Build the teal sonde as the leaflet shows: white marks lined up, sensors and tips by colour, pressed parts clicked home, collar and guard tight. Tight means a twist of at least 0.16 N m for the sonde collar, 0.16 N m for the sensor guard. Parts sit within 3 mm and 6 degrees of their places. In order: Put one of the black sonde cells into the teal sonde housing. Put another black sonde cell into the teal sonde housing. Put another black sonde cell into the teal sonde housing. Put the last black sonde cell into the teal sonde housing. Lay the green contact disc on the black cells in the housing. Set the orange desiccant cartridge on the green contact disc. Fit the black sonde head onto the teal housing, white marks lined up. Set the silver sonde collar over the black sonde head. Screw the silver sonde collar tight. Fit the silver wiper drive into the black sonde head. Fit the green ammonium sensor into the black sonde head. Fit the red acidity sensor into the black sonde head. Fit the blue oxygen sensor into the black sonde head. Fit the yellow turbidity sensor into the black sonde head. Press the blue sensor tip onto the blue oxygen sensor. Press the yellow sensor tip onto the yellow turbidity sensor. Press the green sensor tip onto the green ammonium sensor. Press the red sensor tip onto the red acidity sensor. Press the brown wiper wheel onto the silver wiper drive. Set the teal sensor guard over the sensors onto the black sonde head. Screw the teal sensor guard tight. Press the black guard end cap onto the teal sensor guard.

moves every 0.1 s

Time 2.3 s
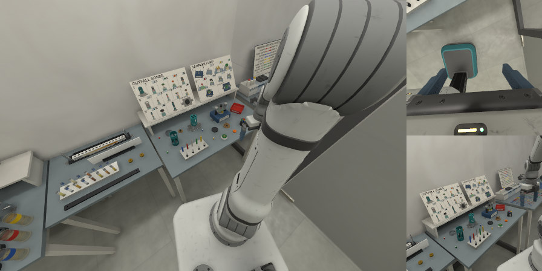C550 R560625357500600500596500528110e533512288

hold
B503500502
B512500507
B523500514
B533501522
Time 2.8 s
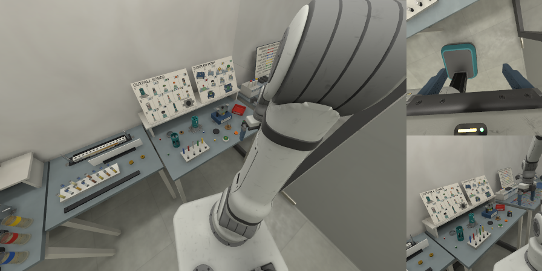C550 R560625357500600500596500528110e533512287

B540501529
B543501533
B542501534
R499500500 B538502533
B530502528
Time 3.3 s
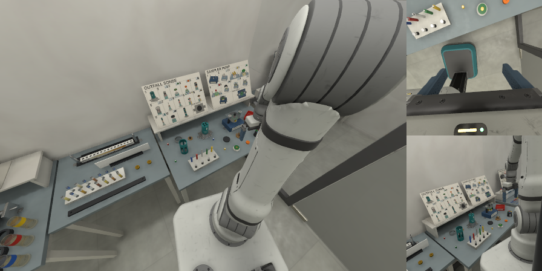C550 R560625357500600500596500528110e533512288

B519502519
hold
R502499498
hold
hold
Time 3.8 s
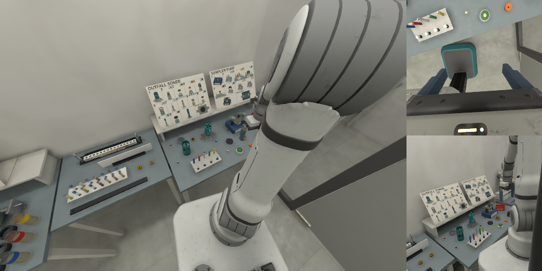C550 R560625357500600500596500528110e533512288

R498495502 B500500500
R496492501500501500500
R491502503500503500500
R485518506500504500460
R478535509500505500460
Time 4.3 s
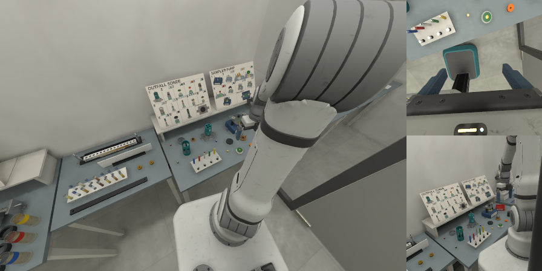C550 R555629359500600500597500523107e532512289

R473546510500506500460
R470551511500507500460
R470552512500508500460
R470552512500508501460
R470552512501508501460
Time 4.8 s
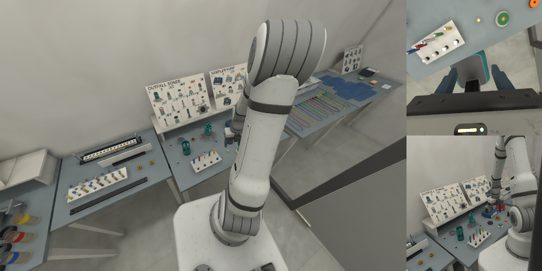C550 R540656365500600499600500510062e533519313

R470553512501508500460
R469552511500507500468
R471551511500507500500
R475548509501506500500
R484538506501504501500
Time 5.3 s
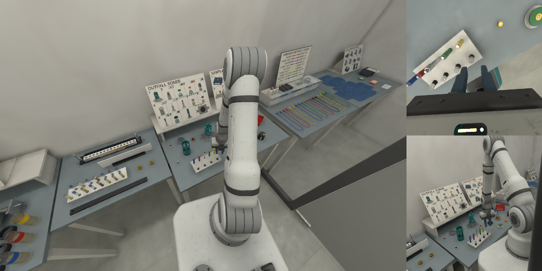C550 R525683371501600499600499497026e526536339

R493526503
R499513501
R500504500500500500500
hold
hold
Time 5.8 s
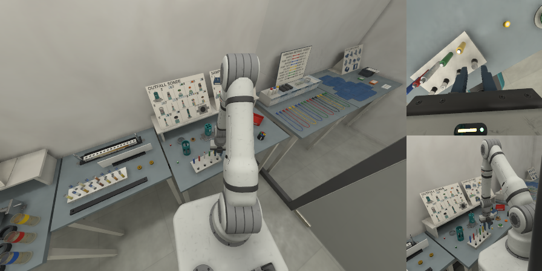C550 R524688371500600499600500496026e525541345

R500507500
R500515501
R501517501
R501515500
R500509499
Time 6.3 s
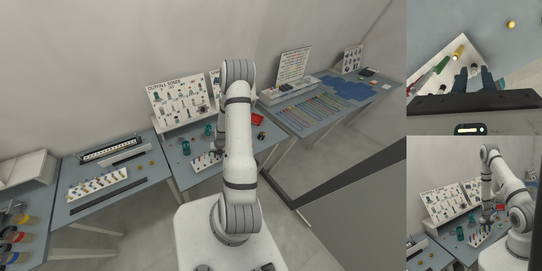C550 R524695372500600499600500496026e525546350

hold
hold
R500499500501500500474
hold
hold
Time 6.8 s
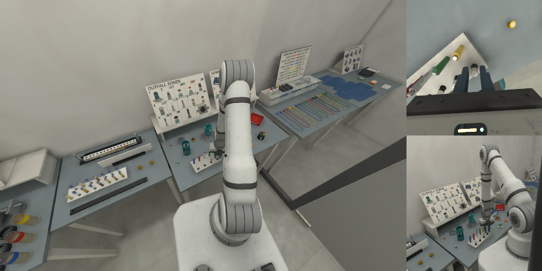C550 R524695372500600500600500496021e525547350

hold
hold
hold
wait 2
R500489500
R500476501
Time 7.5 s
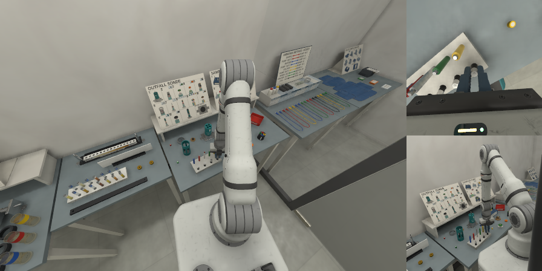C550 R524694371500600500600500496013e525546349

R499460503500501500500
R498450508
R496446517499502500500
R494448526499503500500
R492455536500505500500
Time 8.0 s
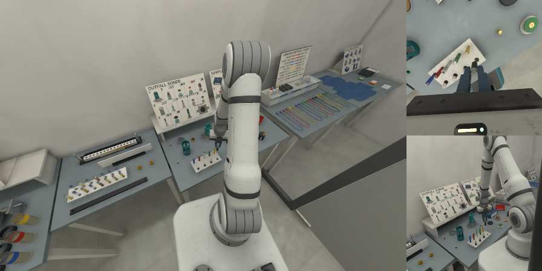C550 R522669378500600500600500493013e525530333

R490462544500506500500
R488470550500506500500
R486477554500507500500
R486480555500507500500
R487480555500507500500
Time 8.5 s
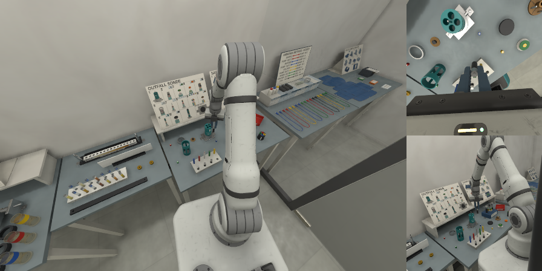C550 R516653405500600499598499481012e522533336

R488482552501507500500
R488486548501506500500
R490496538501505501500
R494508527501504501500
R497516515
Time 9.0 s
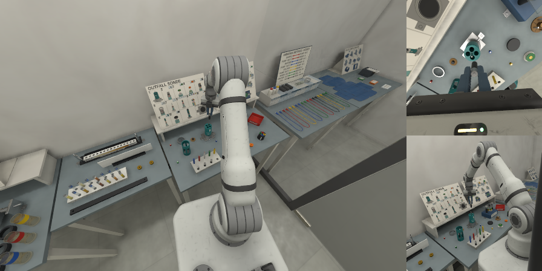C550 R510648427500600500596500471012e519544348

R499518507
R499512502
hold
R500500499
hold
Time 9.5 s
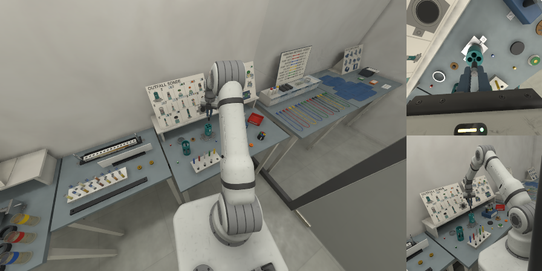C550 R510653429500600500596500471012e519548351

R501500500
R501501503
R501504505
R500512503
R500518501
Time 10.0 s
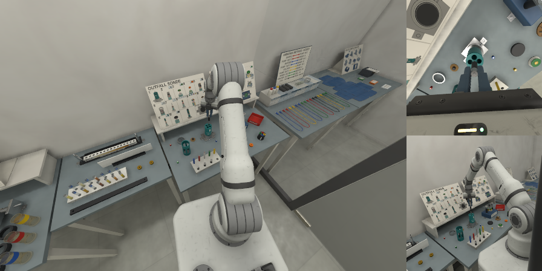C550 R510656430500600500596500471012e519550352

R500521500
R500522499
R500518499
R500512499
R500510500
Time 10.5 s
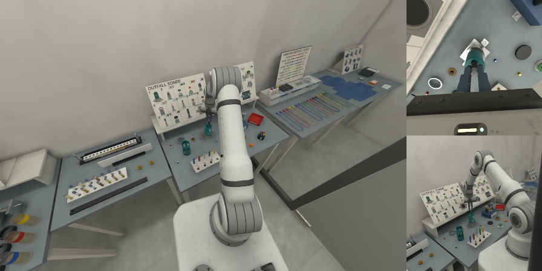C550 R510666430500600500596500471012e519554355

R500512500
R500516499
R500517499
R500514499
R500510499
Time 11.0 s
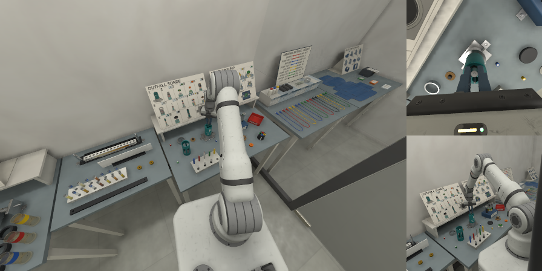C550 R510673431500600501596500471012e518558358

hold
hold
hold
R500501499500500499510
R500501499500500499508
hold
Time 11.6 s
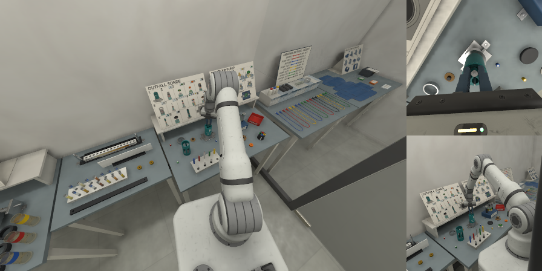C550 R510675431501600501596500471019e518559359

hold
R501493500
R500483500
R500471499
R500461498
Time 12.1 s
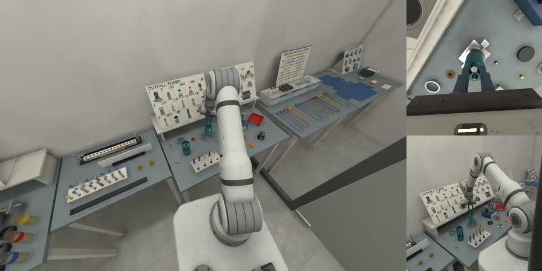C550 R510668430501600501596500471020e518555356

R501463493
R501474485
R501491473
R501505460
R502514450499500500505
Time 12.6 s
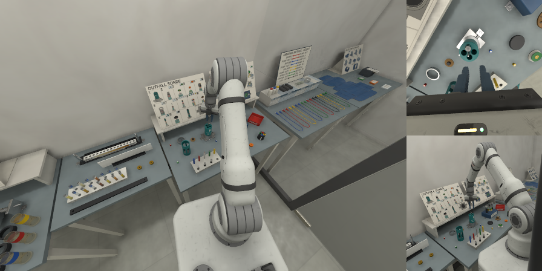C550 R511659419501600501596500471020e519543347

R502517445
R502519443
R502519443
R502519443
R503519443
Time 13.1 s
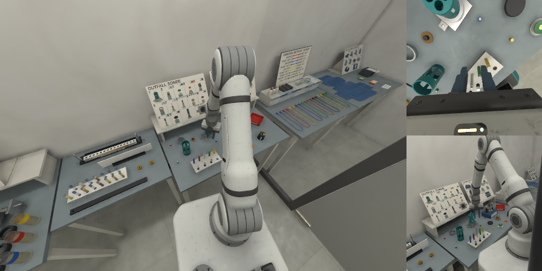C550 R512669389500600500596500471025e519534337

R503518445
R502517449
R502520459
R501524473
R501526485
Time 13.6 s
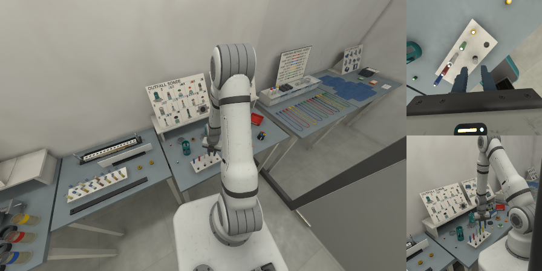C550 R513680365500600500596500471025e518534337

R500524494
R500517498
R500508500
hold
hold
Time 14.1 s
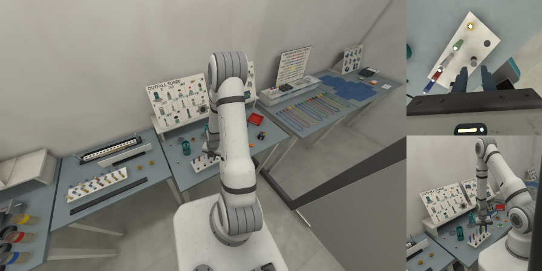C550 R513688364500600500596500471025e517539343

R500508500
R500516500
R500518501
R500515501
R500509499
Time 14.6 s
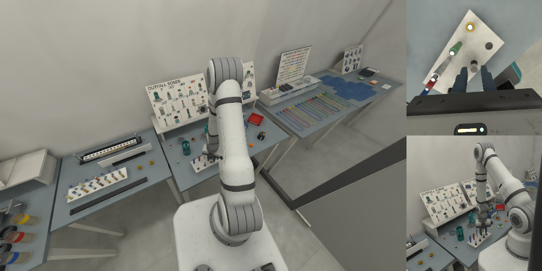C550 R513694364500600500596500471025e516545348

hold
hold
R500500500501500500474
hold
hold
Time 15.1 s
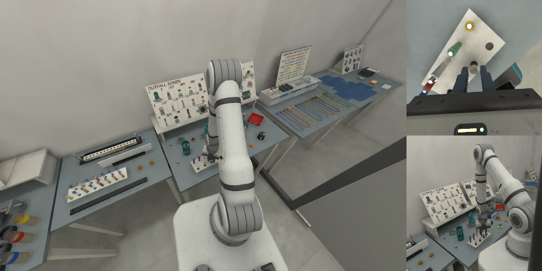C550 R513695364500600501596500471019e516546349

hold
hold
hold
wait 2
R500488500
R500475501
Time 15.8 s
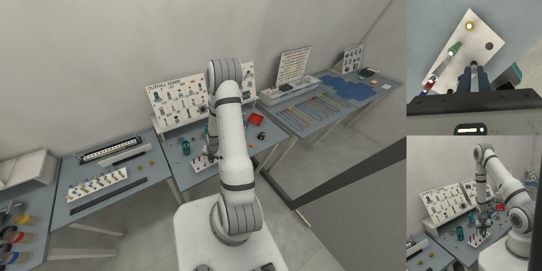C550 R513694364500600501596500471012e516544347

R500459504
R499450509
R498447520
R497451532
R496461544
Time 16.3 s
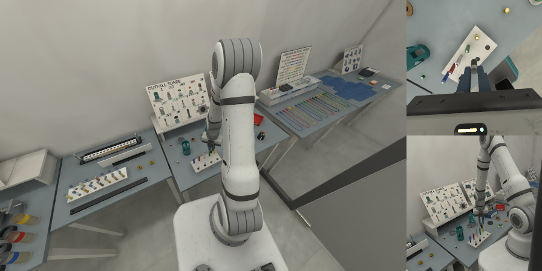C550 R512669372500600501596500471012e519528330

R496472552
R495481557
R495487559
R495489560
R495490559
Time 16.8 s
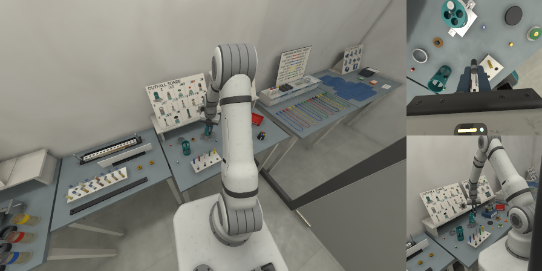C550 R510659399501600500596499471012e518534337

R495491553
R496493545
R498498530
R499502516
R499502506
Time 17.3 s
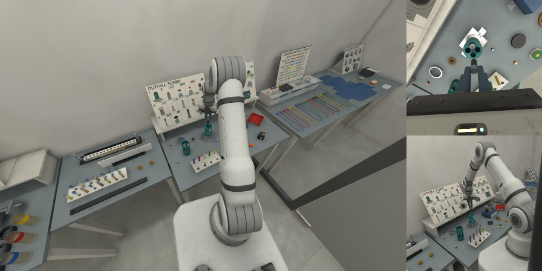C550 R508656422501600500596500471012e518544347

hold
R500500500500500501500
hold
hold
R500501499
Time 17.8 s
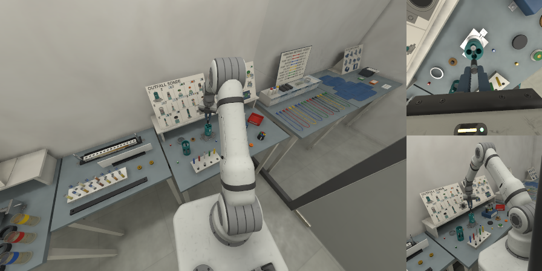C550 R508656423500600500596501470012e518544348

R500505499
R500513499
R500519500
R500520500
R500517500
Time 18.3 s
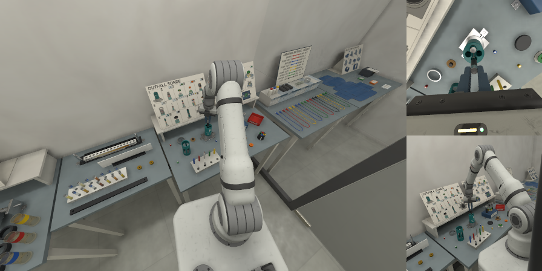C550 R508663423500600500596500471012e518548350

R500513499
R500512499
R500515500
R500520500
R500517500
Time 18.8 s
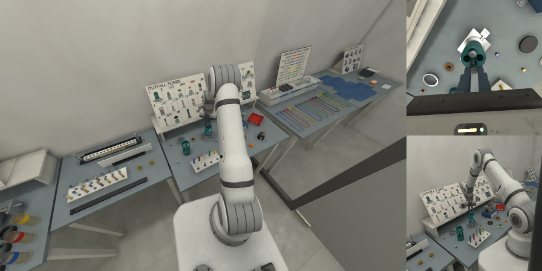C550 R508672423500600501596501471012e517552354

R500511499
R500505499
hold
hold
R500501499500500499510
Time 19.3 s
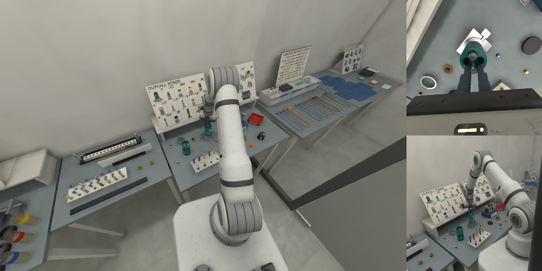C550 R508674423500600501596500471012e517554355

R500501499500500499508
hold
hold
hold
hold
R501494500
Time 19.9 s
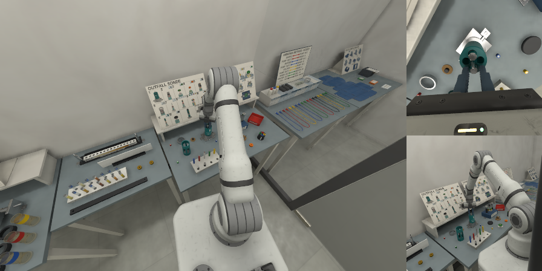C550 R507675422501600501596500471020e517554355

R501485500
R500483494500498501500
R498489484500495500500
R497497470500489500505
R495500454500483500500
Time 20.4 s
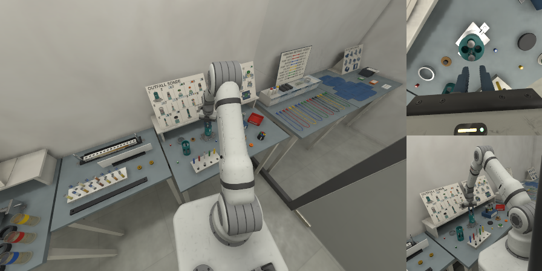C550 R507670416500600501598500479020e517547350

R494501442499480500500
R494501436499478500500
R494501436500477500500
R494501436500477500500
R494504437499478500500
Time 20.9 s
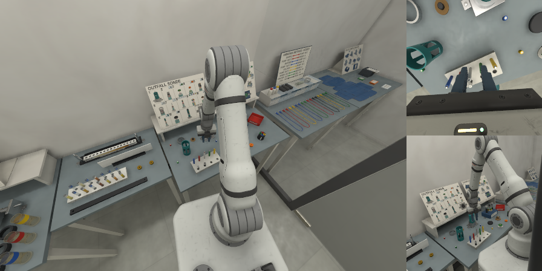C550 R504671383500600501598500519025e514533335

R494509441499479500500
R495519452500483500500
R497530465500488500500
R498534479499492500500
R499530490
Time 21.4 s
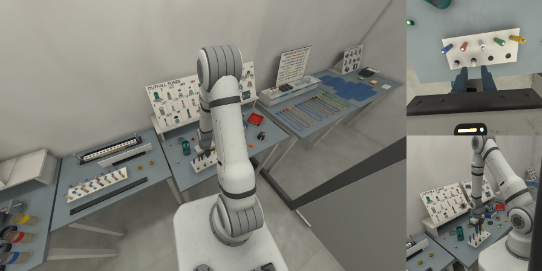C550 R502682360500600501589500546025e509535336

R500520496500499500500
R500509499
hold
hold
R501507501
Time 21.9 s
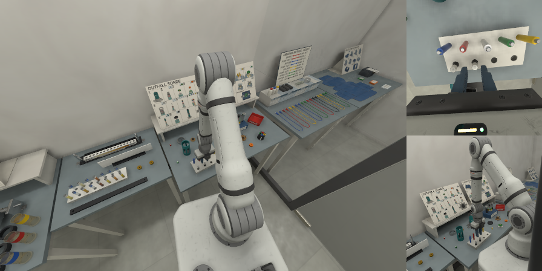C550 R502688359500600501588500547025e508539340

R501515501
R500518500
R500516500
R500509500
R500503500
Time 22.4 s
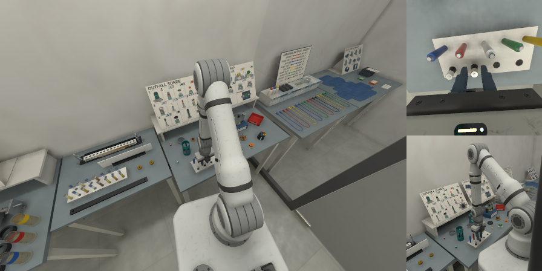C550 R502695360500600501588500547025e506545346

hold
R500500499500500500474
hold
hold
hold
hold
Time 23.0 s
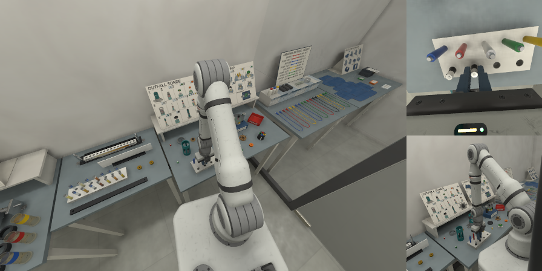C550 R502695360500600501588500547014e506546346

hold
hold
hold
R500488500
R500475501
R500459503500499500500
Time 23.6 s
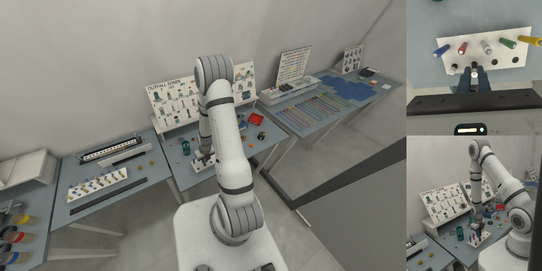C550 R502688360500600501588500547012e507541343

R500448507500498500500
R501444515500495499500
R501446524500492499500
R501454536499489500500
R502462545499486500500
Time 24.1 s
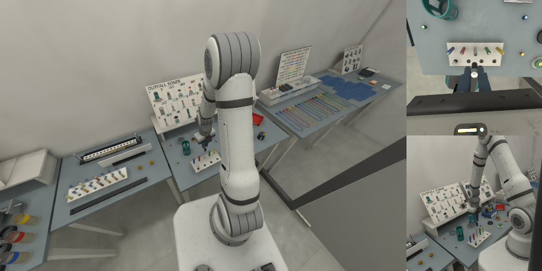C550 R502661373500600500581500559012e514525324

R502474553500483500500
R502484558500481500500
R503493561500480500500
R503498561501480500500
R503500561501480500500
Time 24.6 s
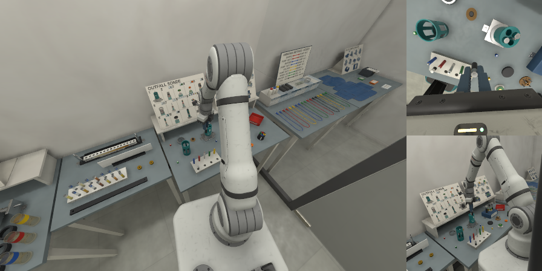C550 R504654404500600500555500583012e516533335

R502500560501480500500
R502501554501482500500
R502501545501485500500
R501503530501490500500
R500505517501494500500
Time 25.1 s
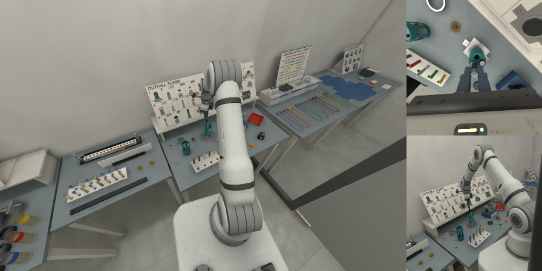C550 R504655427500600500531500595012e516547349

R500504507
hold
hold
hold
R500502499
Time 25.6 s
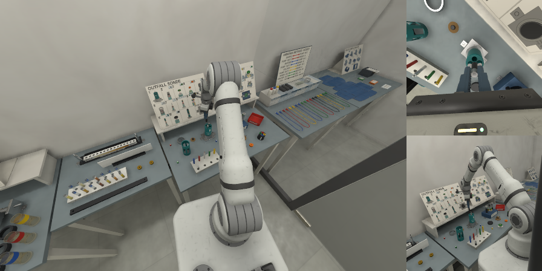C550 R504656428500600501530499596012e516548351

R501505500
R501512500
R500519500
R500520499
R500517499
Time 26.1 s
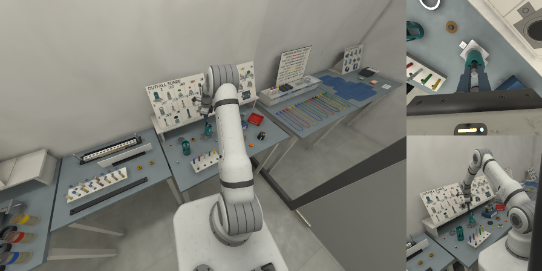C550 R505664428500600501530499596012e516551353

R500513499
R500512500
R500516500
R500520500
R500517500
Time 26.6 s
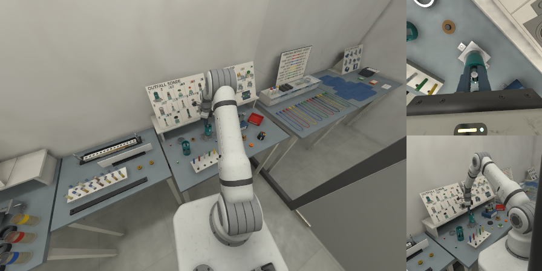C550 R504673428500600501530499596012e515556356

R500511499
R500505499
hold
hold
R500501499499500500510
R500501499499500500508
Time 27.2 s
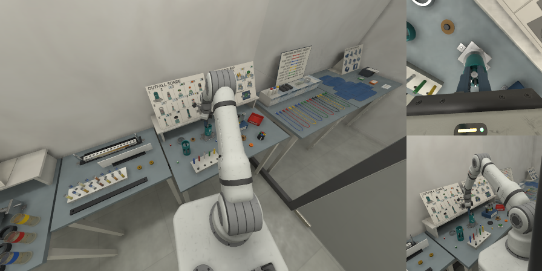C550 R504674428500600501530499596012e515558357

hold
hold
hold
hold
R500493500
R500481500
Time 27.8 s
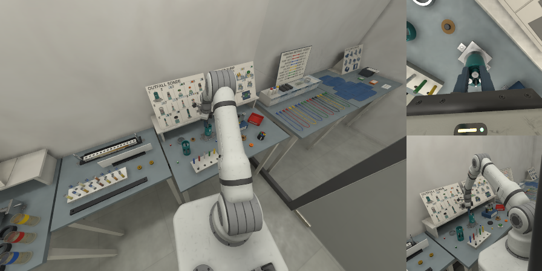C550 R504674428500600500530500596020e515557357

R500468499
R500459497
R498463489
R496477479
R494495465
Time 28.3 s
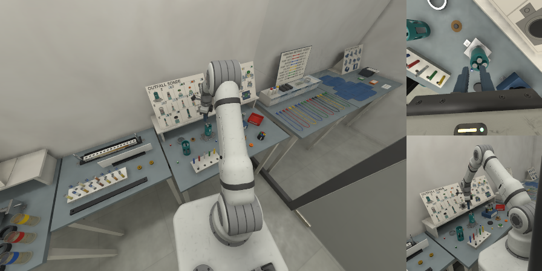C550 R504658425500600500530500596020e516546349

R493508452
R491515443500500500505
R491517439
R490518438
R491518438
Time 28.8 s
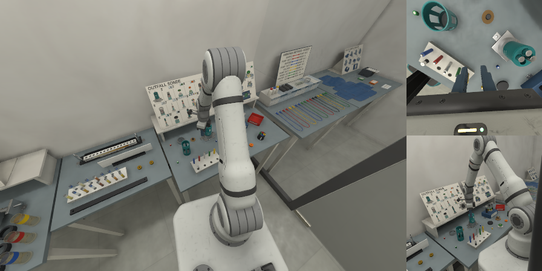C550 R499665394500600501529499596025e513535337

R490518439
R490518439
R491518440
R492517442
R493519451
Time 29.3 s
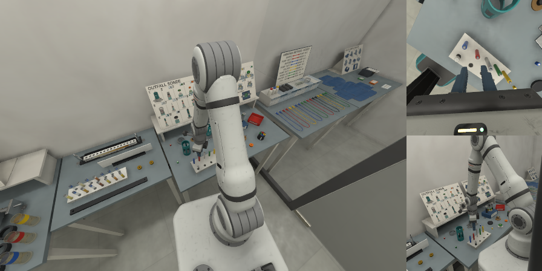C550 R494675362500600501530499596025e506530329

R495523466
R497526482
R499526493
R500519498
R500509500
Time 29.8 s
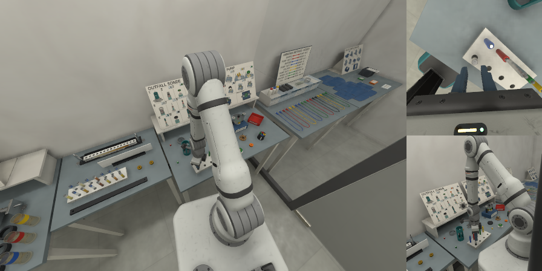C550 R493687351500600500529500596025e500538336

hold
hold
R500507501
R500515501
R500518501
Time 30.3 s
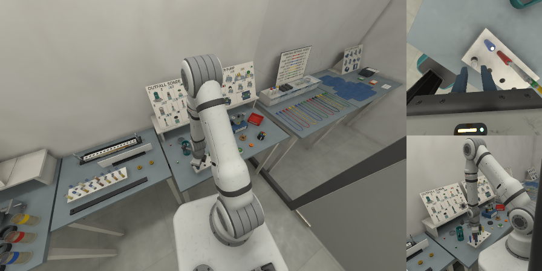C550 R493691352500600500529500596025e499541340

R500516500
R500509499
hold
hold
R500500500500500500474
hold
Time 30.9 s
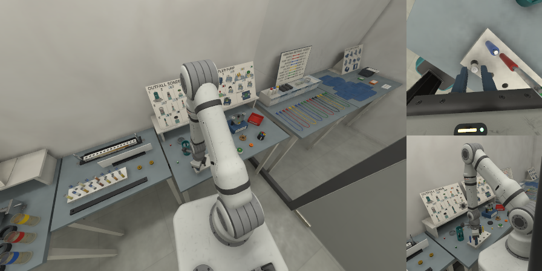C550 R493695352500600500529500596025e497545343

hold
R500499500
hold
hold
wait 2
R500488500
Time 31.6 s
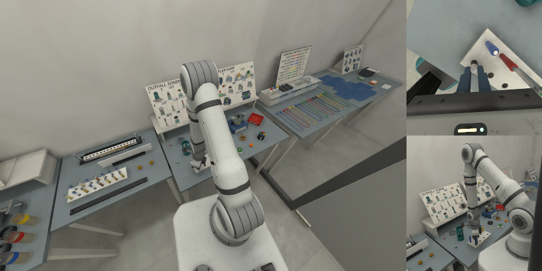C550 R493695352500600500529500596012e497545343

R500474501
R501458505
R503448510
R507447522
R510452534
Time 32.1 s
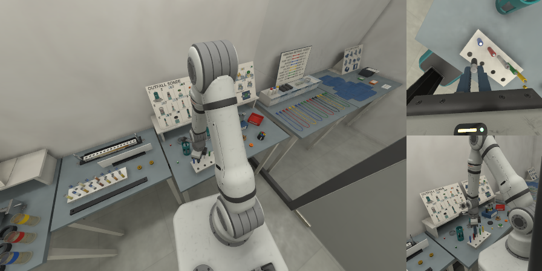C550 R494676355500600501529500596012e506528327

R513463546
R515475554
R517485558
R517490560
R517492560
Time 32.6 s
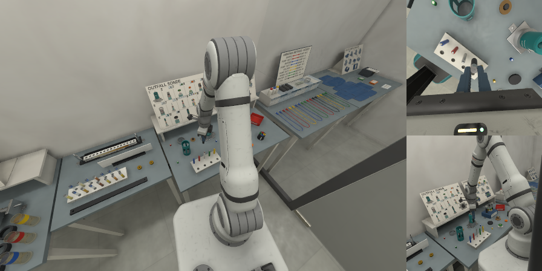C550 R502660385500600500529500596012e515529330

R517492560
R517492560
R517492558
R515493553
R513494546
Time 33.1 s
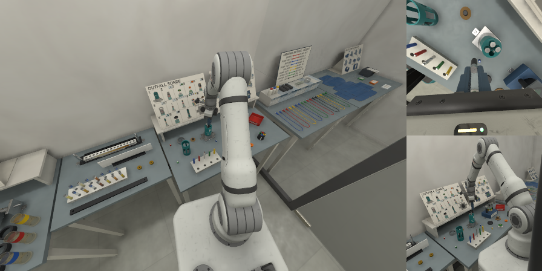C550 R511656416500600500529500596012e519540344

R509498531
R505502517
R502503506
R500501501
R500500500
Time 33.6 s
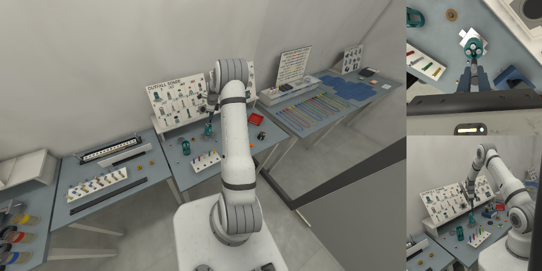C550 R513656425500600500530500596012e521546349

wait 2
R500501499
R500505499
R500512500
R500519500
R500520500
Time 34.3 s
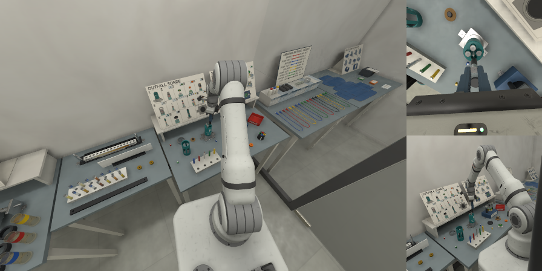C550 R513659426500600500529500596012e521548351

R500517499
R500513499
R500512499
R500516500
R500520500
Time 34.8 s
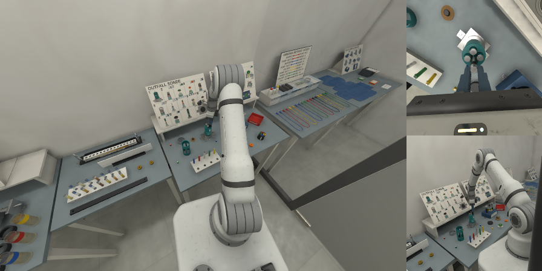C550 R513669425500600500529500596012e520552354

R500517500
R500511499
R500505499
hold
hold
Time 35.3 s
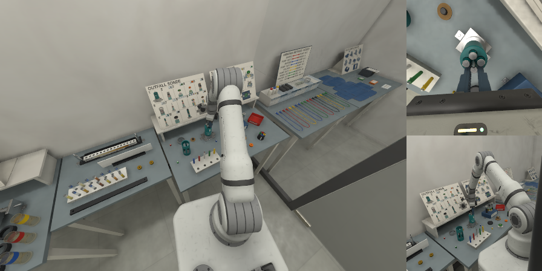C550 R513674425500600501529499596012e520555356

R500500500500500500510
R500500500500500500508
hold
hold
R501494499
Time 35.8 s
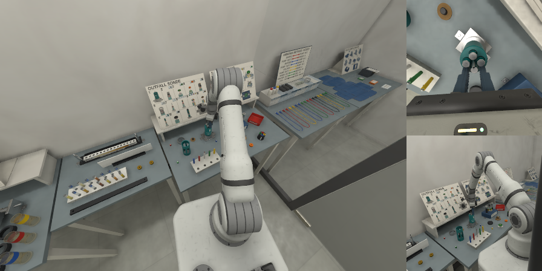C550 R513674425500600500529500596020e520555356

R501483499
R504479497500501500500
R510485493500503500500
R521498487500505500500
R533511479500508500500
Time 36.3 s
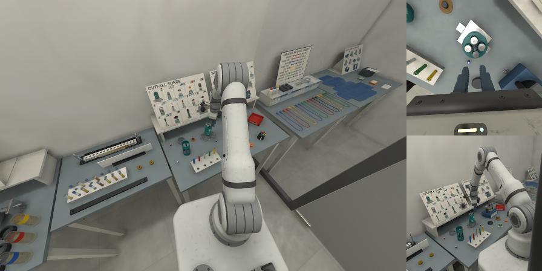C550 R520669421500600501535499594020e523550352

R542519472500510500535
R547522469500511500500
R549524468500511500500
R550524467500511500500
R550524467500512499500
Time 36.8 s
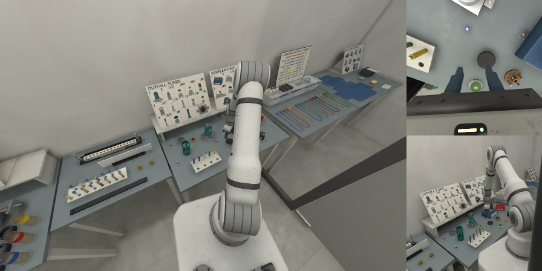C550 R545682405500600501553499585047e537548351

R549524467499512499500
R545524469499511500500
R540522473500509500500
R529521480500507499500
R516521488500504499500
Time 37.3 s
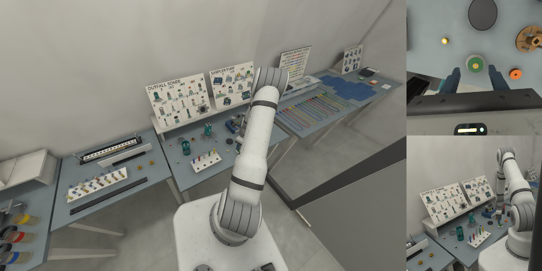C550 R566694391500600501567499574055e552553351

R507516496
R502508499
hold
hold
hold
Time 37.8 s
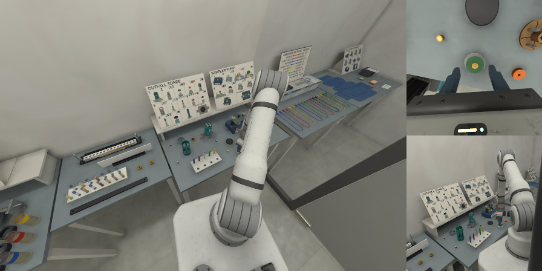C550 R567697390501600501567499574055e554556352

R500506501
R500512502
R500515502
R500512501
R500507499
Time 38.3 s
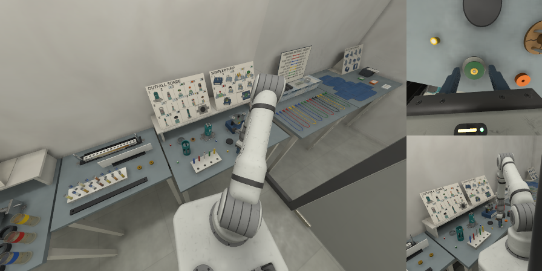C550 R567703391501600500567499574055e555560355

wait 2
R500499500500500500460
R500500500500500500460
R500500500500500500460
R500500500500500500460
R500499500500500500460
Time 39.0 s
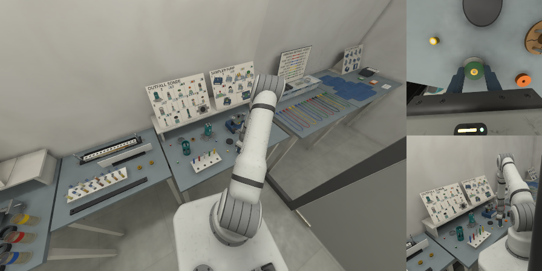C550 R567703391501600501567499574037e555560355

R500499500500500500490
R500500500500500500490
R500500500500500500490
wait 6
R498488501
R495477503500501500500
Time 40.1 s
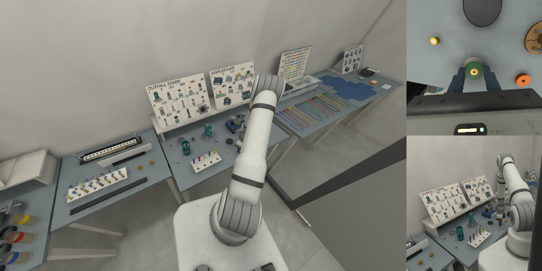C550 R566701391501600501567499574036e554559354

R484472510500503500500
R472473518500505500500
R460472525499507500500
R453471529500508501500
R451470531500509501500
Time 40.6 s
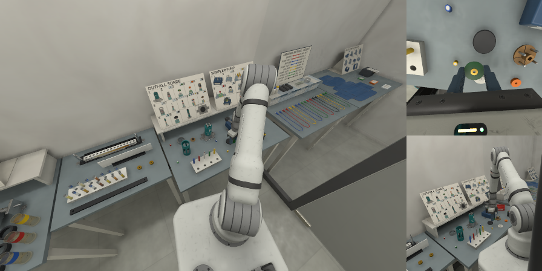C550 R550686401501600500574499567036e542550352

R451470531500509501500
R451470531500508501500
R451470530500508500500
R451470530500508500500
R452471530500508501500
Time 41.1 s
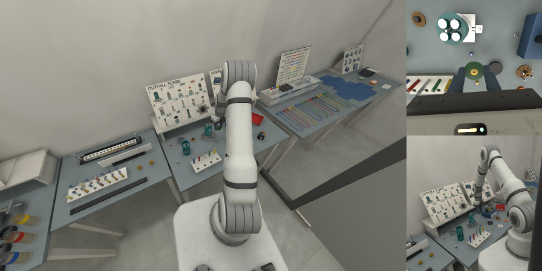C550 R524670418501600500584499554036e525548351

R460477525500507501500
R469486519500506500500
R481499512
R490509506501502501500
R497509503501501501500
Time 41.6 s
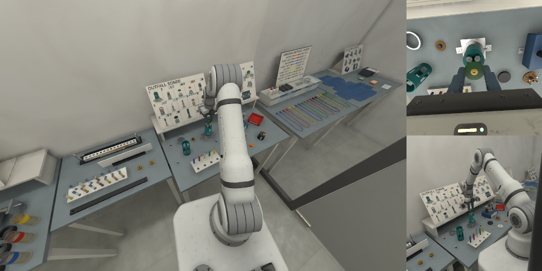C550 R510664426501600500588500547036e518551353

hold
hold
hold
R501501499
R500503499
R500505499
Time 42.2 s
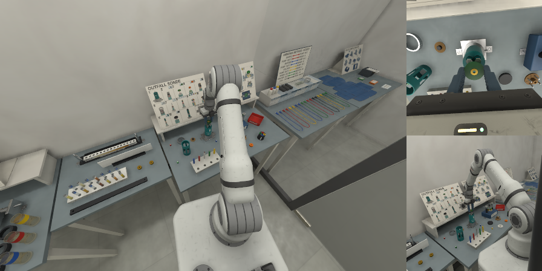C550 R509667427500600500589500546036e518552354

R500507499
R500509500
R500511500
R500510499
R500508499
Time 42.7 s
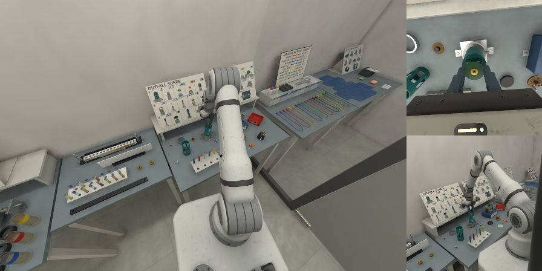C550 R509671427500600501589500546036e518554356

hold
R501501499
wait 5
R501500499499500500514
hold
hold
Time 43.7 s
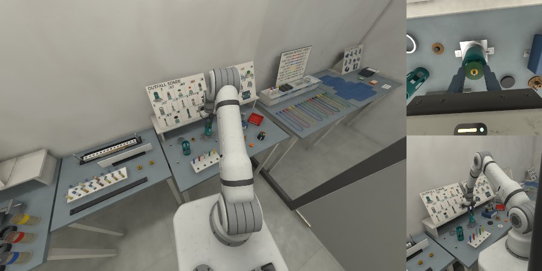C550 R509672427500600500589500546040e518555356

hold
hold
hold
R500498500
R500489500
R500477500
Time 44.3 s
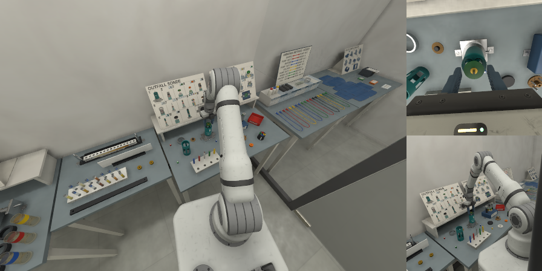C550 R509672427500600500589500546050e518554355

R502466500
R505463499
R512473497
R521489494
R534507491
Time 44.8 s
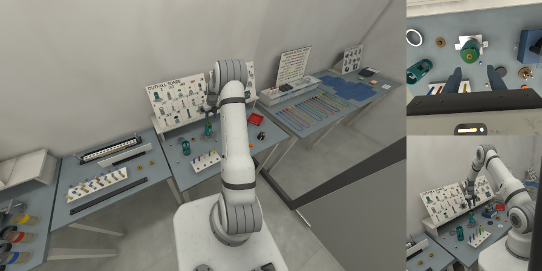C550 R514657425500600500589500546050e521546350

R543519488500500500496
R550526485
R552528485
R552528485
R552528485500500499500
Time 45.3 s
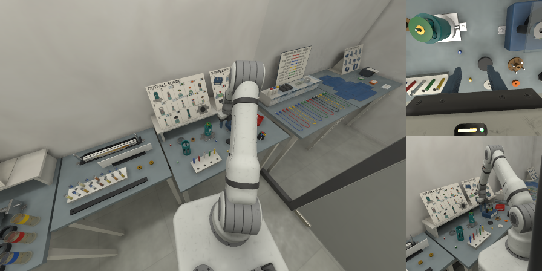C550 R540670418499600500589501546050e535548351

R552528484
R552528484
R552528485
R553528485
R553528485
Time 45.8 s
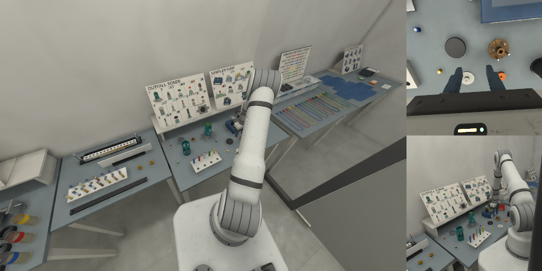C550 R568685410500600500589500546046e552556353

R551527485
R546524487
R539521489
R526517492
R513512495
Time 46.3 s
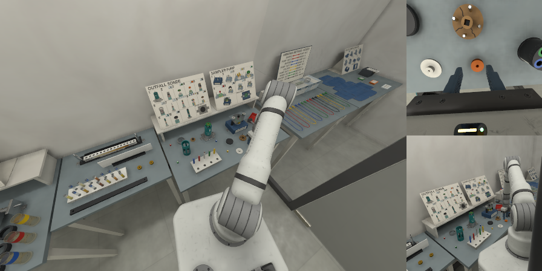C550 R590698404500600500589500546046e566566353

R505506499
hold
R500500500
hold
hold
hold
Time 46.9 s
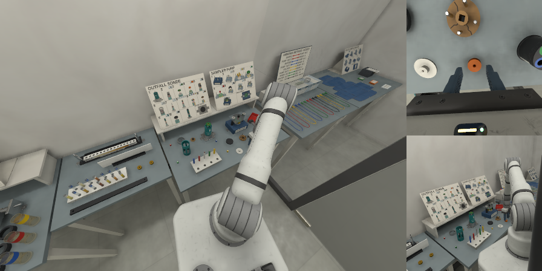C550 R592699404500600500589500546046e567567354

R500506501
R500512501
R500514501
R500511501
R499506500
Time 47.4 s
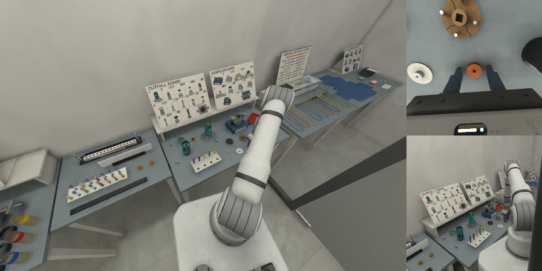C550 R591705404500600500589500546046e568571355

R500502500
hold
R500500500501499500460
R500500500501500500460
R500499500500500500460
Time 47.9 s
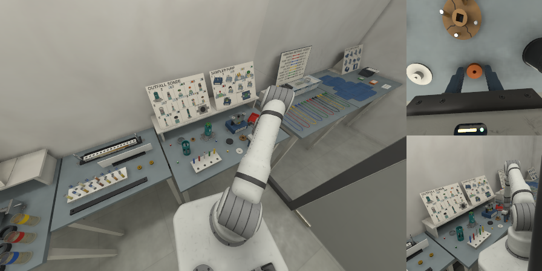C550 R591705404500600501588500547036e568572355

R500499500500500500460
hold
hold
hold
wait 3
R497490501
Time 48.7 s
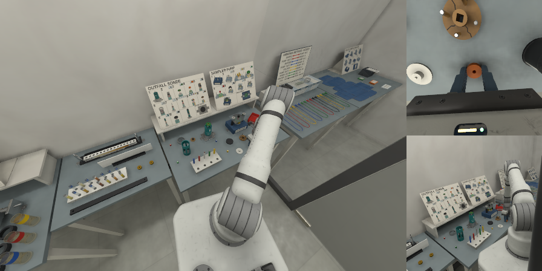C550 R591705404500600501588500547028e568571355

R492481502
R481476505
R468478509
R457477513
R451475513
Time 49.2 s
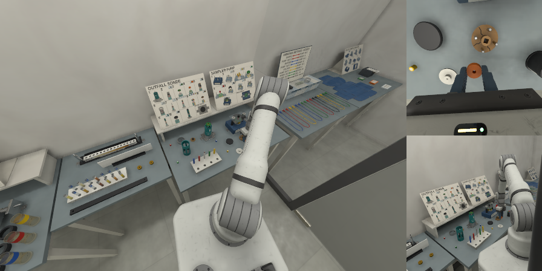C550 R579694408501600501588499547028e559562355

R449474514
R448474514
R448475515
R448475515
R448475514
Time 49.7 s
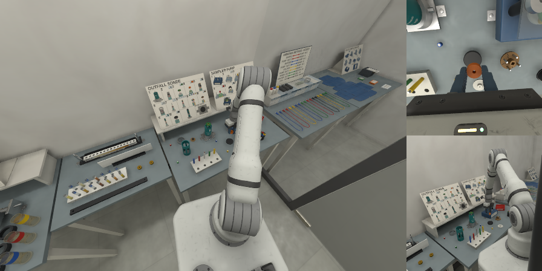C550 R548679416501600501588499547028e541553354

R449474514
R449474514
R449475514
R449475514
R451477514
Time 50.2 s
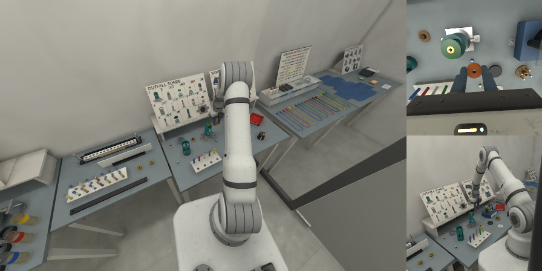C550 R520665423501600501588499547028e525549352

R460483511
R471491508
R483502505
R491510502
R497509501
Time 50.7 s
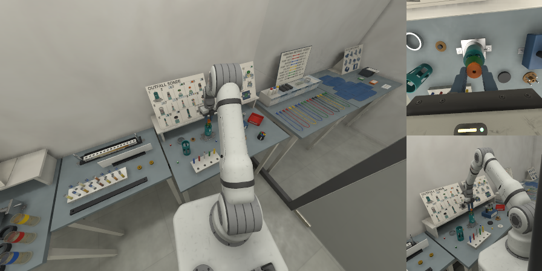C550 R509664427500600501588499547028e518550353

hold
hold
hold
R500501499
R501502499
R501504499
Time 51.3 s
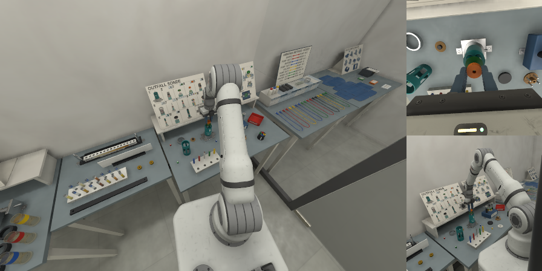C550 R509665427500600501588499547028e518551353

R500506499
R500507500
R500507500
R500507500
R500507499499500500500
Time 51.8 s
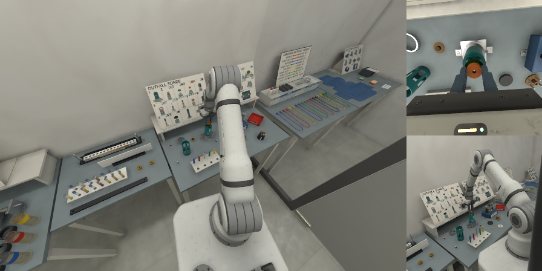C550 R509669427500600501588499547028e518553354

R501504499
hold
hold
R501500499500500500512
hold
R500500499
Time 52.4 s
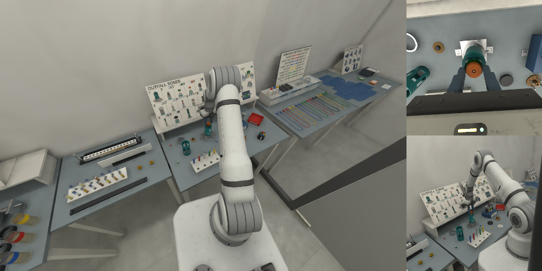C550 R509670427500600500588500547040e518554355

hold
R500498500
R501488500
R503478500
R509474499
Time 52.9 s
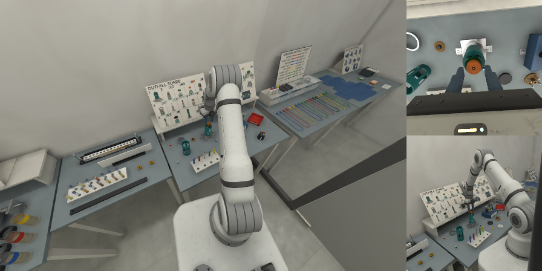C550 R510665426500600500588500547040e518551353

R518478499
R533491499
R546504499500500500526
R555513498
R558517497
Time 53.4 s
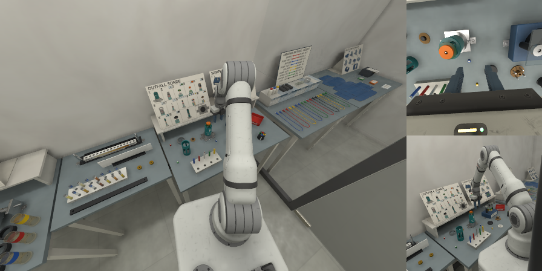C550 R529662426500600501588500547047e528549352

R559518497
R560517498
R560517498
R560517497
R560517497
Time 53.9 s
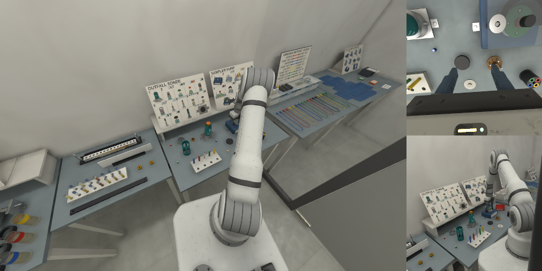C550 R557671425500600500588500547066e546555354

R560517497
R560518497
R559518498
R559517498500500499500
R559517497
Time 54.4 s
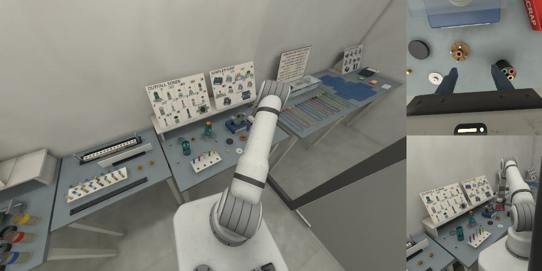C550 R593681424500600500588500547066e564568356

R555516497
R548514498
R533512499
R518510499
R507506500
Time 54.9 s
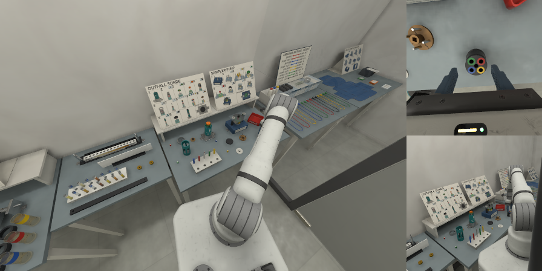C550 R614689423500600500588500547066e575580355

hold
hold
hold
hold
R500510501
R500520501
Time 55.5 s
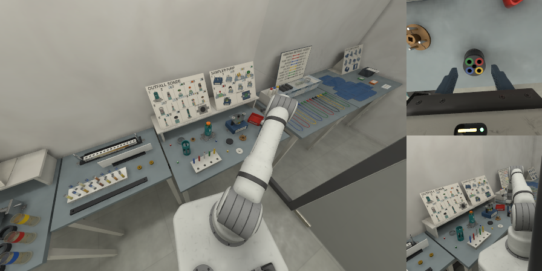C550 R615689423501600500588499547066e576582356

R499524501
R499519500
R500511500
R501504500
hold
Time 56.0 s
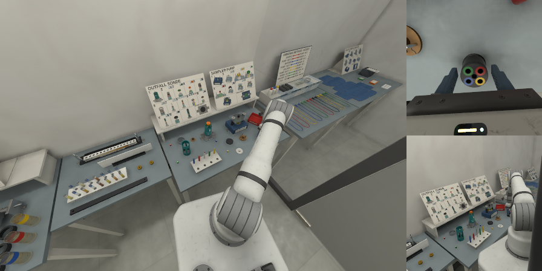C550 R615699423500600500588500547066e577588357

R500500499500500500460
R500499500500500500460
R500499500500500500460
R499500500500500500460
R499500500500500500460
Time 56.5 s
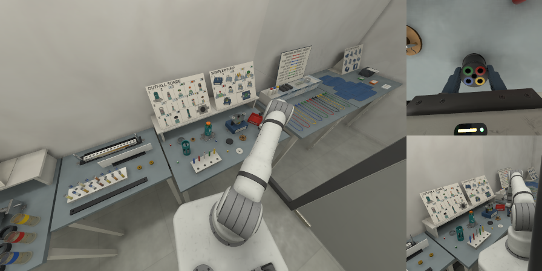C550 R615699423500600500588499547048e577588357

R500500500500500500490
R500500500500500500490
R500500499500500500490
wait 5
R498488500
R494476501500499500500
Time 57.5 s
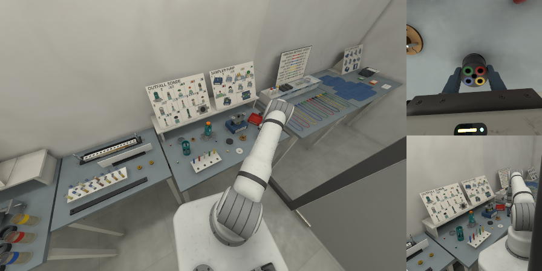C550 R614697423500600500588500547048e576586357

R482467502500496500500
R468467501500492500500
R454469502500489500500
R444473502500487500500
R440476502500486500500
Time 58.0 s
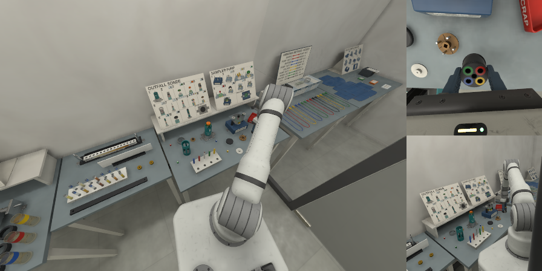C550 R595681424501600501580499560048e565568355

R440477502499485501500
R440477502499486501500
R440476503500486500500
R440476503500486500500
R440476502500486501500
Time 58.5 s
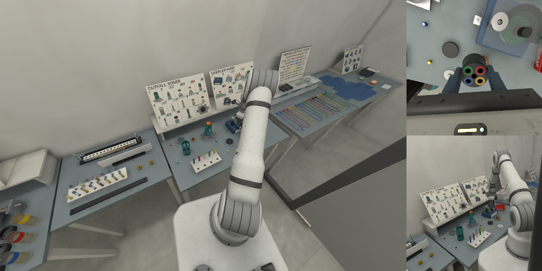C550 R563669425501600500561499579048e546554354

R440477502500486501500
R440477502500485500500
R440477502500485500500
R440477502500486501500
R442478502500487501500
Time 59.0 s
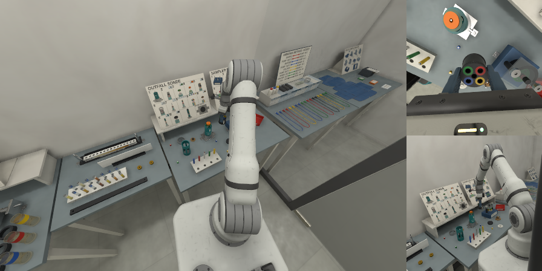C550 R531657426500600501538499593048e529546350

R445480502500487500500
R456491502500489500500
R468504501500493500500
R483516500500496501500
R492519500
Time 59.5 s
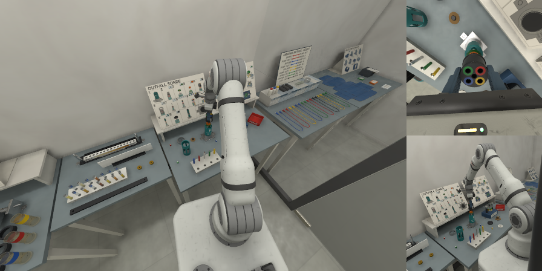C550 R510655427500600501522499598048e519546349

R498513500
R499504500500500500500
hold
hold
R501501500
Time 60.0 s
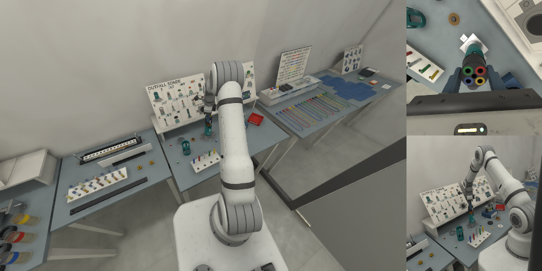C550 R509658427500600501521499598048e518548351

R501503500
R500505500
R500507500
R500509500
R500510499
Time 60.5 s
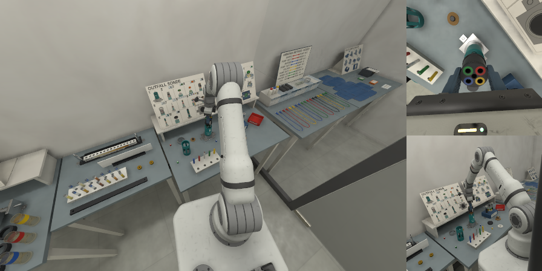C550 R509661427500600501521499598048e518550352

R500510499
R500510500
R500511500
R500514499
R500514499
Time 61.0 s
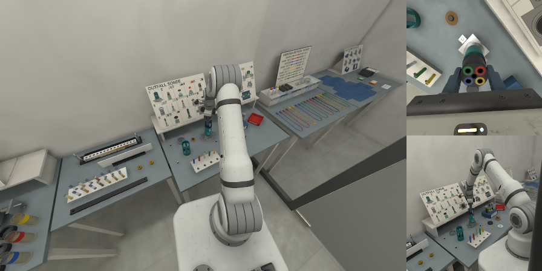C550 R509666427500600501521499598048e518552354

R500514499
R500517499
R500520499
R500521499
R500518499
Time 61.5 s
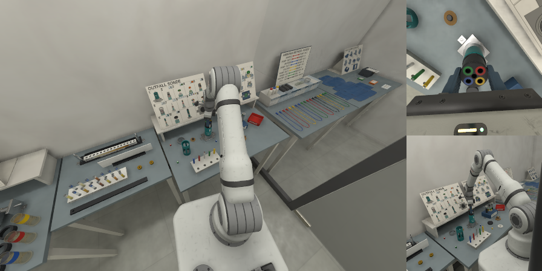C549 R509669428500600501521499598048e518553355

R500516499
hold
hold
R500512499
R500507499
R500502499
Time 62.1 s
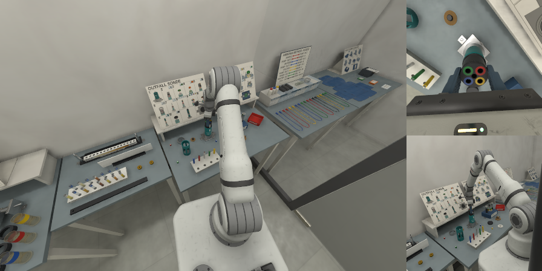C550 R509669427500600501521499598048e518553355

R500498499
hold
hold
R500498499499500500514
hold
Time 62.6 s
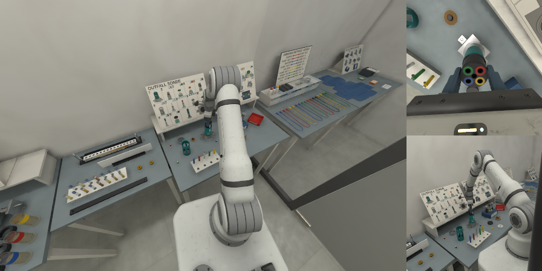C550 R509669427500600500521500598048e518553354

hold
R500498499500500500500
hold
hold
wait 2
R501498500
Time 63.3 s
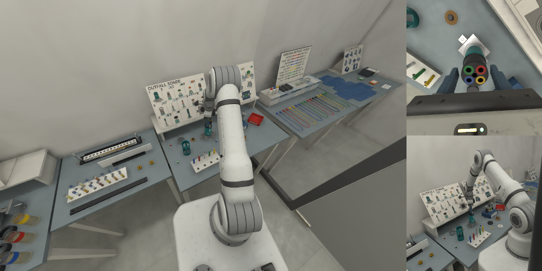C550 R509668427500600500521500598062e518553355

R501487500
R499475499
R495470498500502500500
R488474496500506501500
R478490494500511502500
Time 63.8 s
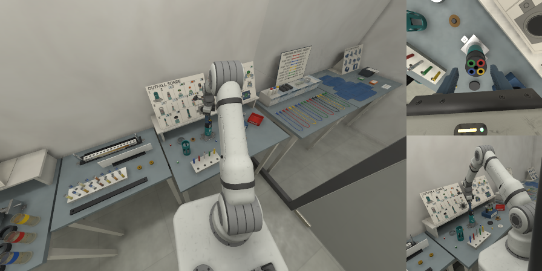C550 R507657426500600501525500597062e517547350

R467508490501515502516
R457524487501520502500
R450532484501524503500
R447535484502526504500
R447536484503526504500
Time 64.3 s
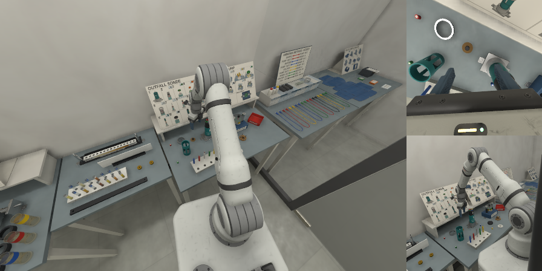C550 R484669419496600504560500580078e506550350

R447535484503526503500
R449536484502525503500
R457538488502521502500
R467539492502516502500
R480535496501509501500
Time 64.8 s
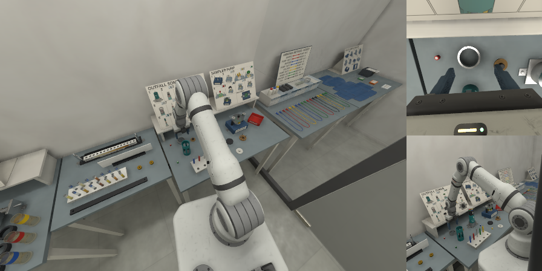C550 R459689412495599510587500550078e489561352

R491527499501504501500
R498514501
hold
hold
hold
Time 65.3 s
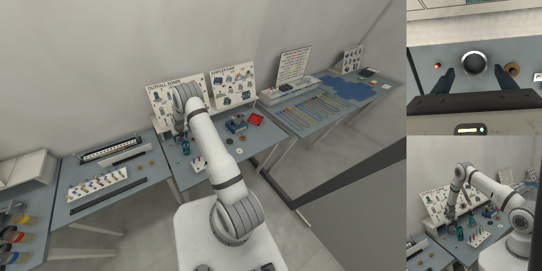C550 R457697412494599511588500547078e487567354

R500509501
R499517503
R499520503
R499517503
R500510501500500500500
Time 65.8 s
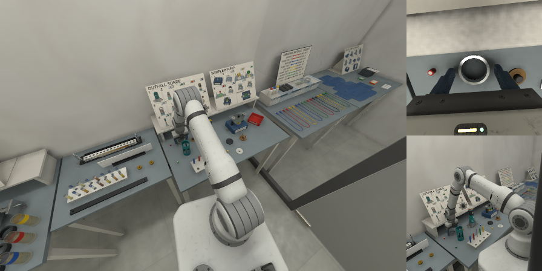C550 R457704413494599511588500547078e486573357

R500503500
hold
R500499500500500500460
R500500500500500500460
R500500500500500500460
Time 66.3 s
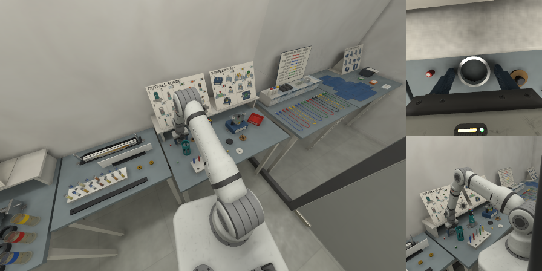C550 R457705413494599511588500547075e486574357

R500499500500500500460
R500499500500500500460
R500499500500500500460
R500500500500500500490
R500500500500500500490
R500500499500500500490
hold
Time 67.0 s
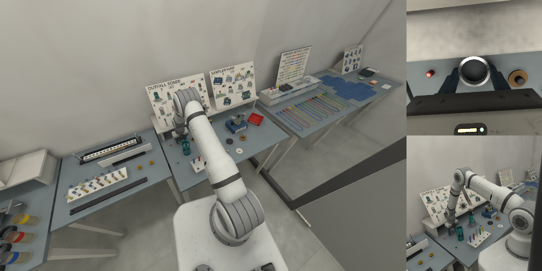C550 R456705414494599511588500547058e486574357

hold
hold
hold
R502487500500499500500
R506474500500496500500
R515461501500488500500
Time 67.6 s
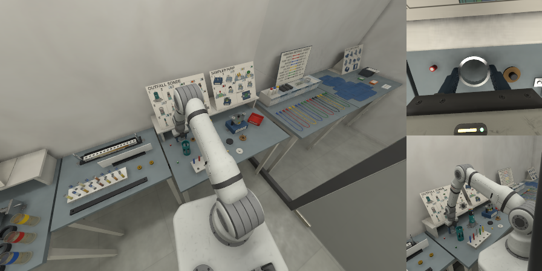C550 R458698413494599511586500551058e487570356

R525456504500480500500
R534455508500473500500
R538459510500468499500
R540461511500466499500
R540461511500465499500
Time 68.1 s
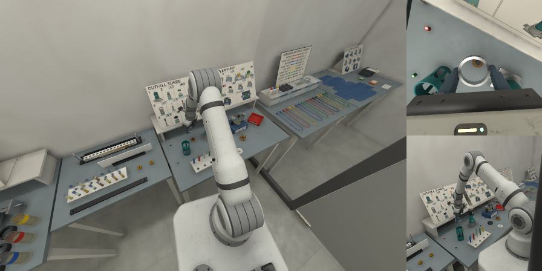C550 R475677417490599507553499585058e502554352

R540460512500465500500
R540461512500465500500
R540461511500466499500
R540462511500466499500
R538468510500468499500
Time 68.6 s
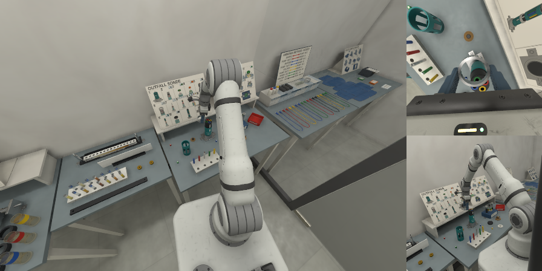C550 R499654424488599499486499599058e516546349

R534479509500471500500
R526498507500477500500
R518514505500484500500
R510523502500491499500
R505523501
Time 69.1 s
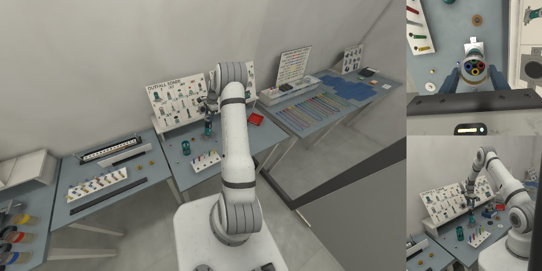C550 R509658427490599495455500590058e521549352

R501514500
R500504500
hold
hold
R500501500
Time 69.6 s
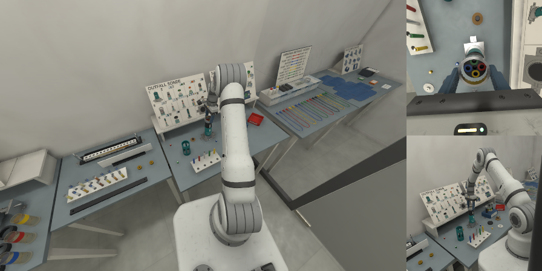C550 R509660427490599495456500590058e521551353

R500503500500500501500
R499505500
R500508500
R500510500
R500512500
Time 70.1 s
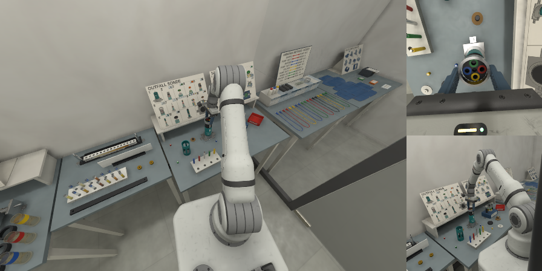C550 R509664427489599495456499590058e522553355

R500516500
R500520500
R500520500
R500517500
R500513499
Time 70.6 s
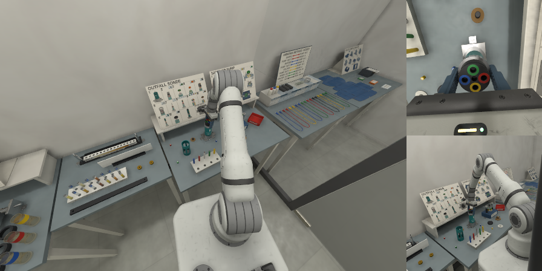C550 R509673427489599495456500590058e521558358

R500508499
R500504500
hold
hold
R500502499500500500512
hold
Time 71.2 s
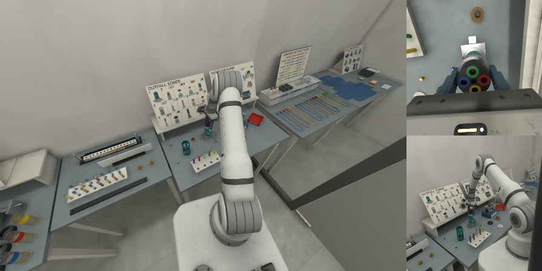C550 R509675427489599495456499590058e521559359

hold
hold
hold
hold
R500499500502500496500
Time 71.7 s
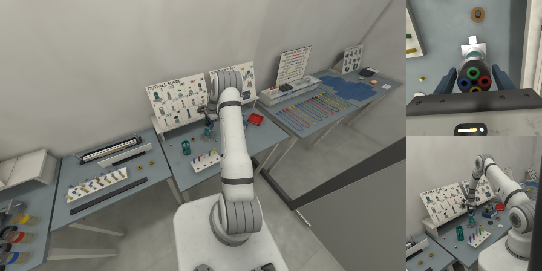C550 R509676427490599495456500590070e521559359

R500497500505500491500
R499497499505500490500
R499498499
hold
hold
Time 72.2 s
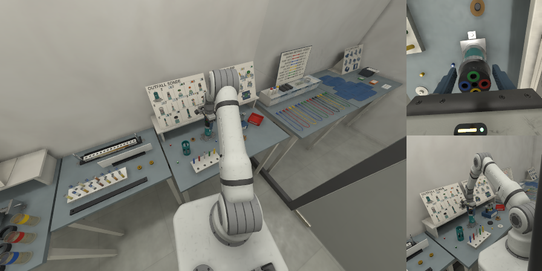C550 R509675427500600501456499590070e518557357

hold
R500500500500489500500
R500500500500478500500
R500500500500469500500
R500499499500463500500
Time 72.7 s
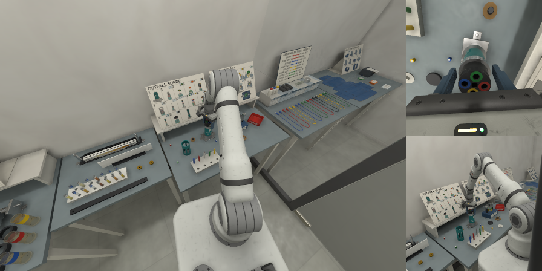C550 R509675427500600500432499574070e518557357

R500499500500459500500
R500500500501460500500
R500500500501466500500
R500499499500473500500
R500499500500485500500
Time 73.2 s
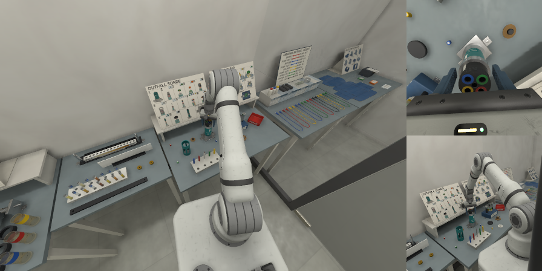C550 R509675427500600501401499514070e518556357

R500500500500495500500
hold
hold
R501500500500500500460
R501500500500500500460
R500500500500500500460
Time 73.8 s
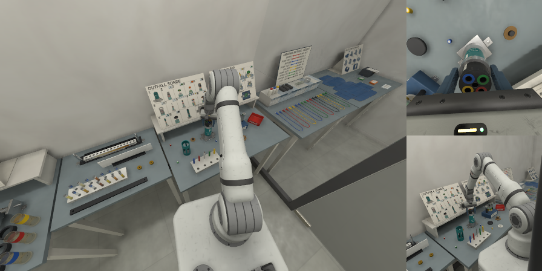C550 R509675427499600501401499512060e518557357

R500500500500500500460
R501500499500500500490
R501500499500500500490
R501500499500503500490
R501500499500514500500
R501500500500527500500
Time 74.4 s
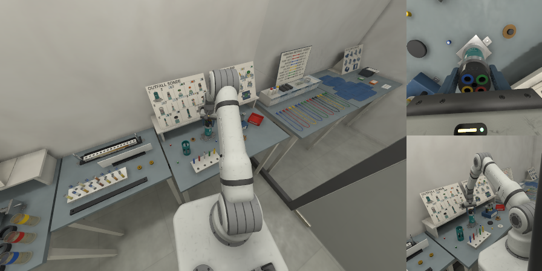C550 R509675427499600501401499516059e518556357

R501500500500541500500
R501500499500551500500
R501500499500555500500
R501500499500556500500
R501500499500556500500
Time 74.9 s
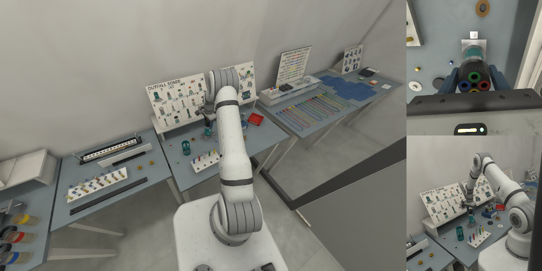C550 R509675427500600501454499589059e518556357

R501500499500556501500
R501500499500556501500
R501500499500556500500
R501500499500556500500
R501500499500556500500
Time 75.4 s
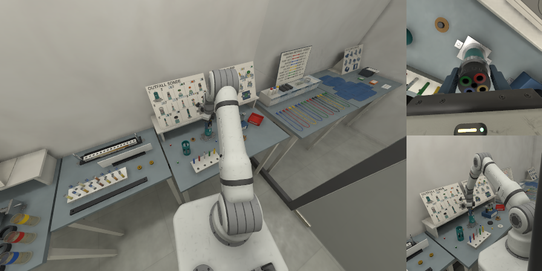C550 R509675427500600501552499585059e518557357

R501500499500556500500
R501500499500556501500
R501500499500556501500
R501500499500556501500
R501500499499556501500
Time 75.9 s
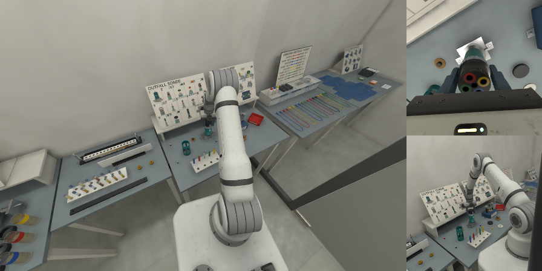C550 R509675427501600501600499500059e518557357

R501500499500556501500
R501500499500556501500
R501500499500555501500
R501500499500556501500
R501500499500556501500
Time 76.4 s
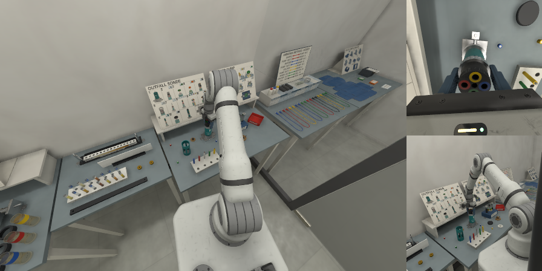C550 R509675427501600500561499421059e518557357

R500500499501556501500
R500500499501556501500
R500500499501556501500
R501500499501556500500
R501500499501556500500
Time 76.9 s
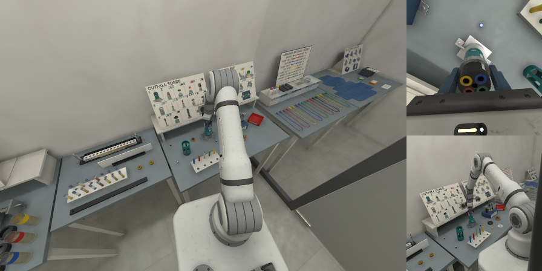C550 R509675427500600500455500411059e518557357

R501500499501554500500
R501500499500547500500
R501500499500537500500
R501500499500521500500
hold
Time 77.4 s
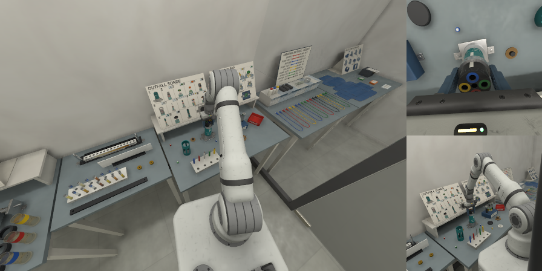C550 R509675427499600501408500462059e518557357

hold
R501500499500501500511
hold
hold
hold
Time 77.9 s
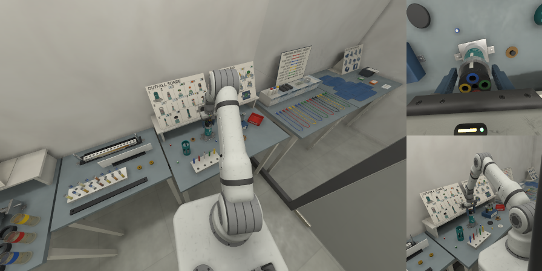C550 R509675427499600500406500465070e518557357

R500499500500498500500
R500499500500486499500
R500499500500472499500
R499500500500459500500
R499500500500450500500
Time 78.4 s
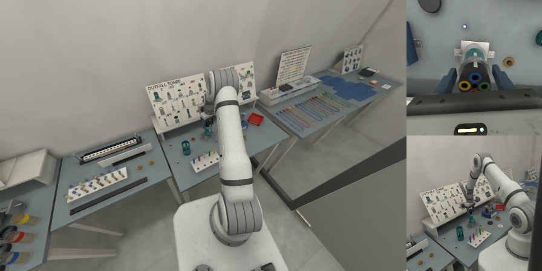C550 R509675427500600500426500433070e518557357

R500500500500446500500
R500500500500445500500
R500500500500445500500
R500500500500445500500
R500499500500445500500
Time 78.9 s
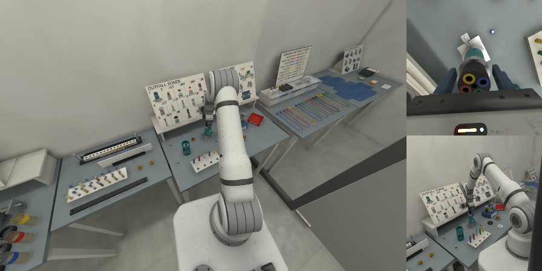C550 R509675427500600500507500400070e518557357

R500499499500445500500
R500499500500445500500
R500500500500445500500
R501500500500445500500
R501500500500445500500
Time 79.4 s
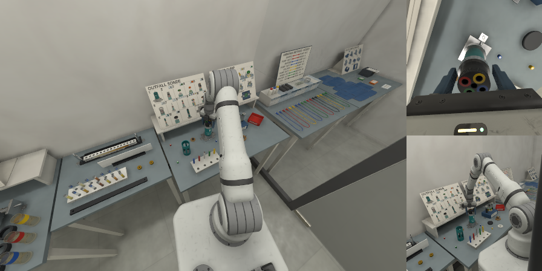C550 R509675427500600500593500463070e518557357

R500500500500445500500
R500500500501445500500
R500500500501445500500
R500499499500445499500
R500499499500445499500
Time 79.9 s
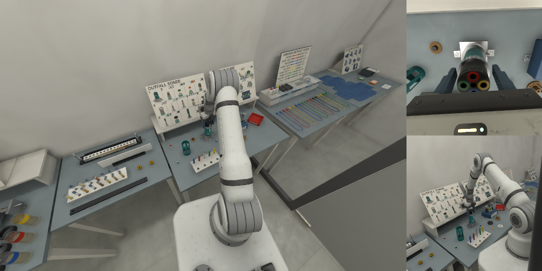C550 R509675427500600500580500560070e518557357

R500500500500445500500
R500500500500445500500
R500500500500445500500
R500500500500445500500
R500500500501445500500
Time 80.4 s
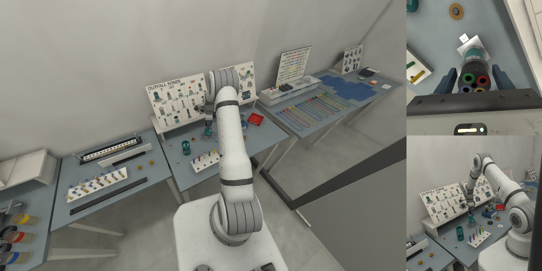C550 R509675427500600500491500600070e518557357

R500499500501445500500
R500499499500445499500
R500500500500445499500
R500500500500446500500
R500500500500454500500
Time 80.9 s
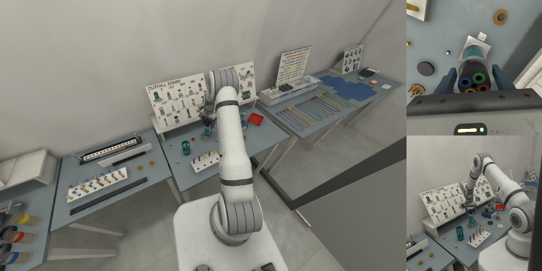C550 R509675427500600501415500553070e518557357

R500499499500465500500
R500500500500480500500
R500500500
R500500500500499500500
hold
R500499500500500500460
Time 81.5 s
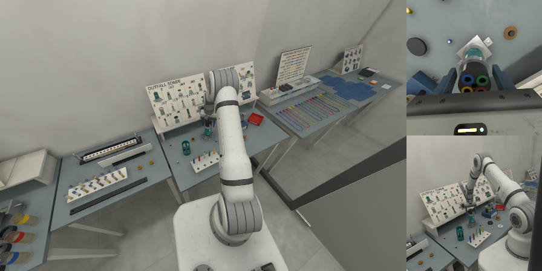C550 R509675427500600500401500513070e518557357

R500499500500500500460
R500500500500500500460
R500500499500500500460
R501500499500500500460
R501500499500500500490
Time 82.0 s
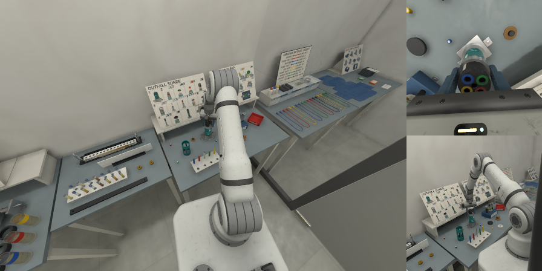C550 R509675427500600500401500513059e518557357

R501500499500502500490
R501500499500514500490
R501500499500528500500
R501500499500541500500
R501500499500550500500
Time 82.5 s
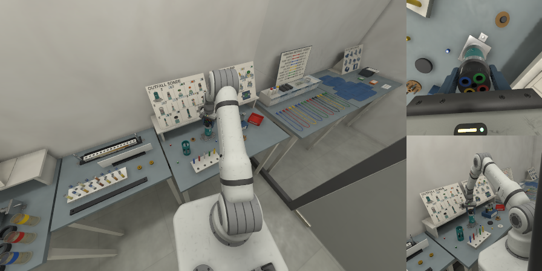C550 R509675427500600500417500555058e518557357

R501500499500555500500
R501500499500556500500
R501500499500556500500
R501500499500556500500
R501500499500556500500
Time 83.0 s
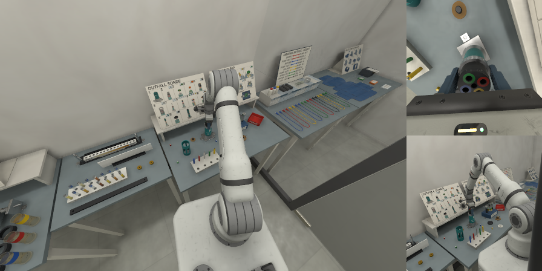C550 R509675427500600500504500600058e518557357

R501500499500555500500
R501500499500555500500
R501500499500556500500
R501500499501556500500
R501500499501556500500
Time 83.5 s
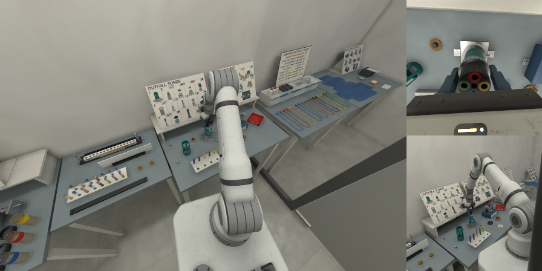C550 R509675427500600500581500558058e518557357

R501500499500556500500
R501500499500556500500
R501500499500556500500
R501500499500556500500
R501500499500556500500
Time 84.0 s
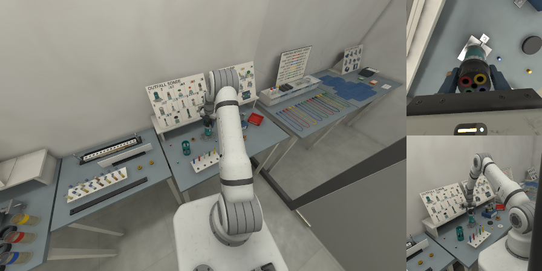C550 R509675427500600500592500460058e518557357

R501500499500555500500
R501500499500555501500
R501500499500556501500
R501500499500556501500
R501500499500556500500
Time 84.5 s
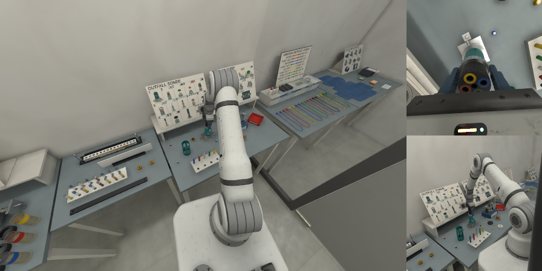C550 R509675427500600500505500400058e518557357

R501500499500556500500
R501500499500556500500
R501500499500556500500
R501500499500554500500
R501500499500546500500
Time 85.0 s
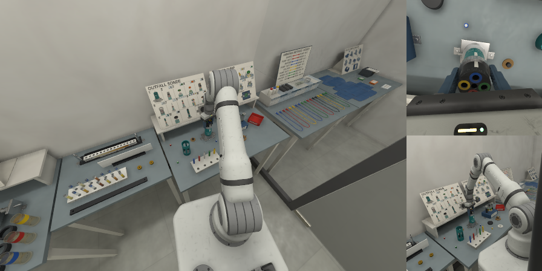C550 R509675427500600500419500442058e518557357

R501500499500536500500
R501500499500521500500
hold
hold
hold
R501500499500500500511
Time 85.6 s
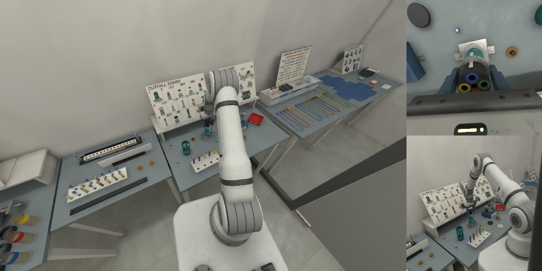C550 R509676427500600500407500464058e518557357

hold
hold
R500500500
hold
hold
R500499500500493500500
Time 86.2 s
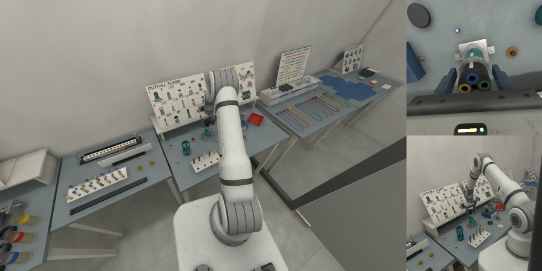C550 R509676427500600500407500463069e518557357

R500499500500480500500
R500500500500466500500
R500500500500454500500
R500500500500447500500
R500499499500445500500
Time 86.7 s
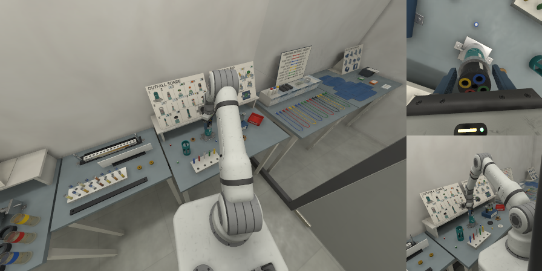C550 R509676427500600500458500409069e518557357

R500500499500445500500
R500500500500445500500
R500500500500445500500
R500499500500445500500
R500499500500445500500
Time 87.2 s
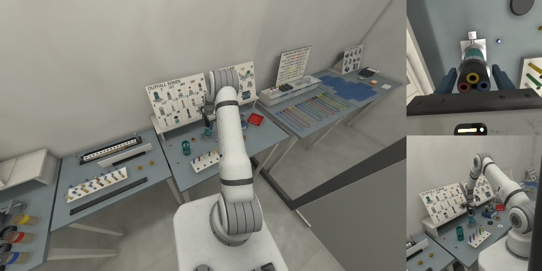C550 R509676427500600500555500416069e518557357

R500500500500445500500
R500500500500445500500
R501500500500445500500
R501500500500445500500
R500500499500445500500
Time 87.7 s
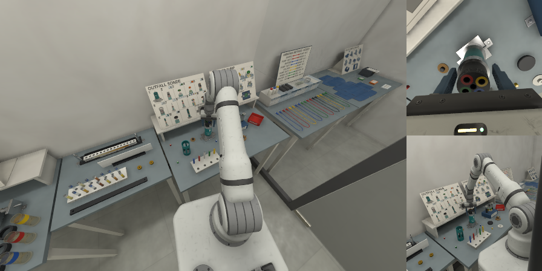C550 R509676427500600500600500503069e518557357

R500499500501445500500
R500499500501445499500
R500500500500445499500
R500500500500445500500
R500500500500445500500
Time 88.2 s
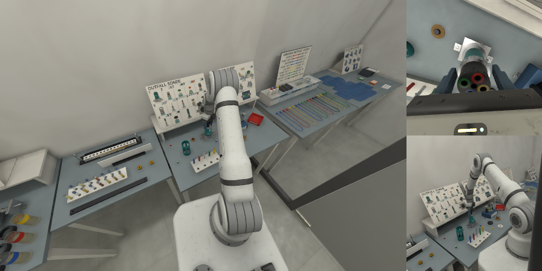C550 R509676427500600501550500587069e518557357

R500499499500445500500
R500500499500445499500
R500500500500445500500
R500500500500445500500
R500499500501445500500
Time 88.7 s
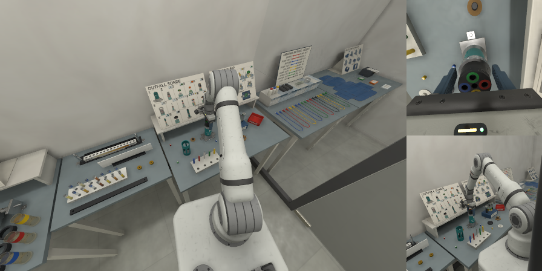C550 R509676427500600500452500588069e518557357

R500499500501445500500
R500500500500445500500
R500500500500449499500
R500500500500458500500
R500499499500472500500
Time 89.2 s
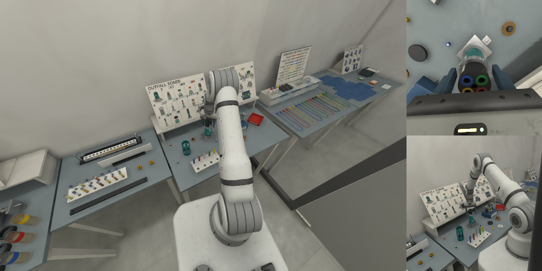C550 R509676427500600500402500519069e518557357

R501500500500487500500
R500500500
hold
hold
R500499500500501500460
R500500500500501500460
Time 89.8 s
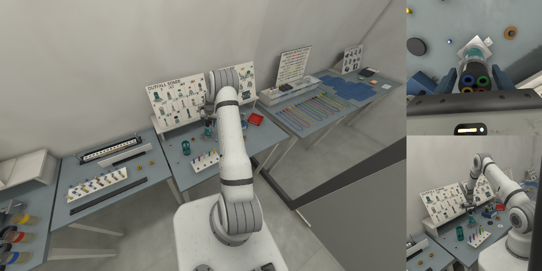C550 R509676427500600500401500513069e518557357

R500500500500500500460
hold
R500499500500500500460
R501499500500500500490
R501499500500507500490
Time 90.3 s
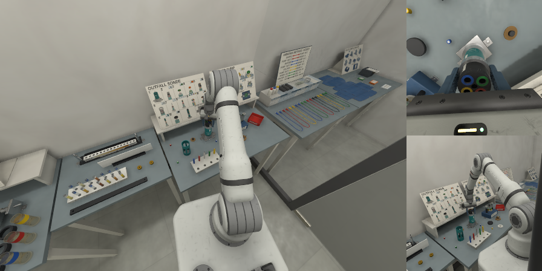C550 R509676427500600500401500514058e518557357

R501499500500520500490
R501499500500535500500
R501500500500547500500
R501500499500553500500
R501500499500555500500
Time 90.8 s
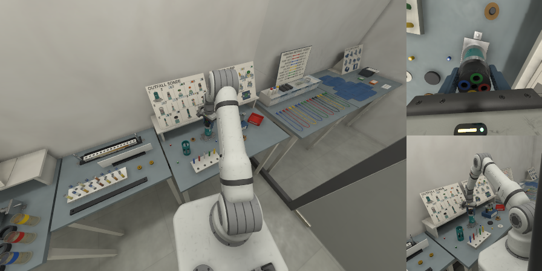C550 R509676427500600501437500578058e518557357

R501500499500556500500
R501500499500556500500
R501500499500556500500
R501500499500556501500
R501500499500556501500
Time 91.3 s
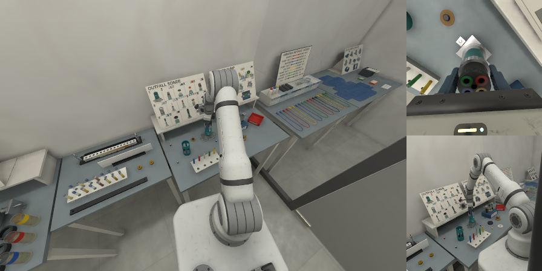C550 R509676427500600500534499594058e518557357

R501500499500555500500
R501500499500555500500
R501500499500556501500
R501500499500556501500
R501500499500556500500
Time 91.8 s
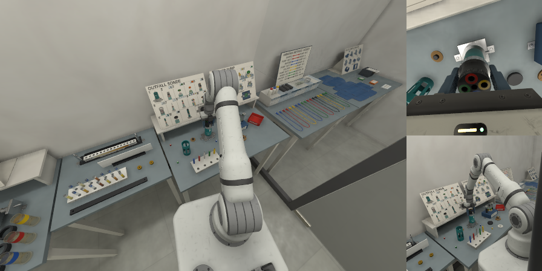C550 R509676427500600500598499521058e518557357

R501500499500556500500
R501500499500556501500
R501500499500556501500
R501500499500556500500
R501500499500555500500
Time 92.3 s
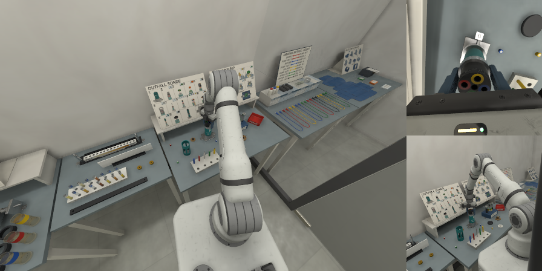C550 R509676427500600500569500427058e518558357

R501500499500555501500
R501500499501556500500
R500500499501556500500
R500500499500555500500
R500500499501555500500
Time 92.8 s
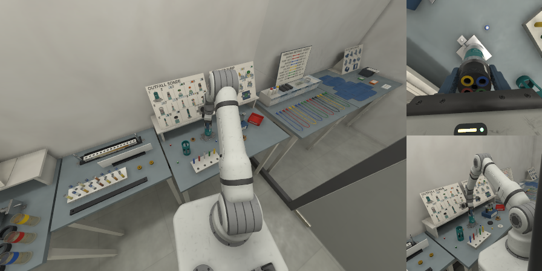C550 R509676427500600500484500401058e518558357

R500500499501556500500
R500500499501556500500
R501500499500550500500
R501500499500541500500
R501500499500528500500
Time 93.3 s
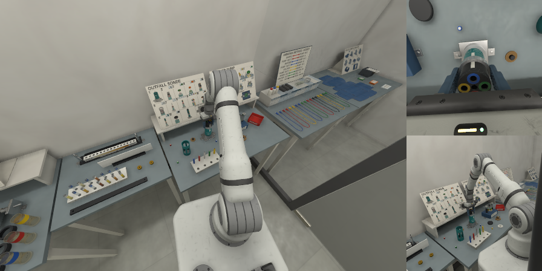C550 R509676427500600500411500454058e518557357

R501500499500513500500
hold
hold
R501499499500500500512
hold
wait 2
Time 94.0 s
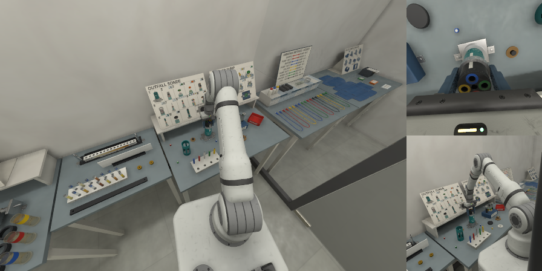C550 R509676427500600500406500465059e518557357

hold
R500500500
R499500500500497500500
R500500500500487500500
R500499500500475500500
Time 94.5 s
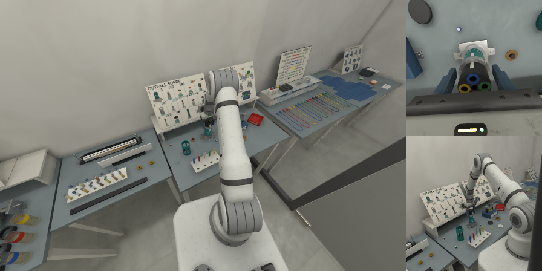C550 R509676427500600500412500453070e518557357

R500500500500464500500
R500500500500455500500
R500500500501451500500
R500499500501451500500
R500499500500451500500
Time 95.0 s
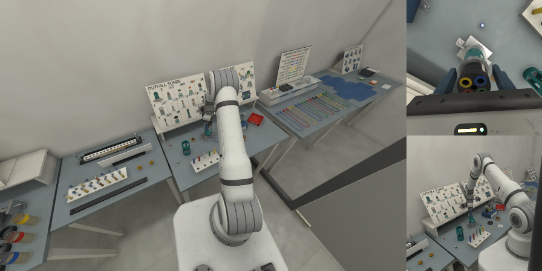C550 R509676427500600501467501406070e518557357

R500500500500452500500
R500500500500459500500
R500500499500468500500
R500500499500482500500
hold
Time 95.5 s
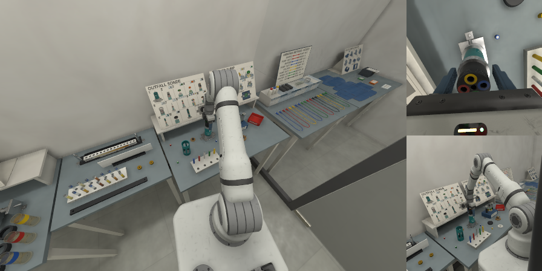C550 R509676427499600500532500405070e518557357

hold
R500499500500500500460
R500499500500500500460
R500500500500500500460
R501500500500500500460
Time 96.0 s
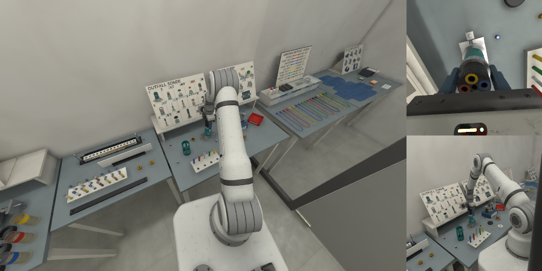C550 R509676427499600500532501405058e518557357

R501500499500500500490
R501500499500500499490
R501500499500502499490
R501500499500512500500
R501500499500525500500
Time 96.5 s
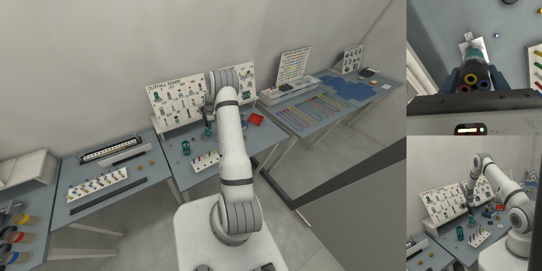C550 R509676427500600501525501403058e518557357

R501500499500537500500
R501500499500545500500
R501500499500549500500
R501500499500550500500
R501500499500550501500
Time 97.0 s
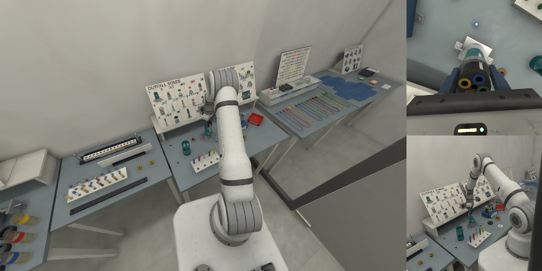C550 R509676427500600501441501419058e518557357

R501500499500549501500
R501500499500543501500
R501500499500533501500
R501500499500520501500
hold
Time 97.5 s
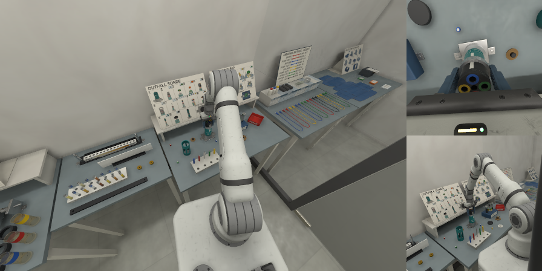C550 R509676427500600501408500461058e518557357

R500500500
hold
R500500500500504500512
hold
hold
hold
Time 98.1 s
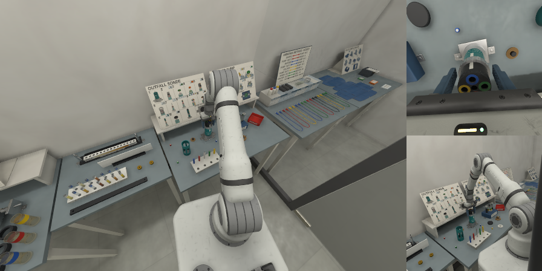C550 R509676427500600501407500464070e518557357

hold
hold
R500489500
R500475500
R500459500
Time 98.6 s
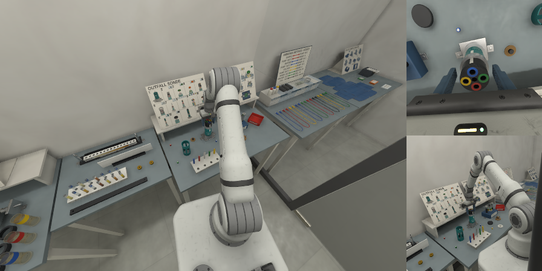C550 R509669427500600501407500464070e518554355

R500451499
R499453495
R498463488
R497480478499499500500
R496496468499497500500
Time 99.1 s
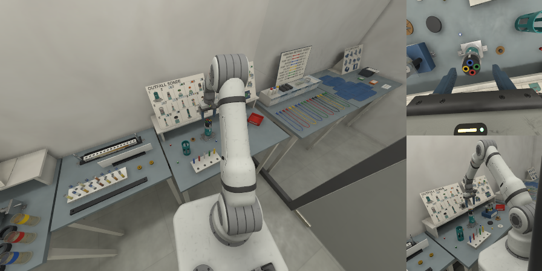C550 R508651420500600501407500463070e518542345

R495511458500497500500
R494521451500497500460
R493526447500497500460
R493527447500496500460
R493527447499496500460
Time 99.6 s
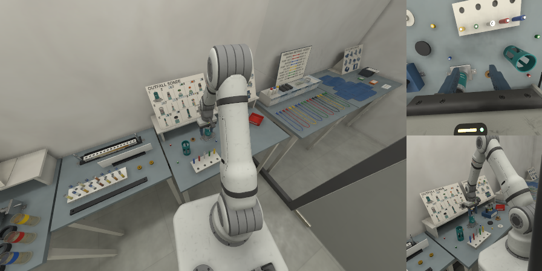C550 R505663393500600501410500457053e516534336

R493527448499497500466
R494524453500497500500
R495520460500497500500
R497516473
R498512486
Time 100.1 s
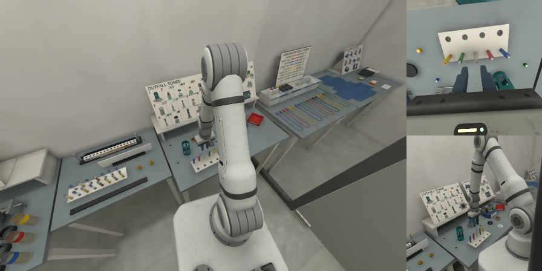C550 R502675373500600501412500453024e512532334

R499506495
hold
R500500500
hold
R500501500
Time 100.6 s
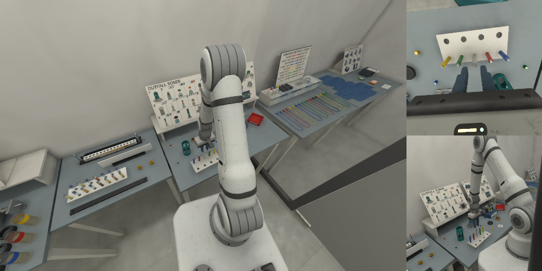C550 R502676372500600501411500453024e512533335

R500506500
R499513500
R499519501
R500520500
R500517500
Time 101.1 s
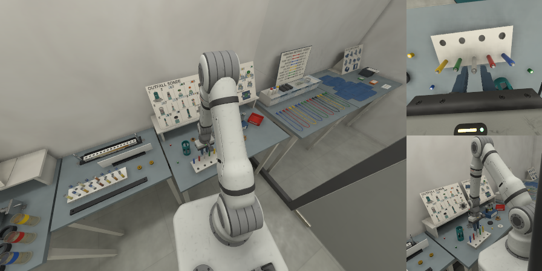C550 R502683372500600500412500453024e510538340

R500513500
R500508499
hold
hold
R500500500500499500476
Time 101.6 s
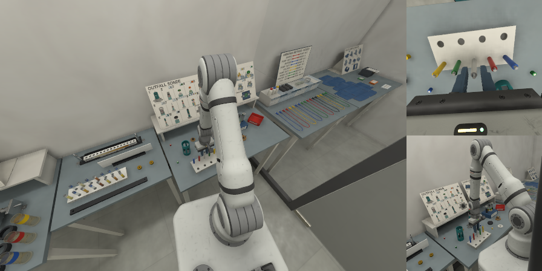C550 R502687373500600501412500453024e510541343

R500500500
R500500500500500500500
hold
hold
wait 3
R500488500
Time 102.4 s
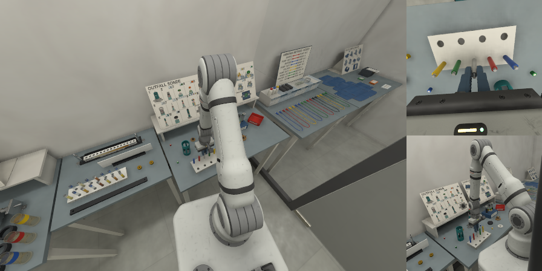C550 R502687373500600501412500453010e510541343

R500475501
R501461507
R502452515
R504452528
R506457539
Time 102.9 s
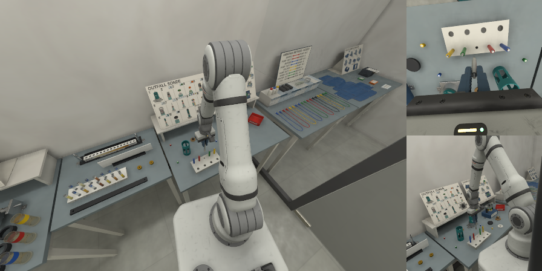C550 R502667379500600501412500453010e514530331

R507465548
R507471553
R507474554
R507474554
R508474553
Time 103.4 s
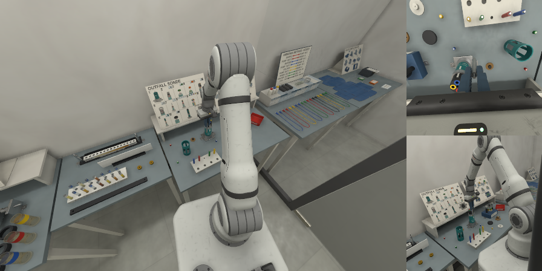C550 R506651403500600500412500453010e517533336

R507476550
R506482542
R504490532
R502501519
R501509509
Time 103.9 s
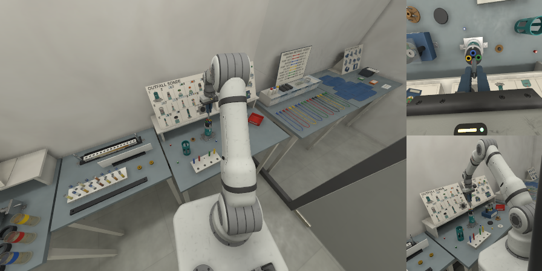C550 R509642426500600500412500453010e519541345

R501508503
hold
hold
hold
R499501499
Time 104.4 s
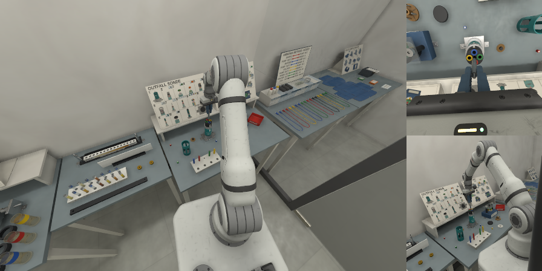C550 R509645427500600501412500453010e519542346

R499502499
R499504499
R500506499
R500508499
R500508500
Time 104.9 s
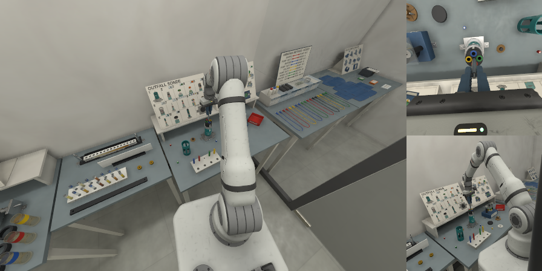C550 R509647427500600501412500453010e519543347

R500507500
R500507500
R500507500
R500509500
R500512500
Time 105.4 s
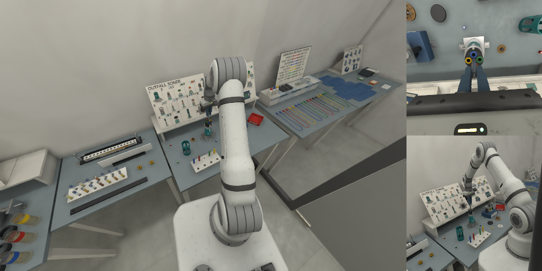C549 R509649427500600501412500453010e518544348

R500514500
R500514499
hold
hold
R500510499
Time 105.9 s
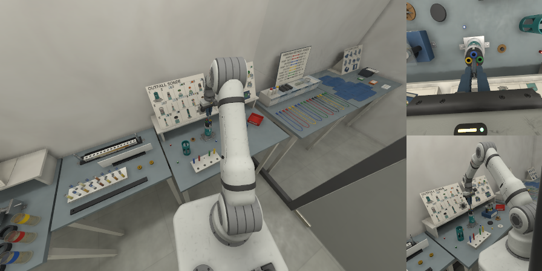C549 R509649428500600502412501453010e518544349

R500506499
R500502499
R500499499
R500498499
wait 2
R500498499499500500511
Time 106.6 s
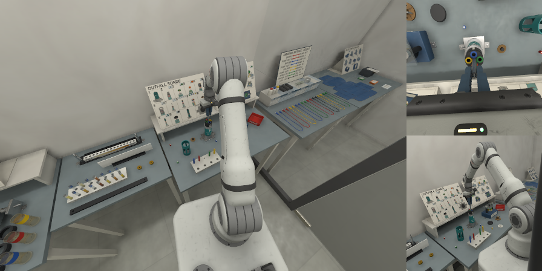C550 R509649427500600501412500453010e519544347

hold
hold
hold
hold
hold
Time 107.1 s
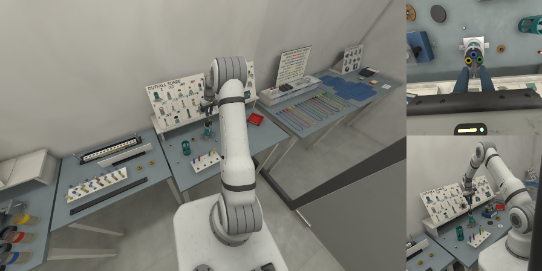C550 R509649427500600500412500453021e519544347

R500494500
R500482500
R500476498500499500500
R500477495500498500500
R500488488500495500500
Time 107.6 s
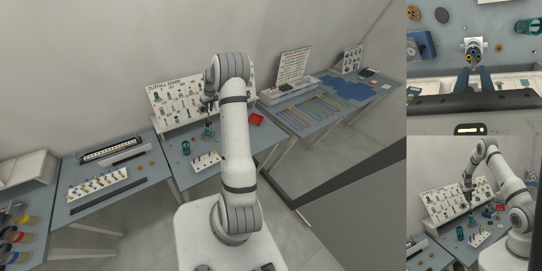C550 R509640425500600501413500451021e519540344

R500505478500491500500
R500520468500487500503
R501531458500483500500
R501536452500481500500
R501537450500480500500
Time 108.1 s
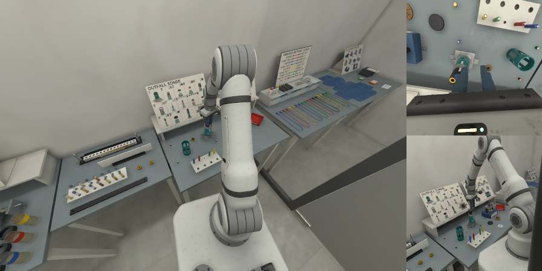C550 R509654405500600501430500428024e519534337

R501537450500480500500
R501537450500480500500
R501536453500481500500
R500535458499483500500
R500531468499487500500
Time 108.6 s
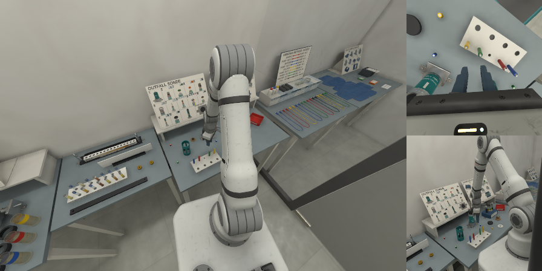C550 R509673381500600500459500409024e517534336

R500526482500493500500
R500518493
R500508498
hold
hold
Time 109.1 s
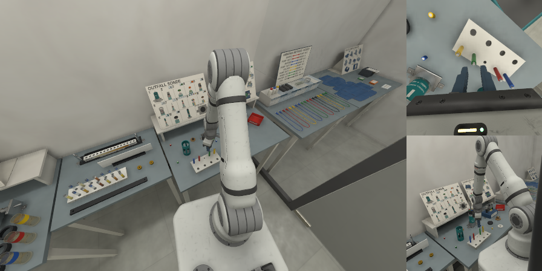C550 R509680378499600501462500407024e516537340

hold
R500512500500499500500
R500523500
R500526500
R500522500
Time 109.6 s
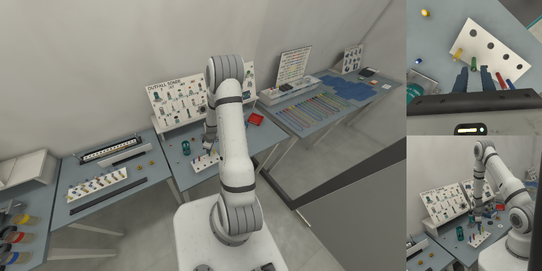C550 R509688378499600500463500407024e516542345

R500513500
hold
hold
R500499500500500500476
hold
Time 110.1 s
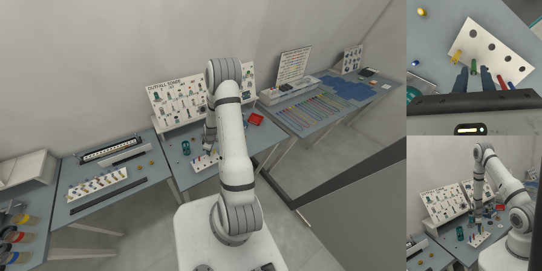C550 R509690378499600500463500407024e515545348

R500500500
hold
hold
hold
hold
hold
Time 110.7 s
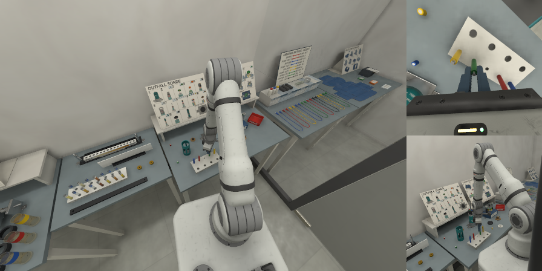C550 R509690378499600500463500407010e515545348

R500491500
R499481502500499500500
R495476510500494500500
R491474519500488499500
R487469529499482499500
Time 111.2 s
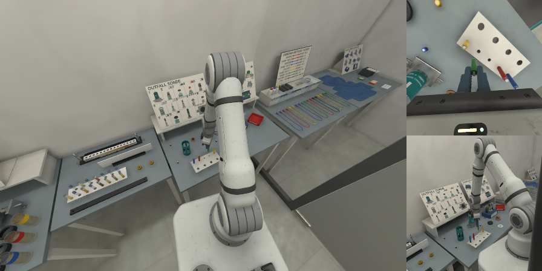C550 R507680383500600500475501403010e515539342

R483462536500478500500
R482459539500476500500
R482458540500475500500
R482459539500475500500
R482460539500475500500
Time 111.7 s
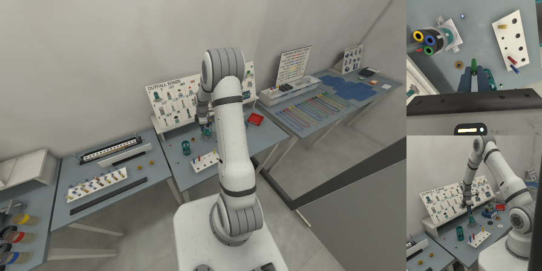C550 R497657404500600500520500402010e513536338

R488464538500478500500
R497472537500481501500
R510484534500485501500
R520494529501490500500
R522501521501495500500
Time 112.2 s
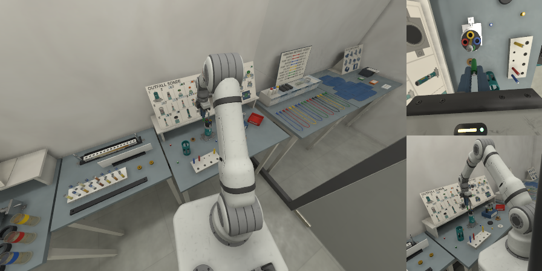C550 R500647422500600500546500411010e514541343

R519504513
R511504506
hold
hold
hold
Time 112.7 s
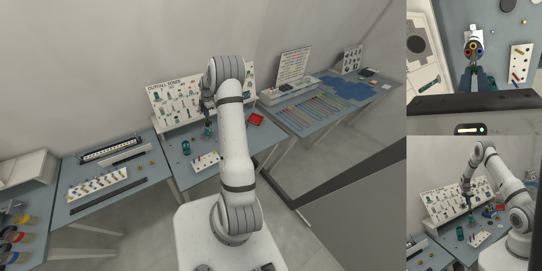C550 R504648424500600501547501412010e516543346

R501500500
R502502501
R501504501
R500506500
R500508499
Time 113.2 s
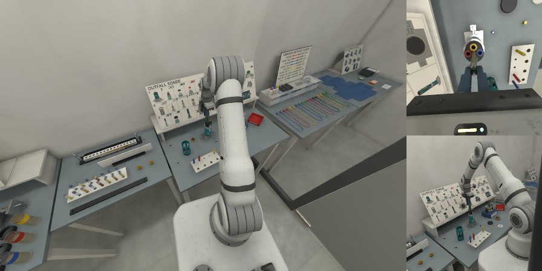C550 R504651425500600501547501412010e517543347

R500508499
R500507500
R500507500
R500507500
R500509500
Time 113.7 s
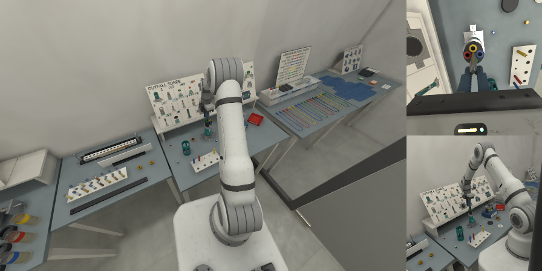C549 R504653425500600501547501412010e516545348

R500512500
R500515500
hold
hold
R500510500
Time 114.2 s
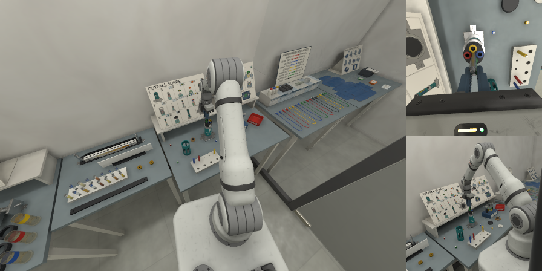C549 R504653425500600501547501412010e516545349

R500506500
R500502500
R500499500
R500498500
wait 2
R500498500500500499510
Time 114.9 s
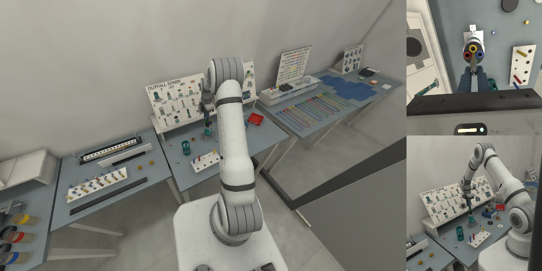C550 R505653424500600500547500412010e516545348

R500498500500500499509
hold
R500499499
R500493499
R500482500
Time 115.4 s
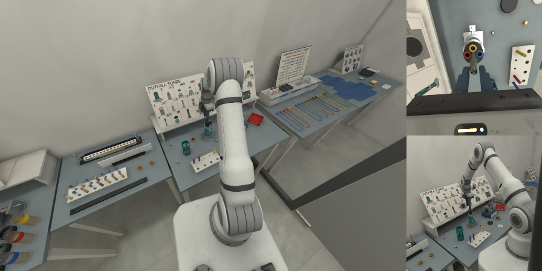C550 R505652424501600500547500412019e516544347

R499476498
R498478493500502500500
R496490483500506500500
R494507471500510500500
R491521459500514500504
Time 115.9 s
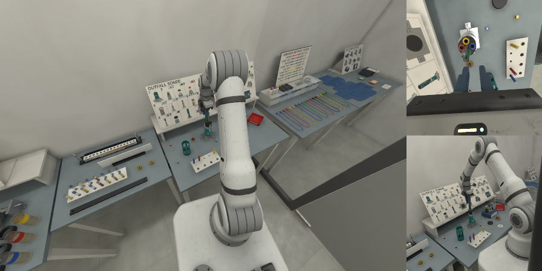C550 R503645418501600501539500408019e516537341

R489528450500518501500
R488531445499519501500
R488532444499519500500
R488532445500520500500
R488532445500520500500
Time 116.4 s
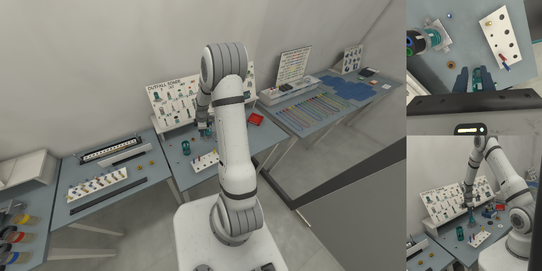C550 R497662389500600501506501400023e512532333

R488531447500518500500
R489529453499516500500
R492527465499512500500
R496525481500507500500
R499518492500503501500
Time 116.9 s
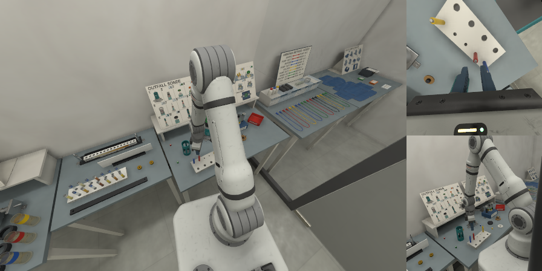C550 R492677369500600501480501402023e505534334

R500508498
hold
hold
R500500500
R500504500
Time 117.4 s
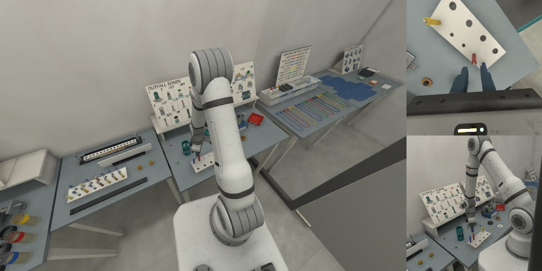C550 R492680368500600500480500402023e505535335

R500510499
R500516500
R500519500
R500518500
R500516500
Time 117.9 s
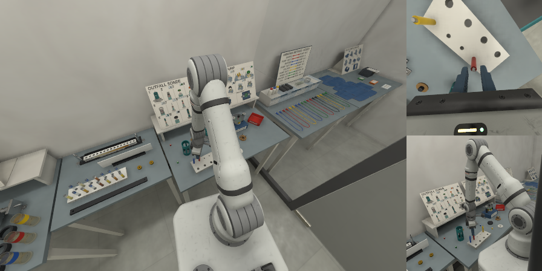C550 R492688368500600500480500402023e502541341

R500511500
hold
hold
R500500499500501499477
hold
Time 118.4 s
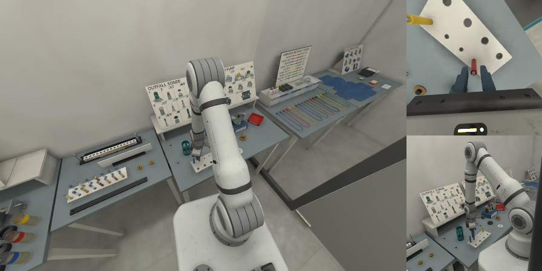C550 R492690368500600500479500402023e501543343

R500500500500500500500
hold
hold
hold
hold
hold
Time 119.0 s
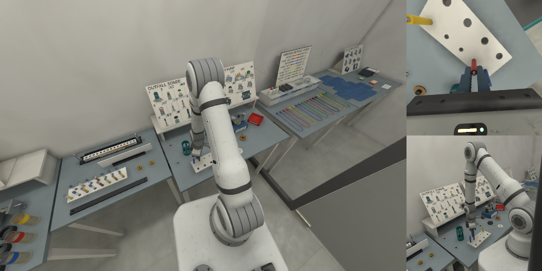C550 R492690368500600500479500402010e502544343

R500488500
R500474501
R500458506500502500500
R501449512500504500500
R502447524500508500500
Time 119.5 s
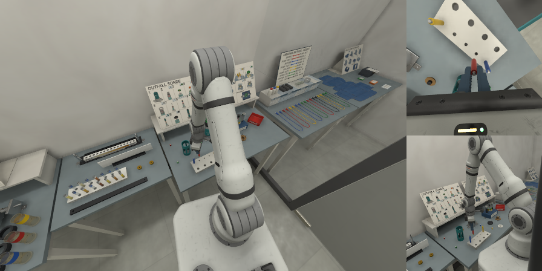C550 R492675370500600501476500403010e506533333

R503452535500511500500
R504463546499515500500
R505472553500517500500
R506480558500519500500
R506484560500519500500
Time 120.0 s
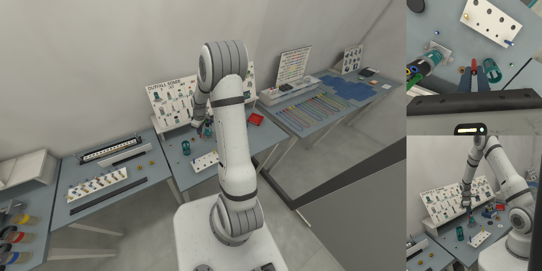C550 R494655395500600500450500413010e511531332

R506487560500519500500
R506487560501519500500
R506486560501520500500
R506486558501519500500
R508489550501517500500
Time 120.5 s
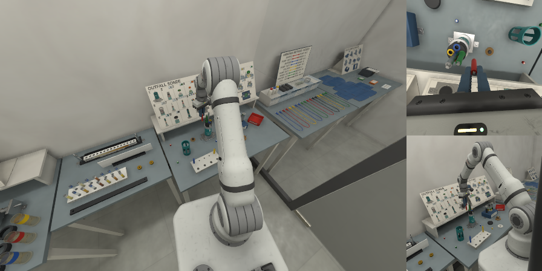C550 R497648424500600499425499434010e513545348

R510492537501515500500
R513497517501512500500
R516502500501508500500
R515506487500505500500
R512506483
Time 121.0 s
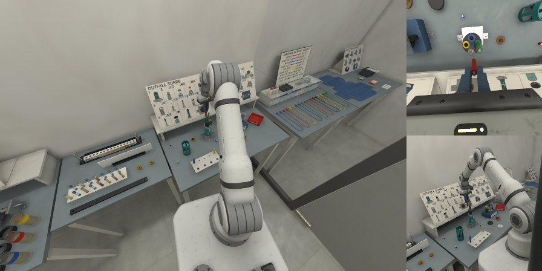C550 R504647435500600500412500452010e517549352

R507504489
R502501496
hold
hold
R501501499
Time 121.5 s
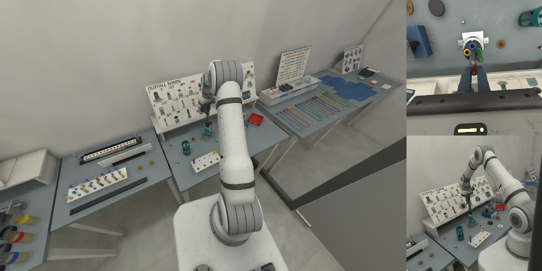C550 R506648431500600500412500453010e517547350

R502502498
R501504499
R500506499
R500507500
R500507500
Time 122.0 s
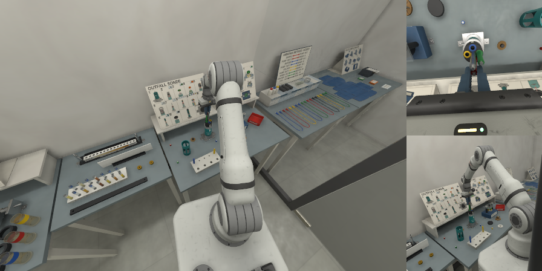C550 R506651431500600500412500453010e517548351

R500507500
R500508499
R500507499
R500509499
R500512500500500500500
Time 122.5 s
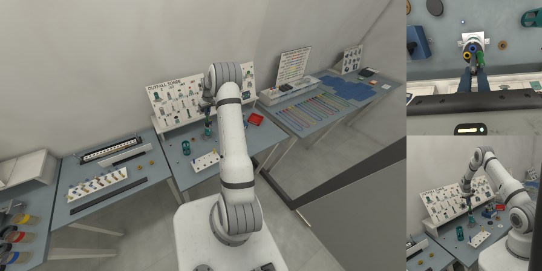C549 R506653432500600501412500453010e517549352

R500515500
hold
R500515499
hold
hold
R500510499
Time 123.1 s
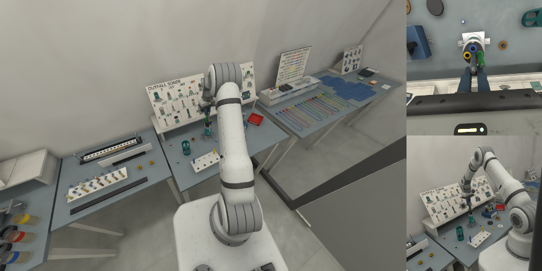C549 R506653432500600501412500453010e517549353

R500506499
R500502499
R500499499
R500498499
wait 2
R500498499500500500510
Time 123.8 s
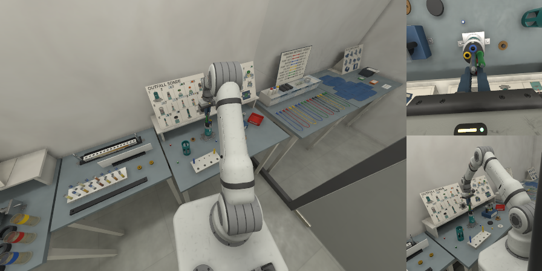C550 R507653431500600501412500453010e517549351

R500498499500500500509
hold
hold
R500493500
R500481500
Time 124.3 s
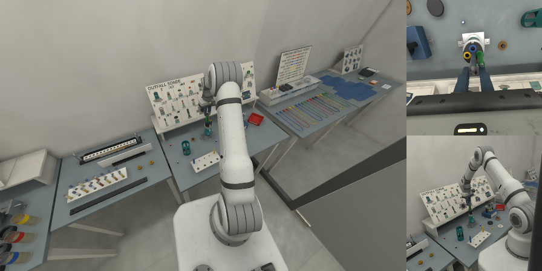C550 R507652431500600501412500453019e517548351

R500467500
R500456499500499500500
R498459495500496500500
R495475487500492500500
R492497476500485500500
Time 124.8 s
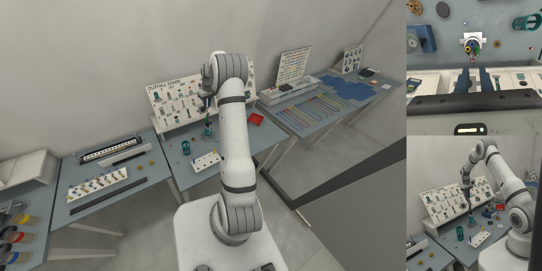C550 R506634429500600501414500449019e518540344

R488515465500477500500
R485527456500472500505
R483533451500468500500
R483535449499467500500
R482536448499466500500
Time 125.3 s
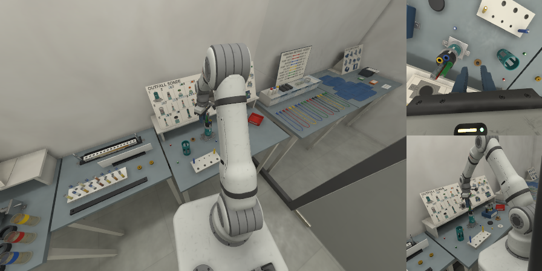C550 R498648405500600501452500412024e514532334

R482536448500466500500
R483535448500466500500
R483535448500466500500
R482536448500466500500
R483534451500468500500
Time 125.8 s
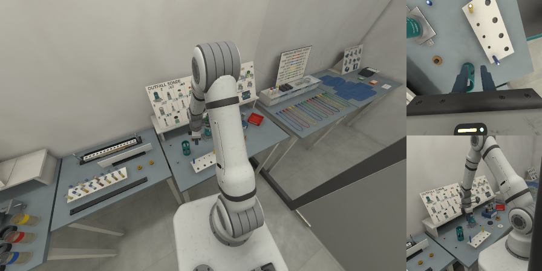C550 R488667378500600501514501401024e506531330

R485530456500472500500
R489524467499478500500
R494518479499487500500
R497511490500494500500
hold
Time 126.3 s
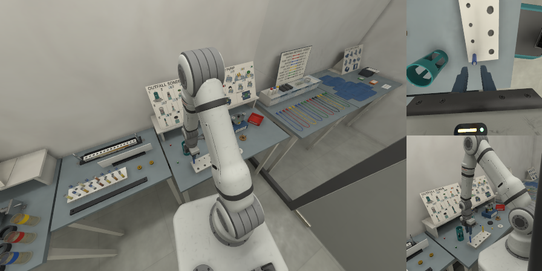C550 R483679362500600501547501412024e499535332

hold
hold
hold
R500507500
R500515500
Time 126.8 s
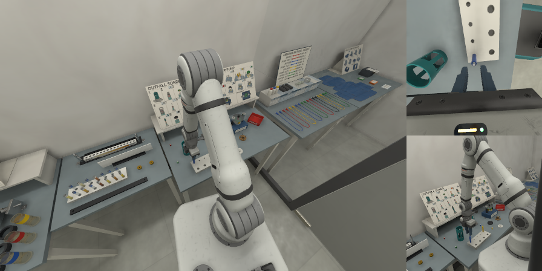C550 R483681362500600501547501412024e498536333

R500520500
R500520500
R500517500
R500513500
R501507499
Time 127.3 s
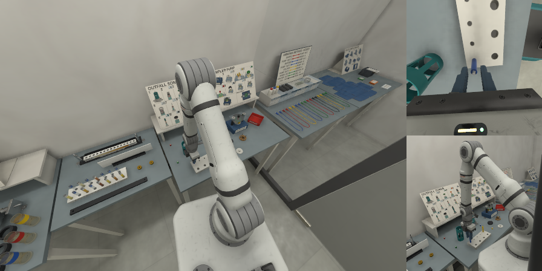C550 R483690362500600501547501412024e495543339

hold
hold
R500500500500500500476
hold
hold
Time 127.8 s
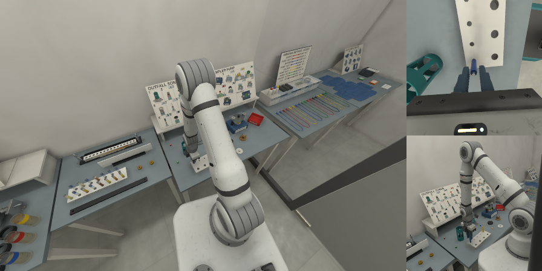C550 R483691362500600501547501412015e495543340

hold
hold
hold
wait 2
R500490501
R501481503500497500500
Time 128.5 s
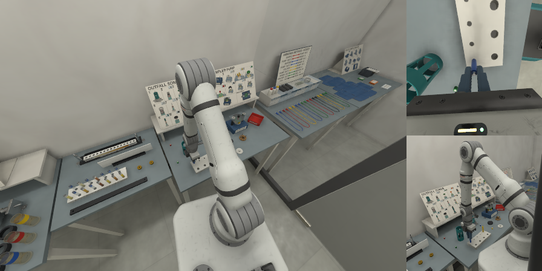C550 R483690362500600501547501412010e495542339

R506477512500490500500
R511477523500483500500
R516472535499475500500
R519466543500469500500
R522464546500466500500
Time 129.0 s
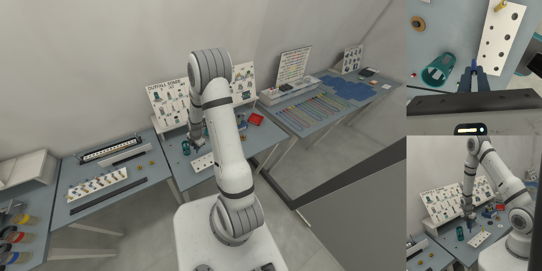C550 R489677374500600500571500429010e505535335

R522464546500465499500
R521464546500465499500
R521463546501465500500
R522464546501465500500
R522465546501465499500
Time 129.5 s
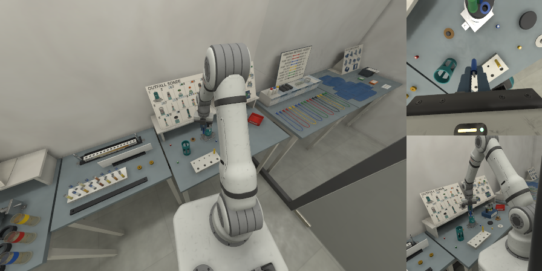C550 R501655401499600500600501493010e515533335

R521466545500466499500
R519469541500468500500
R515483533500475500500
R511498524501482500500
R506512514501489500500
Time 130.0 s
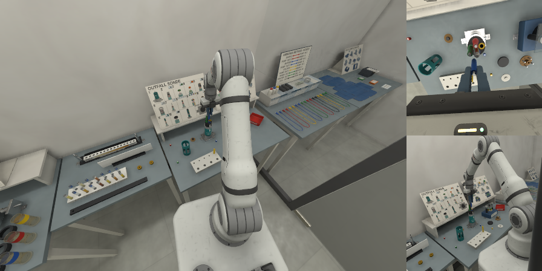C550 R510643419500600500592500540010e519538342

R503518506500495500500
R501513501
R500505500
R500500499501500500500
hold
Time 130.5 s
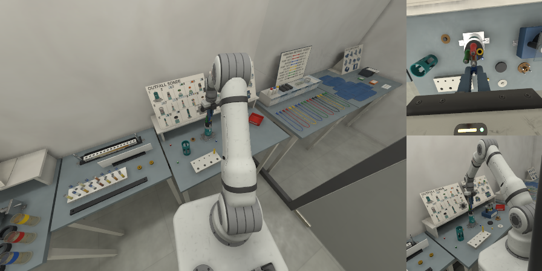C550 R511648422500600500588500547010e520541344

hold
R500501501
R500503502
R500505502
R500506500
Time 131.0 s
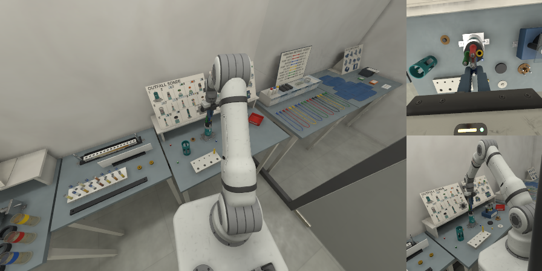C550 R511650423500600501588500547010e520541345

R500507500
R500507499
R500507500
R500507500
R500507500
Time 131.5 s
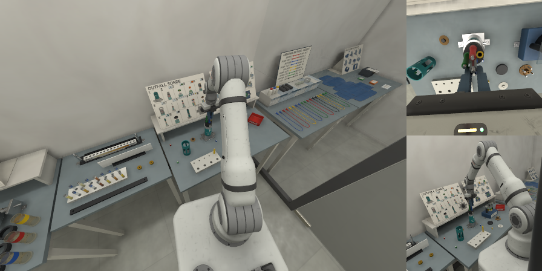C550 R511653423500600501588500547010e520543347

R500509500
R500512500
R500515500499500499500
hold
hold
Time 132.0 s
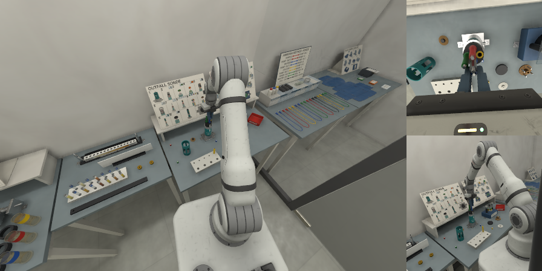C549 R511653424500600501588499547010e519543348

R500510500
R500506500
R500502500
R500499500
R500498500
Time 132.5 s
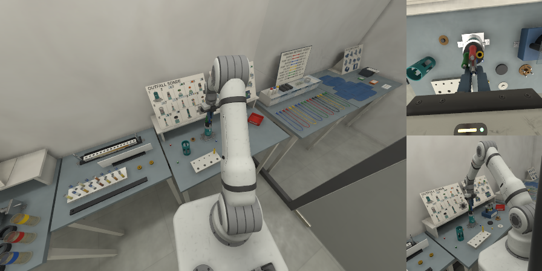C550 R511653423500600501588499547010e520543346

hold
hold
R500498500499500500510
R500498500499500500509
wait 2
R500494499
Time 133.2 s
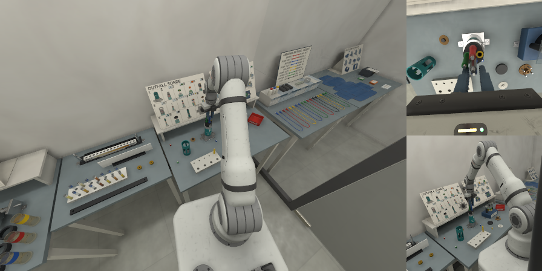C550 R511653423500600500588500547019e520543347

R500482500
R500475498500499500500
R501478494500497500500
R503493485500493500500
R506511474500487500500
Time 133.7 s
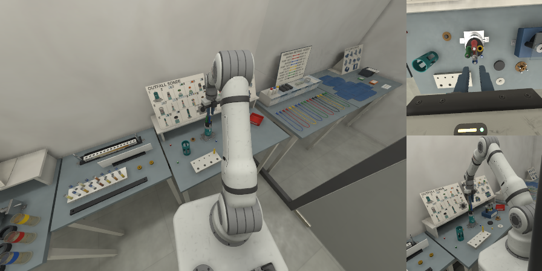C550 R512644420500600500586500551019e520538341

R508527464500482500505
R510536456500478500500
R511539451500476500500
R511540449500476500500
R510539451500477500500
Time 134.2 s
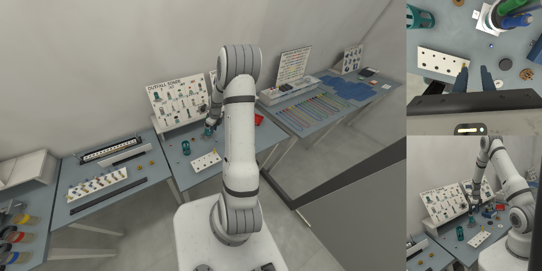C550 R516660399500600500563500578024e522534337

R509537456500479500500
R508533467500484499500
R505528481500491499500
R501520492500496500500
R500509498
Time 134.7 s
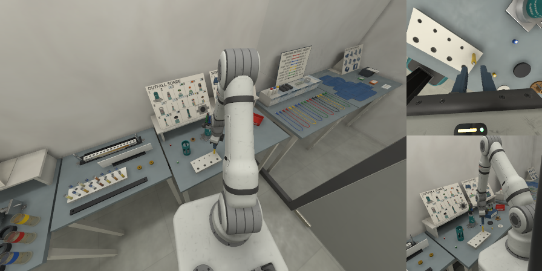C550 R520678382500600501538499592024e523537341

hold
hold
hold
R500511501
R500522500
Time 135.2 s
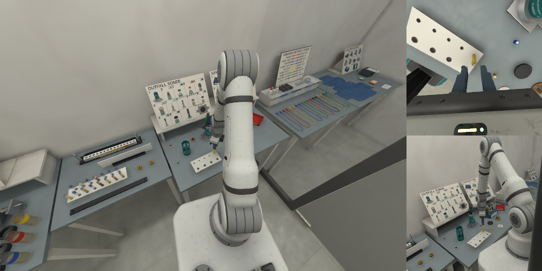C550 R520681382500600501538499593024e523539343

R500527500499500500500
R500522500
R500513500
hold
hold
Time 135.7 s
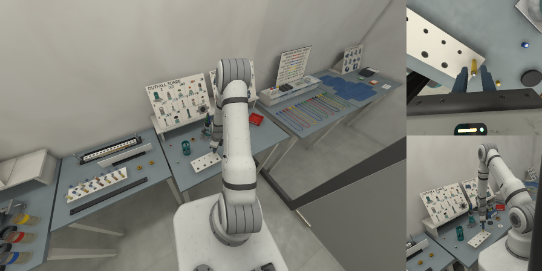C550 R520690382500600500538500593024e522546349

R500499500500500500476
hold
hold
hold
hold
hold
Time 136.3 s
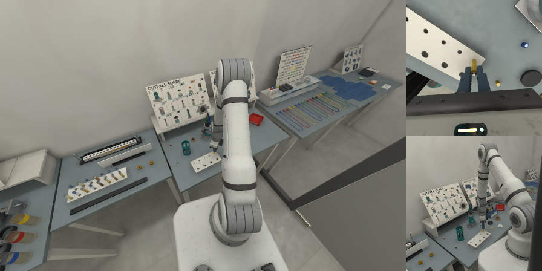C550 R520690382500600500538500593010e522546349

hold
hold
R501489500
R501477502500499500500
R500470511500494500500
R500468522500489500500
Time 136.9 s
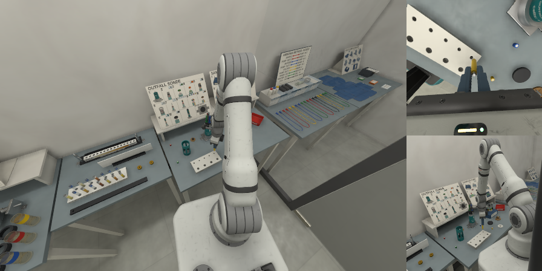C550 R520681385500600500532500595010e523541345

R500467535500483500500
R500465544500479500500
R500464548500477500500
R500463549501476500500
R500463549501476500500
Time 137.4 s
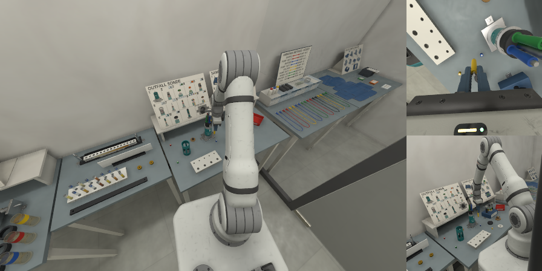C550 R520661409500600500492500600010e524538342

R500463548500476500500
R500466545500478500500
R499470540501480500500
R494480529501484500500
R489491517500488500500
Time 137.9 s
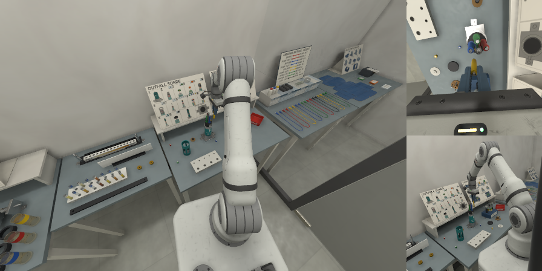C550 R518646429500600500457500590010e523544347

R485501505500493500500
R485506498
R490505497
R496502498500500500500
hold
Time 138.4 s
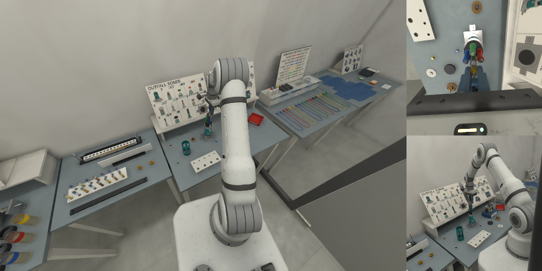C550 R513648429500600500453500588010e521545348

R500500500
hold
R500501500
R499503499
R499505499
R499506499
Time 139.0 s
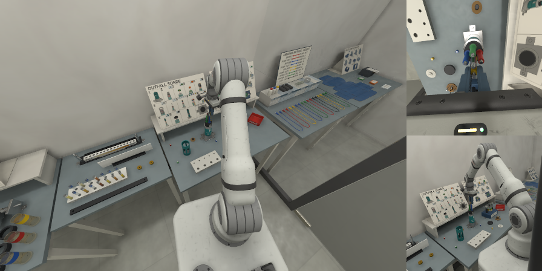C550 R513649429500600500453500588010e521545349

R500507499
R500507499
R500507500
R500507500
R500507500
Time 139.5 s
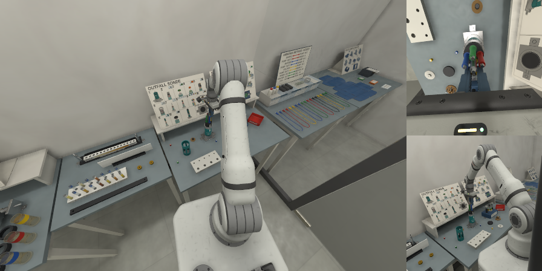C550 R513653429500600500453500588010e520547350

R500510500
R500513500
R500515500
hold
hold
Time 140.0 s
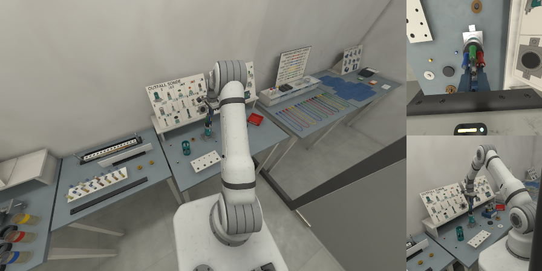C549 R513653430500600501453499589010e520547351

R500510499
R500506499
R500502499
R500499499
R500498499
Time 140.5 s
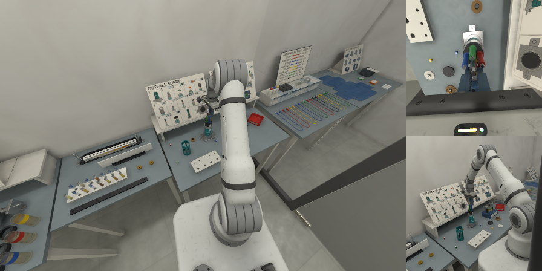C550 R513653429500600501453499589010e520547350

hold
hold
R500498500500500500510
R500498500500500500509
hold
hold
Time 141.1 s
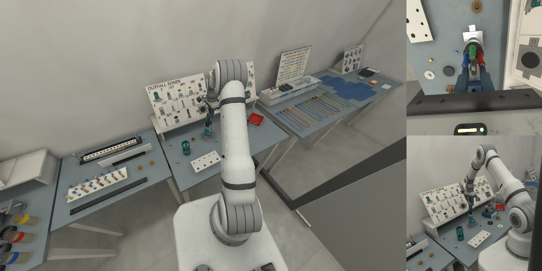C550 R513652429500600501454499589019e520547350

R500493500
R500482500
R501471499
R501466498500502500500
R503475496500507500500
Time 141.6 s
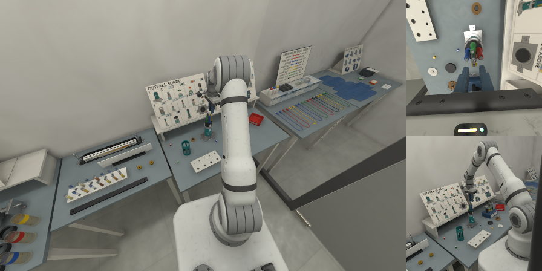C550 R513644429500600501454499589019e521542346

R507494492500515500500
R511512487499523500504
R514523484500530500500
R515529482500534500500
R515531481500534500500
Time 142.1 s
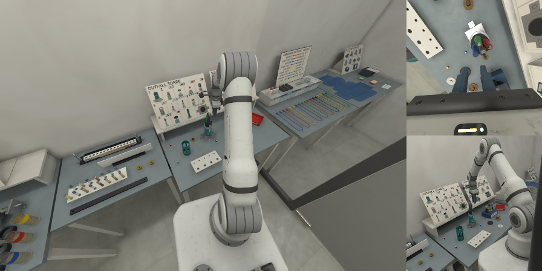C550 R518646423500600501491499600023e523540344

R515536482500534500500
R515544483500533500500
R513553485500528500500
R509560488500520500500
R505562493500512500500
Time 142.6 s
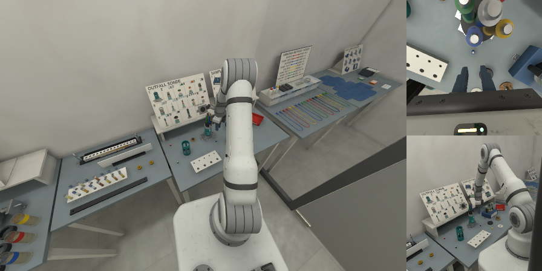C550 R525670414500600501547499589023e527547351

R502561497500505500500
R501552499
R500537499500500500500
R500521499
R500508500
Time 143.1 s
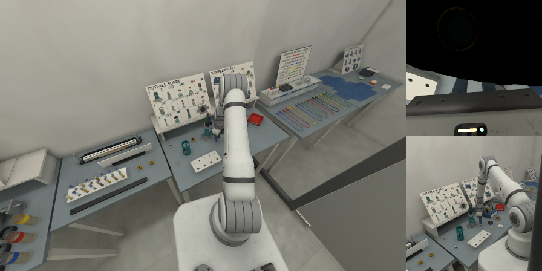C550 R526697413500600500553500585023e527562361

hold
R500499500
hold
R500504500
R499511501
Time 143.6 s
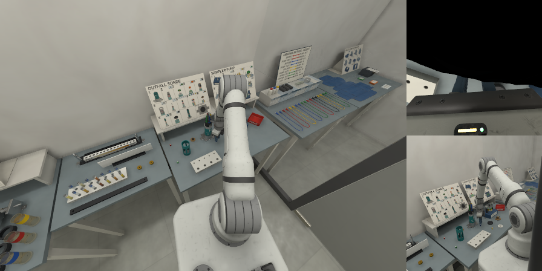C550 R526699413500600500553500585023e527563361

R499515501
R499516500
R500511500
R500506500
R500501500
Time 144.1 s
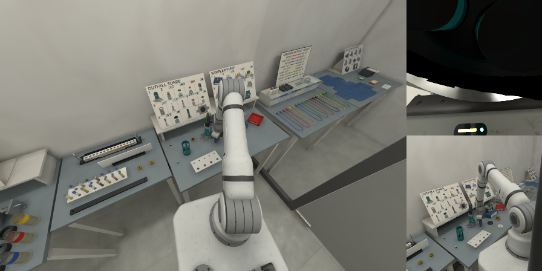C550 R526705413500600500553500585023e527568364

hold
R500499500500500500477
hold
hold
hold
hold
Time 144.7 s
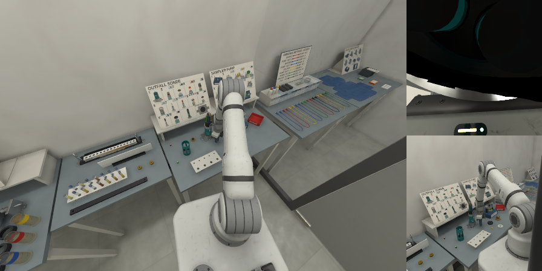C550 R526705413500600500553500585011e527568364

hold
hold
hold
R500488499
R500474499500501500500
R499456499500504500500
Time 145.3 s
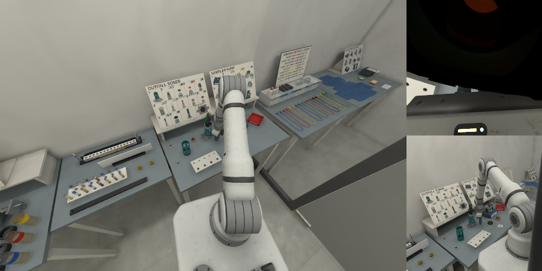C550 R526697413500600500554500584010e527564362

R497445498500507500500
R494439497500511500500
R492438496500515500500
R491438496499518500500
R490439495499519501500
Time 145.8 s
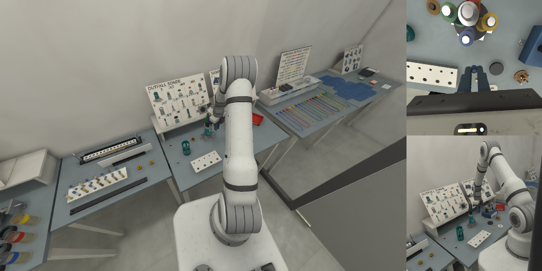C550 R522665411501600500574499567010e525543347

R488442499500518501500
R486448504500517500500
R483462515499513500500
R481477524499509500500
R484490526500505500500
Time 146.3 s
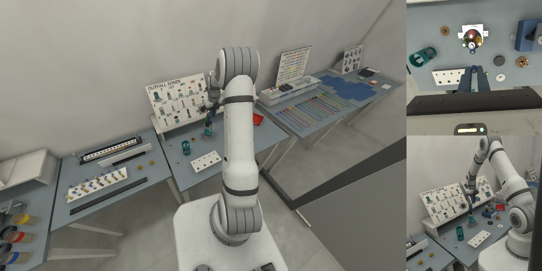C550 R514644418500600500588500547010e522536339

R488497522
R493500512
hold
R500500500
hold
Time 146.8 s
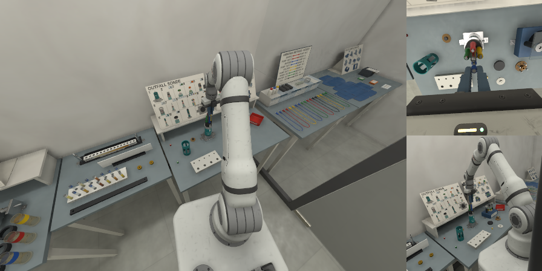C550 R511643422500600501588500547010e520539342

hold
R500501501
R500503501
R500505501
R500507500
R500508500
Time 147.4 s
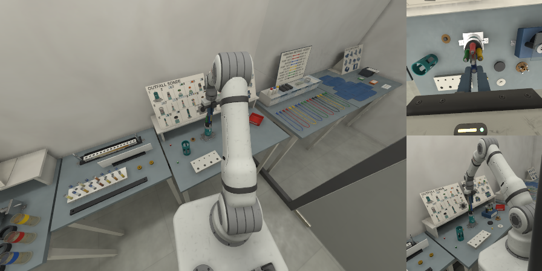C550 R511646422500600500588500547010e520540344

R500508500
R500508500
R500508499
R500511499
R500514499
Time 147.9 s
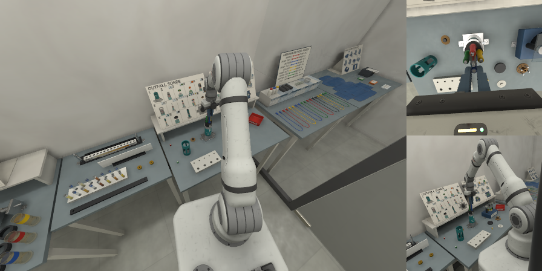C549 R511648423500600502588499547010e520541345

R501514499
hold
hold
R501510499
R501506499
R501502499
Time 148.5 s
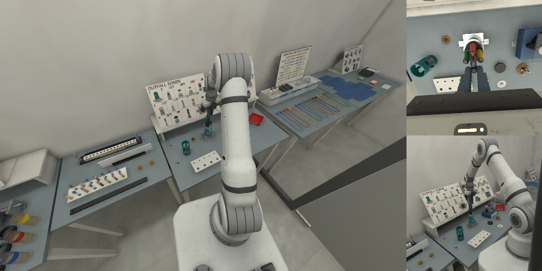C550 R511647423500600501588500547010e520540344

R501498499
hold
hold
R501498499500501500510
R501498499500501500508
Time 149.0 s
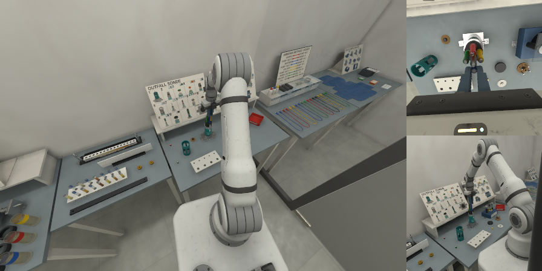C550 R511647422500600501589500546015e520540344

R501498499500500500500
R500499500
R500498500
R500490500
R501483498500501500500
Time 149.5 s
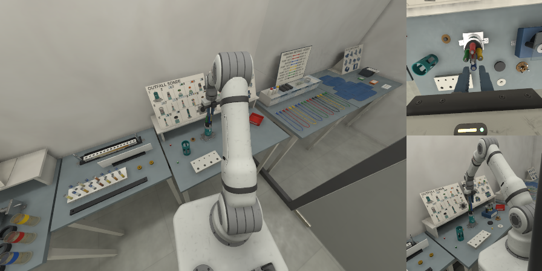C550 R511644422500600501589500547018e520540343

R505488495500504500500
R510502490500507500500
R518520484500512500500
R523534478500517500505
R528543473500521500500
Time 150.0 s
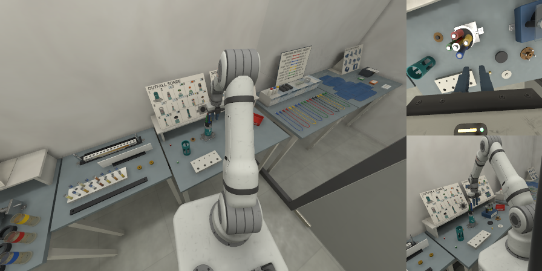C550 R520653415500600501596500526018e523537341

R530546470500522500500
R531547469500522500500
R531548470500523500500
R531548470499523500500
R530547471499522500500
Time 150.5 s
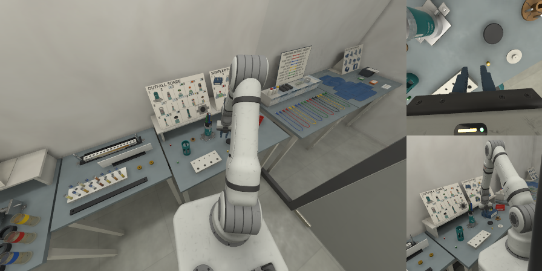C550 R536678398500600500599500484023e532542346

R528545472500520500500
R525543475500518500500
R516535483500512499500
R507526492500506499500
R502514498
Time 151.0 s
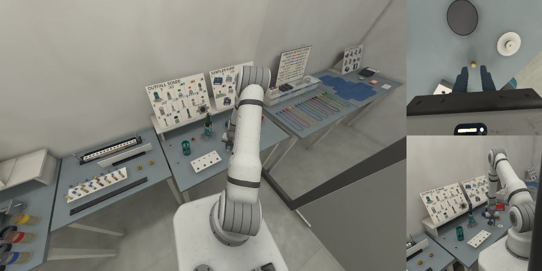C550 R545697390500600500592500462023e540553354

hold
R500500500
hold
R500501500
R499507501
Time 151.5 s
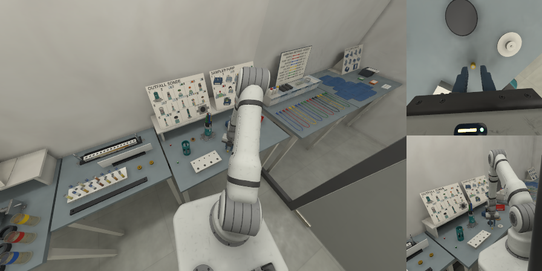C550 R545698390500600500593500462023e540554355

R499514502
R499516502
R500514501
R500508500
hold
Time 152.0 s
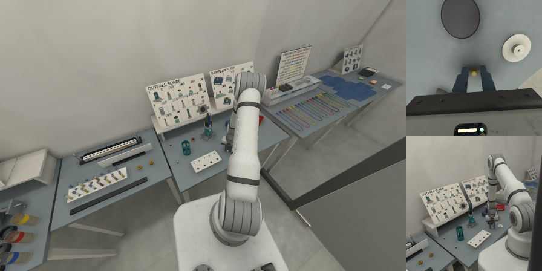C550 R545705390500600500593500462023e541560358

R500500500
R500500500501500500476
hold
hold
hold
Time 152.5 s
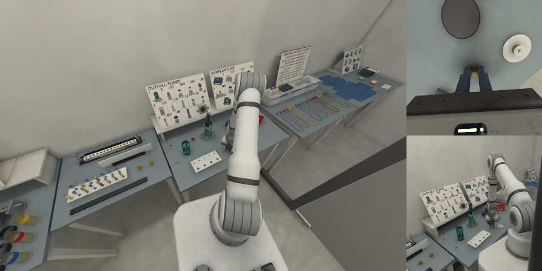C550 R545705391500600501593500462012e541560358

hold
hold
hold
hold
R499487501
R498473505500502500500
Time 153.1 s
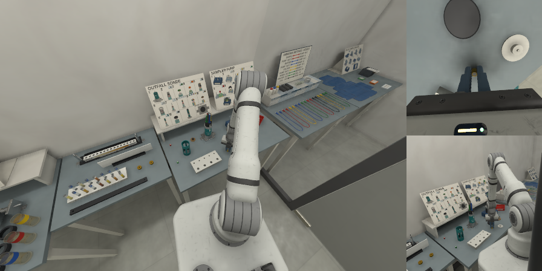C550 R545703391500600501593500462010e540558357

R495459514499506500500
R491451525499511501500
R486449535500515501500
R484451540500517500500
R484452541500518500500
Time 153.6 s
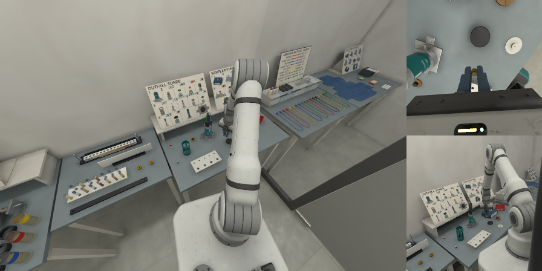C550 R539678405500600500582500443010e535546349

R484452542500518500500
R484453542500518500500
R483453542500518500500
R481455538500517501500
R478459532501516501500
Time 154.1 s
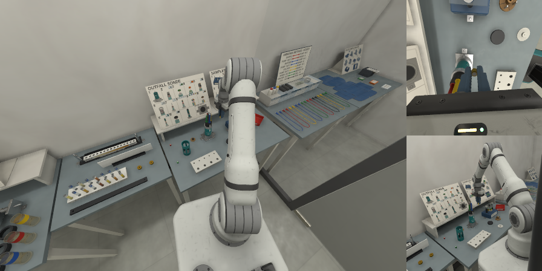C550 R529650428500600500557500418010e529545348

R471470519501513500500
R466481506500508500500
R468491496500504500500
R475497492500502500500
R487500494
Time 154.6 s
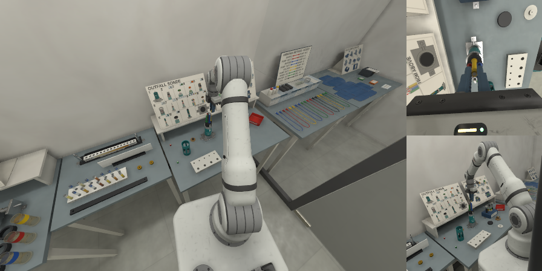C550 R514643429500600501547500412010e522543347

R496501498
hold
hold
R499501499
R497503499
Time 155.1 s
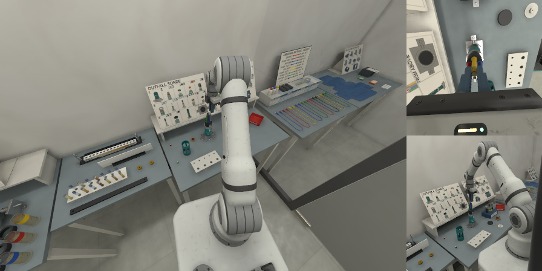C550 R513644429500600500547500412010e521543347

R498505499
R499507499
R500508499
R500508500
R500508500
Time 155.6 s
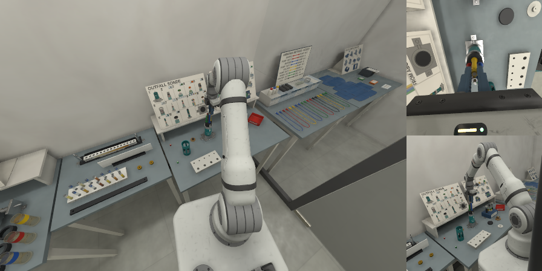C550 R513647429500600501547500412010e521545348

R500509500
R500512500
R500515500
hold
hold
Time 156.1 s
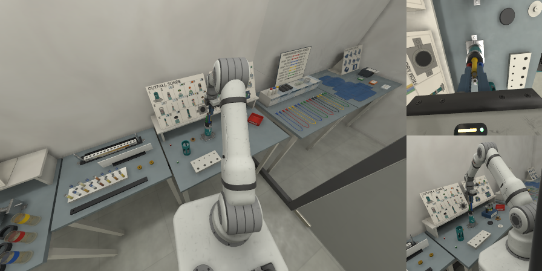C549 R513648430500600501547501412010e520545349

R500510499
R500506499
R500502499499500500500
R500499499
R500498499
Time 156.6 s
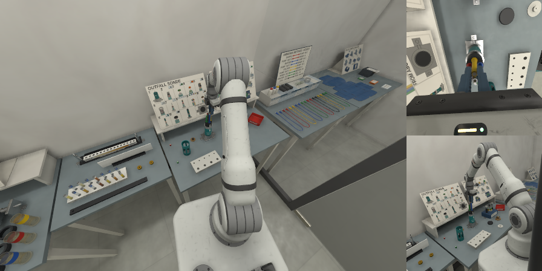C550 R513647429500600501547501412010e521544348

hold
hold
R500498499500500500510
R500498499500500500508
hold
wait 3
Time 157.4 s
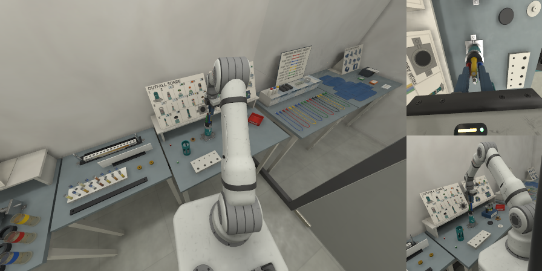C550 R513647429500600501547501412018e521544348

R500493500
R500482500
R498472497500497500500
R494467492500491500500
R489472485500484500500
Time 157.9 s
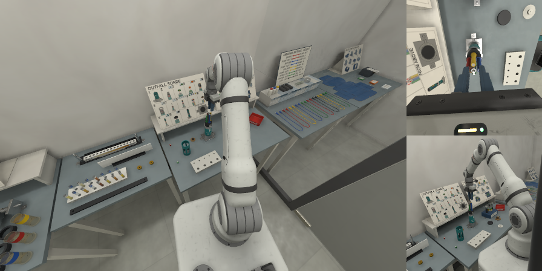C550 R512639428500600501550501413018e520540343

R484486478500476500500
R481502474500471500500
R479513472500468500500
R478517470499467500505
R477518470499467500500
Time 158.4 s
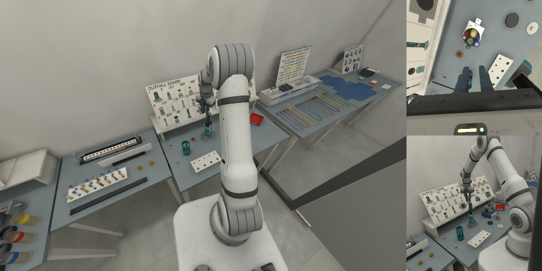C550 R502638414500600501588501453018e516533335

R478519470500467500500
R478519470500467500500
R478518469500467500500
R478519470500467500500
R478519470500467500500
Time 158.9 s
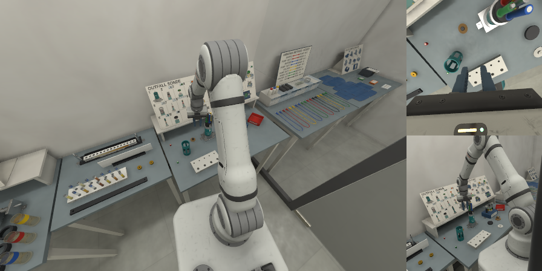C550 R491647399500600501600500506023e510530330

R478518470500466500500
R478518470500466500500
R478519470500467500500
R478519470500467500500
R478518470500467500500
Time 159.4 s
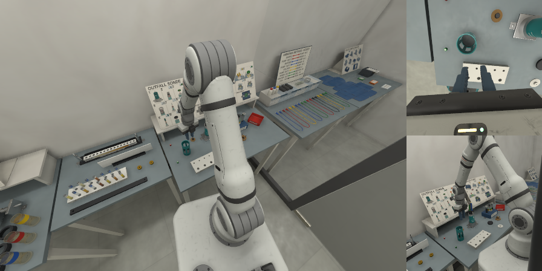C550 R478658381500600501573500568023e503530327

R478520471500467500500
R477524471500467500500
R476532473499468500500
R475541476499470500500
R476549483500476500500
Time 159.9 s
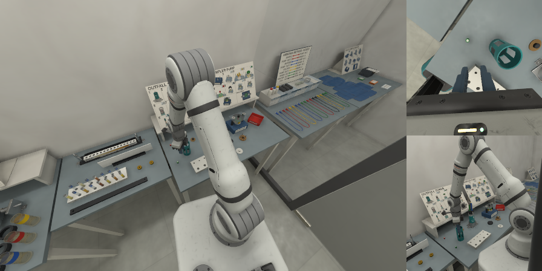C550 R465674367500600500521500598023e491536329

R479552490500483500500
R484546497500490501500
R490534500500495501500
R495520501
hold
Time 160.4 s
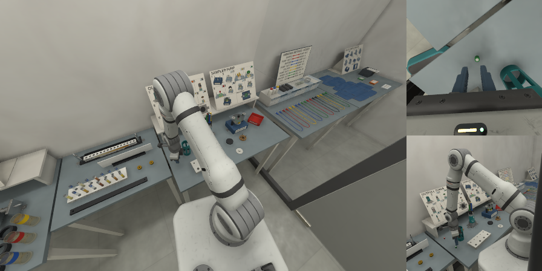C550 R458695364500600500503500600023e479551338

R500501500
hold
hold
R498510503
R497519506
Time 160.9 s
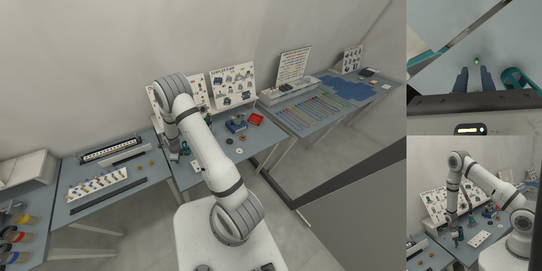C550 R457697365500600500504500600023e478552339

R497523505
R499520503
R500512500
hold
hold
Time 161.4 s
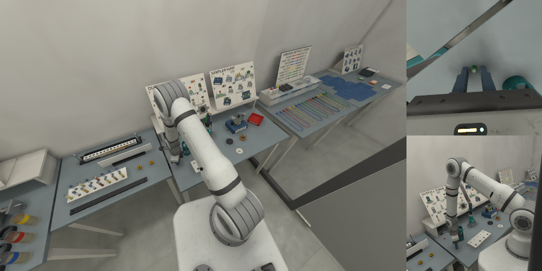C550 R456705366500600500504500600023e476560342

R500499500501500500476
hold
hold
hold
hold
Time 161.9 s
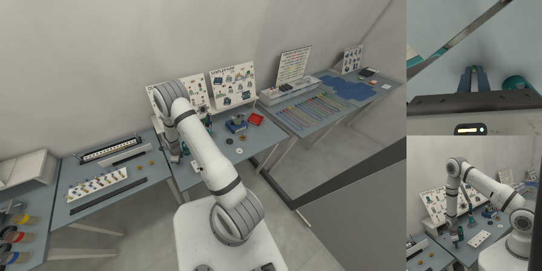C550 R456705367500600501504499600011e475559342

hold
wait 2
R500487500
R500472500
R502455502500503500500
R504446505499507500500
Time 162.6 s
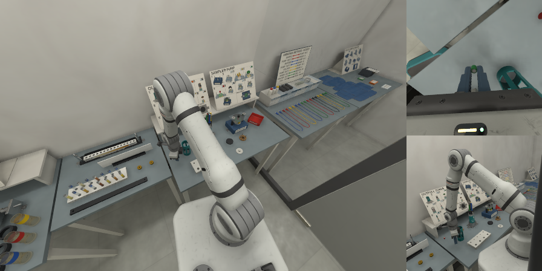C550 R457691367500600501507499600011e479551338

R510447512499516500500
R516456519499525500500
R520468525500531500500
R522477527500534499500
R522482527500535499500
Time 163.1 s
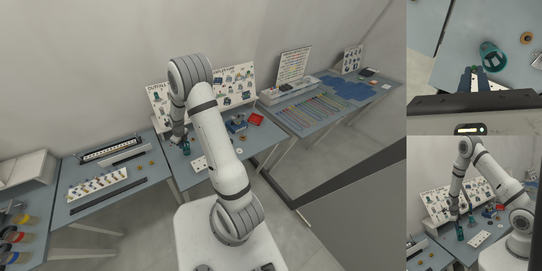C550 R466672379500600500555500584011e492538333

R522483527500535500500
R522483527500535500500
R523483526500534500500
R522483526500534500500
R522482526500535500500
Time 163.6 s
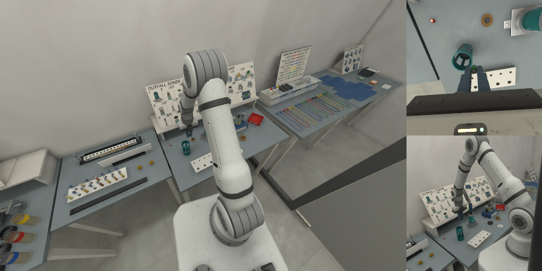C550 R478663393500600500594500534011e501536335

R522482527500535500500
R522483527500535500500
R522483527500535500500
R522482527500534500500
R522482527500534500500
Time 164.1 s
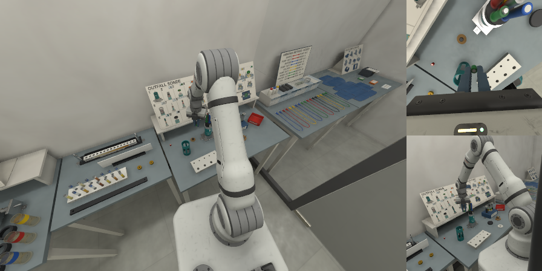C550 R490653407499600500595501470011e509536338

R522483526500535500500
R522483526500535499500
R522483526500534499500
R521484525501532500500
R519486523501530500500
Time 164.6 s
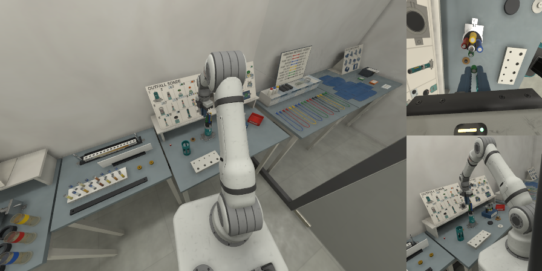C550 R502644421500600500559500420011e515539342

R513493515500521500500
R507500508500511500500
hold
hold
hold
R500500500
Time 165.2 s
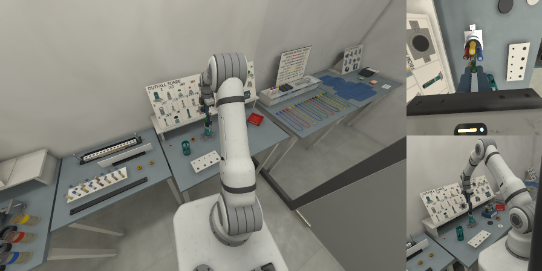C550 R504643424500600500547500412011e517541344

hold
R501501500
R501503501
R500505501
R500506500
R500506499
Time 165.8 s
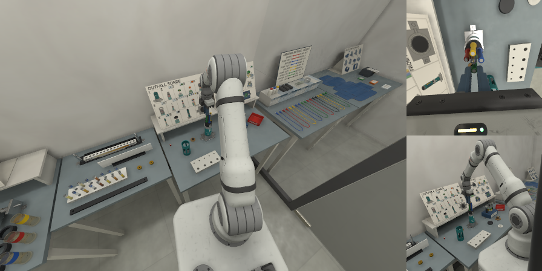C550 R504645425500600500547500412011e517542345

R500506500
R500507500
R500507500
R500506499
R500509500
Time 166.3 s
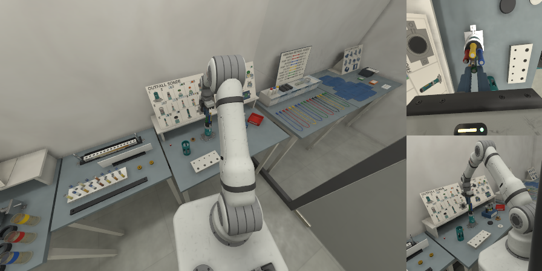C550 R505647425500600501547501412011e517542346

R500512500
R500514499
R500514499
hold
hold
R500510499
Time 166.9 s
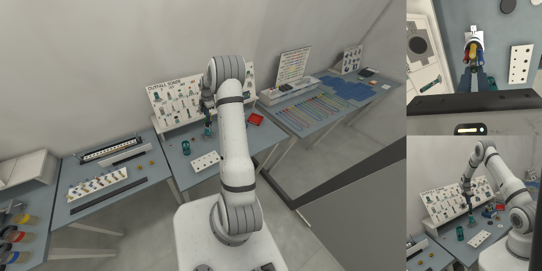C549 R505648425500600502547502412011e517543347

R500506499
R500502500
R500499500
R500498500
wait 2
R500498499500500500510
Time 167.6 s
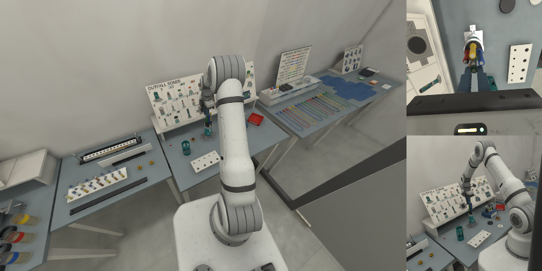C550 R505648424500600500547500412011e517542346

R500498499500500500508
hold
hold
R500500500
hold
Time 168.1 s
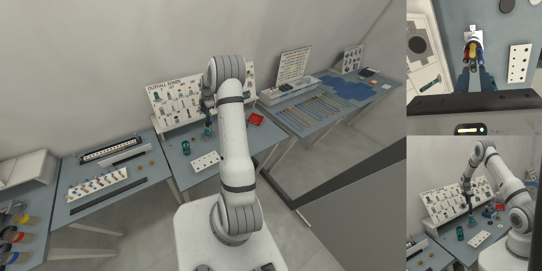C550 R505647424500600500547500412019e517542346

R499495500
R499485499
R495483498500502501500
R489492496500505502500
R479508492499508503500
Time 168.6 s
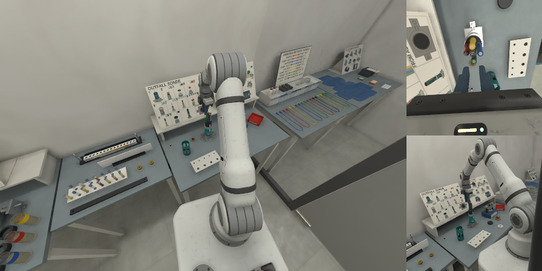C550 R502642424498600500544501410019e516540344

R468523487498512504500
R460533484498516506505
R455539482498518507500
R453540482498519507500
R452540482499519507500
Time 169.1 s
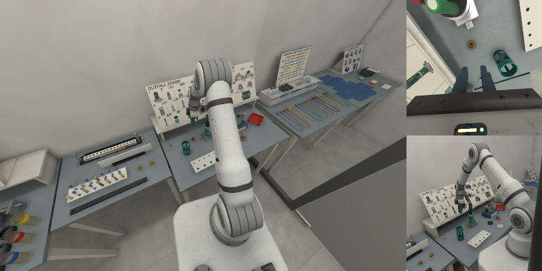C550 R478662414487599499513500401024e508545346

R452540482500519508500
R453540482500519508500
R453540483500519508500
R453540483501518507500
R455539484502518507500
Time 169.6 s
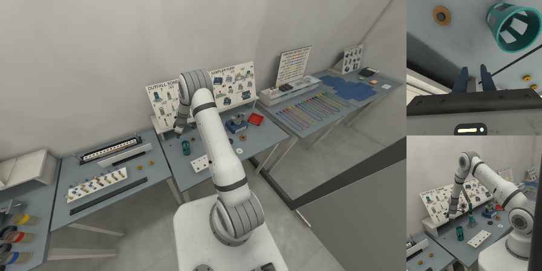C550 R453683405474596506478500402024e494554349

R458538486502517507500
R466534490502513505500
R478528496501507503500
R489518500
hold
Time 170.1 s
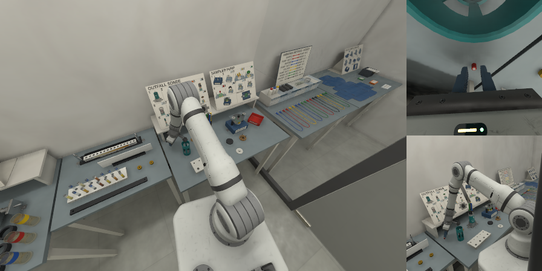C550 R440698402470594512462500407024e483565351

hold
R500499500
hold
R498503501
R496510502
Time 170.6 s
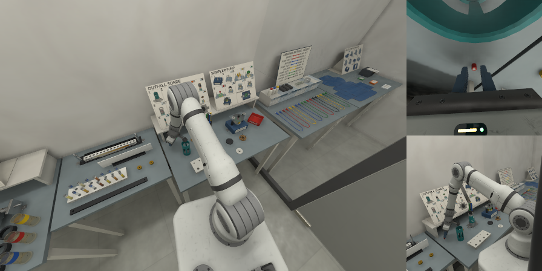C550 R439699402469594512463500407024e483566352

R495515502
R495515502
R496510501
R498505500
hold
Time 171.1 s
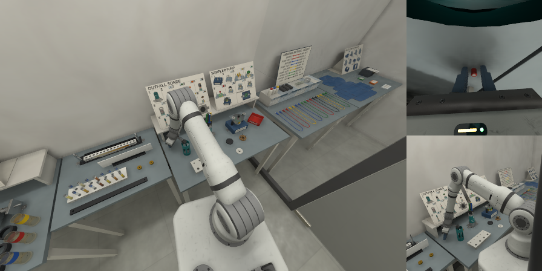C550 R437705403469594512463500407024e481572353

hold
R500500500500501500476
hold
hold
hold
hold
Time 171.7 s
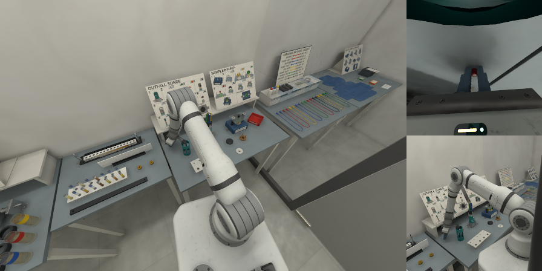C550 R437705403469594513462500408011e481572353

hold
hold
hold
R504488499500498500500
R510475499500495500500
R519464502500487500500
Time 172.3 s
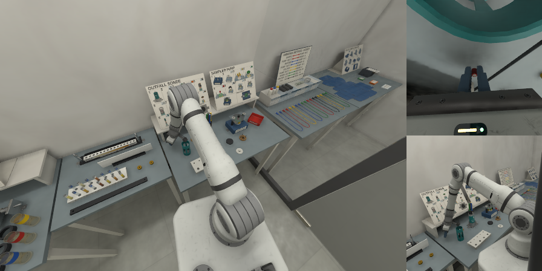C550 R440698403469594511467500406010e483567352

R527461506500477500500
R530462511500470500500
R530467512500467500500
R530470513500466500500
R531471513500466500500
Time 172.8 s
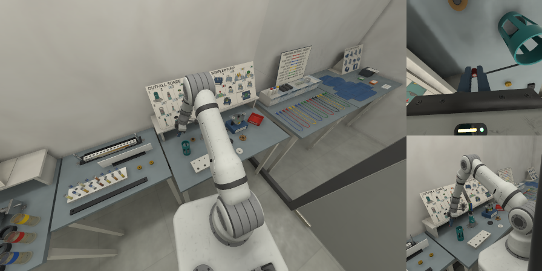C550 R456679409468594493524501403010e497558353

R531470513500466499500
R531470513500466499500
R532470513500466500500
R532470514500466500500
R532470514500465500500
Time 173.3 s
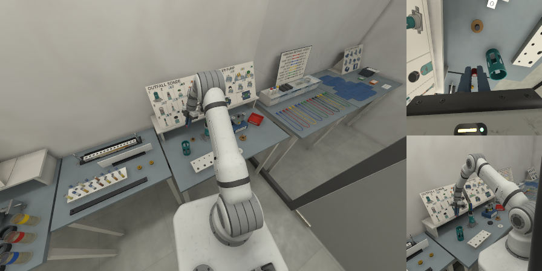C550 R473663416478595476577501436010e505557355

R532470514500465499500
R533471514500466499500
R533471514500466499500
R533471515500466500500
R533470515500465500500
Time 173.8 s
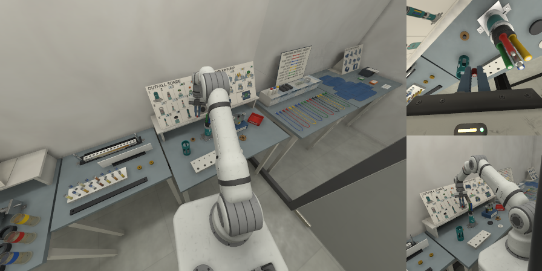C550 R491647424498595468600501495010e510559358

R533471515500466499500
R532473515500467499500
R526485513500472500500
R520498510500479500500
R513511506500487499500
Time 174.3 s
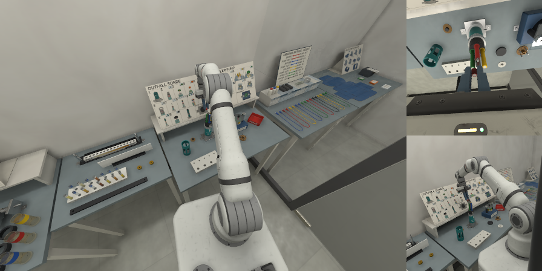C550 R505639431514595471590500543010e513561359

R506518503500493499500
R502514501
hold
hold
hold
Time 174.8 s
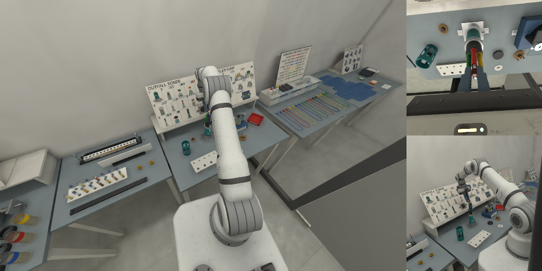C550 R506643431515595471588500547010e513563360

R501501499
R501502498
R501505498
R500507500
R500508500
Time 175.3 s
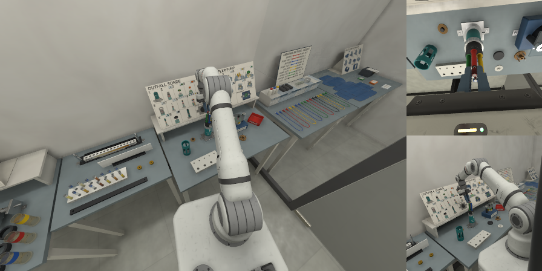C550 R507646431515595471588500547010e513564360

R501508500
R501508499
R501508499
R501511498
R501514498
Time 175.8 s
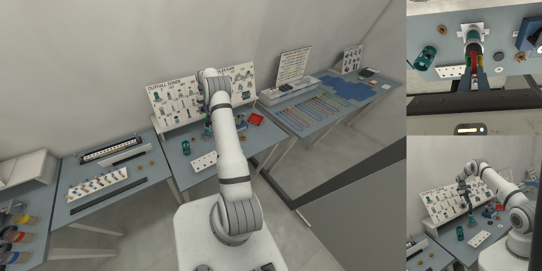C550 R507647431515595472588499547010e513564361

R501514497
hold
hold
R501510498
R501506499
R500502499
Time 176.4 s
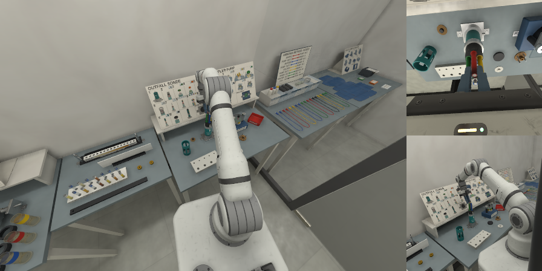C550 R507647431515595471588500547010e513564361

R500499499
R500498499
hold
hold
R500498499500500500510
R500498499500500500508
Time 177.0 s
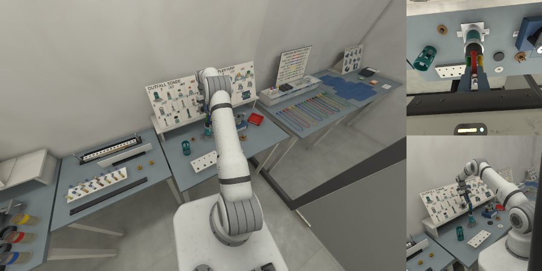C550 R507647431515595472588500547010e513564360

hold
hold
hold
hold
R500494500
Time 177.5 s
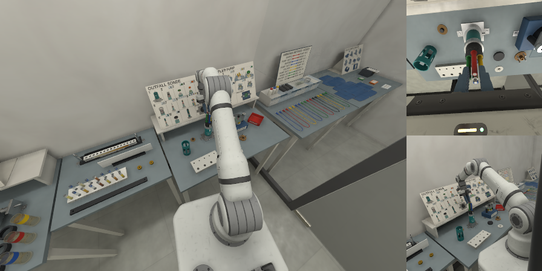C550 R507647431515595472588500547018e513564361

R500483500
R497477498501500501500
R492479496503500502500
R484491492505500503500
R476508489507500504500
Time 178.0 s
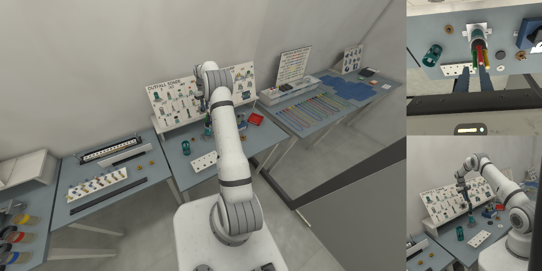C550 R502639428512597477588500547018e512557356

R469525485509500504511
R465537483510500505500
R466545483510500506500
R471550486510500505500
R475554488508500504500
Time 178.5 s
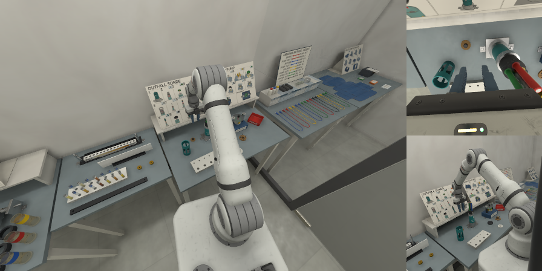C550 R485662420504600494588499547029e505551351

R480556490506500504500
R486556493504500503500
R492556495503500502500
R495548497
R497534498
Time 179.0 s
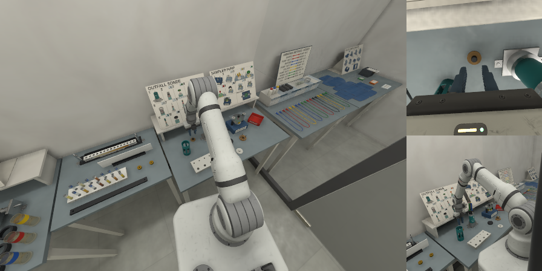C550 R479690417500600499588500547029e500563357

R499519500
R500507500501500500500
hold
hold
hold
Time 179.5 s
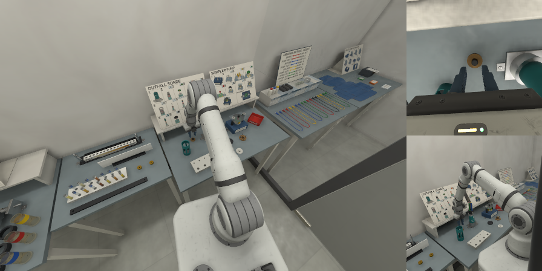C550 R479693418500600500588500547029e499566359

R501512500
R501523500
R500527501
R500522501
R500512499
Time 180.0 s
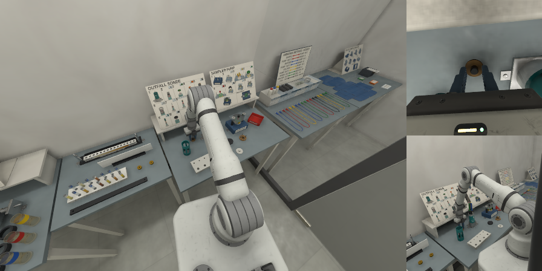C550 R479704418500600500588500547029e498574362

hold
R500500500
R500500500500500500470
hold
hold
hold
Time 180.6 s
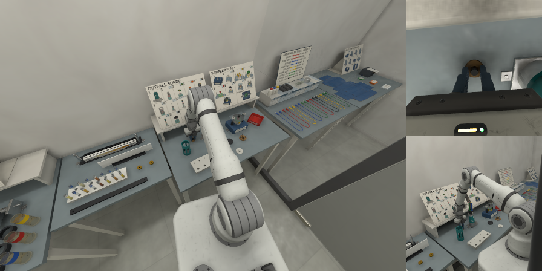C550 R479704418500600500588500547022e498575362

hold
hold
hold
hold
R500487500
R500472501
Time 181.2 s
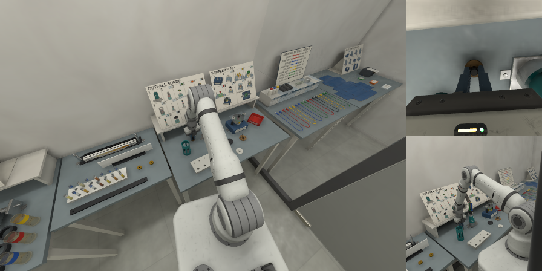C550 R479701418500600500588500547014e498573361

R500453501
R500442500
R500436500
R501435500
R505435501
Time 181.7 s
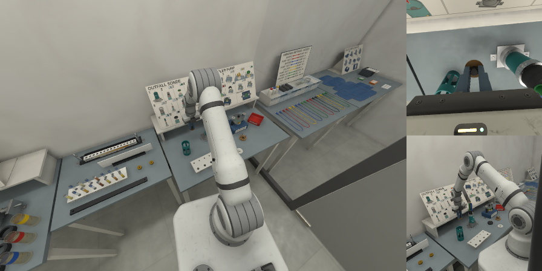C550 R479673418500600501588500547014e502554352

R511436504
R521439506
R530444509
R541453512
R547463514
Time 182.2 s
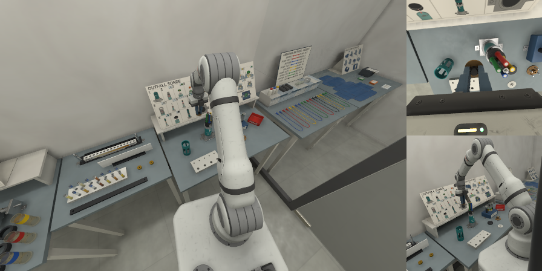C550 R495640422500600500588500547014e511540342

R545477513
R537490511
R524504507
R512512503
R504510501
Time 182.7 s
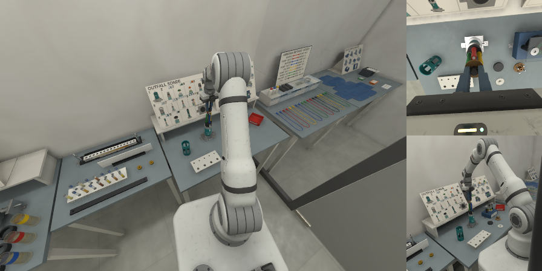C550 R509639426500600500588500547014e519540344

hold
hold
hold
R500501499
R500503499
R500505499
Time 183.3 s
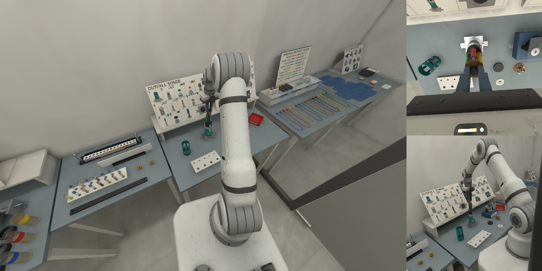C550 R509639426500600500588500547014e519540344

R500507499
R500507500
R500507500
R500507500
R500507499
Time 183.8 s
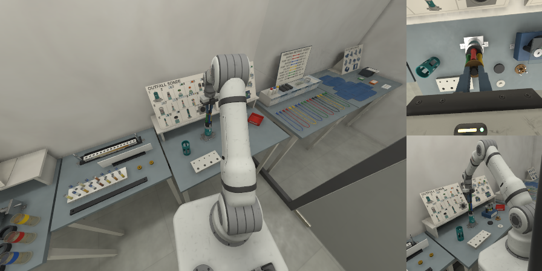C550 R509643426500600500588500547014e519542345

R500507499
R500510499
R500513499
R500515499
R500515499
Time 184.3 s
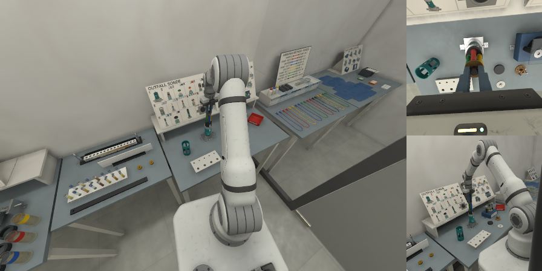C549 R509644427500600501588499547014e519542346

R500515499499500500500
hold
hold
R500510499
R500506499
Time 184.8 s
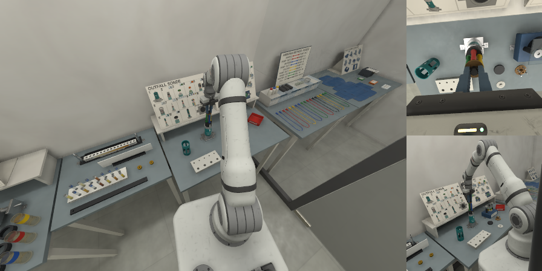C550 R509643427500600501588499547014e519542346

R500502499
R500499499
R500498499
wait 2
R500498499500500500511
hold
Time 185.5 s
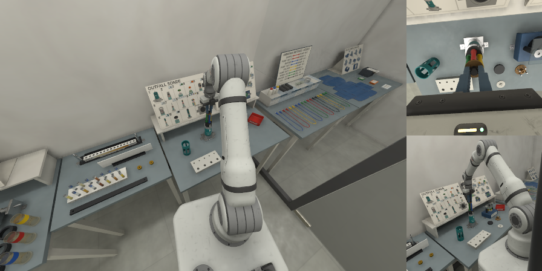C550 R509643426500600501588500547014e519541345

hold
hold
hold
hold
R500494500
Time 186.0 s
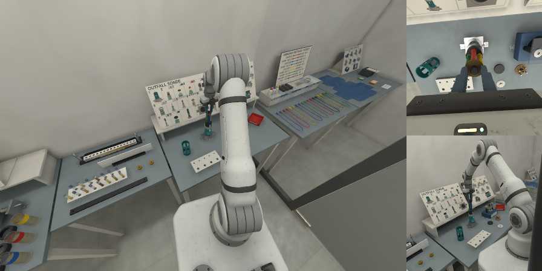C550 R509643426500600501588500547025e519541345

R499482499
R496476496500497500500
R491479491500492500500
R484492483500485500500
R475508476500478500500
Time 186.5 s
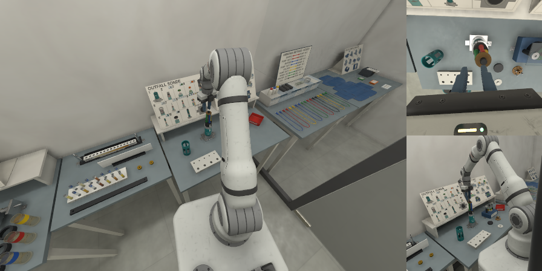C550 R504635421500600501580499560025e518536340

R468521469500473500540
R463528464500468500540
R462531461499466500540
R461532461499466500536
R461532462500466500500
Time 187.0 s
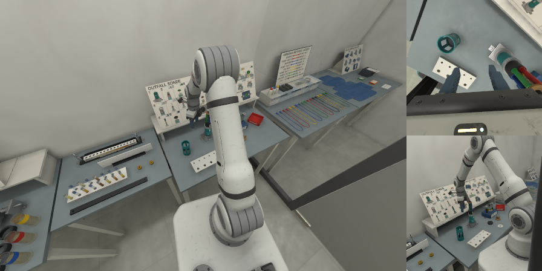C550 R484651402500600500531500595060e508534335

R461531462500466500500
R466533465500470500500
R473537473500476501500
R483536482500484501500
R492530491500492500500
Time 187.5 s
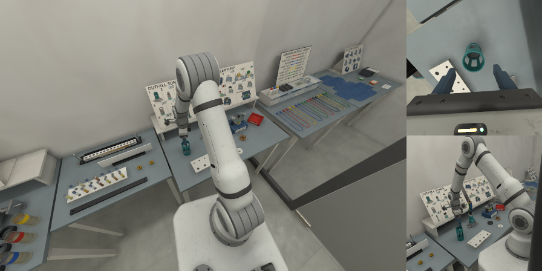C550 R470668388500600500489500599074e497538335

R497519496
R499508499
hold
hold
hold
hold
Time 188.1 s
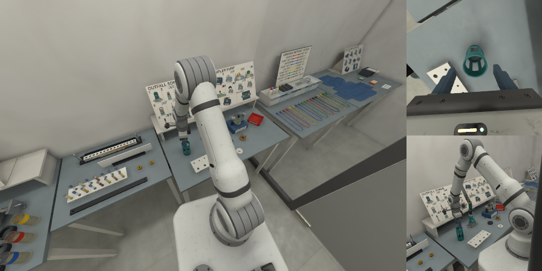C550 R469673387500600500487500599074e495541337

R501510501
R502520502
R502523502
R501519501
R501511499
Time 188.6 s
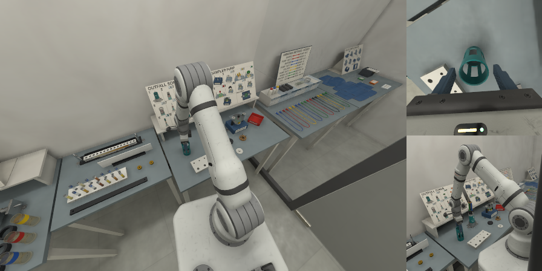C550 R470682388500600500487500599074e493546342

hold
hold
R500499500500500500460
R500499500500500500460
R500500500500500500460
R500500499500500500460
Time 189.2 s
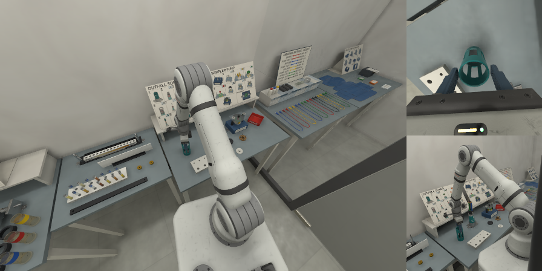C550 R470682388500600500487500599059e493547342

R500500500500500500460
R500499500500500500460
R500499500500500500490
R500500500500500500490
R500500500500500500490
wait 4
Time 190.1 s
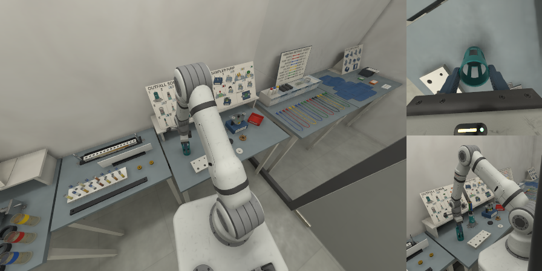C550 R470682388500600500487500599055e493547342

R500488500
R501475501500499500500
R503459502500497500500
R505449505500495500500
R509443509500492500500
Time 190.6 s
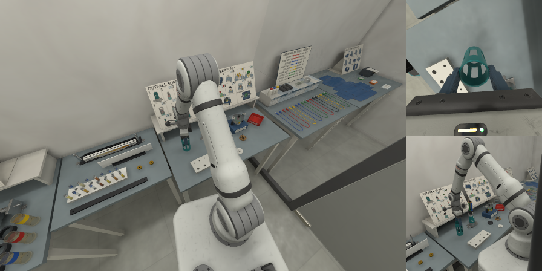C550 R471667389500600501483499598055e497538335

R513442513500488500500
R517444517500484500500
R520447521500480500500
R524452525500476500500
R528455529500473500500
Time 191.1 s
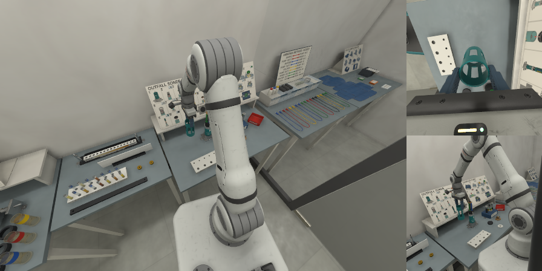C550 R481638398499600500452499588055e508528326

R532459532500471499500
R534462534500469499500
R534464534500468500500
R534464534500468500500
R532467531501469500500
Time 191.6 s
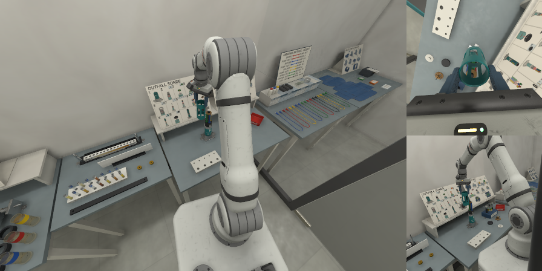C550 R498617416500600500412500548055e516529330

R528473528501472499500
R522486522501479499500
R516501516500485500500
R509513509500491500500
R504518503500496500500
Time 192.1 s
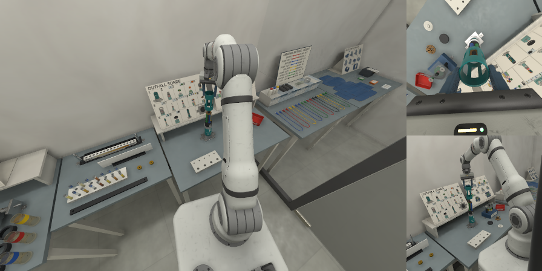C550 R509612427500600500401500514055e520534337

R501512500
hold
R500500500
hold
hold
R499501499
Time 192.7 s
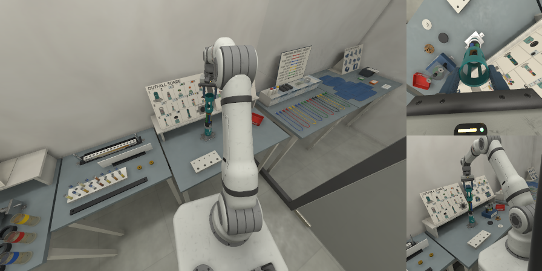C550 R509615427500600500401500514055e520535338

R499503499
R499505499
R500508500
R500512500
R500515500
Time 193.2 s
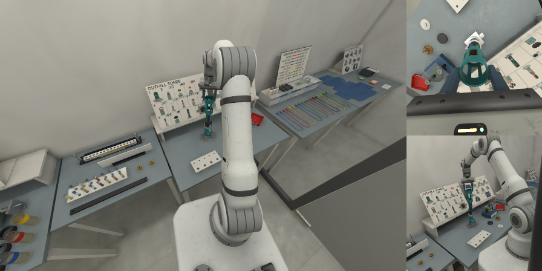C550 R509620427500600500401500514055e520535339

R500519499
R500524499
R500527499
R500527500
R500526500
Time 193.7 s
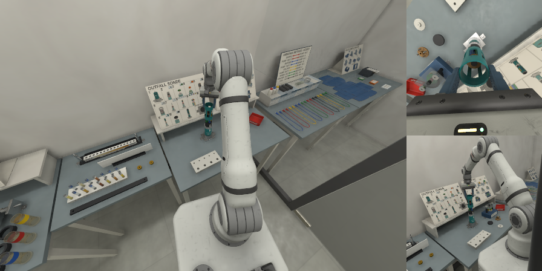C550 R509633427500600500401500514055e519538342

R501523500
R501517499
R500511499
R500507500
R500507500
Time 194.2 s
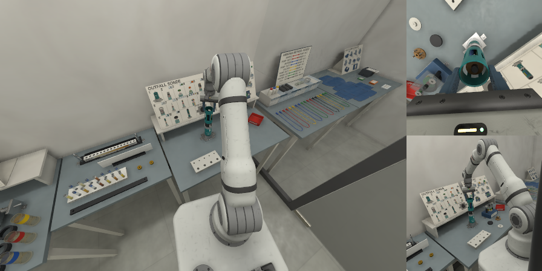C549 R509640427500600501401500513055e519541345

R500508500
hold
hold
R499505501
R499503501
R499500501
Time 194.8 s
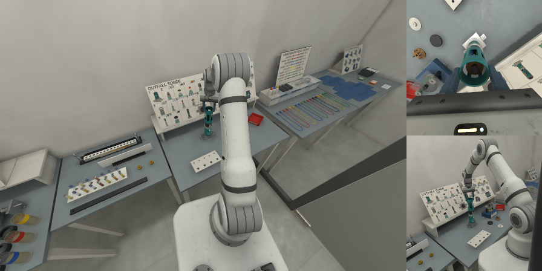C550 R509640427500600500401500514055e519541345

R500498500
hold
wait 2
R500499500
hold
hold
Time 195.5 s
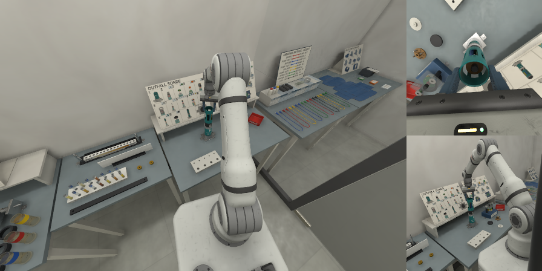C550 R509639427500600500401500514055e519541344

R500499500
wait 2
R500493499
R500486499
R500483500
R500483500
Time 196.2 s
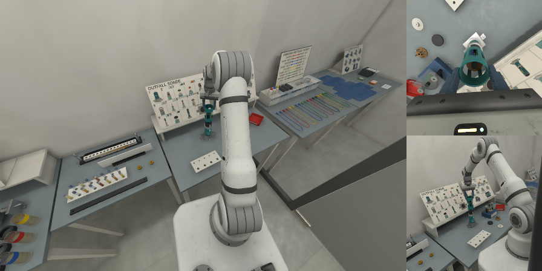C550 R509635427500600500401500514055e519539343

R500484500
R500483500
R500483500
R500483500
R500484500
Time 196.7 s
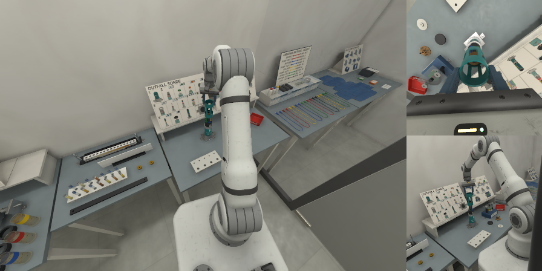C550 R509626427500600500401500514055e519537340

R500484500
R500483500
R500483500
R500484499
R500486500
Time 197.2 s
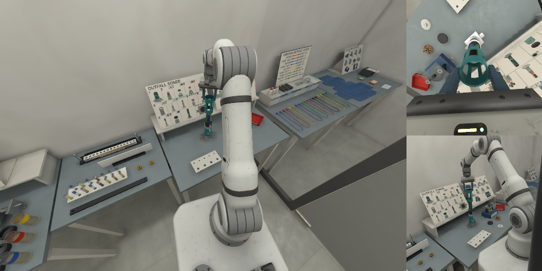C550 R509618427500600500401500514055e520535338

R500492500
hold
hold
hold
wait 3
R500501500500499500500
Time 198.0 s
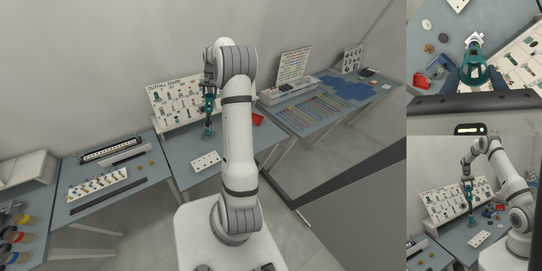C550 R509615427500600500401500513055e520534338

R500503500
R500506499
R500508499
R500511500
R500515500
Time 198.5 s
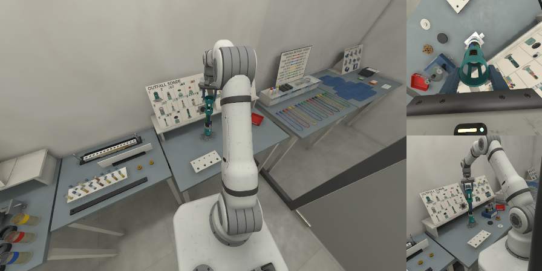C550 R509619427500600500401500513055e520535339

R500520500
R500524499
R500527499
R500528500
R500526500
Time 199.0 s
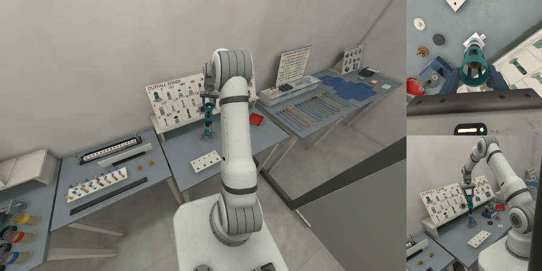C550 R509634427500600500401500513055e519538342

R500523500
R501517499
R501511499
R500507500
R500507500
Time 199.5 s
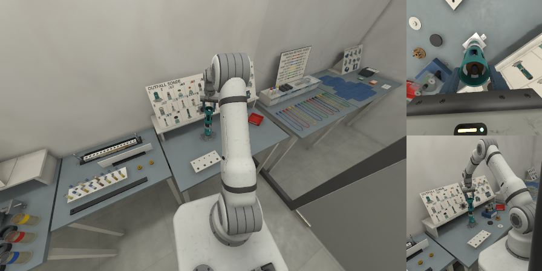C550 R509640427500600501401500513055e519541345

R500508500
hold
hold
R499503500
R499499500
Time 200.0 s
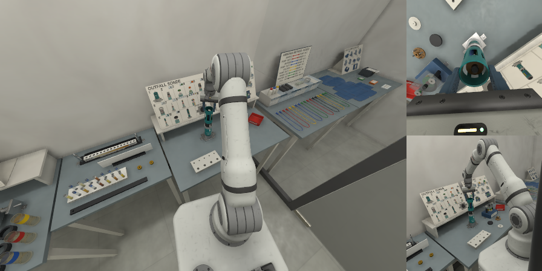C550 R509640427500600501401500513055e519541344

R499498500
R500498500
hold
hold
R500493500
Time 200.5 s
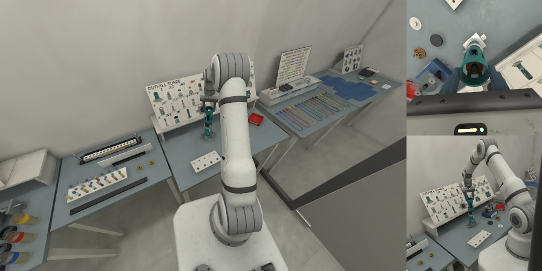C550 R509639426500600500401500513055e519541344

R500486500
R500483500
R500483500
R500483500
R500483500
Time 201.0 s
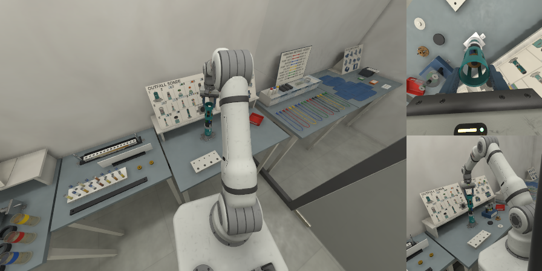C550 R509631427500600500401500513055e519538342

R500483499
R500483500
R500484500
R500484500
R500483500
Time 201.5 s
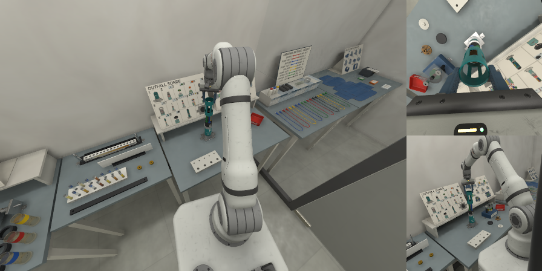C550 R509622427500600500401500513055e520536339

R500483500
R500484499
R500486500
R500492500
hold
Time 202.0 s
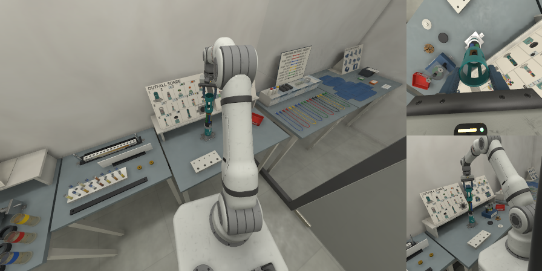C550 R509615427500600500401500513055e520534338

hold
R500501500
R500503500
R500506500
R500508500
R500512499
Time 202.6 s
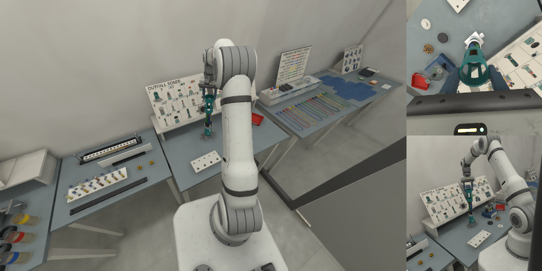C550 R509618427500600500401500513055e520535338

R500515499
R500520500501500500500
R500524500
R500527499
R500527499
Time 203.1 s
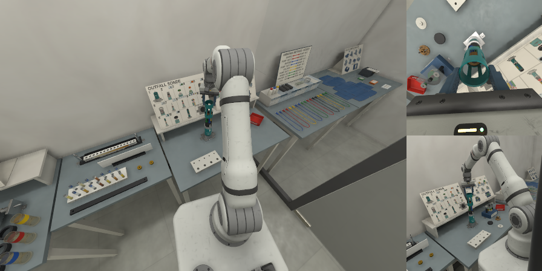C550 R509629427500600501401500513055e519537341

R501526500
R501522500
R500517499
R500511500
R500507500
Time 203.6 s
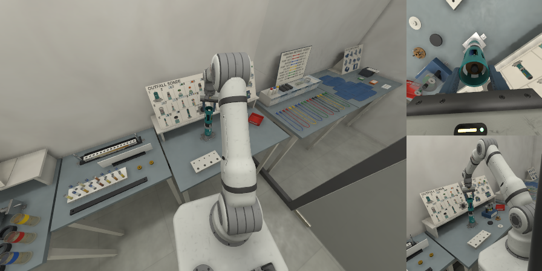C550 R509640427500600501401500513055e519541344

R500506499
R500504499
hold
hold
R500503499499514500500
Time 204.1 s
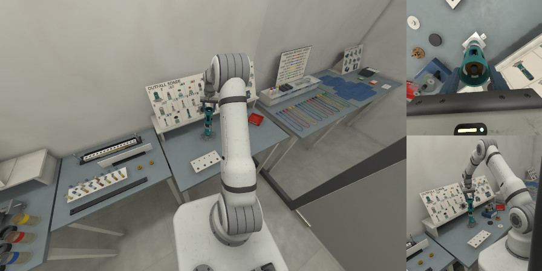C550 R509641427500600501401500515055e519541345

R500503499499529500500
R500503499499542500500
R500503498499551500500
R500503498499555500500
R499503499499555500500
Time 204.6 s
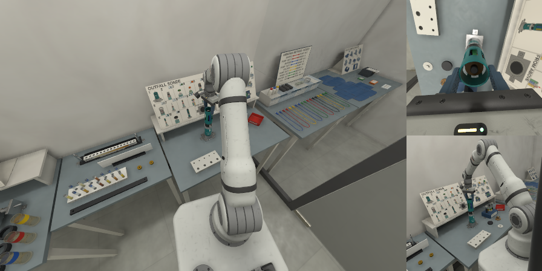C550 R509641427500600501446499584055e519541345

R499503499499555500500
R499503499499556501500
R499503499500556501500
R499503499500556501500
R499503499500556501500
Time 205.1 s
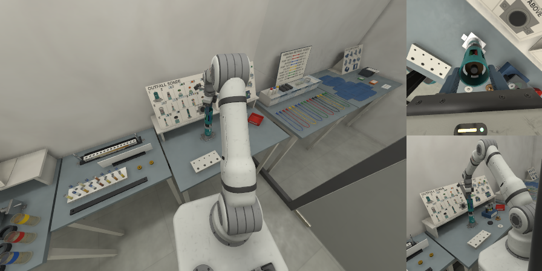C550 R509641427501600501543499590055e519541345

R498502500500556501500
R498502500500556501500
R499502500500555501500
R499502500500555501500
R499502501500556501500
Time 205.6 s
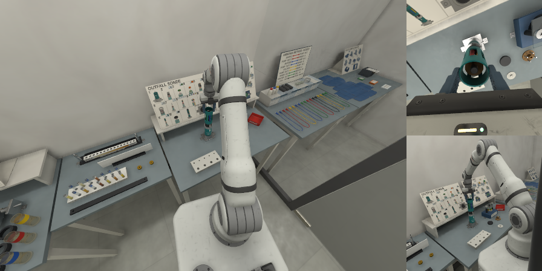C550 R509642427500600500599500511055e519541345

R499502501500556501500
R499502501500556501500
R500502501500556501500
R500502501501556501500
R500502501501556501500
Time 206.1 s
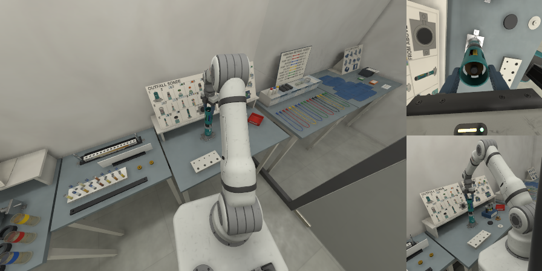C550 R509642427500600500561500421055e519541345

R500502501500556500500
R501502501500556500500
R501502501500555500500
R501502500501555500500
R501502500500556500500
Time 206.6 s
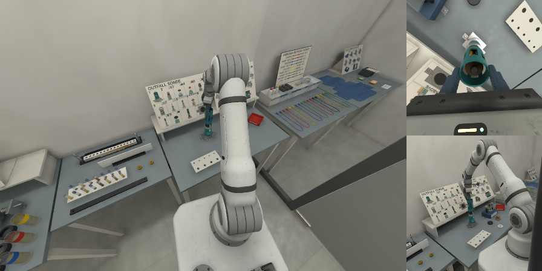C550 R509642427500600501474500403055e519541345

R501502500500556500500
R501502500500555500500
R501502500500547500500
R501502499500536500500
R501502499500521500500
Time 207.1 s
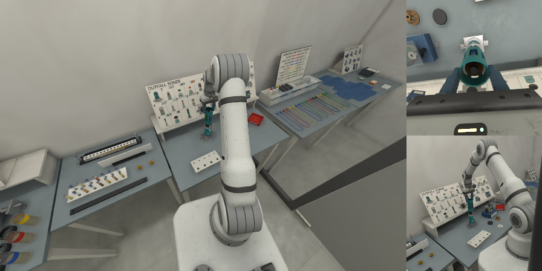C550 R509642427500600501407500462055e519541345

hold
hold
hold
R500502499500500500511
hold
hold
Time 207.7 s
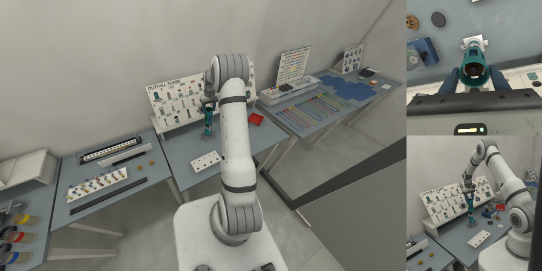C550 R509642427500600501406500465063e519541345

hold
hold
hold
R501500500500493500500
R501500500500480500500
R500500500500466500500
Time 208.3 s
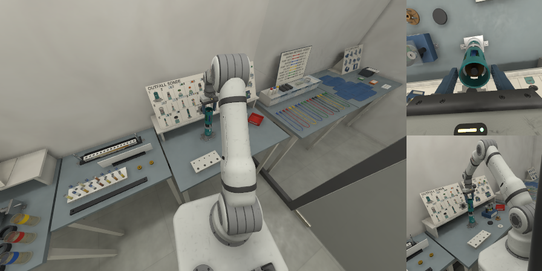C550 R509642427500600501412500453066e519541345

R500499500500454499500
R500499500500447499500
R500499500500445500500
R500500500500445500500
R500500500500445500500
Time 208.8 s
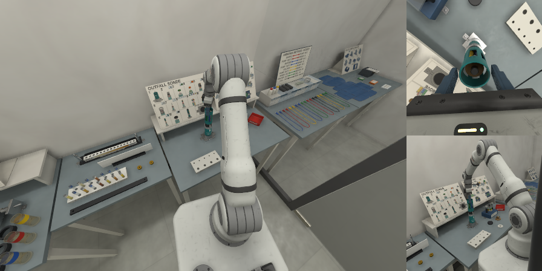C550 R509642427500600501486501401066e519541345

R500500499500445500500
R500499499500445500500
R500499500500445500500
R500499500500445500500
R500500500500445500500
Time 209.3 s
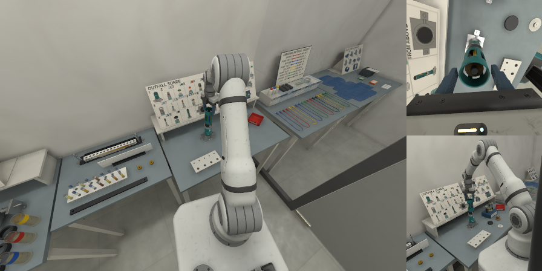C550 R509642427500600500577500436066e519541345

R500500500500445500500
R500500500500445500500
R500499500500445500500
R500499500501445500500
R500499500501445499500
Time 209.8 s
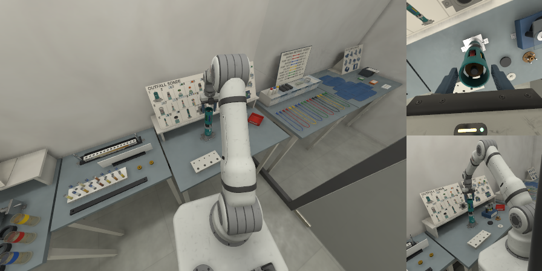C550 R509642427499600500595500532066e519542345

R500500499500445499500
R500500499500445500500
R500500500500445500500
R501499500500445500500
R500499500500444500500
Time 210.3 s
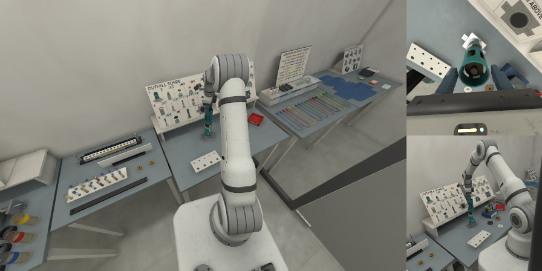C550 R509642427500600500522500598066e519541345

R500500500500445500500
R500500500501445500500
R500499500501445500500
R500499500500445499500
R500500500500445499500
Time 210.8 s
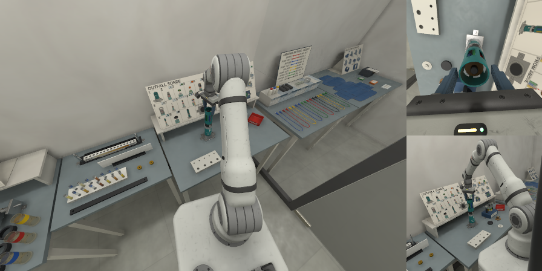C550 R509642427500600500428500570066e519541345

R500500500500450500500
R500499499500458500500
R500499499500472500500
R500500500500487500500
hold
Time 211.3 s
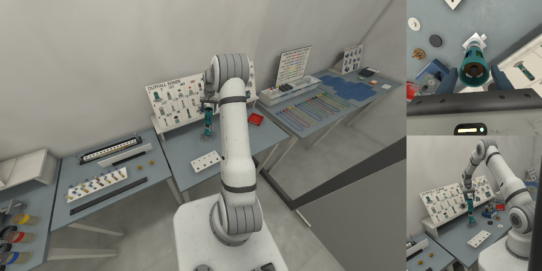C550 R509642427500600500401500513066e519541345

hold
hold
R500499500500500500460
R500500500500500500460
R500500500500500500460
R500500499500500500460
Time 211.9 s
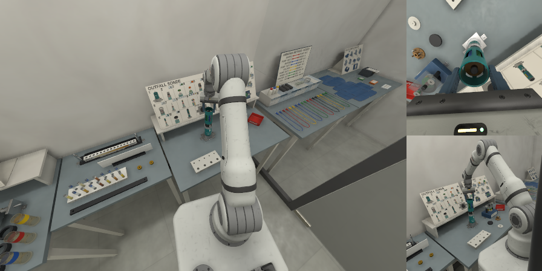C550 R509642427500600500401500513055e519541345

R500499500500500500490
R500499500500500500490
R500499499500508500490
R500500499500521500500
R500500500500534500500
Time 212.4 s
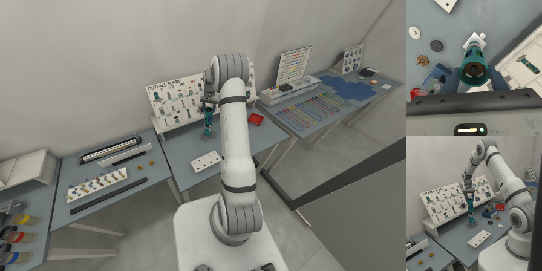C550 R509642427500600500406500533055e519541345

R500500500500546500500
R500500500500553500500
R500500500500555500500
R500500500500555500500
R500500500500555500500
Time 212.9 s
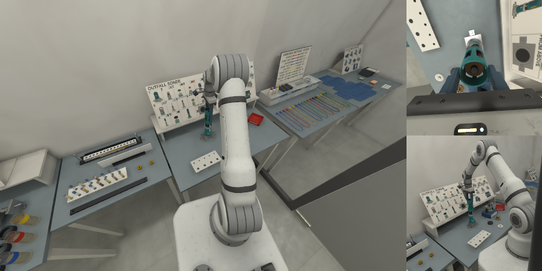C550 R509642427500600500474500597055e519542345

R500500500501555500500
R500500500501555500500
R500500500500555500500
R500499500500555500500
R500499500500555500500
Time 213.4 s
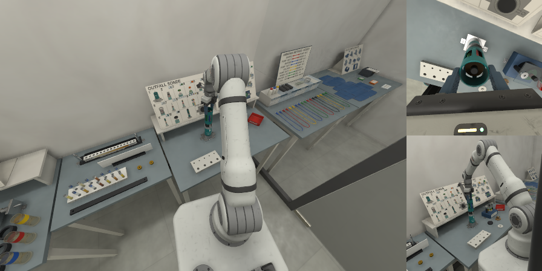C550 R509642427500600500569500573055e519541345

R500499500500555500500
R500499500500555500500
R500499500500556500500
R500499500500556500500
R500499500500555500500
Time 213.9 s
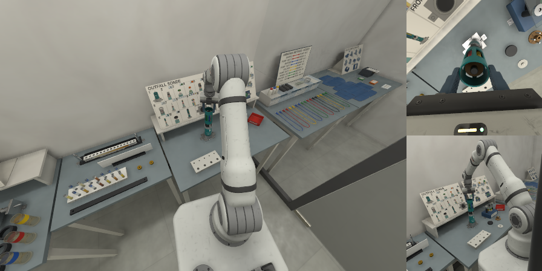C550 R509642427500600500599500489055e519542345

R501499500500555500500
R501499500500555500500
R501499500500555501500
R501499500500555501500
R501499500500555501500
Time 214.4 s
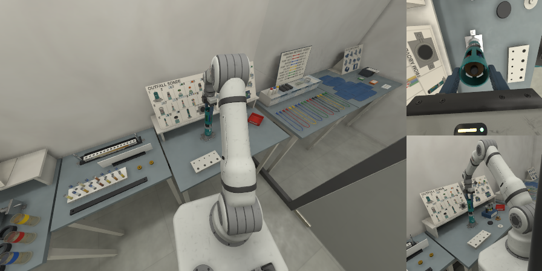C550 R509642427500600500534500406055e519541345

R500499500500555500500
R500499500500556500500
R501499499500556501500
R501499499500555501500
R500499499500555500500
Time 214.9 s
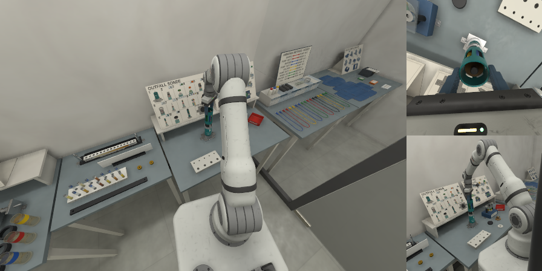C550 R509642427500600501437501422055e519541345

R500499500500550500500
R500499500500541500500
R500499499500528500500
R500499499500513500500
hold
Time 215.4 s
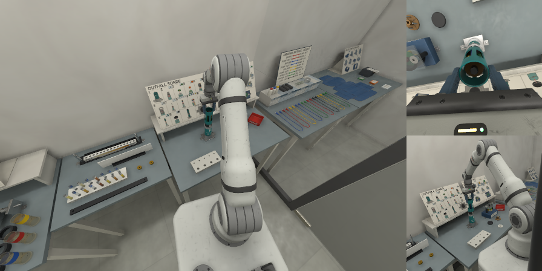C550 R509642427500600501406500465055e519541345

hold
R500499499500500500500
hold
R500499500500500500511
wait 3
R500500499500493500500
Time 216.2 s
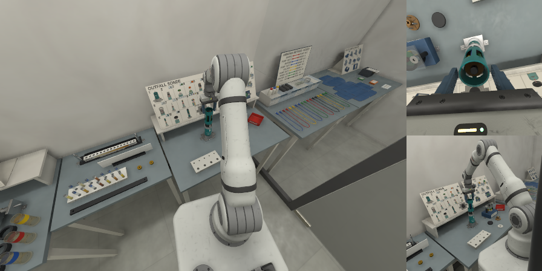C550 R509642427500600501406500465066e519541345

R500500499500480500500
R500500500500465500500
R500500500500454500500
R500500500500448500500
R500499500500445500500
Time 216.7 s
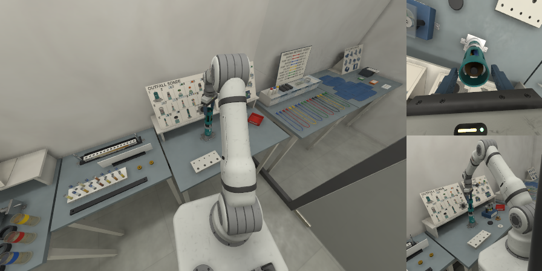C550 R509642427500600501440500420066e519541345

R500499500500444500500
R500500500500445500500
R500500500500445500500
R500500499500445500500
R500500499500445500500
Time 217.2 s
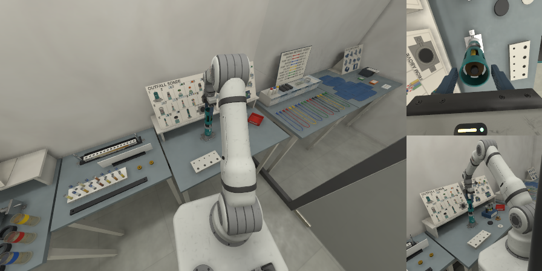C550 R509642427500600500546500411066e519541345

R500500500500445500500
R500500500500445500500
R501499500500445500500
R501499500501445500500
R500499500501445500500
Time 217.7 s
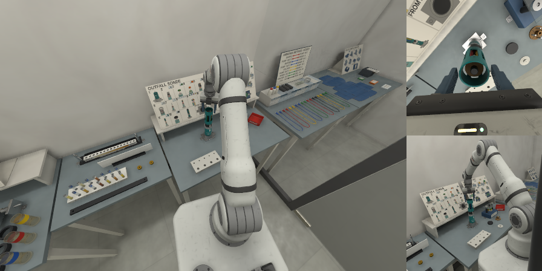C550 R509642427500600500600500492066e519541345

R500500500500445499500
R500500500500445499500
R500500500500445500500
R500500499500445500500
R500500499500445500500
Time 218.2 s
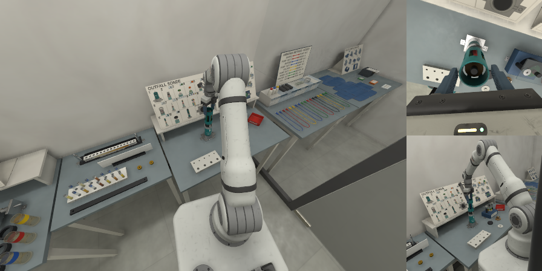C550 R509642427500600500559500581066e519542345

R500500500500445500500
R500499500500445500500
R500499500500445500500
R500499500501445500500
R500500500501445500500
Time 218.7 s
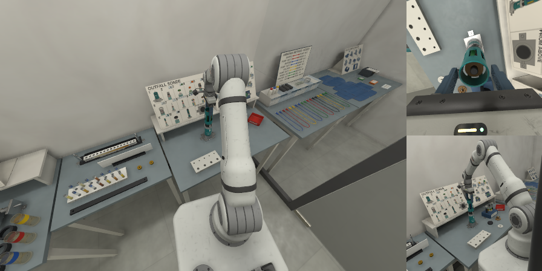C550 R509642427500600500462500592066e519541345

R500500500500445499500
R500500500500445499500
R500500500500449500500
R500500499500458500500
R500500499500472500500
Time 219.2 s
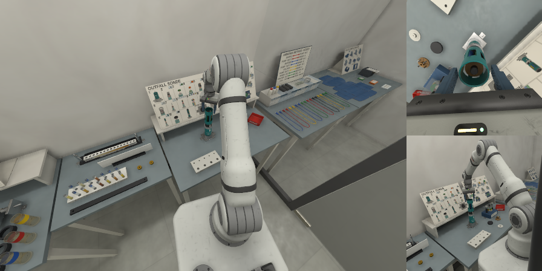C550 R509642427500600500403500524066e519541345

R500500500500487500500
hold
hold
hold
R500499500500501500460
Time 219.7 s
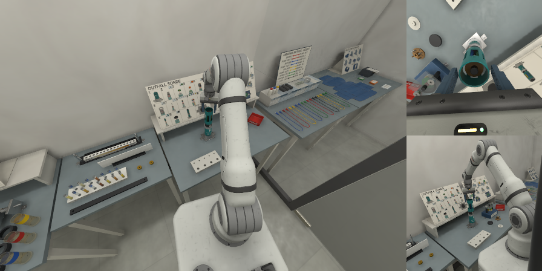C550 R509642427500600500401500513066e519541345

R500499500500500500460
R500500500500500500460
R500500500500500500460
R500500500500500500490
R500500500501500500490
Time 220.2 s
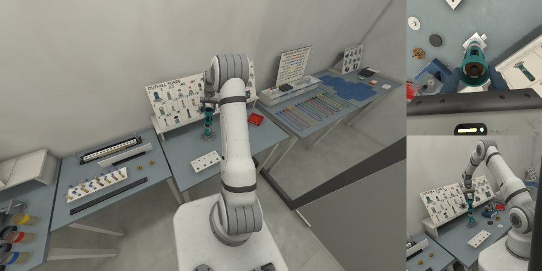C550 R509642427500600500401500513054e519542345

R500500500501507500490
R500500500500520500500
R500500500500535500500
R500500500500547500500
R500500500500553500500
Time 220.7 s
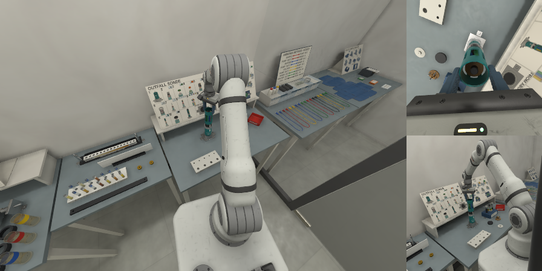C550 R509642427500600500424500565054e519542345

R500500500500554500500
R500500500501555500500
R500500500501555500500
R500500500500555500500
R500500500500555500500
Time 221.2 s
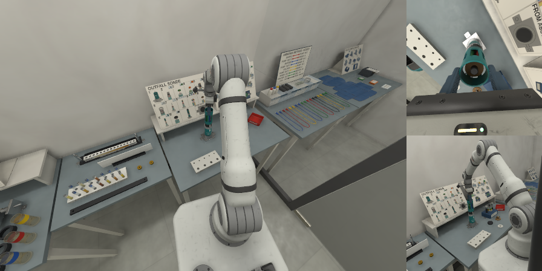C550 R509642427500600500514500599054e519542345

R500500500500555500500
R500500500500555500500
R500500500500556500500
R500500500500556500500
R500500500500555500500
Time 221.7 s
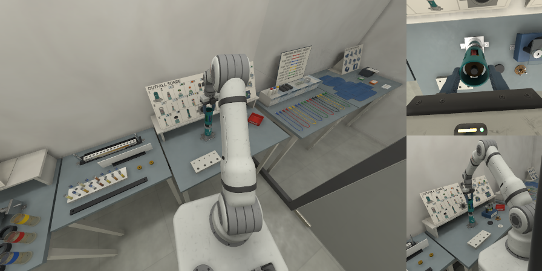C550 R509642427499600500592501539054e519542345

R500500500500555500500
R500500500500555500500
R500500500500555500500
R500500500500555500500
R500500500500555500500
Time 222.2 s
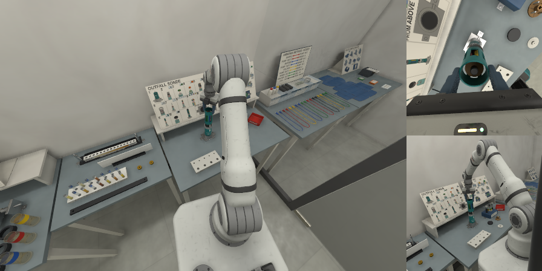C550 R509642427500600500582501442054e519541345

R500500500500555500500
R500500500500555500500
R500500500500555500500
R500500500500555500500
R500500499500555500500
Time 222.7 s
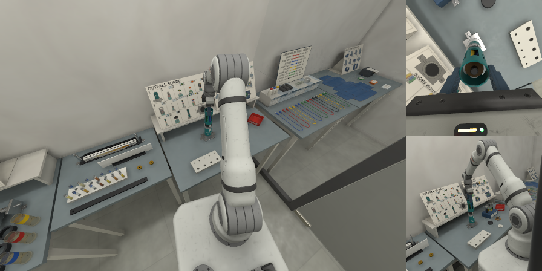C550 R509642427500600501494501400054e519542345

R500500499500556501500
R500500499500556501500
R500500500500555501500
R500500500500550501500
R500500500500542501500
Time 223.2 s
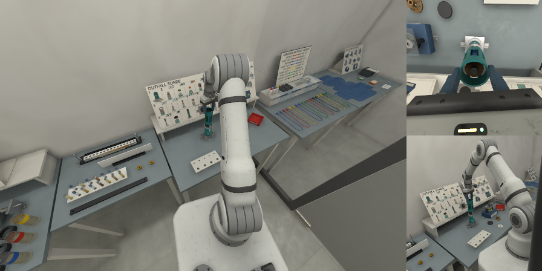C550 R509642427500600501414501449054e519541345

R500500500500528501500
R500500500500513500500
hold
hold
R500499500500500500512
hold
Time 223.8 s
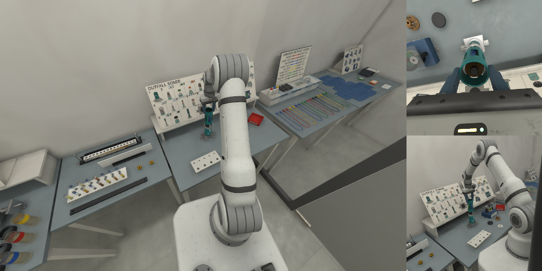C550 R509642427500600501406501465054e519541345

hold
hold
hold
hold
R500500499500498500500
R500500499500487500500
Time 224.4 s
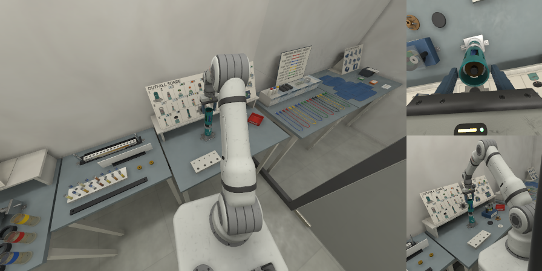C550 R509642427500600501406501465066e519541345

R500500500500474500500
R500500500500461500500
R500500500500452500500
R500500500500449500500
R500500500500448500500
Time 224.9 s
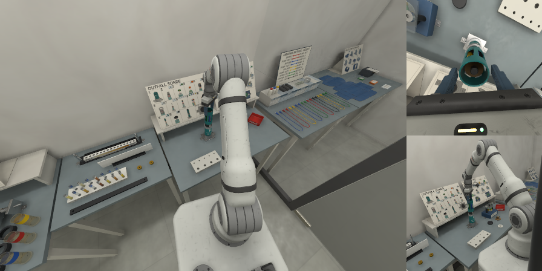C550 R509642427500600501454501411066e519541345

R500500500500448500500
R500499499500448500500
R500499499500448500500
R500500500500448500500
R500500500500448500500
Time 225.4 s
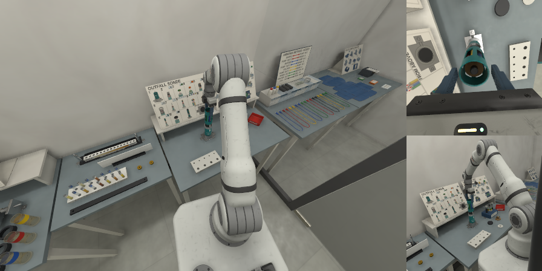C550 R509642427500600501546501411066e519541345

R501500500500448500500
R501499500500448499500
R500500500500448499500
R499500500500448500500
R500500500500448500500
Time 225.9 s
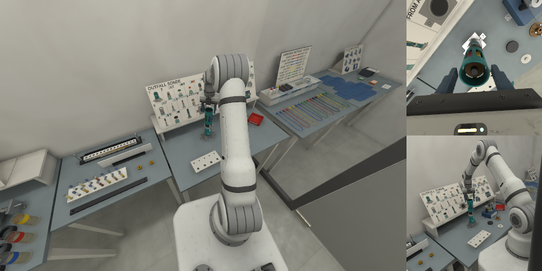C550 R509642427500600500599500488066e519542345

R501499500500448500500
R500499500500447500500
R500500500500447500500
R500500499501448500500
R500500499501448500500
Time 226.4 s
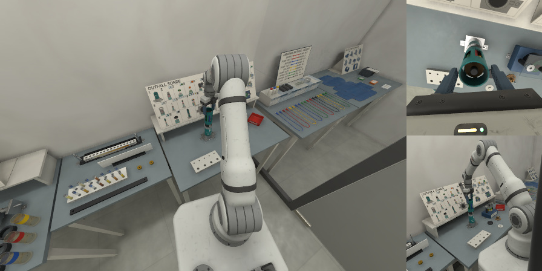C550 R509642427500600500566500575066e519542345

R500499500500448500500
R500500500500448499500
R500500500500449499500
R500500500500457500500
R500500500500467500500
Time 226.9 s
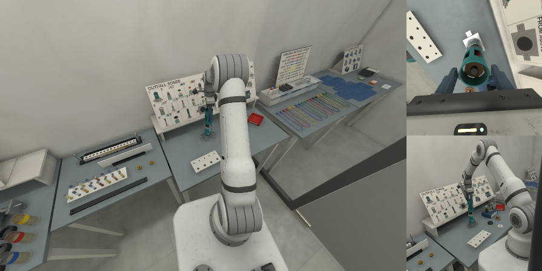C550 R509642427500600500481500598066e519542345

R500500500500481500500
R500499499500493500500
hold
hold
R500500500500500500460
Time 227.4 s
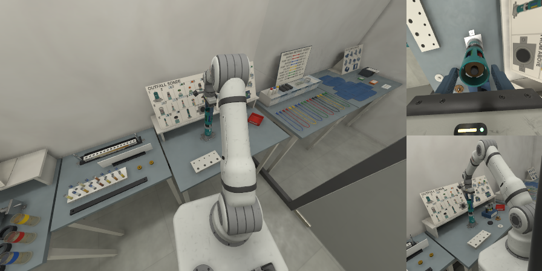C550 R509642427500600500465500594066e519541345

R500500500500500500460
R500500500500500500460
R500500500500500500460
R500500500500500500490
R500500500500500500490
R500500500500502500490
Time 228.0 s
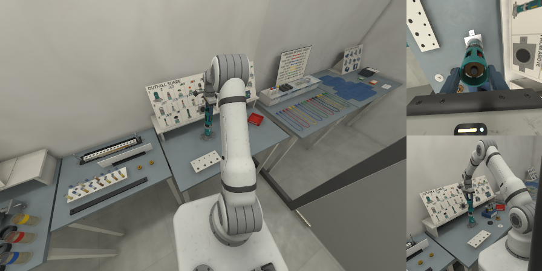C550 R509642427500600500465500594054e519542345

R500500500500512500500
R500500500500523500500
R500500500500534500500
R500500500500542500500
R500500500500546500500
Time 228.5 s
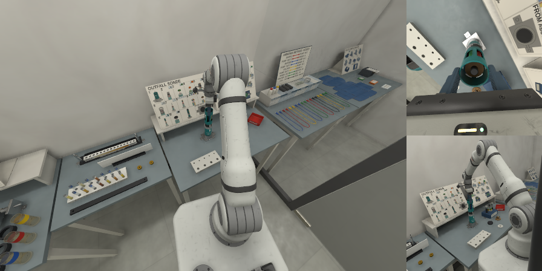C550 R509642427500600500503500600054e519542345

R500500500500547500500
R500500500500547500500
R500500500500545500500
R500500500500538500500
R500500500500530500500
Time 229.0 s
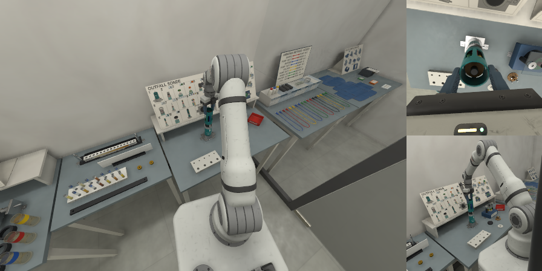C550 R509642427500600500580500560054e519542345

R500500500500518500500
hold
hold
R500500500501501500512
hold
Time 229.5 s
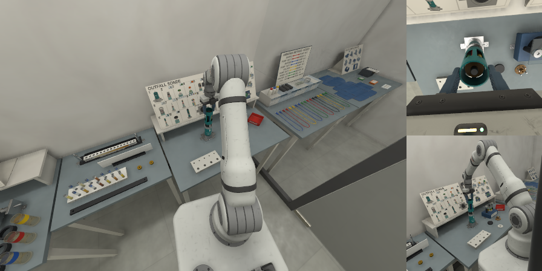C550 R509642427500600500588500547054e519542345

R500500500
hold
hold
hold
R500489500
R501477500
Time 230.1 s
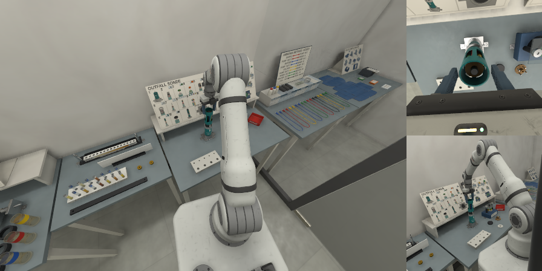C550 R509641427500600500588500547066e519541344

R503469498
R508469497
R516481495
R525497491
R535515487
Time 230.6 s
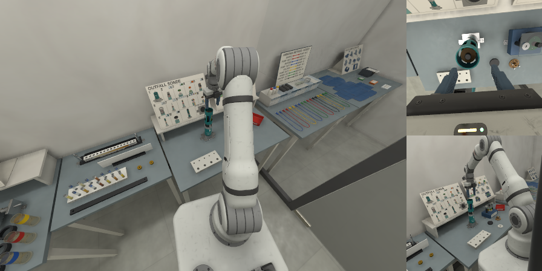C550 R514630425500600501588500547066e522536339

R542527485499500500508
R543536485
R541540485
R538544486
R534548487
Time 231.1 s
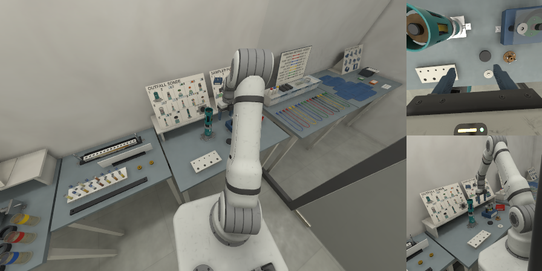C550 R537649417499600500588501547074e532538342

R528552490
R523554492
R519556493501500499500
R515557494
R510557496
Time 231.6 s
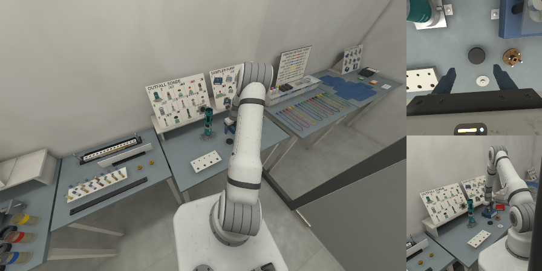C550 R549679413500600500588500547074e540551352

R506553497
R503540498
R501526499
R500513500
hold
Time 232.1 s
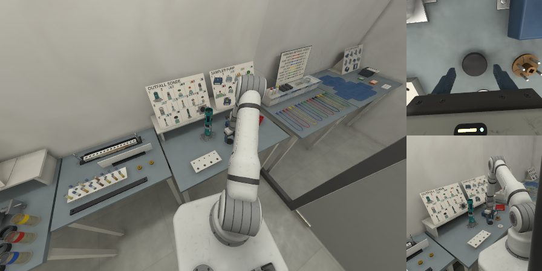C550 R551698412500600500588500547074e543564360

hold
hold
hold
R500506500
R500512501
R501515501
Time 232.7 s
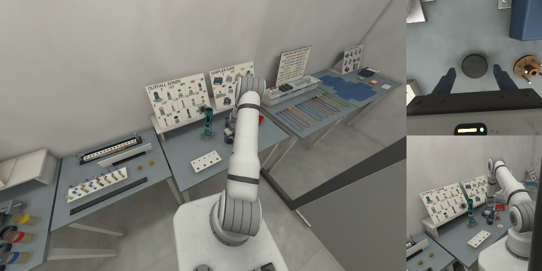C550 R551701412500600500588500547074e543566361

R501512501
R500507499
hold
hold
R500500500500500500460
R500500500500500500460
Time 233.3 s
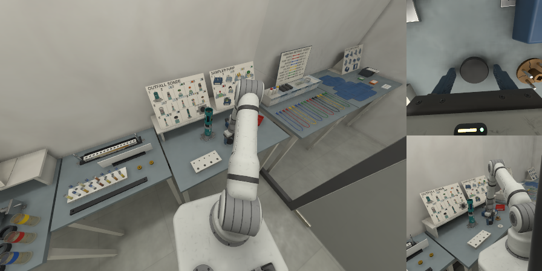C550 R551704412500600501588500547074e543568362

R500500500500500500460
hold
R500499500500500500460
R500499500500500500460
R500500500500500500490
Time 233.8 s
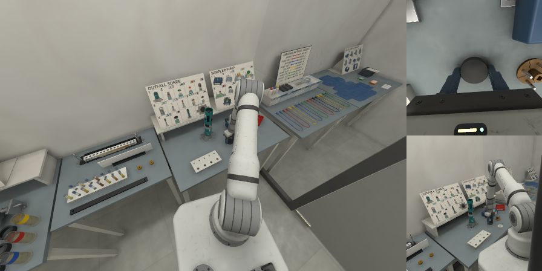C550 R551704412500600500588500547054e543568362

R500500500500500500490
R500500500500500500490
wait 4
R500488500
R500475500
R500459500
R500448500
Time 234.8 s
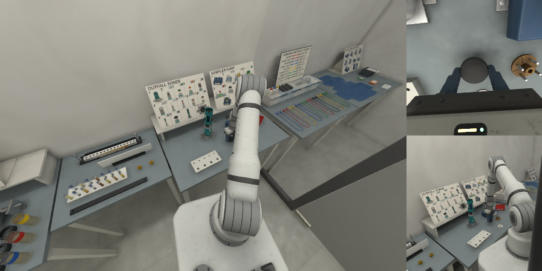C550 R551694412500600501588499547054e542561359

R498442501
R496440501
R492440503
R488441504
R482443506
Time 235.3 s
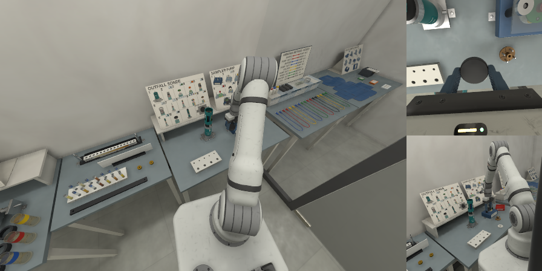C550 R548663413500600501588499547054e538542345

R477445507
R471449509
R466453511
R460458513
R455463514
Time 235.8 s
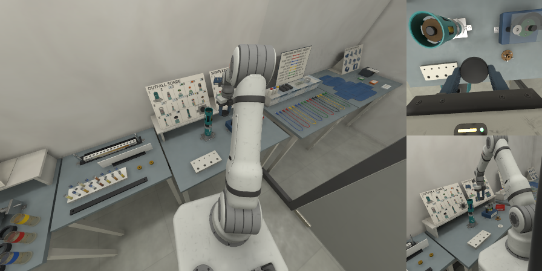C550 R531636418501600500588499547054e529534337

R454471514
R457480513
R466495510
R476508507
R487517504
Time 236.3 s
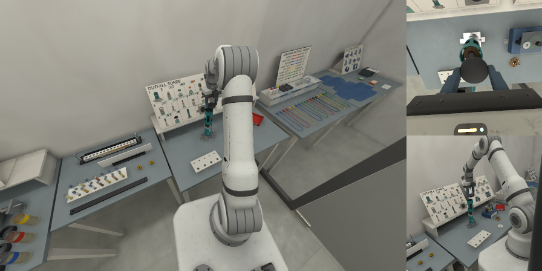C550 R511629424501600500588499547054e520536339

R495518502
R499512500
hold
hold
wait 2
R500500500
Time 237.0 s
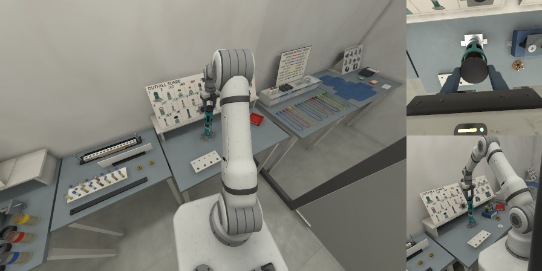C550 R510634425500600500588500547054e520537341

R499501502
R497502505
R497504505
R498506503
R500507501
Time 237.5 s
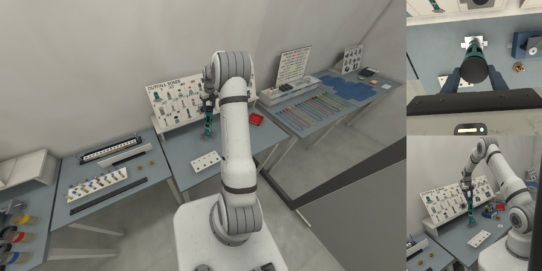C550 R509636426500600500588500547054e519539343

R500507500
R500508500
R500508499
R500511499
R500514500
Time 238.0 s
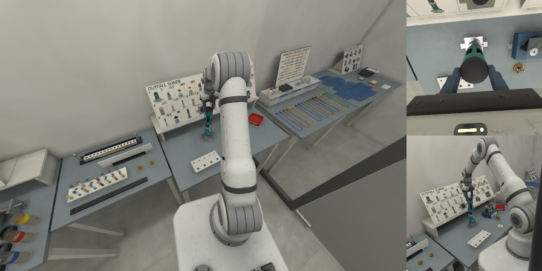C549 R509638427500600501588499547054e519540344

R500515500
R500515499
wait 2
R500511499
R500506499
R500502499
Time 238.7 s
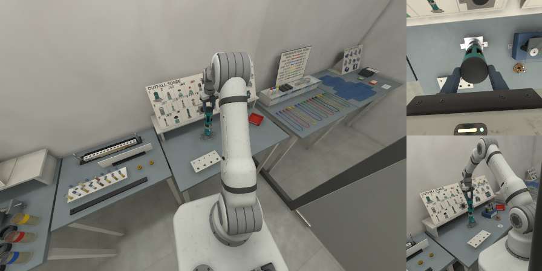C550 R509638427500600501588499547054e519540344

R500499499
R500498499499500500500
hold
hold
R500498499499500500514
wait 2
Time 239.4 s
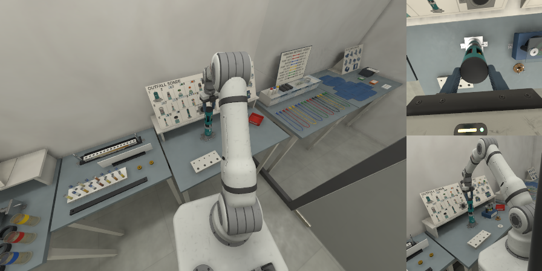C550 R509638426500600501588500547056e519540343

hold
hold
hold
R500493500
R500481499
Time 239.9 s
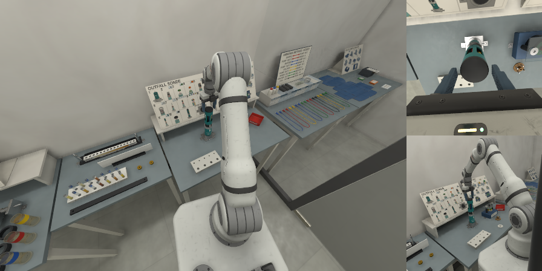C550 R509637426500600500588500547068e519540343

R501471494
R502467484
R503469470
R505475457
R505483455
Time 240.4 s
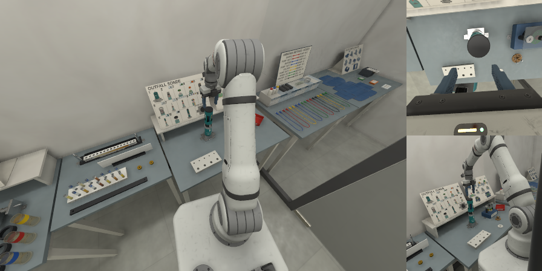C550 R510623417500600500588500547068e521528329

R504489464
R502494478
R501498491
hold
hold
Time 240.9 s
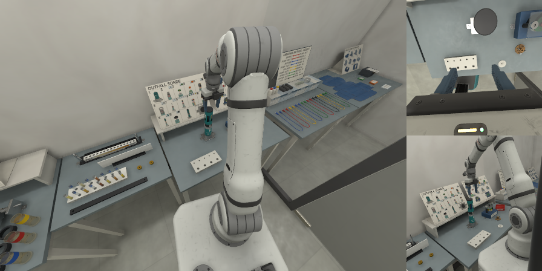C550 R511618404500600500588500547068e522522320

hold
hold
hold
hold
hold
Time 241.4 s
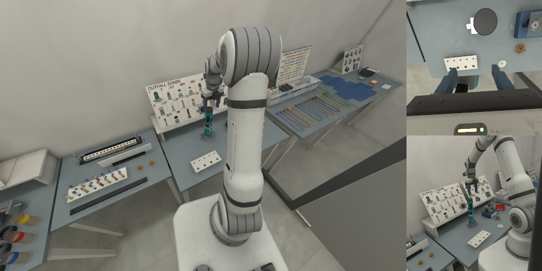C550 R511619404500600500588500547068e522523320

hold
hold
hold
hold
hold
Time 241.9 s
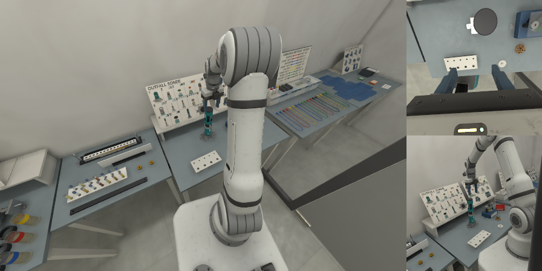C550 R511619404500600500588500547068e522523320

done
